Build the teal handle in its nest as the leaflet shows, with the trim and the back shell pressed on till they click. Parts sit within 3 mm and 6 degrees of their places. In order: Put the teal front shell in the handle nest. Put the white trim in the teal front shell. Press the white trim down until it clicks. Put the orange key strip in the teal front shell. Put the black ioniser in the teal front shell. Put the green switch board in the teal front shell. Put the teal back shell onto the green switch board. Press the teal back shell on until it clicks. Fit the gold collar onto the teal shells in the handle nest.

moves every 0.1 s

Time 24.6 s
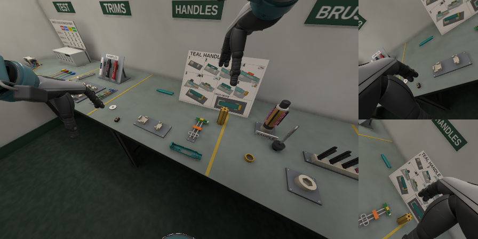C544 R532533329500600500506500600096t515488623i521606624m504606625e596510280 L436558310500600500494500400096t515512623i521394624m504394625e375548269

Lm500501500
R505502497500498500500 L507503501500501500500t500494501i500506501m500506500e502498504
R513506492500494500500 L519507502500503500500t500489501i500511501m500512500e505495510
R524511486500489500500 L532512503500505500500t500489501i500512501m500512500e513493519
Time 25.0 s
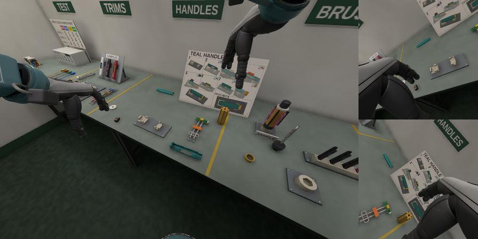C544 R535534327500600500502500600096t515488623i521606624m504606625e599511279 L440560311500600500492500400090t515506624i521401626m504400625e376547271

R532515481500485500500 L543516505500506500500t500488500i500512500m500512500e519494527
R536520478500483500500 L549521505500507500500t500488500i500511500m500512500e529501534
R538524478499483500500 L551524506500508500500t500488500i500511500m500512500e530502533
R537527478499483500500 L550526506500508499500t500498500i500501500m500504500e533506530
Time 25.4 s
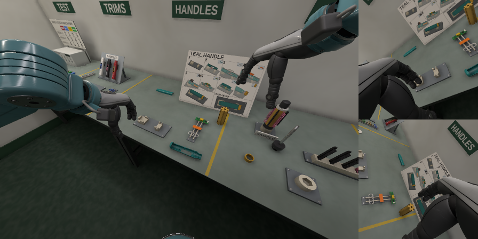C544 R551543317500600500476500597096t515488623i521606624m504606625e616521267 L462569313499600500480499402058t515490624i521417626m504417625e387547284

R536528478500483500500 L549527505500507499500t501483498i500510499m500505499e534510527
R535530479500484500500 L548529504500507500500t500499500i500503500m500503500
R534531480499484500500 L548530505501507500500t500497500i500505500m500505500
R531532481499485500500 L547532505501507499500t500485498i500511499m500506500
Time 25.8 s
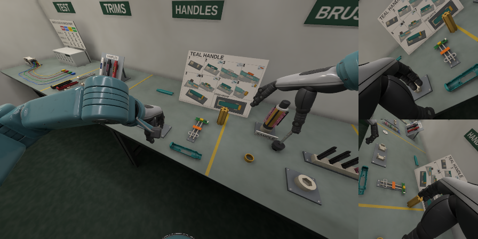C543 R564554311500600500456500590096t515488623i521606624m504606625e630532250 L480579316499600500472500404049t516485624i521422625m504421625e403552295

R529531482500486500500 L546533505500507499500t503464490i499523494m500512497
R524527485500489500500 L544533505500507499500t500495500i500502500m500502500
R517521489499492500500 L541533505501507500500t499516503i500489502m500496501
R510512495499495500500 L534529504501506500500e526513505
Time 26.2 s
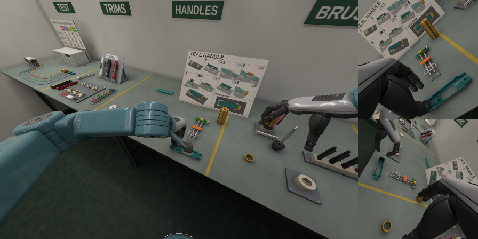C543 R574566304500600500441500581096t515488623i521606624m504606625e635537234 L501595318499600500461500408036t516476624i521426625m504425625e418560300

R504505498 L525523503500504499500t499512501
L515513502500502499500
L506505501
L501501501
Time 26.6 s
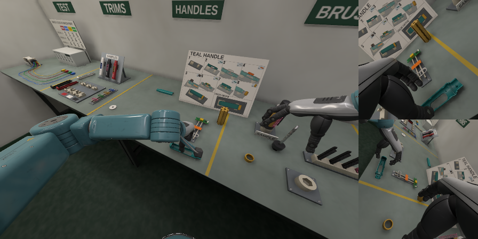C544 R575567302500600500441500580096t515488623i521606624m504606625e634538230 L506600318500600500458500409045t515483624i521423626m504423625e423564300

hold
hold
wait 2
L499510499
L499519499
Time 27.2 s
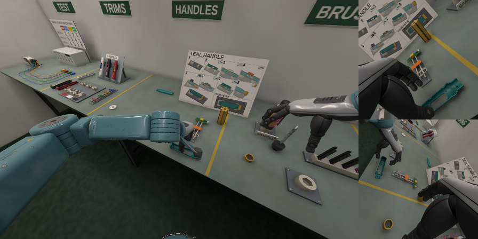C544 R575567302500600500441500581096t515488623i521606624m504606625e634538230 L506602318500600500458500409045t515483624i521423626m504423625e423565299

L499522499
L499519500
L500515500
L500511500
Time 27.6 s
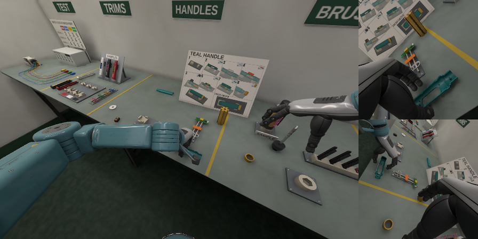C544 R575567302500600500441500581096t515488623i521606624m504606625e634538230 L506610317500600500459500409045t515483624i521423626m504423625e422569297

L500507500
L500504500
L500502500
hold
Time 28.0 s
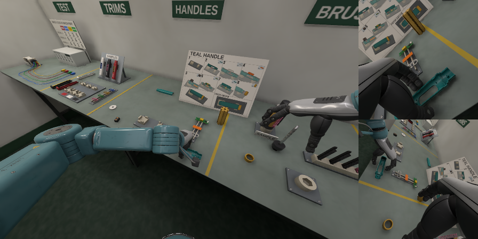C544 R575567302500600500441500581096t515488623i521606624m504606625e634538230 L506612317500600500459500409045t515483624i521423626m504423625e422570297

hold
Lt500497500i500503500m500503500
Lt500491500i500509500m500508500
Lt500488500i500513500m500512500
Lt500495500i500505500m500505500
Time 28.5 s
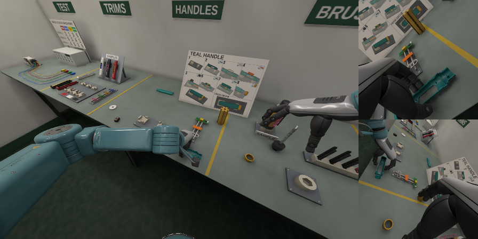C544 R575567302500600500441500581096t515488623i521606624m504606625e634538230 L506612317500600500459500409030t515476624i521431626m504430625e422570297

Lt500496499i500503499
Lt501493498i500504498m500501499
Lt501491498i500506498m500502499
hold
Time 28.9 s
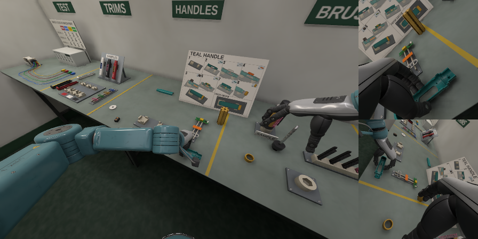C544 R575567302500600500441500581096t515488623i521606624m504606625e634538230 L506612317500600500459500409026t515473624i521433625m504432625e422570297

Lt501492498i500506499m500503499
hold
hold
L500496500i500507498
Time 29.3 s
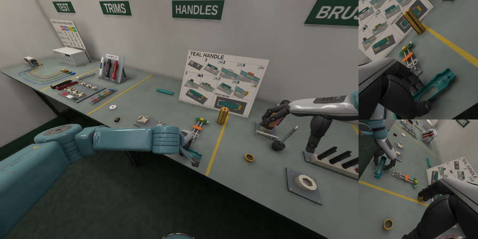C544 R575567302500600500441500581096t515488623i521606624m504606625e634538230 L506612317500600500459500409025t515473624i521433625m504432625e422570297

L500491500
L500482500e501488505
L498476502
L488474512
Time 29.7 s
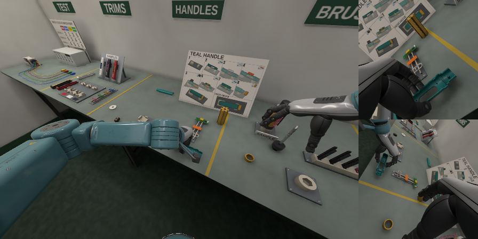C544 R575567302500600500441500581096t515488623i521606624m504606625e634538230 L505605318500600500459500409025t515473624i521434625m504433625e422566299

L476475523500501500500
L467481531500502500500
L463487534
L462493536500502500500
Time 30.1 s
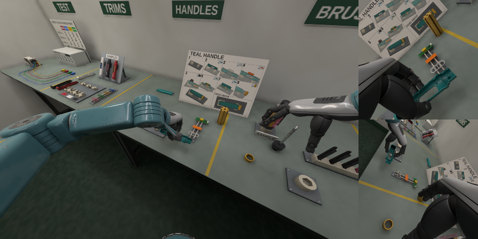C544 R575567302500600500441500581096t515488623i521606624m504606625e634538230 L495598327500600500457500410025t515473624i521434625m504433625e410561297

L461496536500502500500
L461499536500502500500e475491489
L462502536
L463506535500502500500
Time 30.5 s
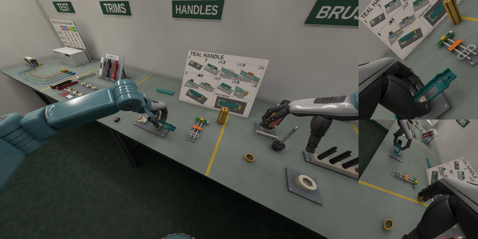C544 R575567302500600500441500581096t515488623i521606624m504606625e634538230 L477597345500600500454500411025t515473624i521434625m504433625e400557292

L466508532
L473508525501501500500
L481507517
L490504508
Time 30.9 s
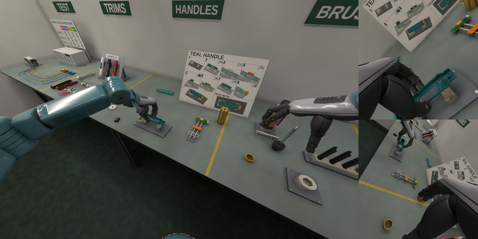C544 R575567302500600500441500581096t515488623i521606624m504606625e634538230 L465600356500600500452500412025t515473624i521434625m504433625e396558289

hold
L500500500
hold
hold
L501507500
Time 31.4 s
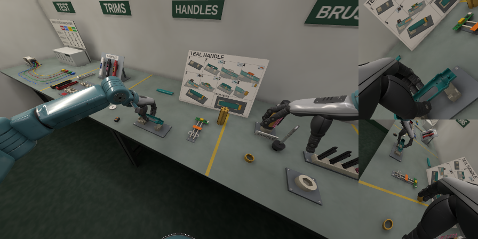C544 R575567302500600500441500581096t515488623i521606624m504606625e634538230 L464600356500600500453500412025t515473624i521434625m504433625e396558289

L501514500501499500500
L500515500
L500511499
L500507500
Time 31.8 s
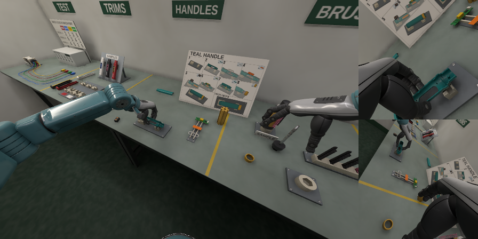C544 R575567302500600500441500581096t515488623i521606624m504606625e634538230 L465606356500600501453501412025t515473624i521434625m504433625e396560289

L500505500
L500504500
L500503500
L500502500
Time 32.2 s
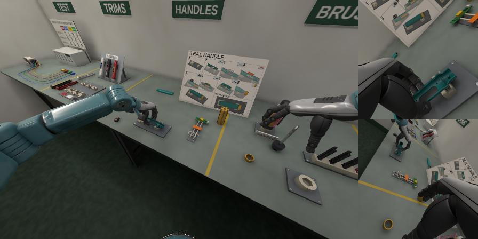C544 R575567302500600500441500581096t515488623i521606624m504606625e634538231 L465607356500600501453501412025t515473624i521434625m504433625e396561288

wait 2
Rm500499500
Ri498500500m500485500
Ri496500500m500453485
Ri495500500m501446465
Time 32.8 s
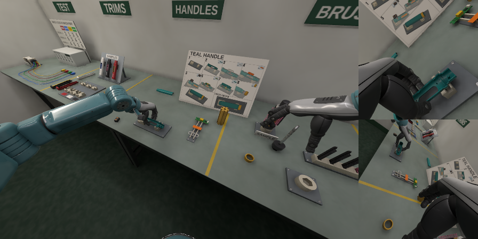C544 R575567302500600500441500581092t515488623i519605624m504584623e634538231 L465607356500600501453501412025t515473624i521434625m504433625e396561288

Rm502460454
Ri498500500m502483465
hold
hold
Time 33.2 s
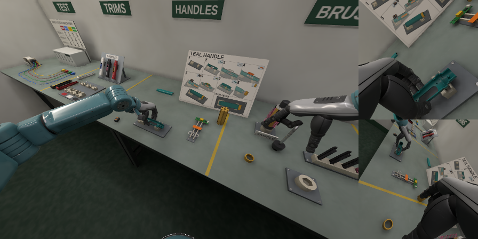C544 R575567302500600500441500581071t515488623i516605624m506544575e634538231 L465607356500600501453501412025t515473624i521434625m504433625e396561288

hold
R491503506500498500500t500505501i500495501 Lt500496500i500503500m500501500
R480507513500496500500t500511501i500489501 Lt501500500i500501500m500501500
R469512520500493500500t500512501i500488501 Lt500501500i500499500m500499500
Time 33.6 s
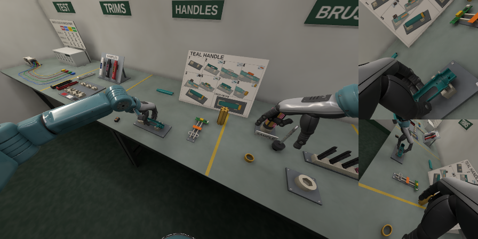C543 R571567306500600500438500579063t515493624i516599625m506543575e634537237 L465606357500600501454501411026t515474624i521433625m504432625e397560289

R463515524500492500500t500511499i500487495 L500500500t500501500i500498500m500498500
R459517526501491500500t500511493i500488489e484500546 L500494500t500502500i500498500m500497500
R458520527501491500500t500509491i500494492e481503546 L499485500t500503500i500497500m500497500
R459522526501491500500t500503494i500498494e478506544 L497473497t500503500i500497500m500497500e495486501
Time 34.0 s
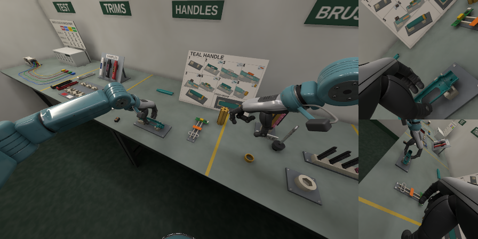C544 R552577317500600500428500569039t516510617i516583616m506543575e627539255 L464603356500600501453501411032t515477624i521430625m504429625e396560289

R459525526500492500500t500502495i500500499 L494467492500501500500t500503500i500496500m500497500e491483498
R460524526501492500500t500506499i500494499m500500499 L487463481500503500500t500503500e482481490
R460526525501492500500t498501497i500500499m500501500 L480465471499505500500i500498500m500498500
R461528524500491500500t500500498 L476467466499506500500
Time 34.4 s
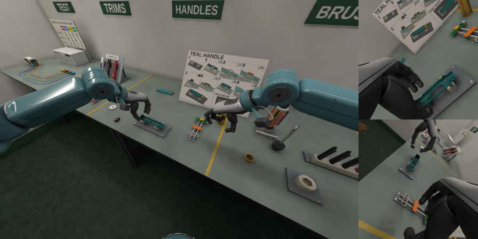C544 R535588328501600500420501560035t515512614i516581614m506544574e616544272 L458588347500600501449501414038t515480624i521427625m504426625e389553285

R462529524500492501500i499503500 L475469464499507500500i500499500
R464530523501493501500 L473471462499507500500
R468529521501493500500t500499500m500499500 L473473461499507500500
R475523516501494500500 L472475460499507500500
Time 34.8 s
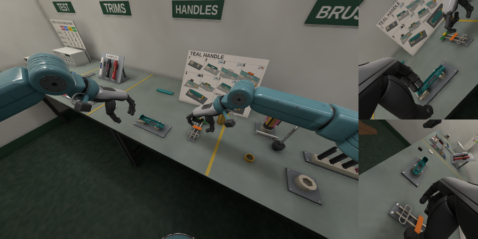C544 R522598336500600499414501552037t515511613i515583614m506544575e602551284 L448578333500600501442501419039t515480624i521426625m504426625e377547272

R482517511501496500500 L472477460499507500500
R491508506 L472480460499507500500
R497503502 L473484462499507500500
L478489470499506500500
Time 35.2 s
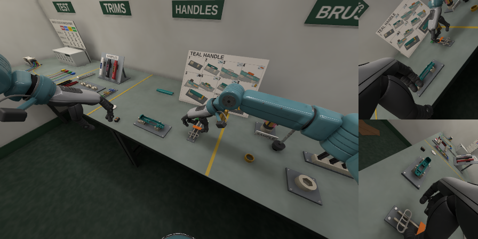C544 R517603339500600500412500548037t515511613i515583614m506543574e596553286 L435569315500600501433501426039t515480624i521426625m504426625e368542254

R501500500 L485493478499504500500
L492497489
hold
hold
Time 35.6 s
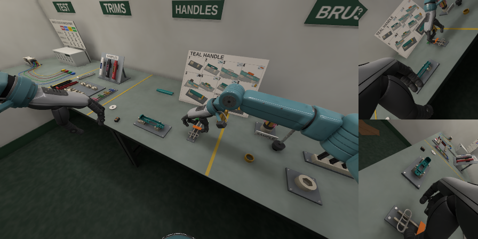C544 R517603339500600500413500548037t515511613i515583614m506543574e597553286 L432567311500600500431500427039t515480624i521426625m504426625e365540247

hold
L500500500
R500505500
R500513501500499500500
R500519500499498500500
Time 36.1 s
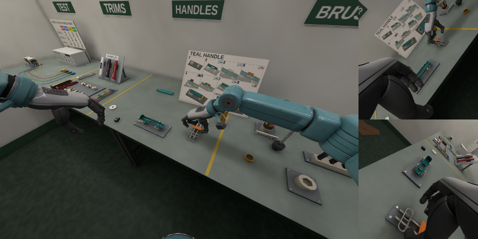C544 R517605339500600500412500548037t515511613i515583614m506543574e596555286 L432567311500600500431500427039t515480624i521426625m504426625e365540247

R500520500e498507499
R499517500e499505499
R500513500
R500509500
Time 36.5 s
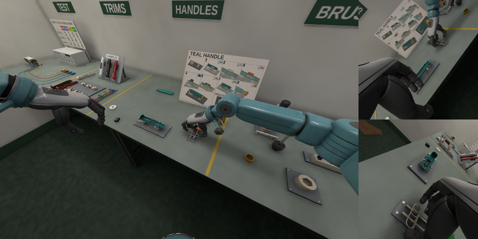C544 R517613340500600499412500547037t515511613i515583614m506543574e595558286 L432567311500600500431500427039t515480624i521426625m504426625e365540247

R500506500
hold
R500501500
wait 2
R500500500t501505494i501495493
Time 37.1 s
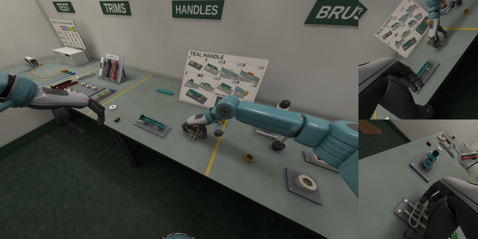C544 R517614339500600499412501547037t515511613i515583614m506543574e595558286 L432567311500600500431500427039t515480624i521426625m504426625e365540247

hold
Rt501504495i501496495
Rt500504498i500496499
Rt500504499i500496500
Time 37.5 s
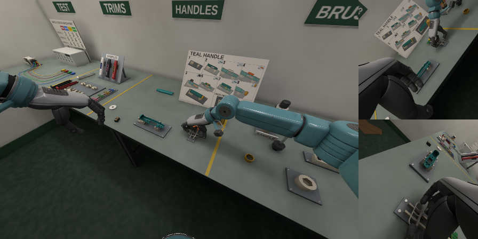C544 R517614339500600499412500547029t516516607i516577608m506543574e595558286 L432567311500600500431500427039t515480624i521426625m504426625e365540247

Rt500501499i500499499
Rt500503500i500497499m500500497
hold
Rt500504499i500496499m500500497
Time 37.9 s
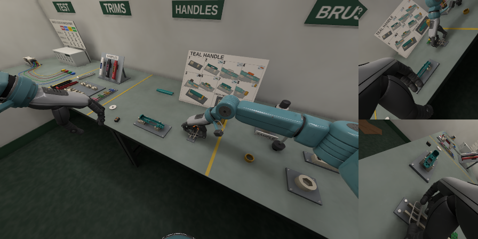C544 R517614339500600499412500547027t516517607i516576607m506543573e595558286 L432567311500600500431500427039t515480624i521426625m504426625e365540247

Rm500500497
Rm500500497
Rm500500497
hold
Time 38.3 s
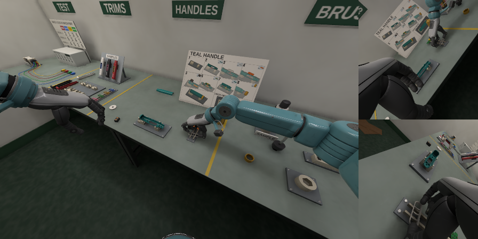C544 R517614339500600499412500547027t516518607i516576607m506543568e595558286 L432567311500600500431500427039t515480624i521426625m504426625e365540247

Rm500500497
R500497500
R500493500
R500486500m500501498
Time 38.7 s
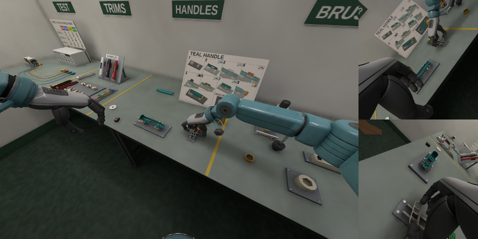C544 R517612339500600500412500547027t516518607i516576608m506543566e595558286 L432567311500600500431500427039t515480624i521426625m504426625e365540247

R500481499500499501500
R504473497501496501500
R510468495501491501500
R517469490500484501500
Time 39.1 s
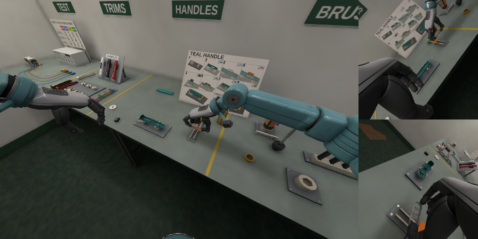C544 R520600338499600501408499539027t516518607i516576608m506544564e598554285 L432567311500600500431500427039t515480624i521426625m504426625e365540247

R522474486500479502500
R520482487501481502500
R515490491500486502500
R507496496499492501500
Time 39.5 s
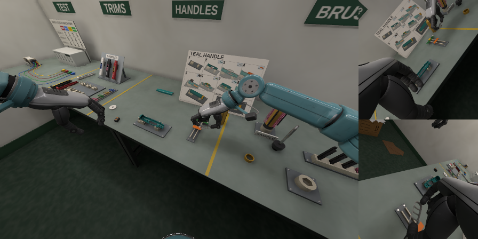C543 R527593334496600501401496515027t516518607i516576608m506544564e604551284 L433566312500600500432500427039t515480624i521426625m504426625e366539248

R502499499
hold
hold
R500500500 B500501499
Re501496500 B501506496
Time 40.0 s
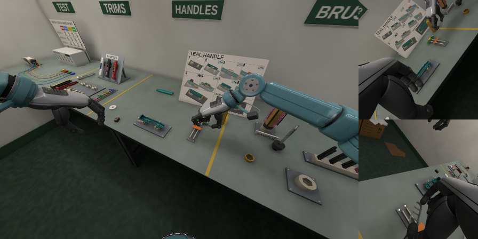C544 R527594333496600500401496514027t516518607i516576608m506544564e603552282 L432567311500600500431500427039t515480624i521426625m504426625e365540247

B502513492
B503520488
B503526485
B504532481
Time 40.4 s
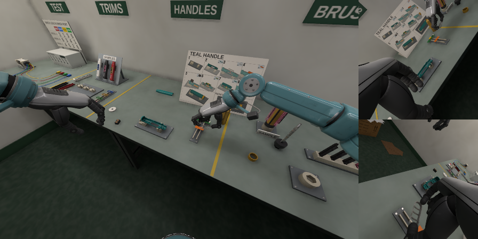C544 R525592333496600500401496514027t516518607i516576608m506544564e601550283 L430566311500600500432500427039t515480624i521426625m504426625e363539247

B506538477
B507544473
B507549470
B508553468
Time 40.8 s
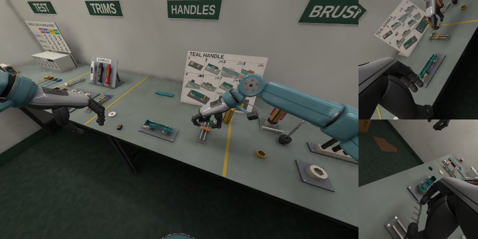C544 R526592334496600500401496514027t516518607i516576608m506544564e605550284 L431565311500600500432500427039t515480624i521426625m504426625e367538245

B509557465
B510561463
B511564461
B511567459
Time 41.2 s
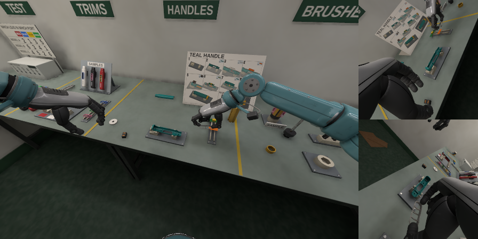C544 R526592337496600500401496514027t516518607i516576608m506544564e605550287 L431565315500600500431500427039t515480624i521426625m504426625e367538248

B511569458
B511570457
B512570457
B512570457
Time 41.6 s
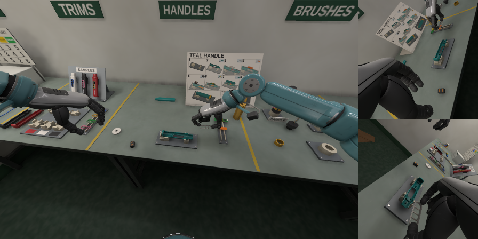C544 R526592336496600500401496516027t516518607i516576608m506544564e604550285 L431566316500600500430500428039t515480624i521426625m504426625e366539250

B512570457
B511569458
B511567459
B511564461
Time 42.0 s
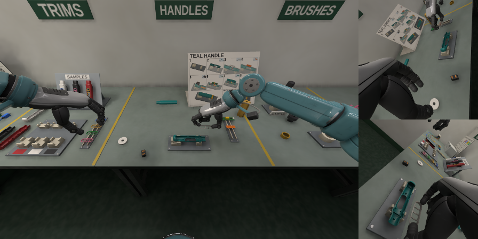C544 R527592335496600500401496514027t516518607i516576608m506544564e606550285 L432566313500600500432500427039t515480624i521426625m504426625e368538246

B510561463
B509558465
B508554467
B508549470
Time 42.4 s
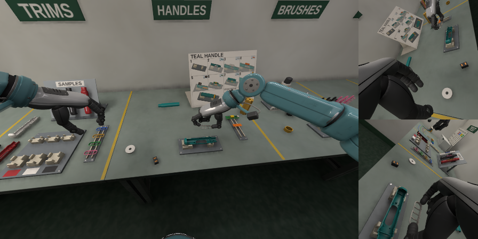C544 R524592335496600500401496513027t516518607i516576608m506544564e603550286 L430566312500600500432500426039t515480624i521426625m504426625e366538245

B507544473
B506538476
B505533480
B504527484
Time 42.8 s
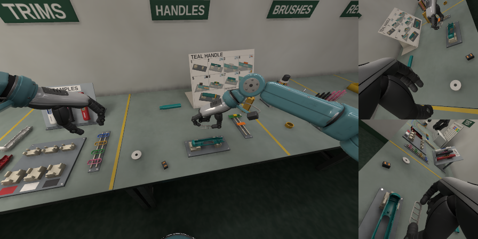C544 R526591334496600500401496513027t516518607i516576608m506544564e604548285 L431564312500600500432500427039t515480624i521426625m504426625e366537246

B502520487
B501514491
B501507496
hold
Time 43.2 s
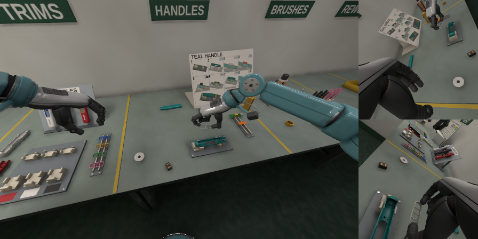C544 R526596335496600500401496513027t516518607i516576608m506544564e603554285 L431570311500600500432500426039t515480624i521426625m504426625e365543246

hold
hold
hold
hold
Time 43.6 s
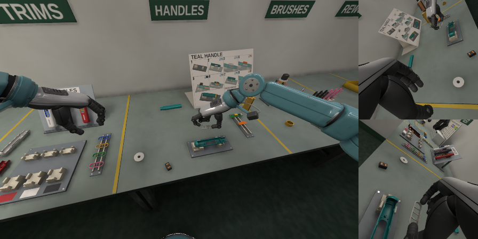C544 R526596334496600500401496513027t516518607i516576608m506544564e603554285 L431570311500600500432500426039t515480624i521426625m504426625e365543246

hold
R505504495500494501500
R510509491500488501500
R515517487500482502500
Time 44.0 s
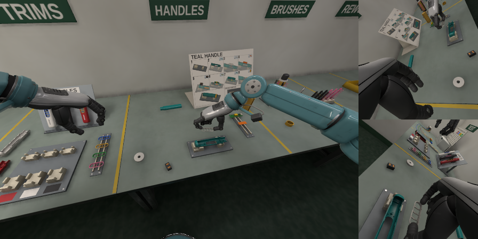C544 R529599332495600500400495501027t516518607i516576608m506544564e604556284 L431570311500600500432500426039t515480624i521426625m504426625e365543246

R517521485500480502500
R514520487500483502500
R509516491500488501500
R505510495500493501500
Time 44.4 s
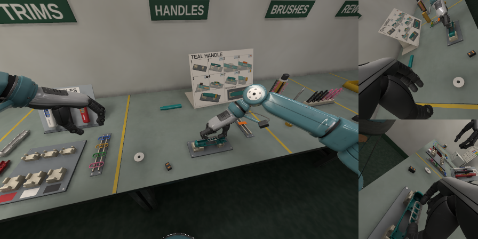C544 R534607327492600498402492479027t516518607i516576608m506544564e605561282 L431570311500600500432500426039t515480624i521426625m504426625e365543246

hold
R500500500
hold
hold
R500502501501505500500
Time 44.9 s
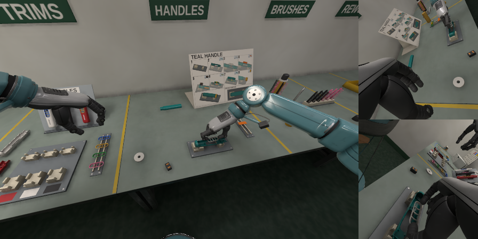C544 R534607327492600498403492478027t516518607i516576608m506544564e605562281 L431570311500600500432500426039t515480624i521426625m504426625e365543246

R500505501501509500500
R501506501501510501500
R500506502501510501500
R500507501
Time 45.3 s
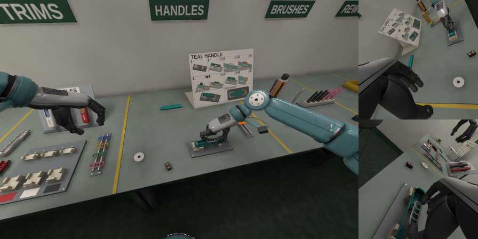C544 R534609328491600501401491491027t516518607i516576608m506544564e608563279 L431570311500600500432500426039t515480624i521426625m504426625e365543246

R500508500500502500500
R500507500
R500505500e500499500
R500504500e500498500
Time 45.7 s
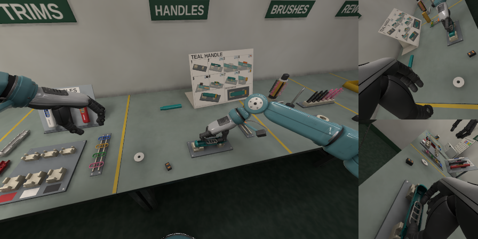C544 R534612327491600501401491493027t516518607i516576608m506544564e608564278 L431570311500600500432500426039t515480624i521426625m504426625e365543246

R500503500
R500502500
hold
hold
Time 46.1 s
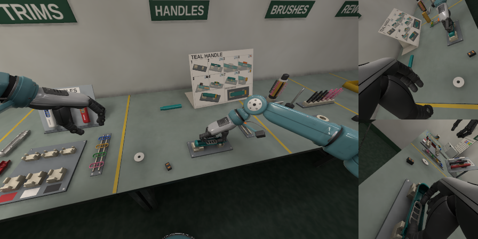C544 R534613328491600501401491493027t516518607i516576608m506544564e608564278 L431570311500600500432500426039t515480624i521426625m504426625e365543246

Rt501502499i501497499
Rt500501500i500499500
Rt500499500i500501500
hold
Rt499498501i499502501
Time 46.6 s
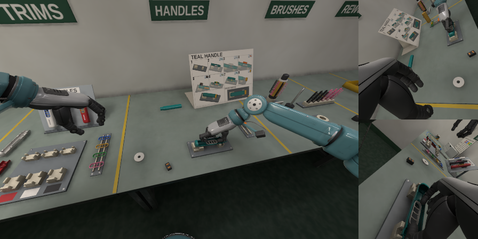C544 R534613328491600501401491493028t516518607i516577608m506544564e608564278 L431570311500600500432500426039t515480624i521426625m504426625e365543246

Rt500498501
Rt500498501
Ri500501500
Rt500499500
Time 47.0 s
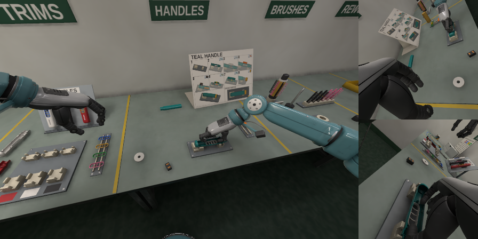C544 R534613328491600501401491493031t516515608i516579609m506544564e608564278 L431570311500600500432500426039t515480624i521426625m504426625e365543246

Rt500499500
R500500500t500499500
R500496500
R500492500
R500493500500496499500m500500502
R500498501499492497500m500499505
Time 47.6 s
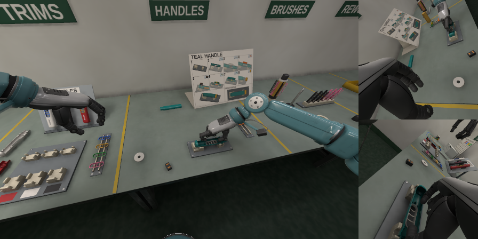C544 R534611328492600501401492491032t516515608i516579609m506544565e608563279 L431570311500600500432500426039t515480624i521426625m504426625e365543246

R500501501499491496500m500500506
R500501501499492496500m500500506
R501500500500495498500m500500505
hold
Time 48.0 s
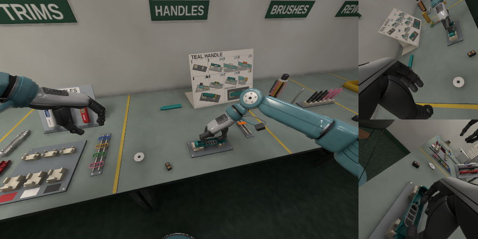C544 R534611328496600499402496480032t516515608i516579609m506544572e604562282 L431570311500600500432500426039t515480624i521426625m504426625e365543246

hold
Rm500500501
hold
Rt501505499i501495499
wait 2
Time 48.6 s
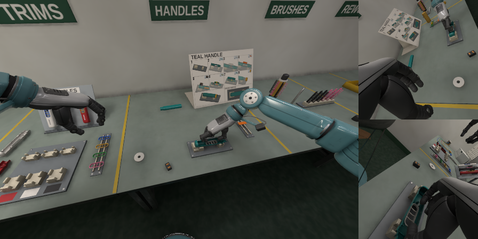C544 R534611328496600500402496480026t516518607i516575608m506544574e604562282 L431570311500600500432500426039t515480624i521426625m504426625e365543246

Rt500504500i500495500
Rt500503500i500495500
Ri500495500
Rt501502499i501495500
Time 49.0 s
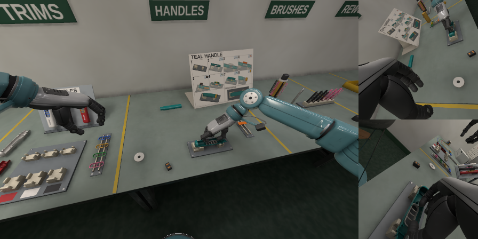C544 R534611328496600500402496480020t516522607i517570608m506544574e604562282 L431570311500600500432500426039t515480624i521426625m504426625e365543246

Ri501495500
Rt501503500i501495500
Rt500504500i500495500
Rt500504500i500495500
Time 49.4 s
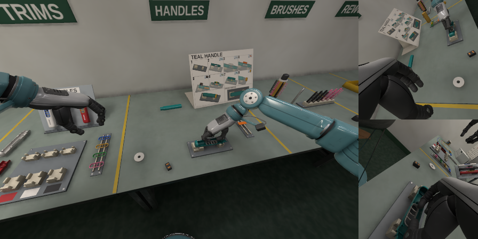C544 R534611328496600500402496480013t517525606i518564608m506544574e604562282 L431570311500600500432500426039t515480624i521426625m504426625e365543246

Rt500504500i500495500
Rt500504500i500495500
Rt500504500i500495500
Rt501504500i501495500
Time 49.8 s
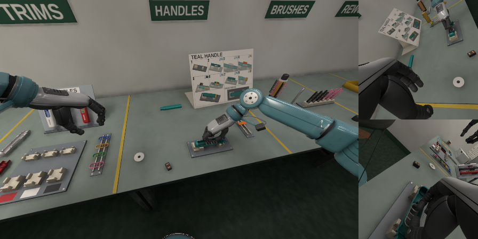C544 R534611328496600500402496480005t517530606i518558608m506544574e604562282 L431570311500600500432500426039t515480624i521426625m504426625e365543246

Rt501504500i501495500
Rt500504500i501495500
Rt500504500
Rt500504500
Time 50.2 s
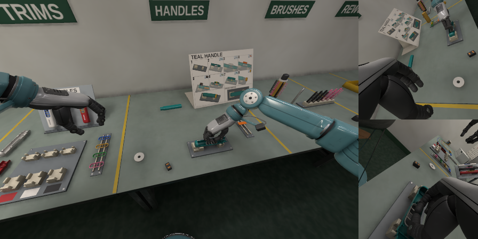C544 R534611328496600500402496480000t518535607i519552608m506544574e604562282 L431570311500600500432500426039t515480624i521426625m504426625e365543246

Rt500504500
Rt500504500
Rt500505500
Rt500505499
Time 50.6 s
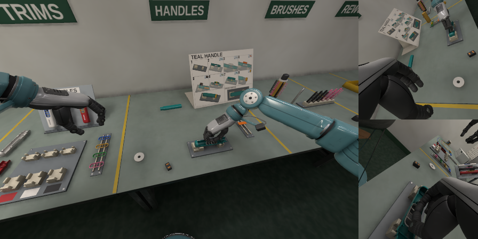C544 R534611328496600500402496480000t518539607i519552608m506544574e604562282 L431570311500600500432500426039t515480624i521426625m504426625e365543246

Rt500502498i500497498m500500498
Rm500500497
Rm500500497
Rm500500497
Rm500500497
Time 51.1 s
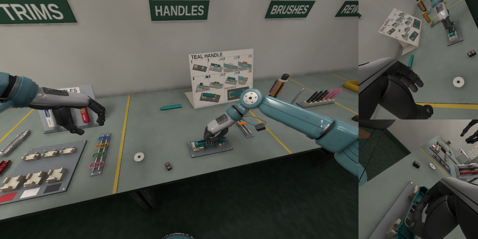C544 R534611328496600500402496480000t518540606i519551608m507544571e604562282 L431570311500600500432500426039t515480624i521426625m504426625e365543246

hold
hold
R500501500
R500504501
R500507501
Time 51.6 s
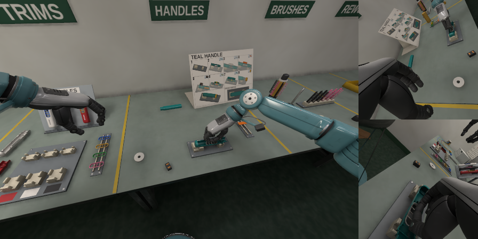C544 R534612328496600500402496480000t518540606i519551608m507544569e604562282 L431570311500600500432500426039t515480624i521426625m504426625e365543246

R499508500500499499500
R499507500i500499499
R500506500
R501506500t500501499
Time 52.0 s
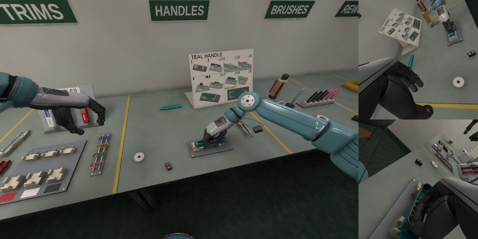C544 R534615328497600500402497479000t518540606i519551607m507544569e603564282 L431570311500600500432500426039t515480624i521426625m504426625e365543246

R501507500t501507496i502494496
R501510500t503518488i504484488
R501513499t505527479i505476479m500500498
R500516499t505528477i504476478m500500497
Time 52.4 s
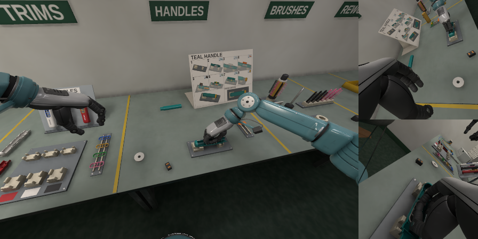C543 R534615328496600500402497480000t517541604i520550606m507544568e603564282 L431570311500600500432500426039t515480624i521426625m504426625e365543247

R500520500m500500497
R500522500m500500497
R501522500499500499500t506528478
R500502502500500500500m500501498
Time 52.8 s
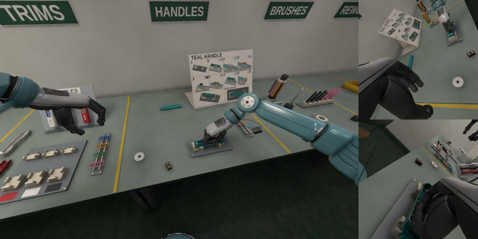C544 R534611328496600500402496481000t517541604i520550606m507544564e603560282 L432566312500600500432500427039t515480624i521426625m504426625e365538248

hold
R500502502500500500500t506527477i506475477
hold
R500503501t506526478i506476478
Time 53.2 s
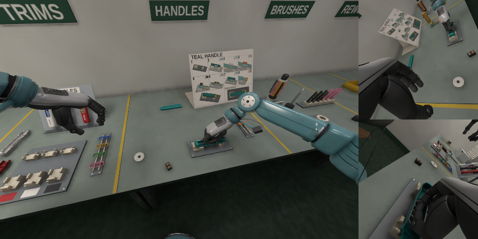C543 R534615329496600500402496480000t517542605i520550607m507545563e603565282 L431570311500600500432500426039t515480624i521426625m504426625e365543246

Rt506525479i506476479 L500501501
Rt505522482i505479482m500501498
Rt504518486i504483486m500501497
Rt503514489i503487489
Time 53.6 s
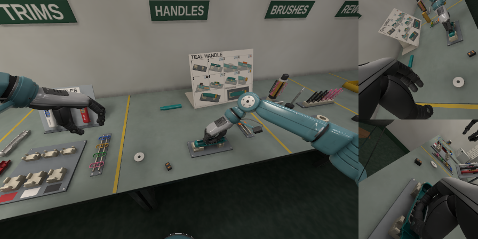C544 R534615329496600500402496480000t517542605i520550607m507546561e603565282 L431570311500600500432500426039t515480624i521426625m504426625e365543246

Rt503512490i503489491m500501498
Rt502509493i503492494m500501498
Rt502505496i502496497m500501498
Rt501500499i501500500m500501498
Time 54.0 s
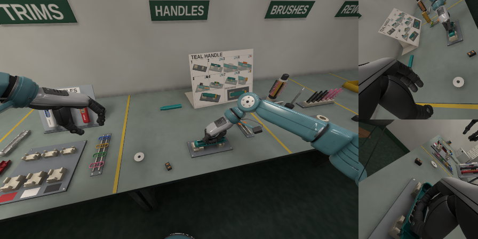C544 R534615329496600500402496480000t518541605i521551606m507546559e603565282 L431570311500600500432500426039t515480624i521426625m504426625e365543246

Rt500497500i500503501m500500501
R501501500t500498500i499502501m500499504
R501493500t500497501i499503501m500499505
R502482501t499492502i498510502m500498507
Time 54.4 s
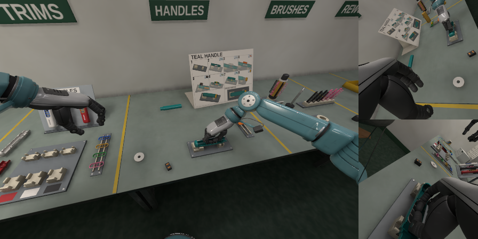C544 R534613328496600500402496480000t518538605i520554607m507545563e603564282 L431571311500600500432500426039t515480624i521426625m504426625e365543246

R509472506500507499500t499487503i497516502m500497509
R520470511499517498500t500488501i498514501m500499507
R530476518499526499500t500493500m500500506e520483487
R536485524500532500500i499502499m500501504e522486483
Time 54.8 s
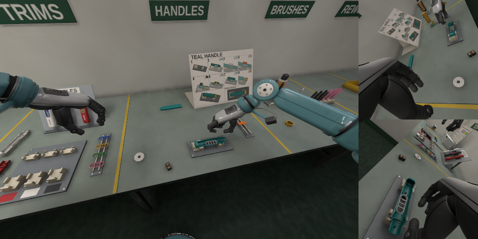C544 R543602334498600500400498508016t517525607i518569608m507543572e609558279 L431571311500600500432500426039t515480624i521426625m504426625e365543246

R539493526500534499500e520490482
R539497526500535499500e517492484
R539499526500535499500t500501500i500499500
R539501526500535499500
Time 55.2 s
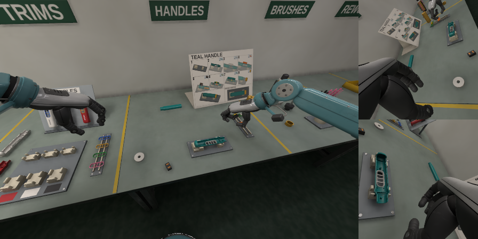C544 R560601346499600500417499555016t517525607i517568608m507544574e616555273 L431571312500600500432500426039t515480624i521426625m504426625e365543246

R539503526500535500500
R539505526500535500500
R538508525500534499500
R536509524500533499500
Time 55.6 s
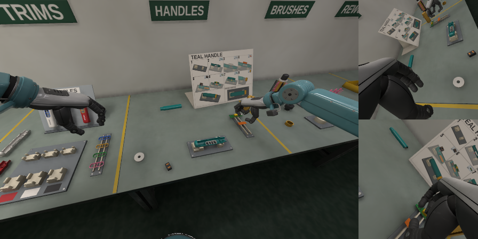C544 R576604356500600500454500589015t517526607i517568608m507544574e618554270 L431571312500600500432500426039t515480624i521426625m504426625e365543246

R529509519500527499500
R521508514500519500500
R511506508500511500500e498498503
R504503503
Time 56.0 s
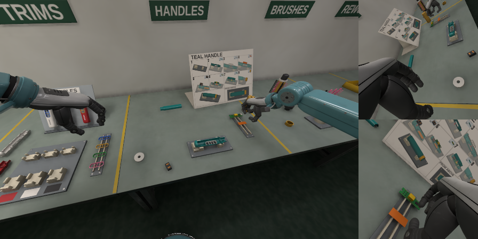C544 R584606362500600500477500597015t517526607i517568608m507544574e617554271 L431571312500600500432500426039t515480624i521426625m504426625e365543246

hold
R500500500
hold
hold
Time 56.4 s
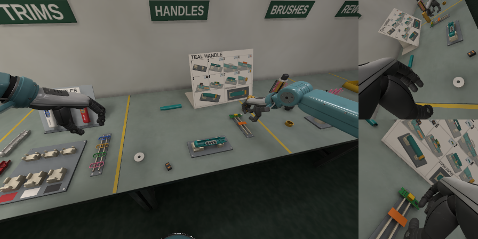C544 R584606362500600500477500597015t517526607i517568608m507544574e617554271 L431571312500600500432500426039t515480624i521426625m504426625e365543246

hold
hold
hold
hold
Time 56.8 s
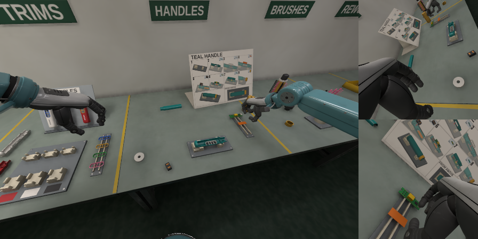C544 R584606362500600500477500597015t517526607i517568608m507544574e617554271 L431571312500600500432500426039t515480624i521426625m504426625e365543246

R499507498
R499515496500501500500
R500520496
R500519499
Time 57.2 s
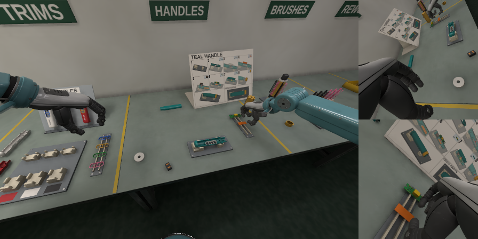C544 R584612360500600500478500597015t517526607i517568608m507544574e617556271 L431571312500600500432500426039t515480624i521426625m504426625e365543246

R500515500
R500511500
R500507500
R500505500
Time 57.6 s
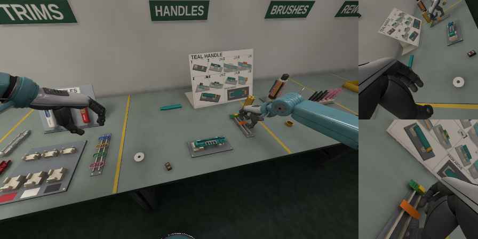C544 R584616361500600500478500597015t517526607i517568608m507544574e617558271 L431571312500600500432500426039t515480624i521426625m504426625e365543246

hold
hold
hold
hold
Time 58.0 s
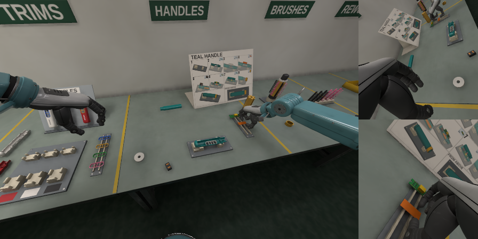C544 R584617361500600500478500597015t517526607i517568608m507544574e617558271 L431571312500600500432500426039t515480624i521426625m504426625e365543246

hold
hold
hold
hold
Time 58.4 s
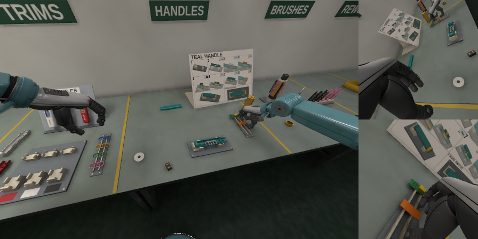C544 R584617361500600500478500597015t517526607i517568608m507544574e617558271 L431571312500600500432500426039t515480624i521426625m504426625e365543246

hold
hold
hold
Rt500504500i500495500
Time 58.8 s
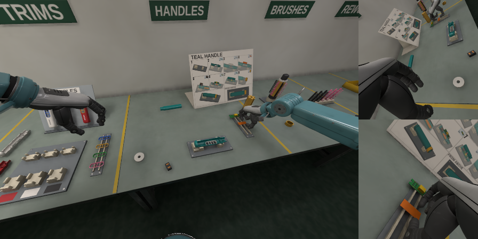C544 R584617361500600500478500597015t517526607i517568608m507544574e617558271 L431571312500600500432500426039t515480624i521426625m504426625e365543246

hold
Rt500504500i500495500
Ri501495500
Rt500502500i500495500
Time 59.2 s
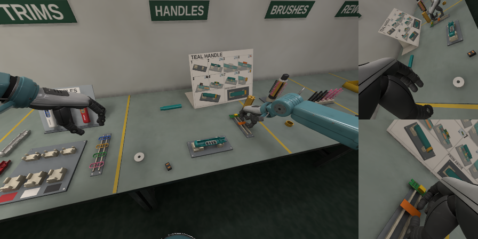C544 R584617361500600500478500597007t517530607i518561608m507544574e617558271 L431571312500600500432500426039t515480624i521426625m504426625e365543246

Rt501502500i501495500
Rt500503500
Rt500499499i500499499
Rm500500499
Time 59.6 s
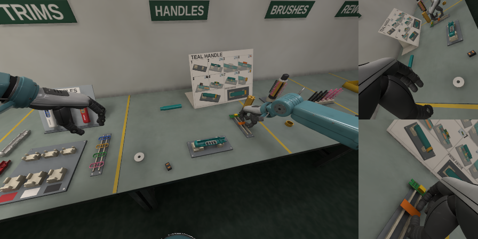C544 R584617361500600500478500597005t517531607i518559608m507544574e617558271 L431571312500600500432500426039t515480624i521426625m504426625e365543246

hold
Rt500501500i500499500
hold
hold
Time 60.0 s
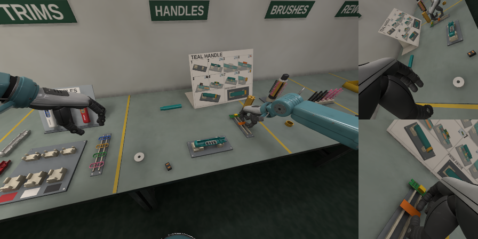C544 R584617361500600500478500597005t517531606i518558608m507544573e617558271 L431571312500600500432500426039t515480624i521426625m504426625e365543246

Rm500500499
hold
hold
R500499500
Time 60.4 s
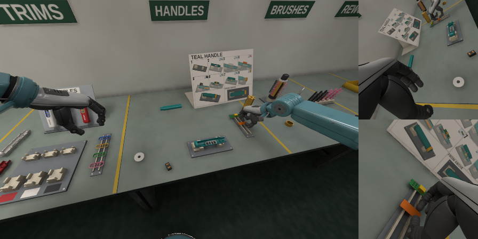C544 R584617361500600500478500597005t517531607i518559608m507544572e617558271 L431571312500600500432500426039t515480624i521426625m504426625e365543246

R500496500
R500490500
R500484500
R493477496500500498500
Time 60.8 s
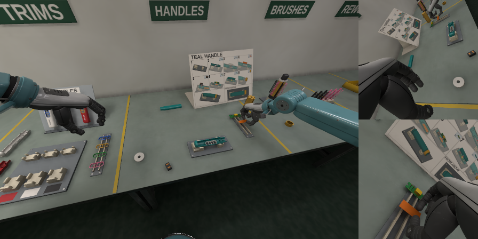C544 R584612360500600500478500597005t517531607i518559608m507544572e617557271 L431571312500600500432500426039t515480624i521426625m504426625e365543246

R485472490500500497500
R472474481501500495500
R461482474501501494500e501489501
R455491470501501493500
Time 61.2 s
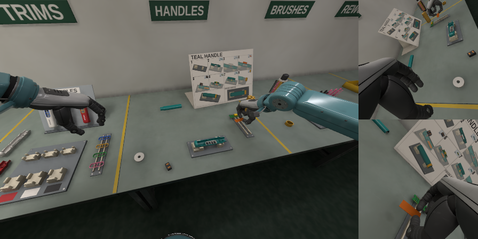C544 R571603352508600502479500598005t517531607i518559608m507544572e619552270 L431571312500600500432500426039t515480624i521426625m504426625e365543246

R453495469501500492500
R453500468501500492500
R453503469501501493500
R454506470501501493500
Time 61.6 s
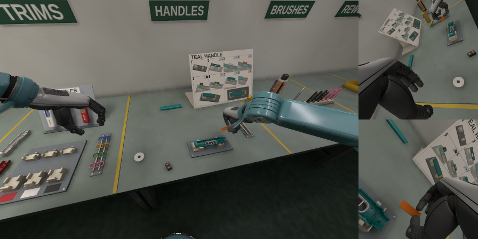C544 R554603340518598504479500598005t517531607i518559608m507544572e613553276 L431571312500600500432500426039t515480624i521426625m504426625e365543246

R456509471501500493500
R464510476501500494500e474505521
R474510482501500496500
R485506490500500497500
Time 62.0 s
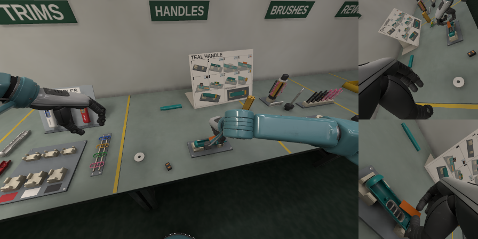C544 R540602329526596506480500598005t517531607i518559608m507544572e603551283 L432566312500600500432500427039t515480624i521426625m504426625e365538247

R494503496
hold
hold
hold
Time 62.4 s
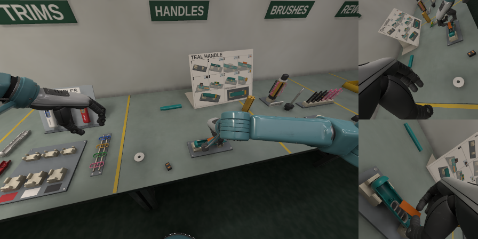C544 R538602328527596505480500598005t517531607i518559608m507544572e601551285 L432566312500600500432500427039t515480624i521426625m504426625e365538247

hold
hold
hold
hold
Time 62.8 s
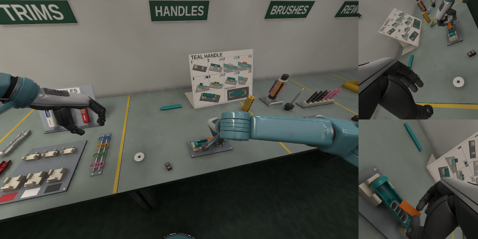C544 R538602328527596505480501598005t517531607i518559608m507544572e602551284 L432566312500600500432500427039t515480624i521426625m504426625e365538247

hold
hold
hold
hold
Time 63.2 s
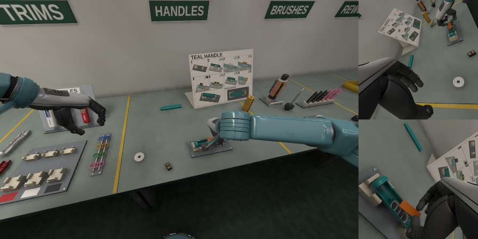C544 R538602328527596505480501598005t517531607i518559608m507544572e602551284 L432566312500600500432500427039t515480624i521426625m504426625e365538247

hold
hold
hold
hold
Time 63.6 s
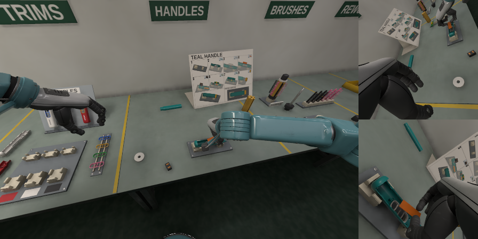C544 R538602328527596505480501598005t517531607i518559608m507544572e602551284 L432566312500600500432500427039t515480624i521426625m504426625e365538247

hold
hold
hold
hold
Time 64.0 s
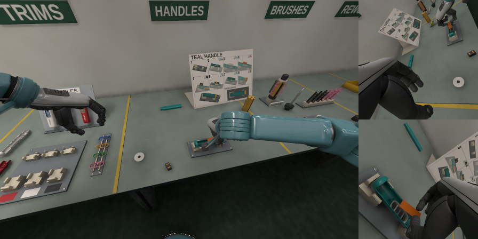C544 R538602328527596505480501598005t517531607i518559608m507544572e602551284 L432566312500600500432500427039t515480624i521426625m504426625e365538247

hold
hold
hold
hold
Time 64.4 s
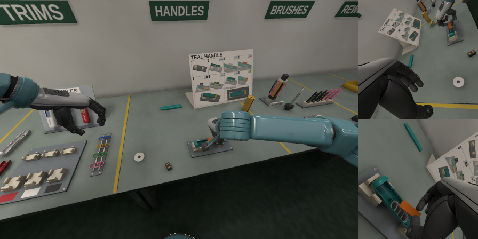C544 R538602328527596505480501598005t517531607i518559608m507544572e602551284 L432566312500600500432500427039t515480624i521426625m504426625e365538247

hold
hold
hold
hold
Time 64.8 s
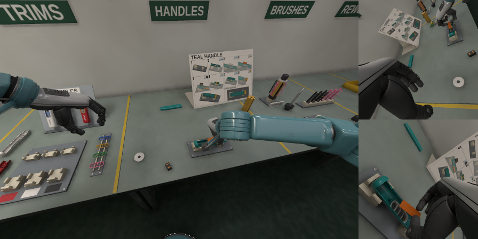C544 R538602328527596505480501598005t517531607i518559608m507544572e602551284 L432566312500600500432500427039t515480624i521426625m504426625e365538247

hold
hold
hold
hold
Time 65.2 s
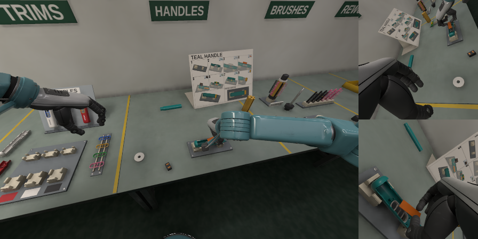C544 R538602328527596505480501598005t517531607i518559608m507544572e602551284 L432566312500600500432500427039t515480624i521426625m504426625e365538247

hold
hold
hold
hold
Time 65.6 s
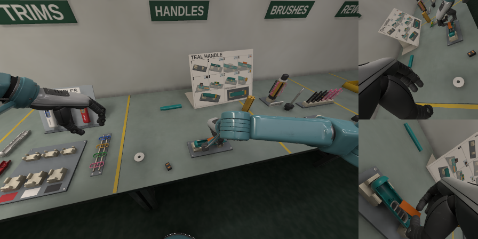C544 R538602328527596505480501598005t517531607i518559608m507544572e602551284 L432566312500600500432500427039t515480624i521426625m504426625e365538247

hold
R500503499499500505500
R499506498497501509500
R500508498498501508500
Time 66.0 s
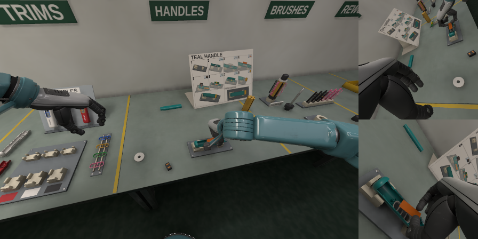C544 R538604328521598503481501598005t517531607i518559608m507544572e604553283 L432566312500600500432500427039t515480624i521426625m504426625e365538247

R500508500
R500507500
R499506500
R499505500
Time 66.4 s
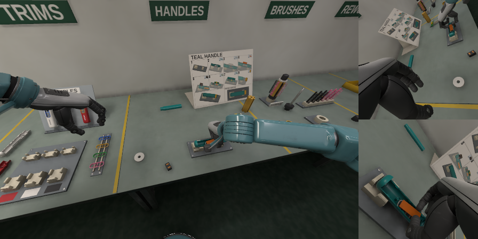C544 R538607328518598503481501598005t517531607i518559608m507544572e604555282 L432566312500600500432500427039t515480624i521426625m504426625e365538247

R500503500
hold
hold
R500501500
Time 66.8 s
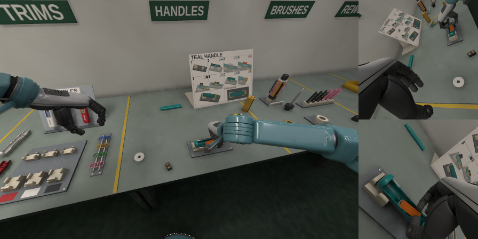C544 R538607328518598503481501598005t517531607i518559608m507544572e604555282 L432566312500600500432500427039t515480624i521426625m504426625e365538247

hold
hold
R501502500
hold
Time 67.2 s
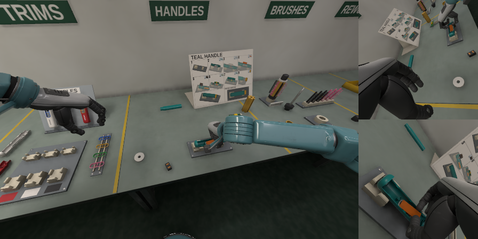C544 R538607328518598503481501598005t517531607i518558608m507544572e604555282 L432566312500600500432500427039t515480624i521426625m504426625e365538247

hold
hold
hold
hold
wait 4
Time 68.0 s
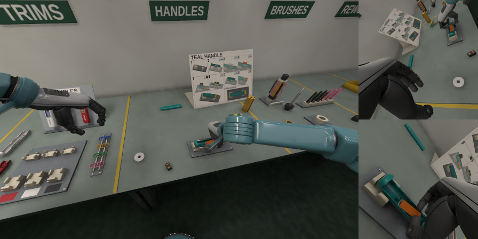C544 R538607328518598503481501598005t517531607i518558608m507544572e605555282 L432566312500600500432500427039t515480624i521426625m504426625e365538247

hold
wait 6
Ri500499500
Rt500499500i500501500
Rt500498500i500502500
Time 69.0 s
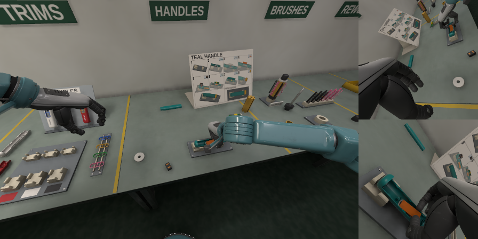C544 R538607328518598503481501598005t517531607i518559608m507544572e605555282 L432566312500600500432500427039t515480624i521426625m504426625e365538247

Rt500497500i500503500
Rt500496500i500504500
Rt500496501i499505501
hold
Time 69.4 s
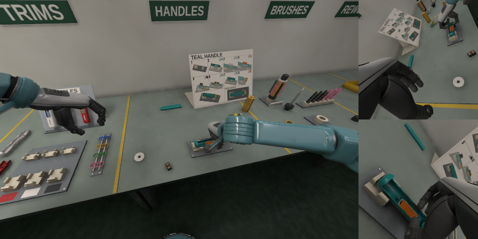C544 R538608328518598503481501598010t517527606i519561607m507544572e605555281 L432566312500600500432500427039t515480624i521426625m504426625e365538247

Ri499504501
R500501500i499503501
R500498500t499499500
R500492500
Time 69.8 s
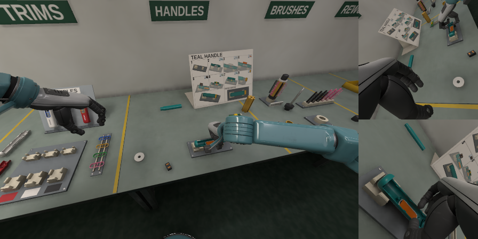C544 R538607328518598502481501598014t517526607i518565608m507544572e605555282 L432566312500600500432500427039t515480624i521426625m504426625e365538247

R498483500500498500500t500501500i500501501
R495475497500494500500t501503500i500501500m500500501
R489474494499488501500e502483502
R480481489499478502500m500500502
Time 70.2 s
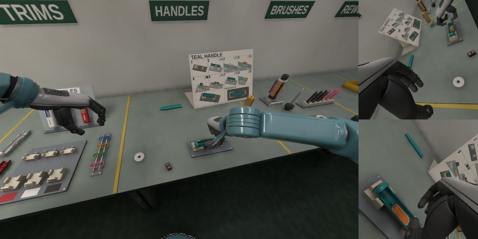C544 R536600327518598504475501597013t517527607i517566608m507544573e605550282 L432566312500600500432500427039t515480624i521426625m504426625e365538247

R474490485499469503500
R471496483498466503500i500499500
R470498483498466503500
R470500484497466503500
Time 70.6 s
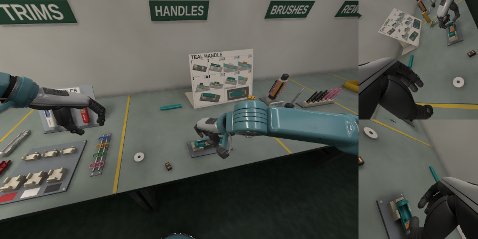C544 R523600320511599508431501573011t518528607i517566608m507544574e606553283 L431571312500600500432500426039t515480624i521426625m504426625e365543246

R470502484497465502500e493497506
R471503484497465502500
R470504484497466502500
R470505485497466502500
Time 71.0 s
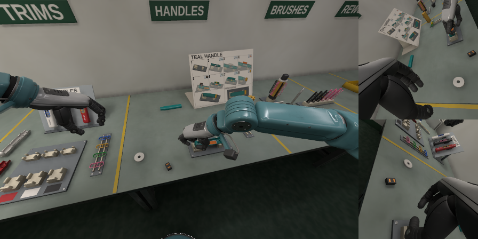C544 R510601313504600508405502530011t518528607i517565608m507544574e601553286 L431571312500600500432500426039t515480624i521426625m504426625e365543246

R470507485497466501500
R470508484496465500500
R471510484496466500500
R472511485497467500500
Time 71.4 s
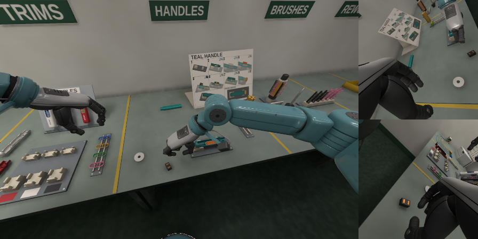C544 R499604307501600504401501487011t518528607i517565608m507544574e589556292 L431571312500600500432500426039t515480624i521426625m504426625e365543246

R475511487498471500500
R480509490498478500500
R487507493499485500500
R494503497
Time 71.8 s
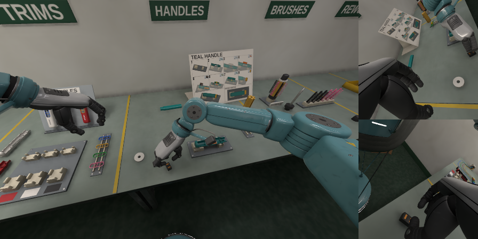C544 R489608302500600500414500449011t518528607i517565608m507544574e576561296 L431571312500600500432500426039t515480624i521426625m504426625e365543246

R498501499500498500500
R500500500
hold
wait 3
R500499500
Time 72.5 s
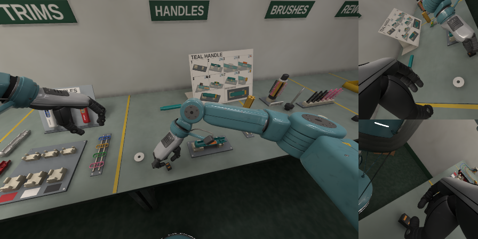C544 R488609302500600500415500448011t518528607i517565608m507544574e575561296 L431571312500600500432500426039t515480624i521426625m504426625e365543246

hold
hold
hold
R500508502t500497500i500503500e499500500
R499516502
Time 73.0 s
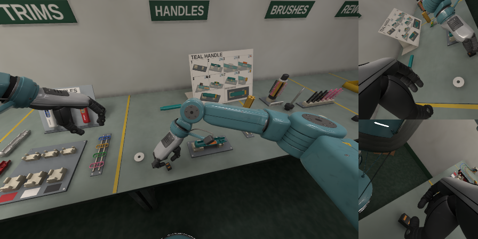C544 R488610302500600500415500448012t518528607i517566608m507544574e575561296 L431571312500600500432500426039t515480624i521426625m504426625e365543246

R499519502
R499518500
R500515500
R500511500
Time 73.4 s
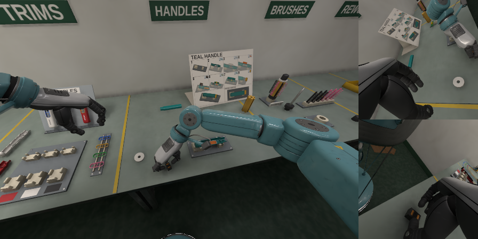C544 R488617302500600500415500448015t518526607i517568608m507544574e574565295 L431571312500600500432500426039t515480624i521426625m504426625e365543246

R500507500
R500504500
R500502500
R500501500
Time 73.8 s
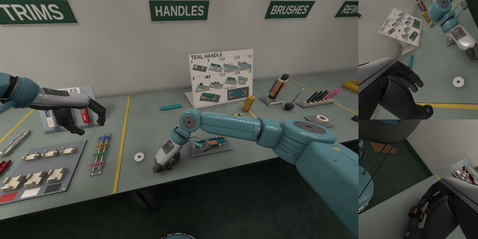C544 R488614302500600500414500449015t518526607i517568608m507544574e574561294 L432566312500600500432500427039t515480624i521426625m504426625e365538247

hold
hold
Rt500505500i500495500
hold
Ri501495500
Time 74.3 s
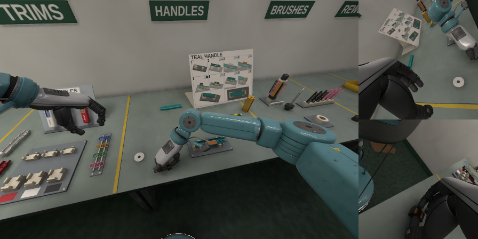C544 R488615302500600500414500449009t518530607i518564608m507544574e574561294 L432566312500600500432500427039t515480624i521426625m504426625e365538247

Rt500502500i501495500
Ri501495500
Rt500502500i500495500
Rt500499499i500499499
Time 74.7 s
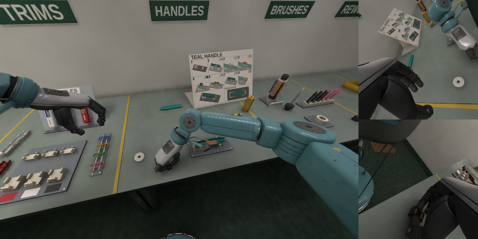C544 R488615302500600500414500449006t518531607i518560608m507544574e574561294 L432566312500600500432500427039t515480624i521426625m504426625e365538247

Rt500500499i500499499m500500498
Rm500500497
Rt500503499i500498499m500500497
Rt500502499m500500497
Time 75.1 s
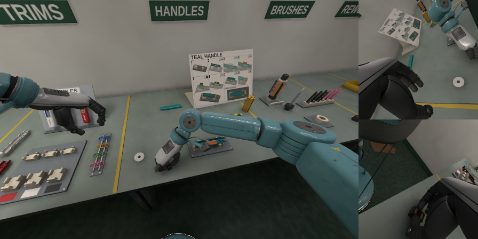C544 R488615302500600500414500449006t518531606i518560608m507544572e574561294 L432566312500600500432500427039t515480624i521426625m504426625e365538247

hold
hold
R500498500
R500494500
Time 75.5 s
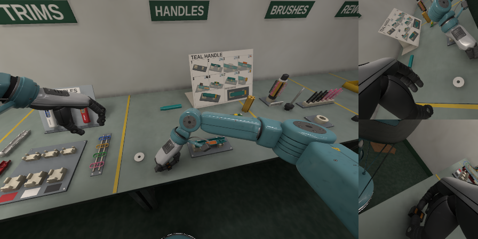C544 R488614302500600500414500449005t518531606i518560608m507544570e574561294 L432566312500600500432500427039t515480624i521426625m504426625e365538247

R500487500
R501481501500502500500
R506475504500509500500
R512473507500518500500e522481499
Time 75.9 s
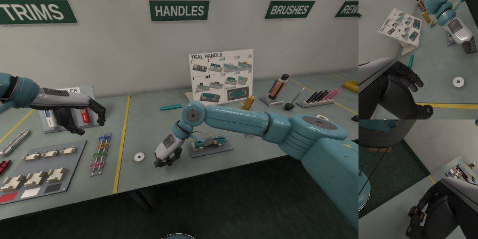C544 R490610303500600500410500456005t518531606i518560608m507544570e576562295 L431571312500600500432500426039t515480624i521426625m504426625e365543246

R518478511500528500500e531480495
R521485514500534500500
R523490515499537500500
R523493516499537500500
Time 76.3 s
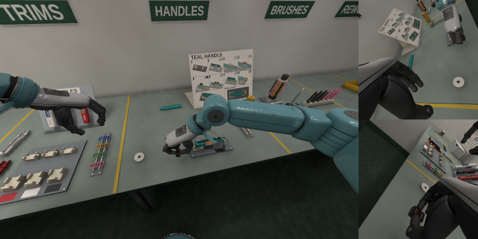C544 R498600308500600500400500497005t518531606i518560608m507544570e590550291 L432566312500600500432500427039t515480624i521426625m504426625e365538247

R523495516500537500500
R523497515500538500500
R523498515500538500500
R523499515500538500500
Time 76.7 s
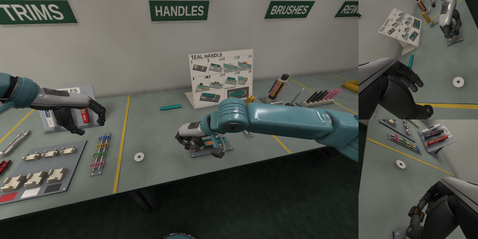C544 R509598316500600500417500555005t518531606i518560608m507544570e599548287 L432566312500600500432500427039t515480624i521426625m504426625e365538247

R523502515500538500500e508502495
R523504516500537500500e504503497
R522505515500536500500e500505499
R521506514500534500500e497507501
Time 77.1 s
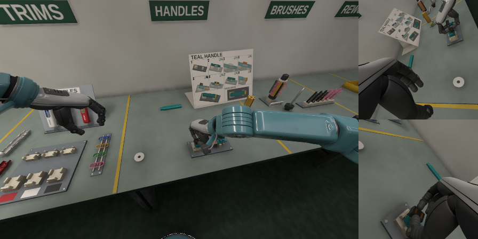C544 R518600322500600500457500590005t518531606i518560608m507544570e601550285 L432566312500600500432500427039t515480624i521426625m504426625e365538247

R517507511500528500500e496506502
R512506508500520500500
R506503504500511500500
hold
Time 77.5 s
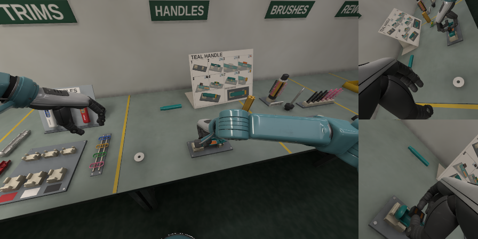C544 R522606325500600500480500598005t518531606i518560608m507544570e600556286 L431571312500600500432500426039t515480624i521426625m504426625e365543246

hold
hold
R500504499501499498500
R499509498501498498500
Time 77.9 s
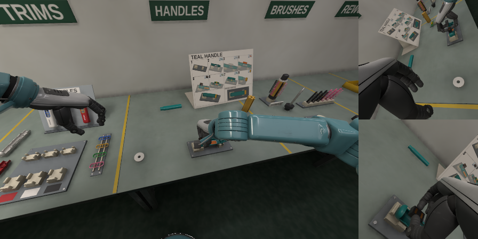C544 R522607325501600500479500598005t518531606i518560608m507544570e600557287 L431571312500600500432500426039t515480624i521426625m504426625e365543246

R499511499
R500509500
R500508500
R500506500
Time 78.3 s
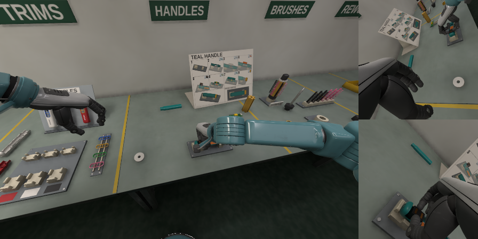C544 R522611325502600500478500598005t518531606i518560608m507544570e599559286 L431571312500600500432500426039t515480624i521426625m504426625e365543246

R500504500
R500503500
hold
hold
hold
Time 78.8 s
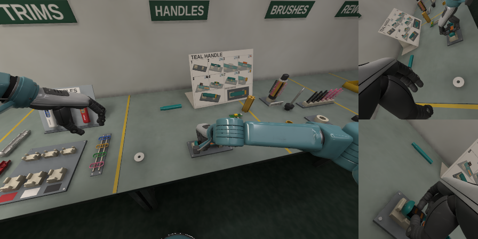C544 R522612325502600501478500598005t518531606i518560608m507544570e599560286 L431571312500600500432500426039t515480624i521426625m504426625e365543246

Rt500501500
Rt499500500i500499500
Rt500499500i500501500
Rt500498500i500502500
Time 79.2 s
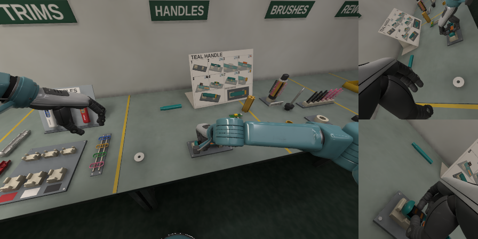C544 R522612325502600501478500598006t517531606i518560608m507544570e599560286 L431571312500600500432500426039t515480624i521426625m504426625e365543246

Rt500497500i500503500
Rt500497500i500503500
Rt500499500i499504500m500500501
hold
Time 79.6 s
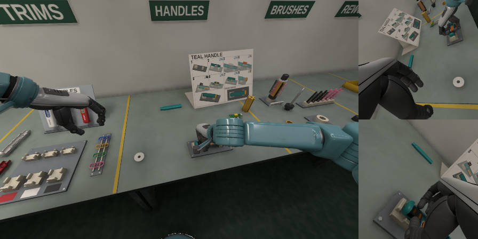C544 R522612325502600501478500598011t517528606i518564608m507544570e599560286 L431571312500600500432500426039t515480624i521426625m504426625e365543246

Rm500500501
Rm500500502
R500496500m500500503
R500489500
R503481502
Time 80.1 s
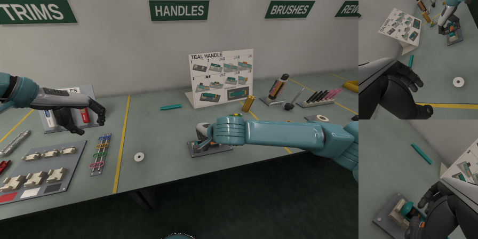C544 R522610325502600500478500598011t517528606i517566608m507544573e599559286 L431571312500600500432500426039t515480624i521426625m504426625e365543246

R507473507m499500501
R517474516
R529482526e518484490
R538491533e520488486
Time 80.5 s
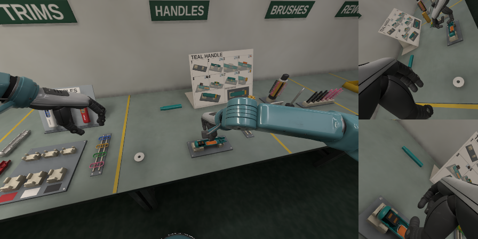C544 R529600331502600501478500598011t517528606i517566608m506544574e604553284 L431571312500600500432500426039t515480624i521426625m504426625e365543246

R541495536e518493486
R541497537e514496488
R540500537e511498491
R540502536500500501500e507499494
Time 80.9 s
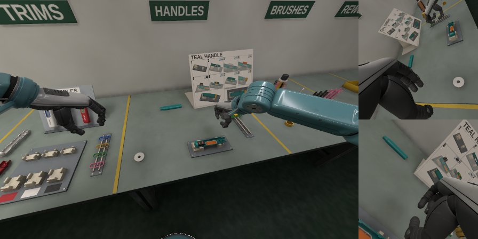C544 R547595346501600500479500598011t517528606i517566608m506544574e610546278 L432566312500600500432500427039t515480624i521426625m504426625e365538247

R540503536
R541504536
R540507535
R539509535
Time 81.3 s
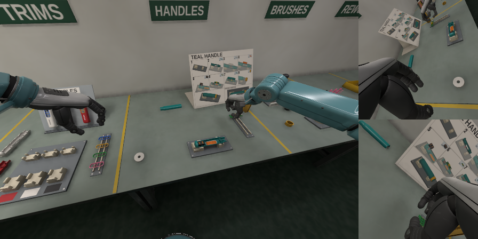C544 R563601362500600499478501598011t517528606i517566608m506544574e611551279 L431571312500600500432500426039t515480624i521426625m504426625e365543246

R537511534
R531511529500500500500
R524509521
R515505513
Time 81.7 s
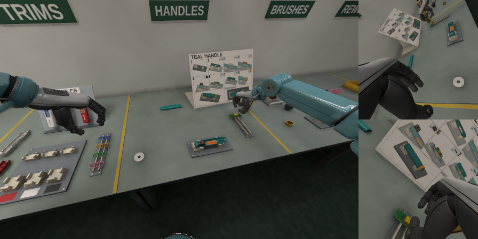C544 R576605374500600499478501597011t517528606i517566608m506544574e606553283 L431571311500600500432500426039t515480624i521426625m504426625e365543246

R507502506
hold
hold
hold
R499508499t500499500i500501500
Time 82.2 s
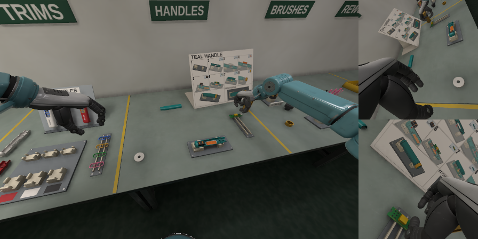C544 R578606376500600499478501597011t517528606i517566608m506544574e605554284 L431571311500600500432500426039t515480624i521426625m504426625e365543246

R497515499501499500500
R497519499
R499518499
R500515499
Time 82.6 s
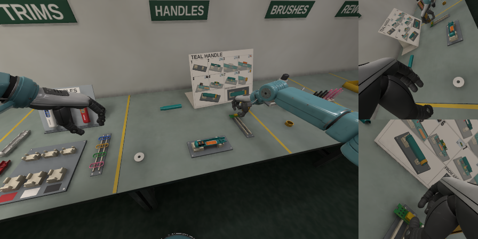C544 R577613375500600500477500597013t517527606i517567608m506544574e604557283 L431571311500600500432500426039t515480624i521426625m504426625e365543246

R500511500e498501501
R500507500
R501504501
hold
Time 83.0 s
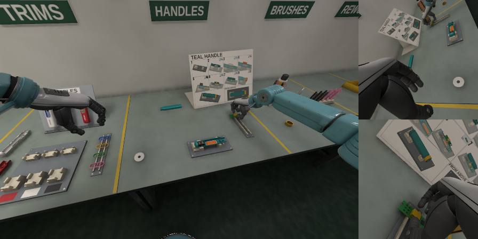C544 R578612374500600500478500597013t517527606i517567608m506544574e604554282 L432566312500600500432500427039t515480624i521426625m504426625e365538247

R500501500
hold
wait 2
Rt500505500i500495500
hold
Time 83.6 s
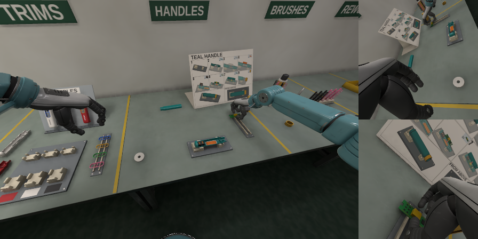C544 R578612374500600500478500597011t517528606i517566608m506544574e604554282 L432566312500600500432500427039t515480624i521426625m504426625e365538247

Ri501494500
Rt500502500i501494499
Ri501494499
Rt500502500i500495500
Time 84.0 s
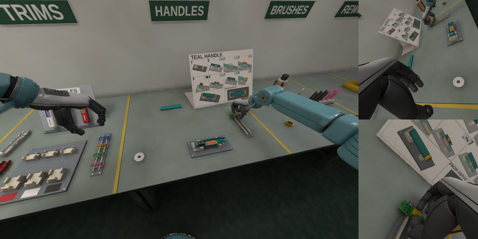C544 R578612374500600500478500597003t517533606i518558608m506544574e604554282 L432566312500600500432500427039t515480624i521426625m504426625e365538247

Rt500503500i500495500
Rt500500499i500499499
Rm500500498
hold
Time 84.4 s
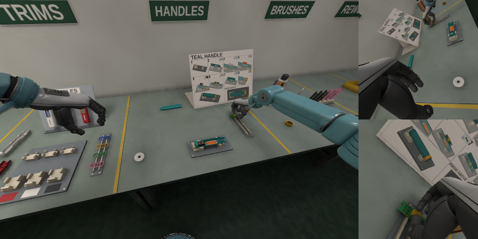C544 R578612374500600500478500597003t517533606i518557608m506544573e604554282 L432566312500600500432500427039t515480624i521426625m504426625e365538247

Rt500502500i500498500m500500498
Rm500500498
hold
R500500500
R500499500
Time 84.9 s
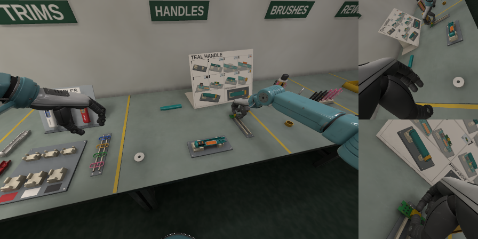C544 R578612374500600500478500597002t517533607i518557608m506544570e604554282 L432566312500600500432500427039t515480624i521426625m504426625e365538247

R500496500
R500490500
R499483499
R495476494
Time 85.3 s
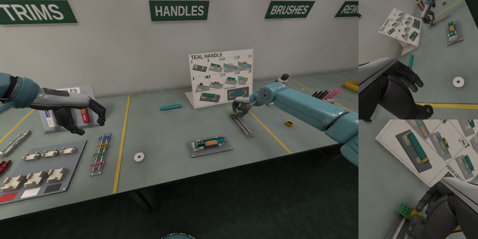C544 R578608374500600500478500597002t517533607i518557609m506544570e605552282 L432566312500600500432500427039t515480624i521426625m504426625e365538247

R488472487
R478476476
R469485467
R465492462499501500500
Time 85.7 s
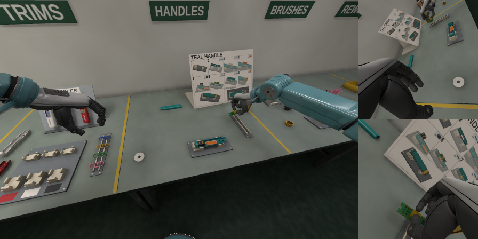C544 R569598365500600501478499597002t517533607i518557609m506544570e611548278 L432566312500600500432500427039t515480624i521426625m504426625e365538247

R464495461e510495491
R464498460e507496494
R464500460e504499496
R464503460
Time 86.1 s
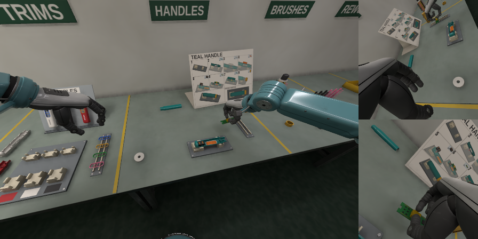C544 R554602349501600500478500598002t517533607i518557609m506544570e614551276 L431571312500600500432500426039t515480624i521426625m504426625e365543246

R464505461
R465508463
R469509466
R476509473
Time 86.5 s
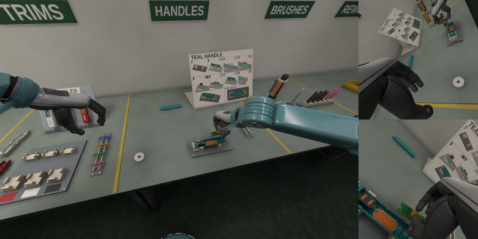C544 R540600333500600500479500598002t517533607i518557609m506544570e612550276 L432566312500600500432500427039t515480624i521426625m504426625e365538247

R482508481
R491504490
R497502496
hold
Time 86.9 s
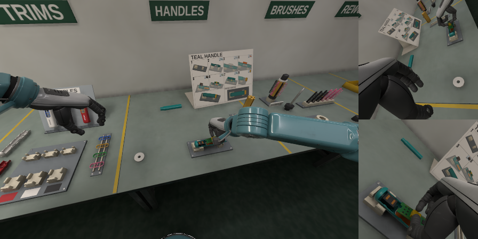C544 R535607328500600500478500598002t517533607i518557609m506544570e610556279 L431571312500600500432500426039t515480624i521426625m504426625e365543246

hold
hold
R500501500499502504500e503498498
R500503500499503507500
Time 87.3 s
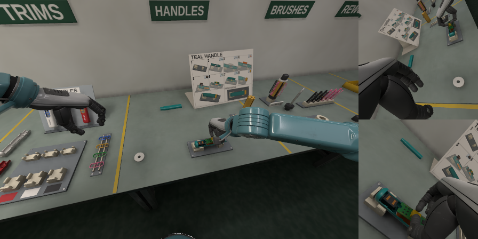C544 R535607328497600499480500598002t517533607i518557609m506544570e610556278 L431571312500600500432500426039t515480624i521426625m504426625e365543246

R500504500499504508500
R499504500499504507500
R499505500499502505500
R500508500
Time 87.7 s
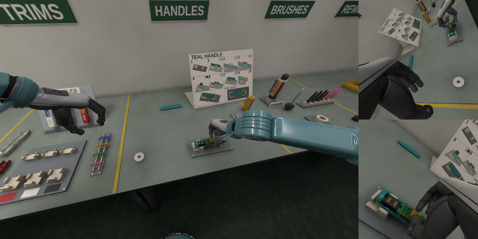C544 R534609328488599498483500599002t517533607i518557609m506544570e612558276 L431571311500600500432500426039t515480624i521426625m504426625e365543246

R500508500
R500506500
R500504500
R500503500
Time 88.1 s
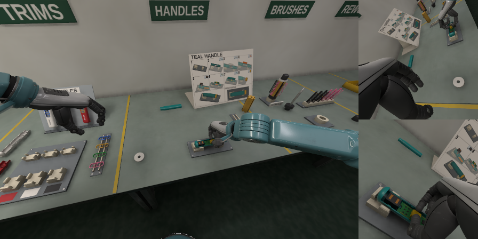C544 R534611327488599498483500599002t517533607i518557609m506544570e612559276 L431571311500600500432500426039t515480624i521426625m504426625e365543246

hold
hold
hold
Rt500500499i500499499 L497496506500495500500t500504500i500497500m500497500
Rt501500500i500499500 L494492514500490500500
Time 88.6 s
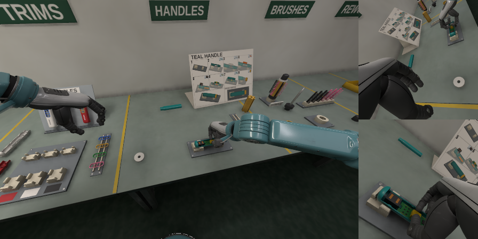C544 R534612327488599498483500599002t517533607i518557608m506544570e612559276 L431570312500600500434500425041t515481624i521425625m504425625e365543247

Rt500499500i500501500 L491492521500485500500
R500499500t500498500i500502500 L489494525500482500500
R500493500t500497500i500504500 L490497522500484500500
R501484499t500496500i499507500m500500502 L492501517500488500500
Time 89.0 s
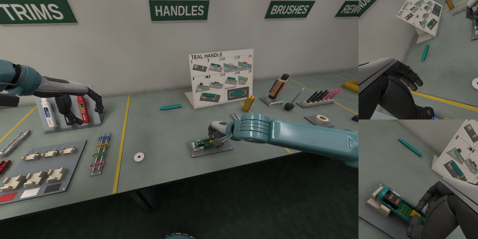C544 R534610327488599498483500599005t518531607i518559608m506544570e612559276 L427567321500600499453500412046t515484624i521423625m504423625e367544252

R504472497500499499500t500498500 L495502509
R510463494500497499500i499504499m500500502
R521460489501493498500m500500502
R531461484501489498500
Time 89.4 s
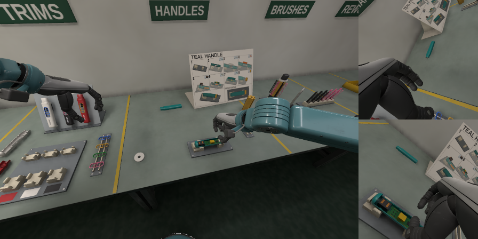C544 R539597325490599498478500598010t518529607i518565608m506544573e617552272 L426568324500600499458500409046t515484624i521423625m504423625e367544253

R536463480500487497500e530475462
R538464479500486497500m500500501
R540467478501486497500
R542470478501486497500
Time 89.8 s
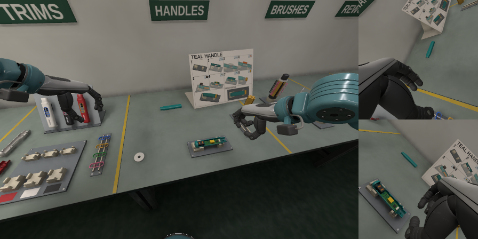C544 R555581316494600498460499592010t518529607i517565608m506544574e628543255 L426568324500600500458500409046t515484624i521423625m504423625e367544253

R542474477501485496500
R540478478501485496500
R534485482500488497500
R525491487500492498500
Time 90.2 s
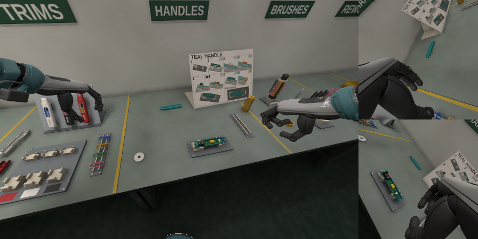C544 R571572307499600500442500582010t518529607i517565608m506544574e634541237 L426568324500600500458500409046t515484624i521423625m504423625e367544253

R513496493500495499500
hold
R501500500
hold
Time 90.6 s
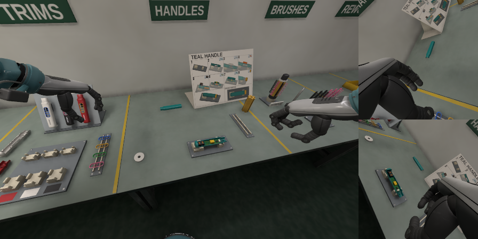C544 R575571306500600500439500579010t518529607i517565608m506544574e634541234 L426568324500600500458500409046t515484624i521423625m504423625e367544253

hold
B502497496
B508488485
B517475470
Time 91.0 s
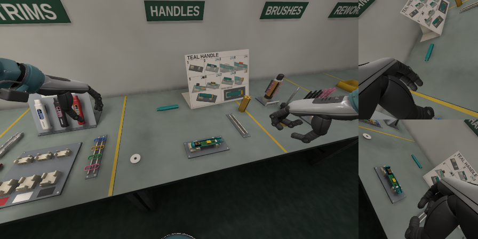C543 R579564306501600500440500580010t518529607i517565608m506544574e636535234 L430562327501600500456500410046t515484624i521423625m504423625e369538255

B524463457
L504500502500499501500 B529456449
B530454447
B528456450
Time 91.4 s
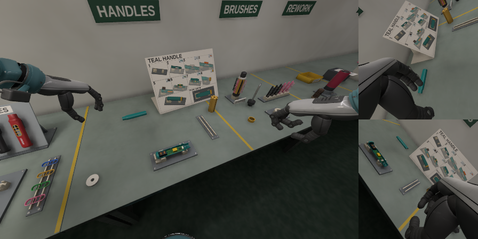C544 R577567308500600500441500581010t518529607i517565608m506544574e632538235 L429564330500600500456500410046t515484624i521423625m504423625e365540257

B523463458
B516475470
B508488485
hold
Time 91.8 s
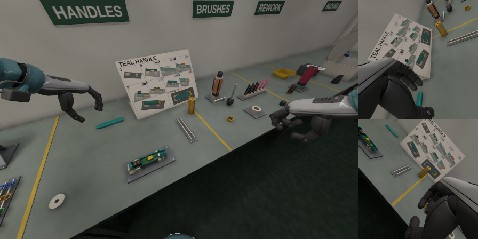C544 R580565303500600500439500579010t518529607i517565608m506544574e639535231 L430561322500600500458499409046t515484624i521423625m504423625e372537251

hold
L499500499
hold
hold
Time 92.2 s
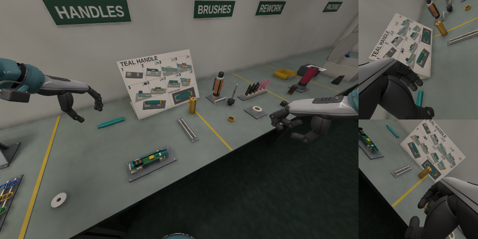C544 R580565304500600500439500579010t518529607i517565608m506544574e639535232 L431561322500600500458500409046t515484624i521423625m504423625e372537251

hold
L496505509500493500500
L491512520500486500500
L486520531500479500500
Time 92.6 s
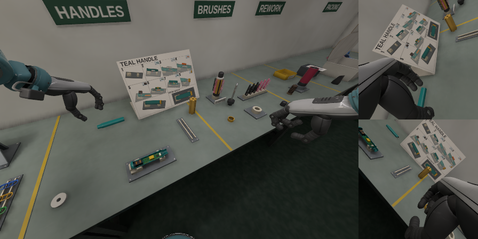C544 R580565304500600500439500579010t518529607i517565608m506544574e639535232 L428565327500600500471500404046t515484624i521423625m504423625e373538253

L483526537500474500500
L482532539500473500500
L482536538501473500500
L483538537501473501500
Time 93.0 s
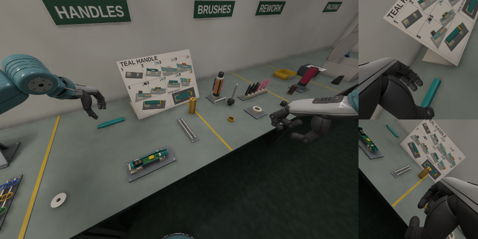C544 R580565304500600500439500579010t518529607i517565608m506544574e639535232 L421578343501600499510499400046t515484624i521423625m504423625e377543262

L484539535501475501500
L485540533501477501500
L486539530500479500500
L489532523500483500500e515511517
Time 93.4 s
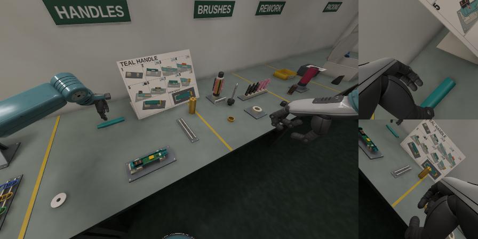C544 R580565304500600500439500579010t518529607i517565608m506544574e639535232 L415594356501600499540499409046t515484624i521423625m504423625e384551271

L493523515501488501500e511506512
L497511508
L499504503
L500501500500500500500
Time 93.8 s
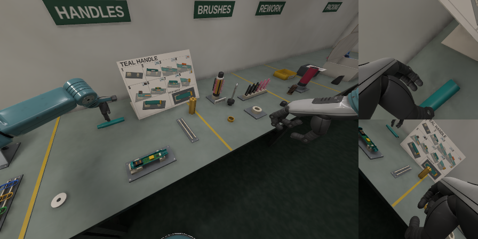C544 R580565304500600500439500579010t518529607i517565608m506544574e639535232 L413599359500600500547500412046t515484624i521423625m504423625e387552275

L500500500
hold
L499504501
L499512501500499500500
L499518501
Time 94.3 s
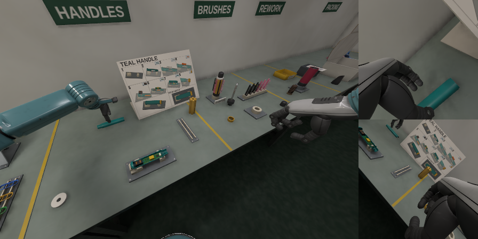C544 R580565304500600500439500579010t518529607i517565608m506544574e639535232 L413602360500600500548500412046t515484624i521423625m504423625e387553275

L499520501
L500517500
L500513500
L500509500
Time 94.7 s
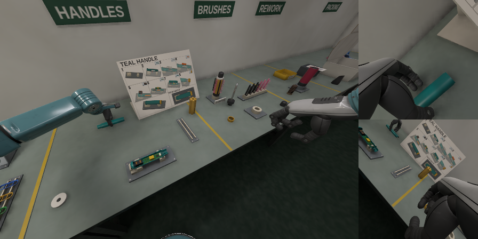C544 R580565304500600500439500579010t518529607i517565608m506544574e639535232 L413609360500600500548500412046t515484624i521423625m504423625e388556275

L500506500
hold
L500502500
hold
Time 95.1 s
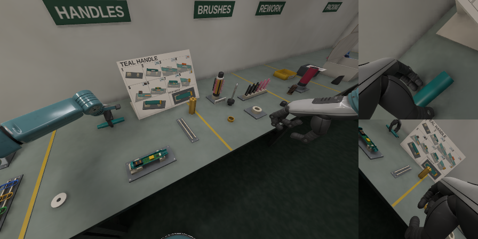C544 R580565304500600500439500579010t518529607i517565608m506544574e639535232 L413610360500600500548500412046t515484624i521423625m504423625e388557274

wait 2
Lt500494500i500505500m500505500
Lt500488500i500511500m500511500
Lt500488500i500512500m500511500
Lt500490500i500512500m500512500
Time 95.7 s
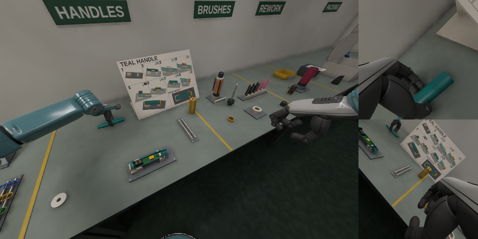C544 R580565304500600500439500579010t518529607i517565608m506544574e639535232 L413610360500600500548500412031t515476624i522429626m504430625e388557274

Lt500493500i500506500m500505500
Lt500501500i499502500m500500499
Lt500498499i499502499m500500499
hold
Lt501494499i500504499m500503500
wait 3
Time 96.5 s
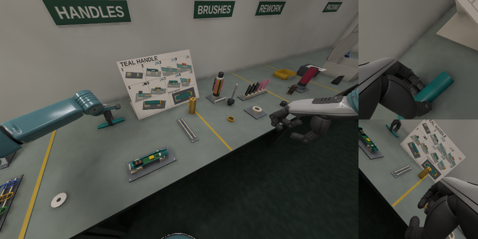C544 R580565304500600500439500579010t518529607i517565608m506544574e639535232 L413610360500600500548500412024t515473624i521434626m504434626e388557274

L500496500
L501490500
L501478499500501500500t500496499i500504499
L504471497500505500500
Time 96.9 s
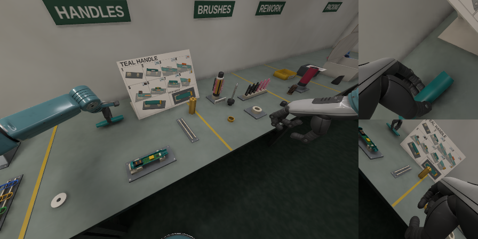C544 R580565304500600500439500579010t518529607i517565608m506544574e639535232 L413606360500600500548500412024t515474624i521435626m504435626e387555274

L511474490500517500500
L520482483500529500500
L525488479500536499500
L527491477500538499500e486489483
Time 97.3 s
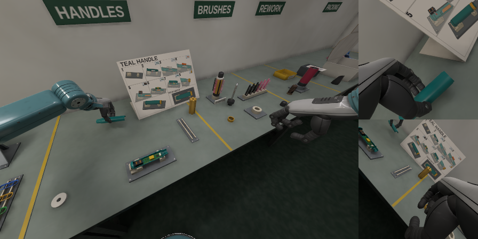C544 R580565304500600500439500579010t518529607i517565608m506544574e639535232 L422597352500600500507500400024t515474624i521435626m504435626e382552269

L526493477500538500500
L526494477500538500500
L526495477499538499500
L527496478499538499500
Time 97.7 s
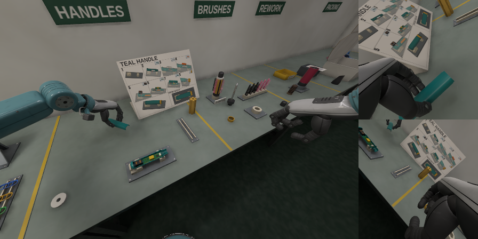C544 R580564304500600500439500579010t518529607i517565608m506544574e639535232 L433594343500600500453500412024t515474624i521435626m504435626e378548264

L527496478500539500500
L527497478500539500500
L526498477499538499500
L526499477499538499500
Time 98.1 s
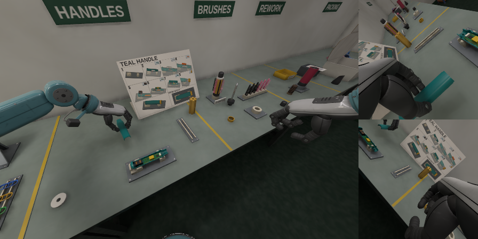C544 R580564304500600500439500579010t518529607i517565608m506544574e639535232 L444592333500600500413500450024t515474624i521435626m504435626e379549265

L527499478500538500500
L527499478500538500500e514504519
L526499478500538500500e516503521
L526500478500538500500
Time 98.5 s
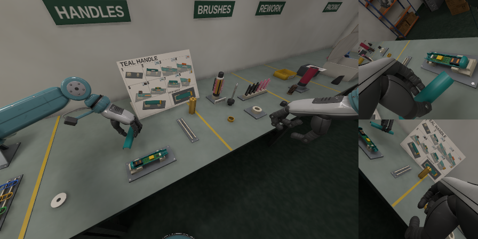C544 R580565304500600500439500579010t518529607i517565608m506544574e639535232 L454592325500600500400500496024t515474624i521435626m504435626e385551273

L526501478499538500500
L526502478499538500500
L526503477500538500500
L526504477500538500500
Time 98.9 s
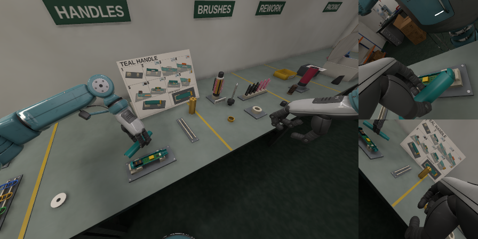C544 R580564303500600500439500579010t518529607i517565608m506544574e639535232 L466593314500600500417500556024t515474624i521435626m504435626e395555283

L526504478500537500500e531503523
L525505480500534500500e531501521
L519504484500527500500
L514503488500520500500
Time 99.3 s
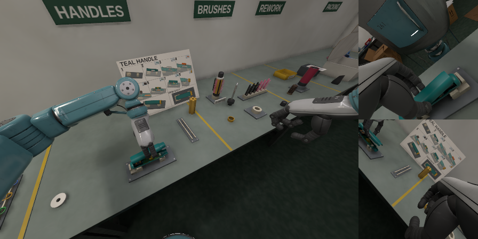C544 R580564303500600500439500579010t518529607i517565608m506544574e639535232 L475595307500600500447500585024t515474624i521435626m504435626e407556291

L507502494500510500500
L502501498500503500500
L500500500
Lt499495499
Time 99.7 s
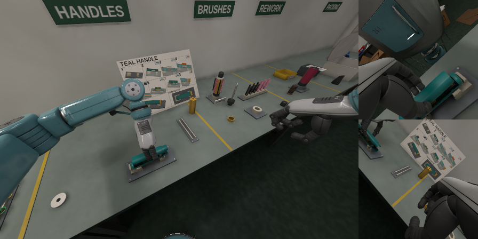C544 R580564303500600500439500579010t518529607i517565608m506544574e639535232 L477595305500600500455500589024t515474624i521435626m504435626e410556293

hold
L500501500500501500500
L499503500500502500500
L498506499501502500500
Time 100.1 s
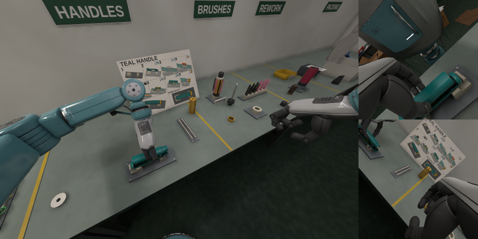C544 R580564303500600500439500579010t518529607i517565608m506544574e639535232 L477596305500600500457500590024t514474624i521435626m504435626e411557293

L499508499
L500508500
L500507500
L500505500
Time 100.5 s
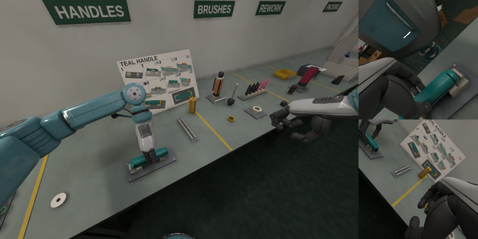C544 R580564303500600500439500579010t518529607i517565608m506544574e639535232 L476599305500600501457499590024t514474624i521435626m504435626e410558292

L500503500
L500502500
hold
hold
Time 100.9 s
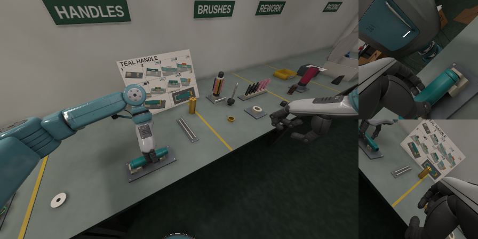C544 R580564303500600500439500579010t518529607i517565608m506544574e639535232 L476600305500600501457499590023t514473624i521435626m504435626e410558292

Lt501496499i500502499m500502499
Lt500499500i500501500m500501500
Lt500501500i500499500m500499500
Lt500501500i500498500m500498500
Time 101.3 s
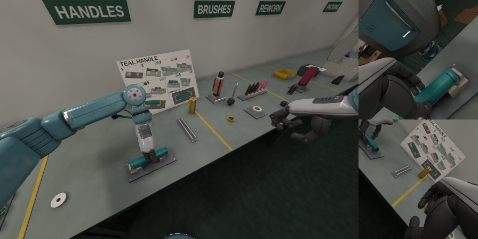C544 R580564303500600500439500579010t518529607i517565608m506544574e639535232 L476600305500600501457499590024t514474624i521435626m504435626e410558292

Lt500502500i500498500m500497500
Lt500503500i500497500m500497500
Lt500504500i500495500m500495500
Lt501502500
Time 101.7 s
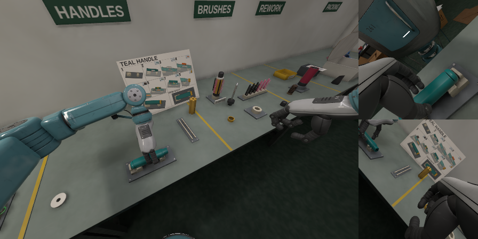C544 R580564303500600500439500579010t518529607i517565608m506544574e639535232 L476600305500600501457499590033t514478624i521430626m504430626e410558292

hold
hold
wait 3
L500497500
L500493500
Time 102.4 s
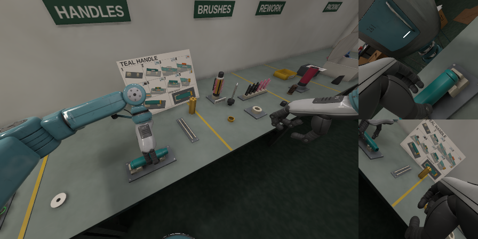C544 R580564303500600500439500579010t518529607i517565608m506544574e639535232 L476599305500600501457499590034t515478624i521429626m504428626e410558292

L499491500499498500500
L499492500499496500500
L499495501
hold
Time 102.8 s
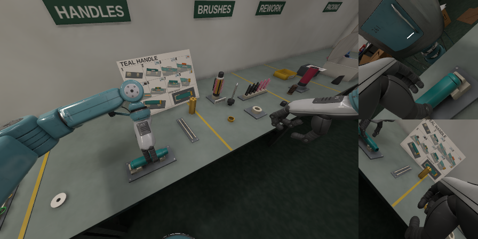C544 R580564303500600500439500579010t518529607i517565608m506544574e639535232 L476596305500600500454500589034t515478624i521429626m504428626e410557292

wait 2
Lt500494500i500506500m500506500
hold
Lt500495500i500506500m500506500
Lt500495500i500506500m500506500
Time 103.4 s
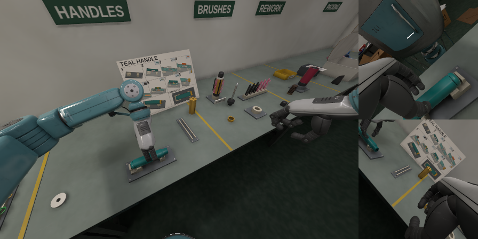C544 R580564303500600500439500579010t518529607i517565608m506544574e639535232 L476596305500600500454500589023t515472624i521434626m504434626e410557292

Lt500496500i500506500m500506500
Lt500496500i500506500m500506500
Lt500496500i500506500m500506500
Lt500496500i500506500m500506500
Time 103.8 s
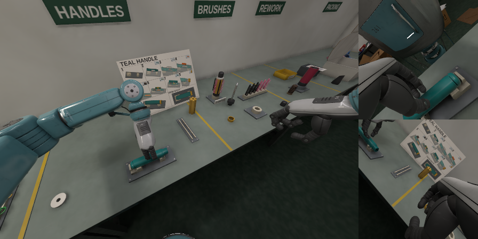C544 R580564303500600500439500579010t518529607i517565608m506544574e639535232 L476596305500600500454500589013t515468624i521441626m504441626e410557292

Lt500496500i500507499m500506499
Lt500495500i500506499m500506499
Lt500495500
Lt500495500
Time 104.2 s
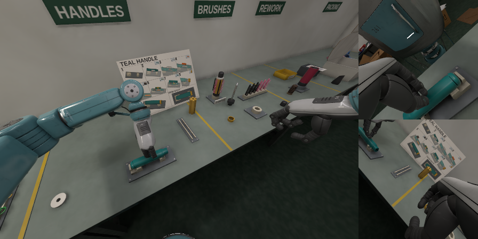C544 R580564303500600500439500579010t518529607i517565608m506544574e639535232 L476596305500600500454500589000t515462625i521449625m504449625e410557292

Lt500495500
Lt500494498i499504499m500502499
Lt503476489i498516493m501508496
Lt504469483i497522489m501511494
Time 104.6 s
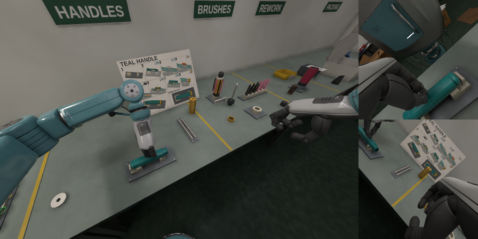C544 R580564303500600500439500579010t518529607i517565608m506544574e639535232 L476596305500600500454500589000t515458624i521449625m504450625e410557292

Lt503478490i499517493m501507497
Lt502488495i500511496m500503499
Lt502496498i500505498m500499500
L500502499500502501500t501501499i501501499m499498500
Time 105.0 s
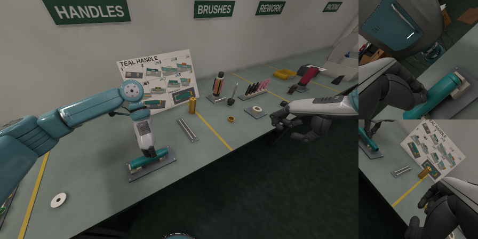C544 R580564303500600500439500579010t518529607i517565608m506544574e639535232 L476596305500600500454500589000t514457623i522450625m504452624e410557292

L500504499
L500505500i500501500m500499501
L500505500t500499500
L500508500
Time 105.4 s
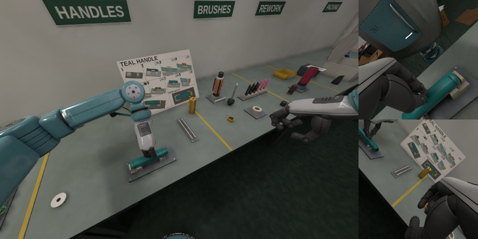C544 R580564304500600500439500579010t518529607i517565608m506544574e639535232 L476597305500600500456500590000t514459623i522450625m503450625e410558292

L500511500
L499514501
L499517501m501500500
L499522502t502488496i499505498m501503499
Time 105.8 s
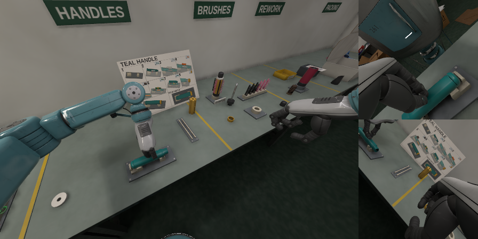C544 R576567304500600500440500580010t518529607i517565608m506544574e635538232 L472601307500600500457500590000t514461624i522452625m504451624e406561295

L499524502t505467483i497519489m501510495
Lt507458474i496525484m501514492
L500501503500500500500t507461478i497523486m501511494
Lt506465482i497520489m500506496
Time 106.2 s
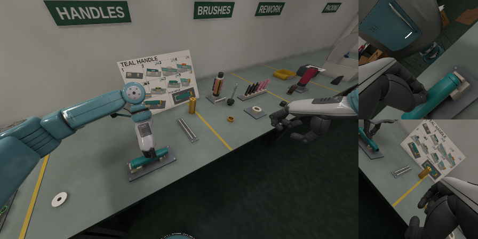C544 R576568305500600500440500580010t518529607i517565608m506544574e635538233 L472601307499600500457500590000t514457623i521453624m504455623e406561296

L500502502500500499500i497520488m501508495
Lt507469483i497521488
Lt507469482
R500501501 Lt507469481i498520488m501510494
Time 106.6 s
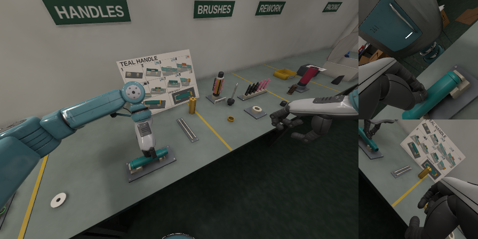C544 R580564304500600500439500579010t518529607i517565608m506544574e639535232 L476597306500600500456500590000t513453622i521453624m504452624e410558292

Rt500500501i500501502m500500501 L500502500t505476486i498516491m500507496
Rt501493509i499509511m500501512 Lt503484490i499512494m499505497
Rt501479516i500524517m498513533 Lt502491494i501506497m499502499
Rt501467515i502534513m498544546 Lt503499498i504501500m500499501
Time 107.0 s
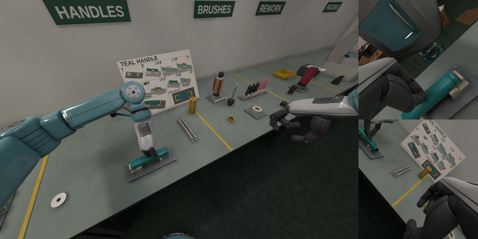C544 R580565304500600500439500579025t518521616i516577620m506545590e639535232 L476597306500600500456500590000t510455621i518452624m502452624e410558292

Rt500469507i505528504m498557536 Lt502504500i505497502m500497502
Rt497480501i504515499m500546516 Lm500496502
Rt497490499m501525502
hold
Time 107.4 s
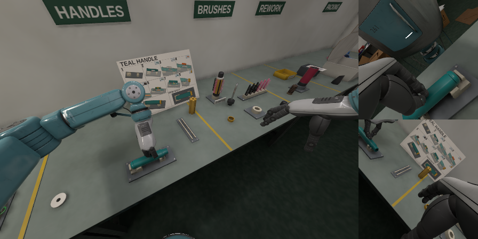C544 R580565304500600500439500579096t517490624i521605625m504601626e639535232 L476597306500600500456500590000t512458621i522452625m503451624e410558292

Li501497501
R499501506t499507501i500491501m500494499 L499496499
R498504515501500498500t499511501i500485501m500488499 L498484499m500498502
R497508526502500497500t499514501i500486501m500489500 L494471500500494500500t502490498i499506498m500503499
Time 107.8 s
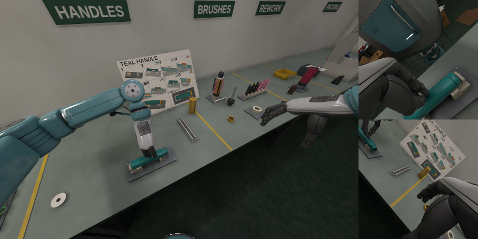C544 R580565306501600500439501579088t515494624i521596625m504600625e639535234 L476595305500600500456500590000t512459621i523449626m503448626e410557292

R496512536503500496500t500513500i500488500m500488500 L488464501500483500500t505470485i497521488m501511493
R495515543504500495500t500512500i500489500m500488500 L481464502500473500500t508458471i495530480m502517489e468481485
R494517546505500495500t500506500i500496500m500488500 L476469503499467500500t507467477i498524484m503513492e461482477
R494520546505501495500t500505500i500496500m500495500 L474475504499464500500t506475484i501516491m503511494
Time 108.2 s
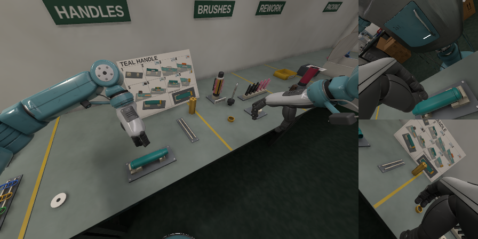C544 R578571323507600505439501579060t515509624i521583625m505584625e635537248 L469580306500600500428500569000t512451619i520457622m504449625e398550287

R495522545504501495500t500504500m500496500 L474479504500463500500t504481488i502510495m500510495
R495524544504500495500t500501500i500499500m499500500 L474482504500463500500t503488492i503506498m499507497
R495525544505500495500t500502500i500499500m500498500e483507529 L474483504500463500500t503495496i506501501m501504499
R495527543505500495500m500499500e481507529 L474485504500463500500t501502499i505496501m501501500
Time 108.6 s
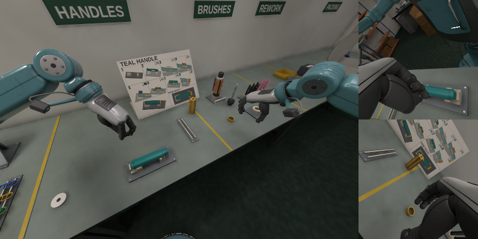C544 R576581342514598510439501580055t515511624i521581625m504582625e628540262 L458572308500600500402500522000t513451618i524457623m501450625e384545273

R496527542504500495500t500502500i500498500 L474485503500463499500t499508502i501491503m501499501
R496529541504500495500t500502500i500498500m500499500 L474487503500463499500
R496528538504501496500t500501500i501500500 L474489504500463500500
R496525531504501497500i500501500 L474491504500464500500t500494498i499506499m501503499
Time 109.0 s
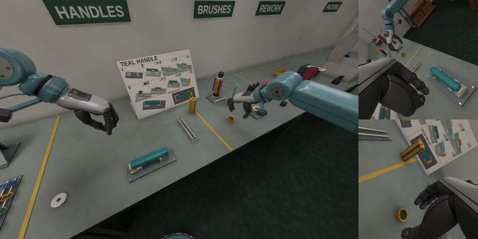C544 R574593360521597515440501580051t515513624i521580625m504580625e619545274 L447567309500600500405500468000t512458620i525448626m502449626e374540257

R497519523503500497500 L475494503500465500500t504472486i496521490m501511494
R499512515 L479496503500469500500t507458470i494531480m502517489
L484497502500476500500t507462471i498528481
L490498501500485500500t506470477i501522486m503516490
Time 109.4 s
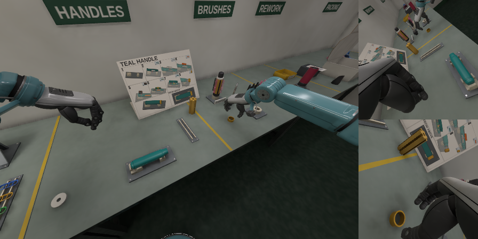C544 R573598366523596517440501580052t515513624i521580625m504580625e614548278 L439565310500600501426500433000t512448617i520457622m502449626e371537246

R500500500 Lt503479485i502515492m501514492
Lt501485490i503509496m500512494
L500501501t498490494i501505499m498508496
Lt498495497i505497503m498505498
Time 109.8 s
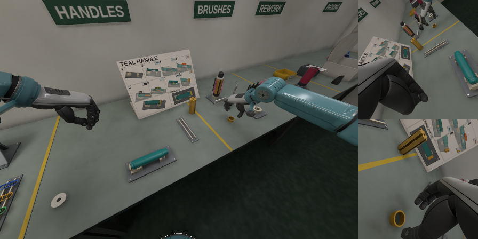C544 R573598367523596517440500580052t515513624i521580625m504580625e614548278 L437564310500600501432501427000t511449616i519460621m501449626e370537245

Lt499503501i507494503m501502499
Lt498510505i507491504m502501500
Lt497511505i503492503
R499500500
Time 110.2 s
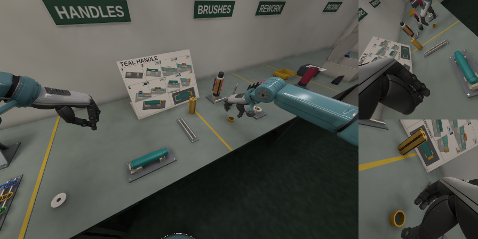C544 R573598366523596517440500580052t515513624i521580625m504580625e614548278 L437564311500600501432500427000t512454619i526451625m502448627e370537245

Li499498500
Lt500482491i497512494m501508495
Lt504463477i495526485m501515491
Lt506460470i494525484m502517489
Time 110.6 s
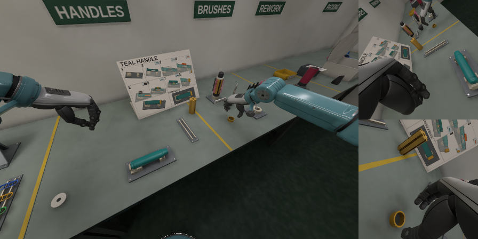C544 R573598366523596517440500580052t515513624i521580625m504580625e614548278 L437564311500600501432500427000t510451618i521462620m505446627e370537245

R500501500 Lt504471479i500512492m499518490
R501508499 Lt503481488i502505497m495518491
R502517499501500500500 Lt503492496i502498502m495516493
R502521499 Lt502498500i502494504m493513494
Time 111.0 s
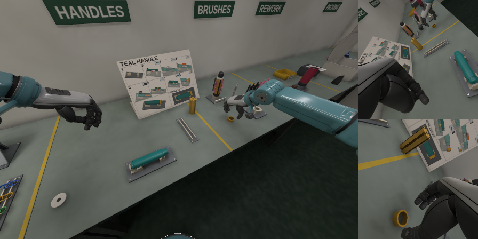C544 R573602366523596518440500580052t515513624i521580625m504580625e614549278 L437564311500600501432500427000t508444614i520467617m509443629e370537245

R501519500 Lt501504503i503491504m494510495
R500515500 Lt503510505i504489505m501507497
R500511500 Lt503515507i503488505m502505498
R500507500 Li500492504
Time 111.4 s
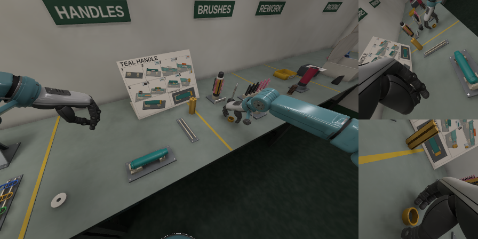C544 R574608366523596518440500580052t515513624i521580625m504580625e613553277 L437564311500600501432500427000t508452618i523454623m502446628e370537245

R500504500 Lt501507504i499497502
R500503500 Lt500502501
Lt501481491i497514493m501508495
Lt505462476i496527484m501515491
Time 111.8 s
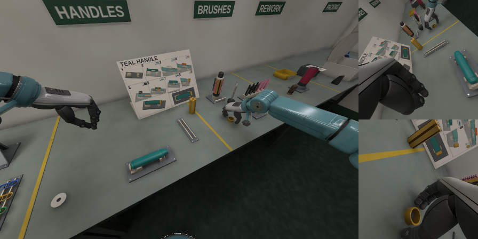C544 R574609366523596518440500580052t515513624i521580625m504580625e613553277 L437564311500600501432500427000t509458621i522452625m503448627e370537245

Lt507459470i498529480m502517489
Lt505470479i500516489m499517490
Rt500505500i500494500m500495500 Lt504480486i500503498m495516492
Rt500511500i500489500m500489500 Lt504489493i501496503m495515493
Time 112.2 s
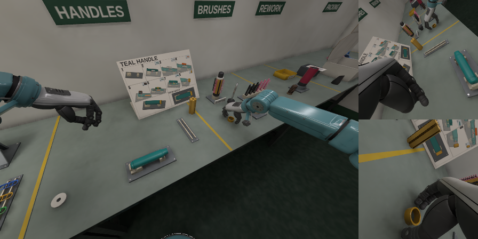C544 R574609366523596518440500580050t515514624i521580625m504579625e613553277 L437564311500600501432500427000t507445615i519470615m505443628e370537245

Rt500512500i500488500m500488500 Lt504496498i502492505m498513495
Rt500511500i501487500m500488500 Lt504505503i502489506m504509497
Rt500509500i501494500m500495500 Lt503511506i503488507m503506498
Rt500499500i500498500m500499500 Lt502514507i502488506m503504499
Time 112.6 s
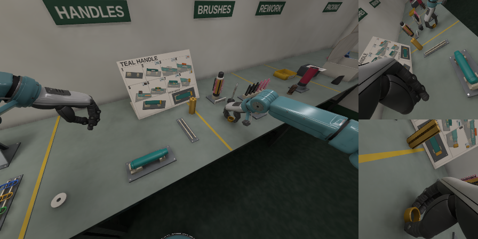C544 R574609366523596518440499580028t515525625i521568626m504567626e613553277 L437564311500600501432500427000t507448616i522458622m502445629e370537245

Rt500504499i500496499m500499499 Li500493503
Rt501508497i500494498m500497498
Rt501511497i500492498m500496499 Lt500503501i499500500m500501499
Rm500496499 Lt502482492i498512494m500508495
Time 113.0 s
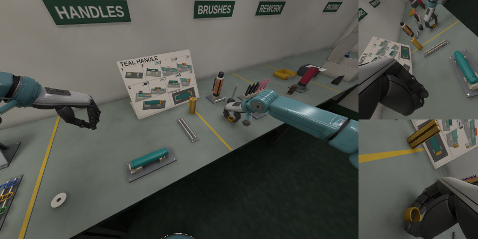C544 R574609366523596518440499580027t515525624i521568626m504567625e613553277 L437564311500600501432500427000t509459621i521453625m503448628e370537245

Rt501511498i499492498m500495499 Lt505463477i497525484m501515490
Lt507459470i498528480m502517489
Lt506470479i499514489m500517490
Lt504481487i500501499m497517491
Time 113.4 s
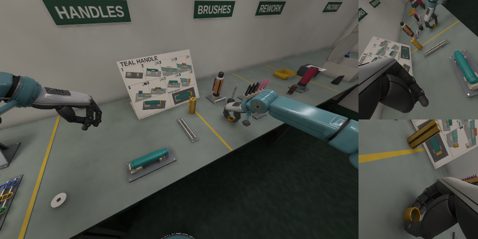C544 R574609366523596518440499580026t515526624i521568626m504566626e613553277 L437564311500600501432500427000t507444614i519472613m508443628e370537245

Lt504491495i501494504m496515493
R501500500 Lt503498500i502492506m494513495
R501496500e501494501 Lt502505503i502490506m496510496
R500491500 Lt503511505i502488506m500507497
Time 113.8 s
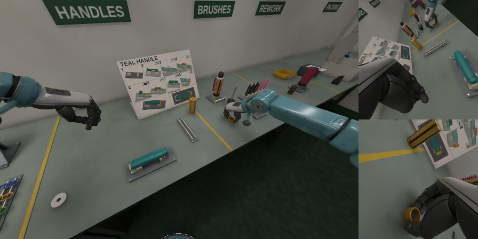C544 R574609366523596518440500580026t515525624i521567626m504566626e613552277 L437564311500600501432500427000t506446615i520462620m502444629e370537245

R499482500t500507498i500494499m500497499 Lt503515506i502488505m501504498
R496477498499501501500 Li500492503
R486475491496501505500 Lt501507503i500497502
R473478483493502510500 Lt501493498i499505498m500505498
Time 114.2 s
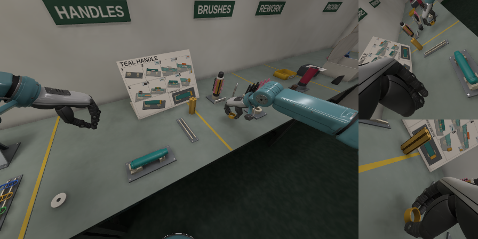C544 R572602365522596517440500580027t515525624i521567626m504566625e614549277 L437564310500600501432500427000t509459621i522451625m503448627e370537245

R464484477491503513500 Lt505471485i497521489m501512493
R460489475489503515500 Lt508457469i496530478m502518488
R459494473489503516500 Lt507464475i498522485m503516490
R459496473489503516500e499503500 Lt505476485i500508494m504517491
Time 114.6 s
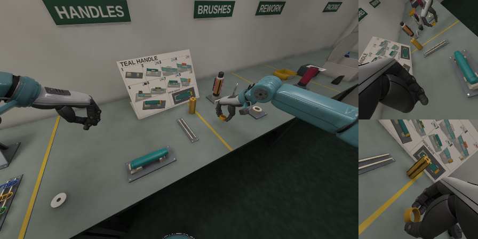C544 R554595354501600501444500583027t515525624i521567626m504566625e614549278 L437564311500600501432500427000t509443613i519469615m504444628e370537245

R459498473489503516500e498503501 Lt503490494i501499501m500517492
R458498473490503516500t501508499 Lt502496498i501496502m497515493
R458500472490503516500t501509499 Lt501502502i502493504m500512495
R458501473490503516500 Lt501509506i502490505m504508497
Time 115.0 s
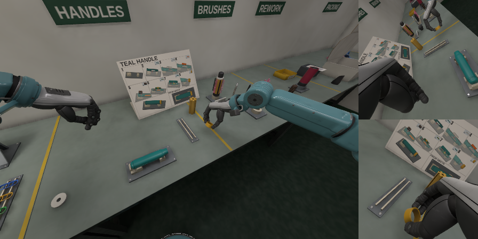C544 R536595341478597487448500585027t515525624i521567626m504566625e613551278 L437564311500600501432500427000t508444614i520465617m500444628e370537245

R458503473490503517500 Lt501515508i503486506m503506498
R459505473491503517500 Lt500515507i503488505m502505498
R459506472491503517500
R459507472491503517500e493518499
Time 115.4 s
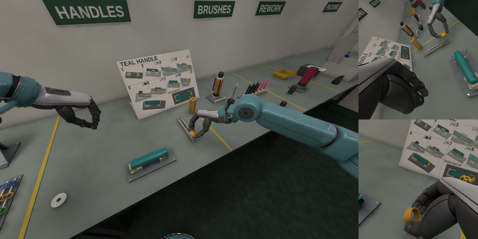C544 R517596329455586475452500588027t515525625i521567626m504566625e611559277 L437564311500600501432500427000t509458622i523451624m503448628e370537245

R460509474492503516500 Lt500493497i499506498m501505497
R464510476492502514500 Lt503471484i497520490m501512493
R471508480494502512500 Lt507457468i495530481m501518488
R480506486496502509500 Lt506465475i498521486m502517490
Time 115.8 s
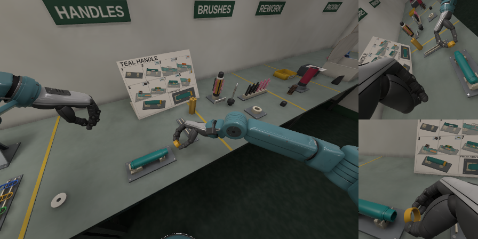C544 R502599319437571468455500589027t515525625i521567626m504566625e607567277 L437564311500600501432500427000t507448617i519467616m502445628e370537245

R489503493 Lt505477485i500506496m503518490
Lt504490495i501497502m500518492
Lt503496499i501494504m498515494
Lt502502502i502491505m499512495
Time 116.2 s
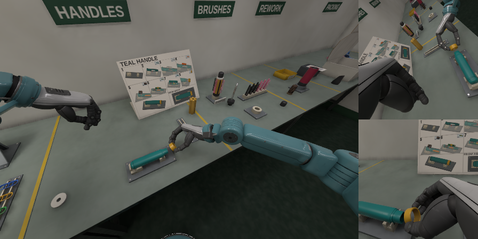C544 R499600317434568468456500590027t515525625i521567626m504566625e606569276 L437564311500600501432500427000t507444615i520467616m501444629e370537245

Lt502508504i502489505m502509496
R499502499499500501500 Lt502514507i503486507m503506498
R496504498499499502500 Lt502514506i502489505m502505498
R494505497499499503500
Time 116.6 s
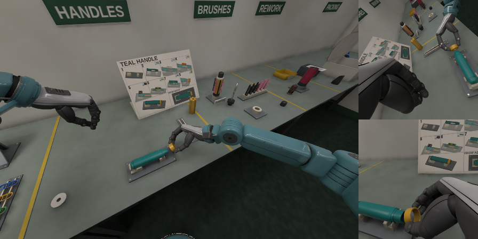C544 R498600316434567467456500590027t515525625i521567626m504566625e606570276 L437564311500600501432500427000t509455621i522452624m503447628e370537245

R493503497 Lt500505502i500499501
R494501497 Lt500493498i499506498m501505498
R496500498 Lt503471484i497520489m502512493
R497501498 Lt507457468i496530480m502518488
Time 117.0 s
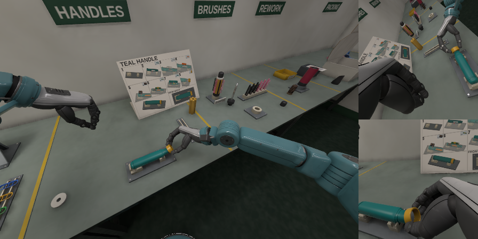C544 R496601315433566466455500589027t515525625i521567626m504566625e604572276 L437564311500600501432500427000t509457621i522454623m503449627e370537245

R498502499 Lt506465474i498522485m502517489
R499503500 Lt505477485i500507496m501518490
R500503500 Lt504489494i501497502m500517491
R500503500498500503500 Lt503496499i501494504m499514493
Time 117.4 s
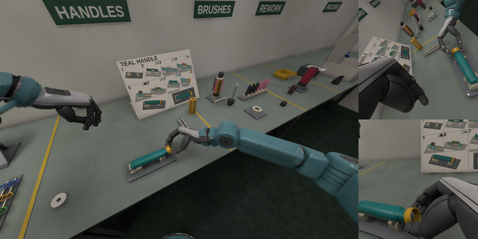C544 R495602315433566466455500589027t515525625i521567626m504566625e604572276 L437564311500600501432500427000t508444614i519468616m503444629e370537245

R501504500496500509500 Lt503502502i502492505m501512495
R501504500494500513500 Lt503508505i502489506m504508497
R501505500493500514500 Lt502514507i503486506m502506498
R500505501493500514500 Lt501515507i502489505m501505498
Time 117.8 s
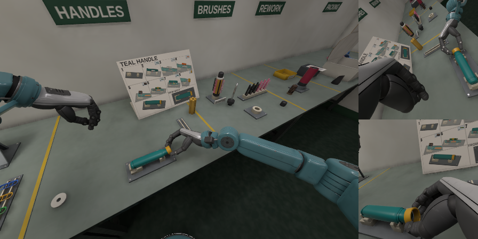C544 R495603315423551462455500589027t515525625i521567626m504566625e604576273 L437564311500600501432500427000t508449618i522457622m502445629e370537245

R500505500493500514500 Lt501511505
R499504500493500514500
R498504499493500513500t500509498m501497499 Lt501493497i499506497m501505497
R498503499495500510500t500511497i499493498 Lt503471484i497520489m501512493
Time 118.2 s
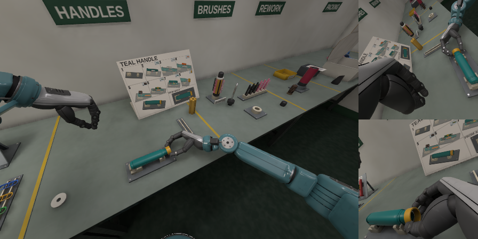C544 R495604315415531457455500589027t515525625i521567626m504566625e601586266 L437564311500600501432500427000t509459622i522452624m503449627e370537245

R497501498t500512497m501496499 Lt507457467i496530479m502518488
R495500497 Lt506465474i497522485m503516490
R493499496t501511498 Lt504476484i500507495m504517491
R492500495 Lt503490495i501497502m501517492
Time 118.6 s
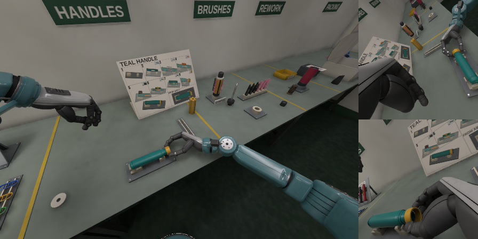C544 R494604314414527457456500590026t515525624i520567625m505566625e599589265 L437564311500600501432500427000t509442613i519470614m507444629e370537245

R491500495 Lt502497500i501494504m497515494
R493500495 Lt501503503i502492505m498512495
Lt502508506i502489506m503509497
Lt502514508i503486507m502506498
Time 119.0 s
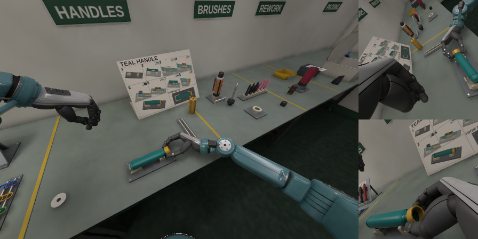C544 R492604313414526457456500590026t515526625i520567625m505567626e599589265 L437564311500600501432500427000t508446616i520461620m502444630e370537245

Lt501514507i502489505m501505498
hold
hold
Li499500500
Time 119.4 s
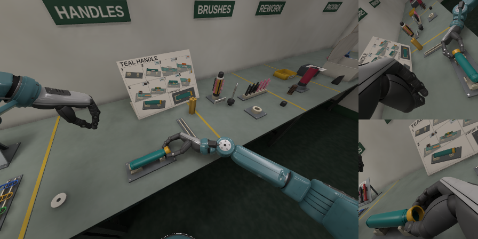C544 R492604313414526457456500590026t515526625i520567625m505567626e599589265 L437564311500600501432500427000t509459623i522450624m503448628e370537245

Lt502479490i498515493m501509495
Lt506461473i496528483m502516489
Lt507459469i499529481m502518489
Lt507470479i500516489m502516491
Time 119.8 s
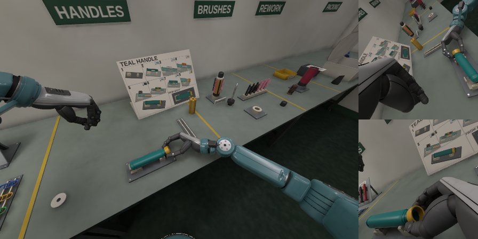C544 R492604313414526457456500590026t515526625i520567625m505567626e599589265 L437564310500600501432500427000t508446616i520470614m504444629e370537245

R501500500 Lt505484490i501500500m501518491
R506500502 Lt504493496i501494504m500515493
R510499504 Lt503499500i502491506m499513495
R512500506500500500500t500508498i500495499m500497498 Lt502505503i502489506m500510496
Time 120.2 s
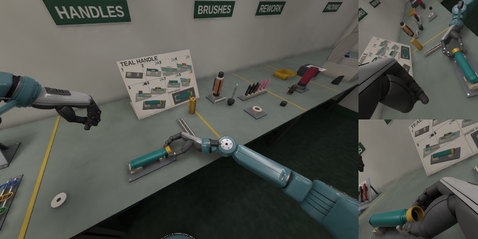C544 R494604314414527457455500589026t515525625i520567625m505567626e599589265 L437564311500600501432500427000t508445615i520466617m502444629e370537245

R510499505501500498500 Lt502511506i503486507m501507498
R508498504502500495500e509488506 Lt501514507i503488506m502504499
R506496503504500492500e512480511 Li501493503
R503495502505500489500 Lt500507503i499497501
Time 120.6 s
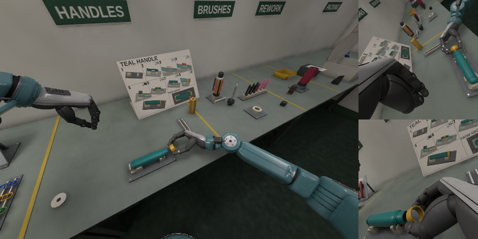C544 R498603316416533458455500589027t515525624i521567626m505567625e603584267 L437564311500600501432500427000t509458622i523451625m503448629e370537245

R502494501506500488500 Lt500502501i499500500m500502499
R501493501506500488500 Lt502478490i498515493m501509495
R502494501506500487500 Lt506460474i496528483m501516489
R501494500506500487500 Lt507459469i499528480m501518488
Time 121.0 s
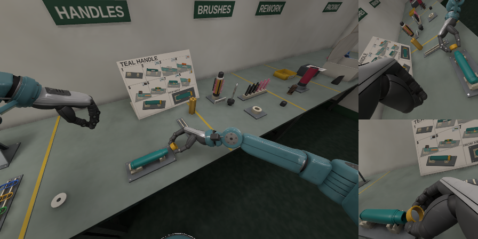C544 R499602317423551462455500589027t515525624i521567626m505567625e607573273 L437565311500600501432500427000t508452620i519461620m504448628e370537245

R501494500506500488500 Lt507470479i500516489m500516490
R501495500506500489500 Lt505483489i500500501m498517491
R501497501504500492500 Lt504493496i501494505m497515493
Lt504499500i502492505m500512495
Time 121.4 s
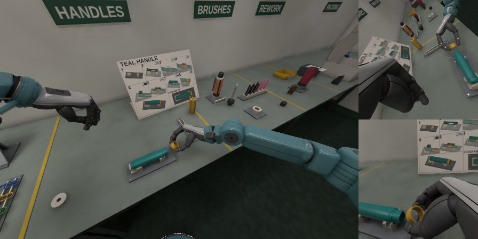C544 R499600317432565466456500590027t515525624i521567626m505567625e607567277 L437565311500600501432500427000t506444614i520468616m500444629e370537245

Lt504506504i502490505m504509497
R500499500 Lt503512506i502488506m503506498
Lt502515507i502488506m502504499
hold
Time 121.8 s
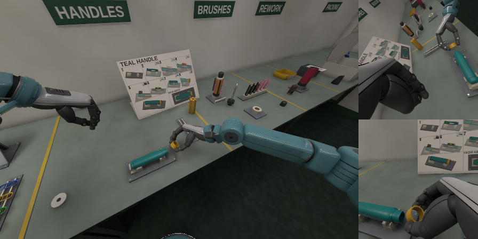C544 R499600317433566466455500589027t515525624i521567626m505567625e607567277 L437564311500600501432500427000t509454620i522454624m503447629e370537245

Li500497501
R501494500 Lt501491497i499508496m500506497
R501484501501500499500 Lt505469483i497521488m501513492
R510480507502499497500 Lt509455466i496530479m502519487
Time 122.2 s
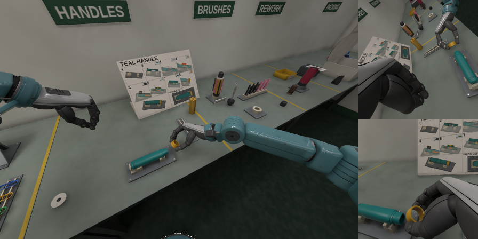C544 R500597317433566467455500590027t515525624i521567626m505567625e607565277 L437564311500600501432500427000t509454620i521459621m502449628e370537245

R525484517503497493500 Lt507465475i498520486m503516489
R537491525504496490500 Lt505478486i500508495m504517491
R541495528505495489500 Lt504490495i501500500m502517492
R541497528506495489500 Lt502497499i500496502m498515493
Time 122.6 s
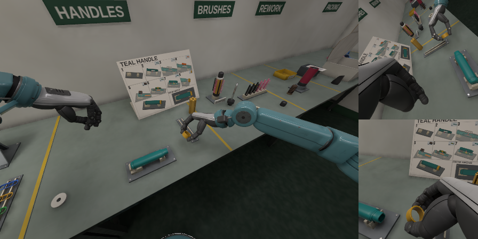C544 R513593326443576468451501587027t515525624i521567626m505567625e611558277 L437564311500600501432500427000t510443615i520466617m507443629e370537245

R542499529507495488500e505486501 Lt501503503i502493503m497512495
R542501529507495488500e503487502 Lt501509506i503490505m500509497
R542502529506495489500t502509498i500494499 Lt501515508i503486507m502506498
R542504528506495489500t502510498 Lt500514507i502489505m502505498
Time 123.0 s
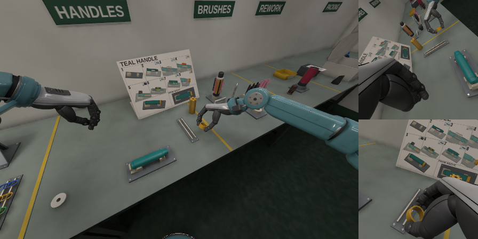C544 R532593339459587472445501583027t515525624i521567626m505567625e612553278 L437564310500600501432500427000t509450620i522456622m502445630e370537245

R541504528507495489500t501511497i500493498m500496499
R541506528508495489500 Li500498500
R541507527508496489500
R541509527508496489500 Lt502478489i498515493m501510495
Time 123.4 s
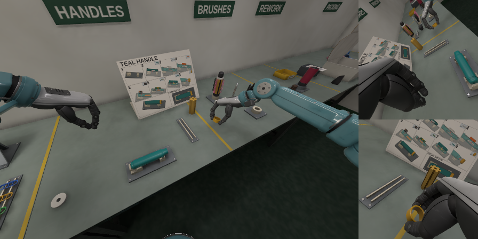C544 R550596351475594479439502580026t516526624i521567625m504567625e611552279 L437564310500600501432500427000t509460624i522450624m504448628e370537245

R541510528508495489500 Lt506460473i496527485m501517490
R540511527507495489500e490494508 Lt507459469i499528482m501518488
R537512525507496490500 Lt507470478i501517489m500517490
R531511521506497492500 Lt505483489i500501499m499517491
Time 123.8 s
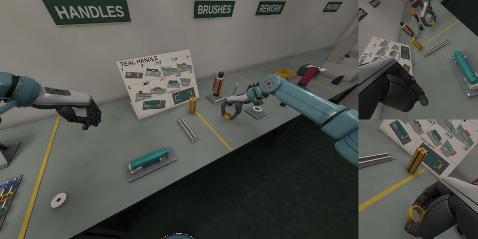C544 R565600361488598487435503576026t516526624i521567625m504567625e607551283 L437564310500600501432500427000t507445616i519471613m506444629e370537245

R523509515505497494500 Lt504493496i501494504m498515493
R514505509503498496500 Lt503499501i502491506m499512495
R506502504 Lt504505504i502489506m503509497
Rt500508499i499495499m500497500 Lt503511506i503487506m502507498
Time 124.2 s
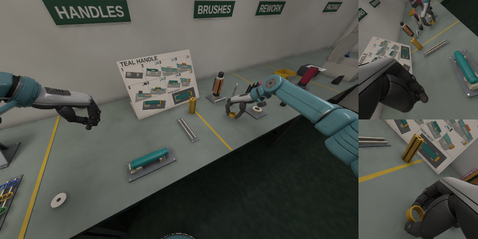C544 R574603367496600492432503574026t516526624i521567625m504567625e604551285 L437564310500600501432500427000t507446617i520462619m502444630e370537245

Lt502515507i502488506m501505499
Rm500497499
R500501500t501508498i500495499 Li500497501m500502499
R500507500501501500500 Lt500503501i499501500
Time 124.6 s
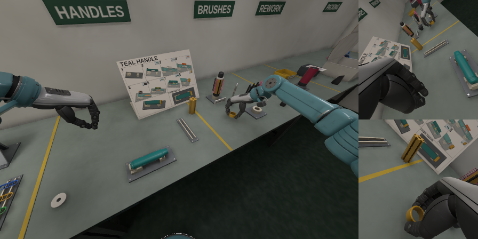C544 R574603367496600492433503574027t515525624i521567625m504567626e604551285 L437564311500600501432500427000t509460623i522450625m503449629e370537245

R500512499 Lt504478489i498515492m501509494
R500513499 Lt508459473i496528483m502516489
R500510500 Lt509458469i499529480m502517488
R500507500 Lt509468478i500518488m502515490
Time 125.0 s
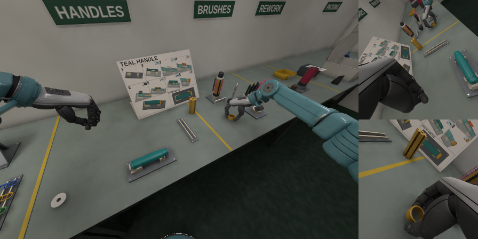C544 R574608367496600493433503574027t516525624i521567626m504567625e604553284 L437564311500600501432500427000t508450619i520465618m503447628e370537245

R500506500 Lt506482489i500501499m501517491
Lt505491496i501496503m500515493
Lt503498501i502493504m498513495
Lt502504504i502490505m497510496
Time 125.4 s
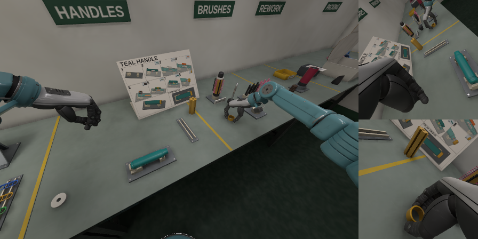C544 R574610367496600493433503574027t516525624i521567626m504567625e603554284 L437564311500600501432500427000t508446616i519466617m502444629e370537245

Lt502510506i503487505m501507497
Rt500507499 Lt502514507i503487505m501505498
Rt500504500i500498500m500499500 Lt501512506
Rt501500500i500501500m500501500 Li501496502m501503499
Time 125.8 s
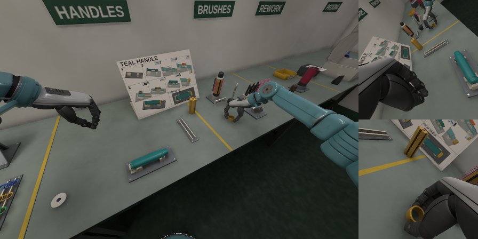C544 R574610367496600493433503574027t516525625i521567626m504567625e603554284 L437564311500600501432500427000t510457623i523451623m503447628e370537245

Rt500499500 Li500500501
Rt500499500i500502500m500502500 Lt502478489i497515494m501509495
Rt500498500i500502500m500502500 Lt506461474i496526485m502516490
Rt500497500i500503500m500504500 Lt507460470i498527482m502517489
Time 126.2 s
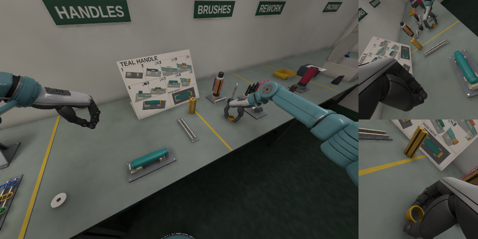C544 R574609367496600493433503574030t516523625i521569626m504568625e603554284 L437564311500600501432500427000t509455622i519455622m503449628e370537245

Rt500491500i500509500m500510500 Lt507469478i501519487m502516490
Rt499491500i500510500m500511500 Lt505481489i501503498m502517491
Rm500509500 Lt504492496i502496503m500515493
Rm500506500 Lt502498500i502493505m498513495
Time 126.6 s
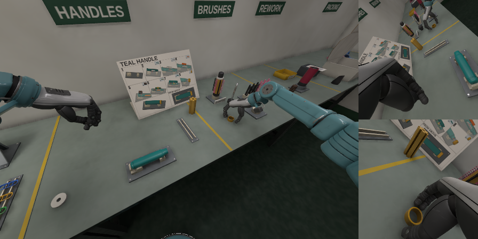C544 R574609367496600493433503574050t515514625i521580626m504579625e603554284 L437564311500600501432500427000t508445616i520467616m504444629e370537245

Rm500504500 Lt502504503i502490505m500510496
Lt502510506i503487506m502507498
Lt501514507i503487505m502504499
Lt501512506i501492503
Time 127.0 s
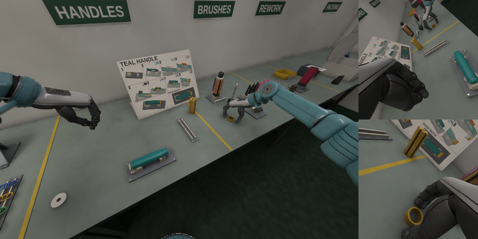C544 R574609367496600493433503574053t515513625i521580626m504582625e603554284 L437564311500600501432500427000t509453621i523453622m503446629e370537245

Rm499500500
Rm500499500 Li499500500m500502499
Lt504477489i498515494m501510494
Lt508458472i496527485m501516489
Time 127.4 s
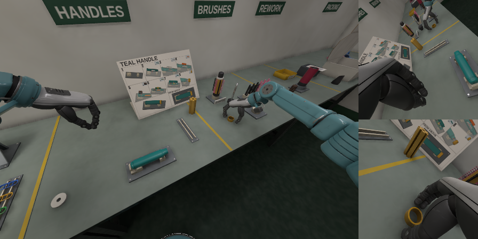C544 R574609367496600493433502574053t515513625i521580626m504582625e603554284 L437564311500600501432500427000t510458624i519452623m504449628e370537245

R500497500 Lt509457467i500528481m502517487
R500492499500500499500m500499500 Lt509466476i502520487m500515490
R500488499503501496500m500499500 Lt507479487i501504497m499516492
R499487499507502492500 Lt505491496i501496503m499516493
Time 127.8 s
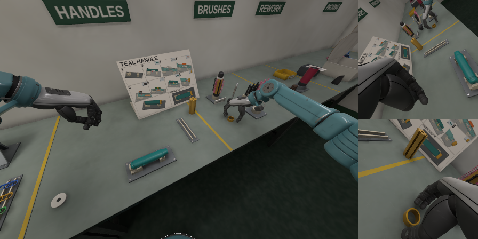C544 R574607367499600495434503575053t515513625i521580626m504581625e605553283 L437564310500600501432500427000t509444616i520468615m505443629e370537245

R498485499511503488500 Lt504497501i502493504m499513495
R497483497514504486500 Lt504504503i502491504m503509496
R497484497514504487500 Lt503510506i504488505m502507497
R497487498511504489500 Lt502515507i503488505m501505498
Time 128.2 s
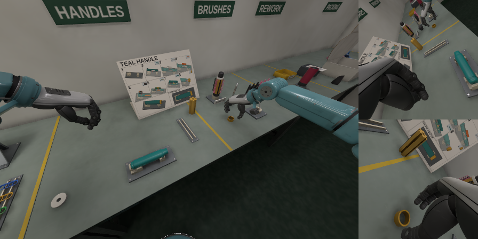C544 R574600367517598512438501579052t515513625i521580626m504581625e613548279 L437564310500600501432500427000t509448619i522457620m503444629e370537245

R498492500506503493500e504492498 Lm501505498
Re502495499 Lt501508503
R501500500501500500500 Lt500502501i499499501
Lt503477489i497514494m501509495
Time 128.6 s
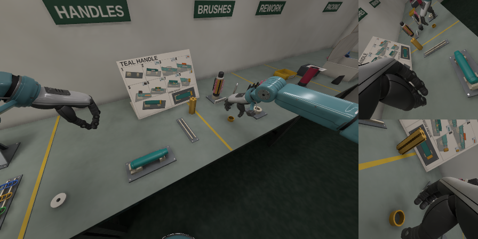C544 R574598367523596518440500580052t515513625i521580626m504581625e614546278 L437564310500600501432500427000t511460625i523450623m503448628e370537245

Lt508458472i496527484m501516489
R499502500 Lt509457467i499529481m502517488
R499510500499500500500 Lt509465476i502522487m500515491
R500518500499499499500 Lt506478486i501507496m499516492
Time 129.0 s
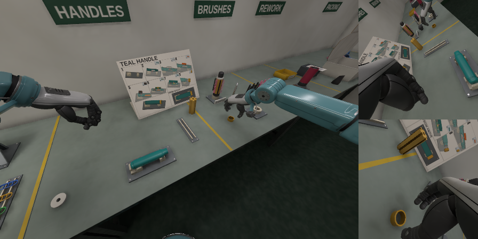C544 R574599367523596517440500580052t515513625i521580626m504581625e614547278 L437564310500600501432500427000t509446617i519467615m506443628e370537245

R500520500 Lt505488494i502498501m498515493
R500518500500500500500 Lt504494499i503495502m499512495
R500515500 Lt504502503i503492503m504509496
R500511500 Lt503508506i504489505m503506498
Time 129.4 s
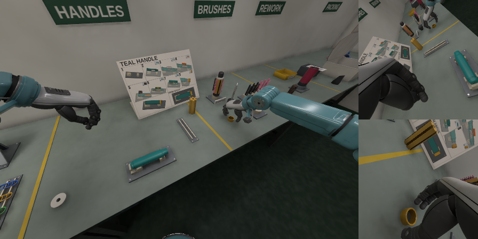C544 R574607367523596517440500580052t515513625i521580626m504581625e613550278 L437564310500600501432500427000t508447619i521461618m501443629e370537245

R500507500 Lt502513506i503488505m502505498
R500504500 Lt501510505i500492504
Li499497502
hold
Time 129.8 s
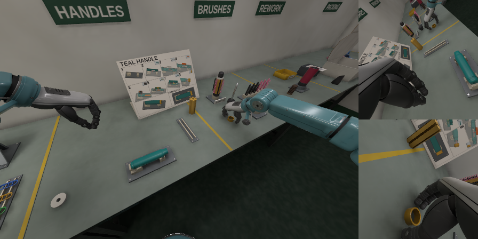C544 R574609367523596517440500580052t515513625i521580626m504581625e613551278 L437564310500600501432500427000t510458625i523450623m503447628e370537245

Lt502481491i498513495m501508496
Lt504467480i497522489m501513493
Lt505467478m502513492
Ri500500499 Lt503477485i498510494m503512493
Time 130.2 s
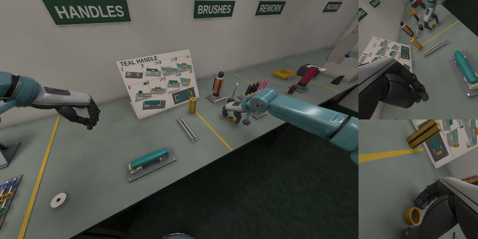C544 R574609367523596517440500580052t515513625i521580626m504581625e613551278 L437564310500600501432500427000t512444618i520461619m501449626e370537245

Lt502484490i500511493m503511494
Rt500506500i500494500m500494500 Lt501491496i501507495m503509496
Rt500512500i500488500m500488500 Lt500497501i501503497m503506498
Rt500512500i500488500m500488500 Lt500503504i503497500m503504499
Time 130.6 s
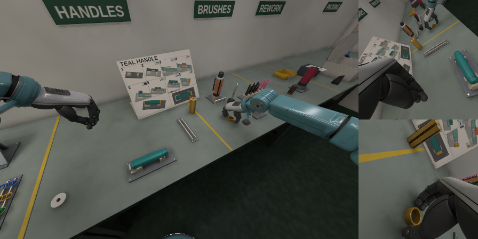C544 R574609367523596517440500580042t515518625i521576625m504575625e613551278 L437564310500600501432500427000t511445619i519461619m501448627e370537245

Rt500511500i500488500m500488500 Lt499510506i504492502m502502500
Rt500501499i500499500m500499500 Lt498515505i505491503m502501500
Rt500504498i500498499m500500499 Lt496516505i504492503
Rt501509497i500496498m500499498 Lt495517504i504492503m501500500
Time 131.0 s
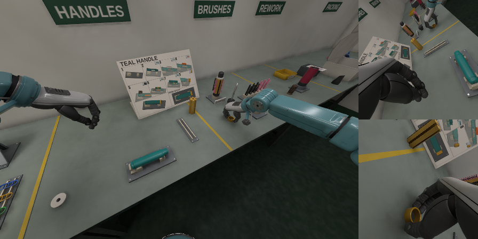C544 R574609367523596517440500580029t515525624i521570625m504568625e613551278 L437564310500600501432500427000t514445621i523455620m503447628e370537245

Rt501509498i500494499m500497499 Lt495512504i503495502m500501499
Rt500504500i500496500 Li503496502
hold
Rt500504499
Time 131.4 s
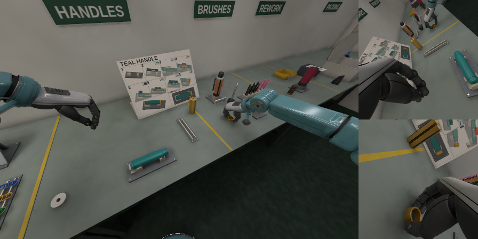C544 R574609367523596517440500580028t515526624i521569625m504568625e613551278 L437564310500600501432500427000t514447622i525452621m502448628e370537245

Rt500507499i500495499m500497500 Lt495514504i501496502m500499501
hold
Lm500499501
Li499499501
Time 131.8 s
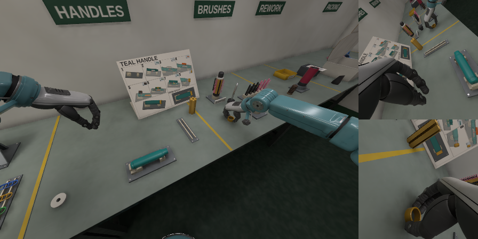C544 R574609367523596517440500580027t515526624i521569625m504568626e613551278 L437564310500600501432500427000t510459626i526448623m502447629e370537245

Lt500501500i498500501m501500499
R500497500 Lt502499500m501501499
R500493500 Li498501501m501501499
R499482500 Lt502498500m500501499
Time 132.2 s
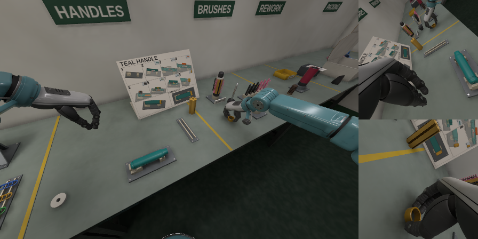C544 R574608366523596517440501580027t515526624i521568625m504568626e613551278 L437564310500600501432500427000t511460626i524448624m503447628e370537245

R497473498499500501500 Lt502498499i498501500m500501498
R484472490496501506500e502485501 Lt502498499
R469478480492502511500 Li499501500m501501499
R459485473489503515500 Lt510449462i495534479m502520488
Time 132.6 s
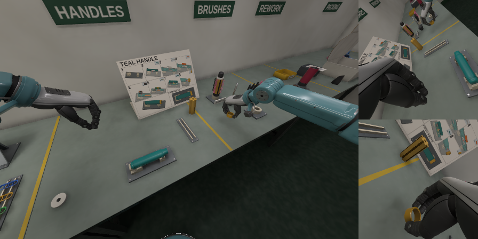C544 R567598362516598511441500581027t515526624i521568625m504568626e614546278 L437564310500600501432500427000t512458625i522449625m504448626e370537245

R456490471488504517500 Lt510449462i496535478
R455494471488503517500t500507498i500495499m501496498 Lt507463476i497524486m501515492
R454497470488503517500 Lt504477487i500511494m500512494
R454498470489503518500i500496499 Lt503485492i501505498m500509496
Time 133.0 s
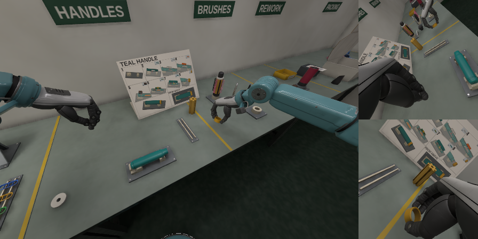C544 R550595351495600496444500583027t515526624i521568625m504567625e613548278 L437564311500600501432500427000t511450622i520458622m504447627e370537245

R455500470489504518500i500496499m500497499e498508500 Lt502492496i503502500m501506498
R455501470489503518500t500509498i499495499 Lt501499499i502498501m502503499
R455503470489503518500 Li500496502
R455505470490503518500t500507499i500496499 Lt498507502i500493503m501500500
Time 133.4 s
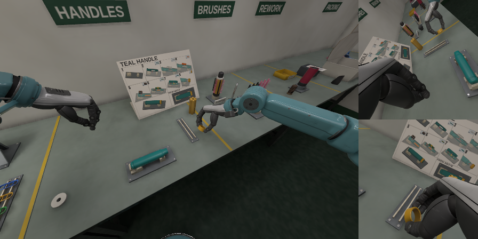C544 R529595337469593481448500586027t515526624i521568625m504567625e612553278 L437564311500600501432500427000t512450621i524456623m502448627e370537245

R455507470490504518500i500496499 Lt498505502i501495502
R455509470490504518500 Lt498506502i501496501
R457510471491503518500e491523498 Li501497501
R464509475493502515500
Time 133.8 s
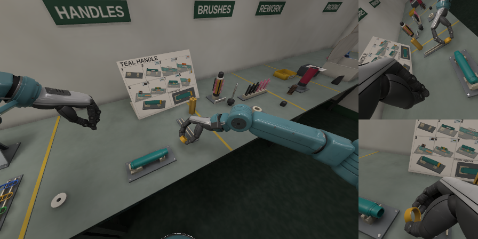C544 R507598322443576470454500589027t515525624i521568625m504567625e609562278 L437564311500600501432500427000t512453622i524453625m503447627e370537245

R474508482494502511500 Lt499505501
R485505490496501506500
R494502496499500503500
R499500499 Lt499504501
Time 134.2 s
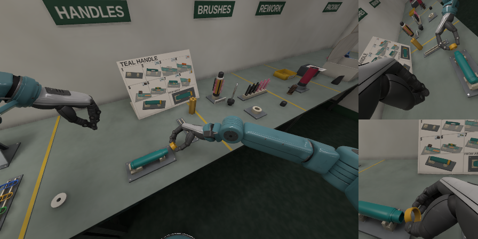C544 R499600317435568467455500589027t515525624i521568625m504567625e606567277 L437564311500600501432500427000t512454622i524451625m503448627e370537245

Lt499503501i500499500
hold
hold
hold
Li501498501
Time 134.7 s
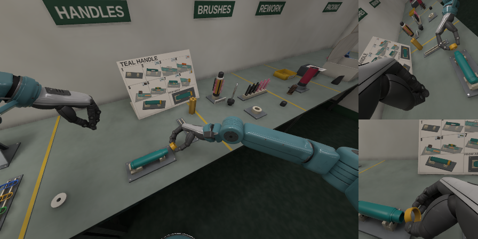C544 R499600317434568467455500589027t515525624i521568625m504567625e606567277 L437564311500600501432500427000t512455623i523453625m503448627e370537245

hold
hold
hold
hold
Li499500500
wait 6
Lm500501500
Li500501500
hold
hold
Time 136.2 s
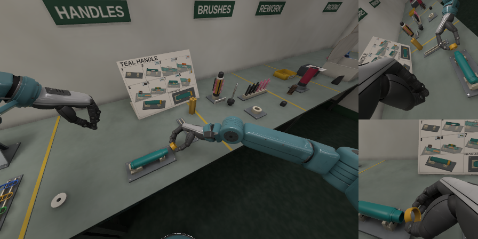C544 R499600317435568467455500589027t515525624i521568625m504567625e606567277 L437564311500600501432500427000t512455623i523451625m503448627e370537245

Li499500500
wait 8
R496503498499501502500
R492505496498501504500
R492504495498501504500
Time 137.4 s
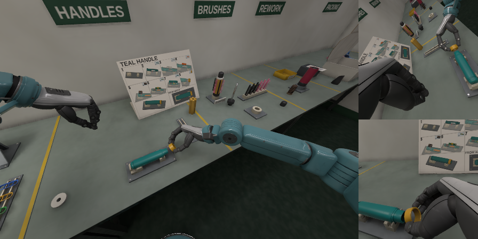C544 R498600316433566467455500590027t515525624i521568625m504567625e606569276 L437564311500600501432500427000t512455623i523451625m503448627e370537245

R493502496499500502500 Li500501499
R495501497
R496501499 Lt499500500i500502499m500502499
R498501499 Lt500499500
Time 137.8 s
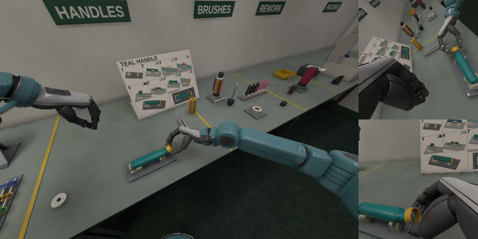C544 R495601315431564466455500590027t515525624i521568625m504567625e604571277 L437564311500600501432500427000t511455623i523451625m503448627e370537245

R499502500t501507498 Lm501502499
R500503500 Lt500501500i499502500
R500503500499500501500
R500503499497500506500
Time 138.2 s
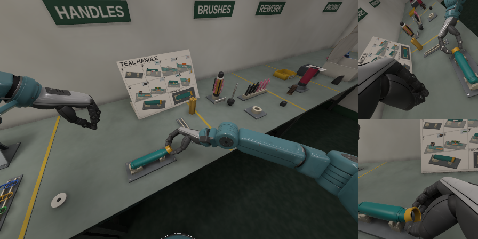C544 R495602315431564466455500590027t515525624i521568625m504567625e604571276 L437564311500600501432500427000t512455623i523451625m503448627e370537245

R501504500495500511500
R501505501493500514500 Lt500499500
R501505501493500514500 Lt500501500m500501499
R500504500493500514500 Li500501499
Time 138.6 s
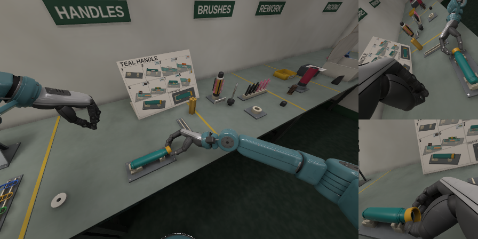C544 R495603315421547460455500589027t516525624i521568625m504567625e604576273 L437564311500600501432500427000t512455623i523452625m503448627e370537245

R499504500493500514500
R498504499494500514500 Lt500499500i500501499
R498503499494501512500
R497502498496500508500
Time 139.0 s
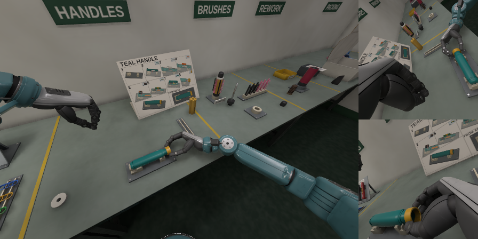C544 R494604314414527457456500590027t516525624i521568625m504567625e600587265 L437564311500600501432500427000t512455622i523452624m503448627e370537245

R497500498499500503500 Li499502500
R496499498
R495500497
R494500497 Lt500501500i500501499
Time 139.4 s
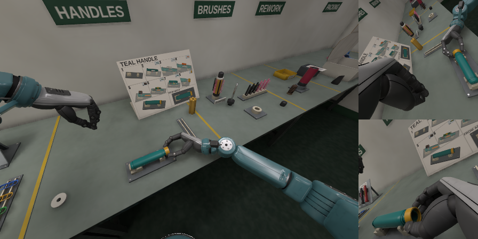C544 R493604313413525457456500590027t516525624i521568625m504567625e599589265 L437564311500600501432500427000t512455623i523452625m503448627e370537245

R495500498
R497500499
hold
Lt500499500
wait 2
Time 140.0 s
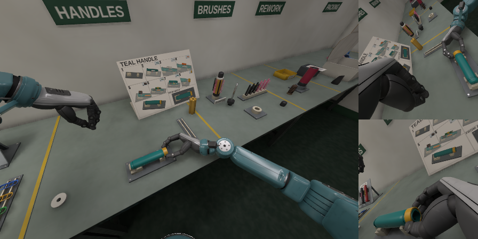C544 R491604313413524457456500590027t516525624i521568625m504567625e598589265 L437564311500600501432500427000t511457623i522454624m503448627e370537245

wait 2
Lt500500499
hold
Lt500499500
Rt500505499i500497499m500498499 Lt500498500
Rt500501500i500499500m500499500
Rt500499500i500501500m500501500 Lt500499500
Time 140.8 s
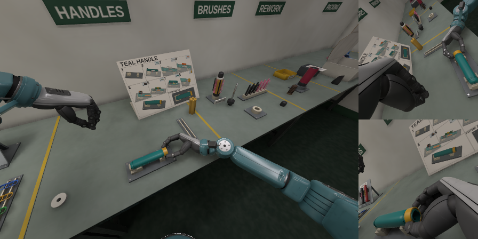C544 R491604313413525457456500590028t516525624i521568625m504567625e599589265 L437564311500600501432500427000t511457623i522454624m503448627e370537245

Rt500499500i500501500m500502500 Li501498501
Rt500498500i500502500m500502500
Rt500498500i500503500m500503500
Rt500494500i500506500m500507500
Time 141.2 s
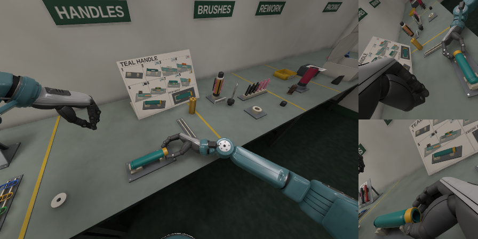C544 R491604313413525457456500590032t515523624i521571625m504570625e599589265 L437564311500600501432500427000t511456623i523452625m503448627e370537245

Rt500494500i500506500m500507500
Ri500505500
Li499500500
Rm500501500
Li499501500
hold
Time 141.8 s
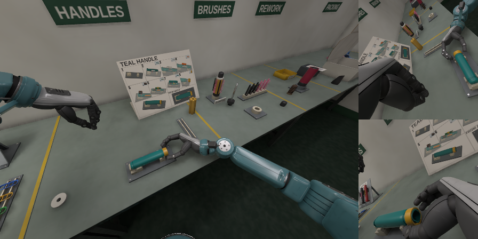C544 R491604313413525457456500590045t515517624i521577625m504577625e598589265 L437564311500600501432500427000t511456623i522452625m503448627e370537245

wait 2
Lt500499499i500502499m500502499
R501499500
R507496503
R513491507
R517485509
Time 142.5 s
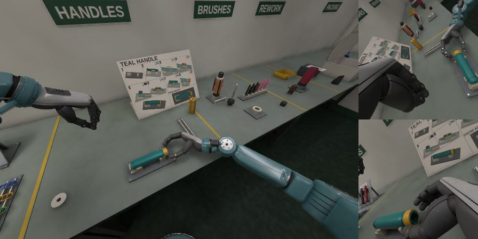C544 R494602314413525457456500590045t515517624i521577625m504577625e600588265 L437564311500600501432500427000t511456622i523453624m503448627e370537245

R520478510e515485504
R523471512
R525466513
R525464513 Lm501502499
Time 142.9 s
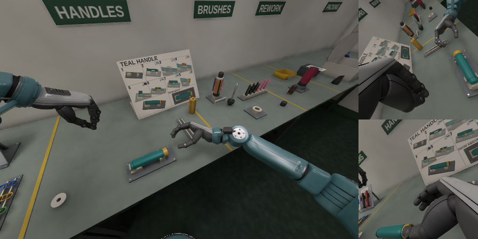C544 R503591319413525457456500590045t515517624i521577625m504577625e607581267 L437564311500600501432500427000t511456622i523453624m503448627e370537245

R524466512
R519473509
R513481506
R506490503
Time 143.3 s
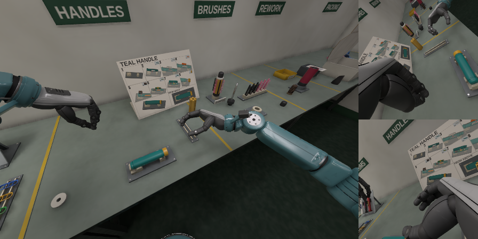C544 R511579323413525457456500590045t515517624i521577625m504577625e611575268 L437564311500600501432500427000t511456622i523453624m504448627e370537245

hold
hold
hold
hold
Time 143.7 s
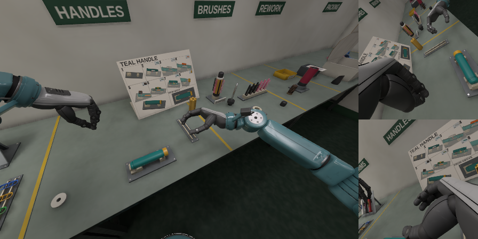C544 R512578323413525457456500590045t515517624i521577625m504577625e611575268 L437564311500600501432500427000t511456622i523453624m504448627e370537245

hold
hold
hold
hold
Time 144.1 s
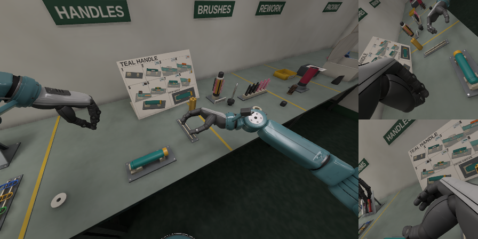C544 R512578323413525457456500590045t515517624i521577625m504577625e611575268 L437564311500600501432500427000t511456622i523453624m504448627e370537245

hold
hold
hold
hold
hold
hold
hold
hold
hold
hold
Lm500502499
done
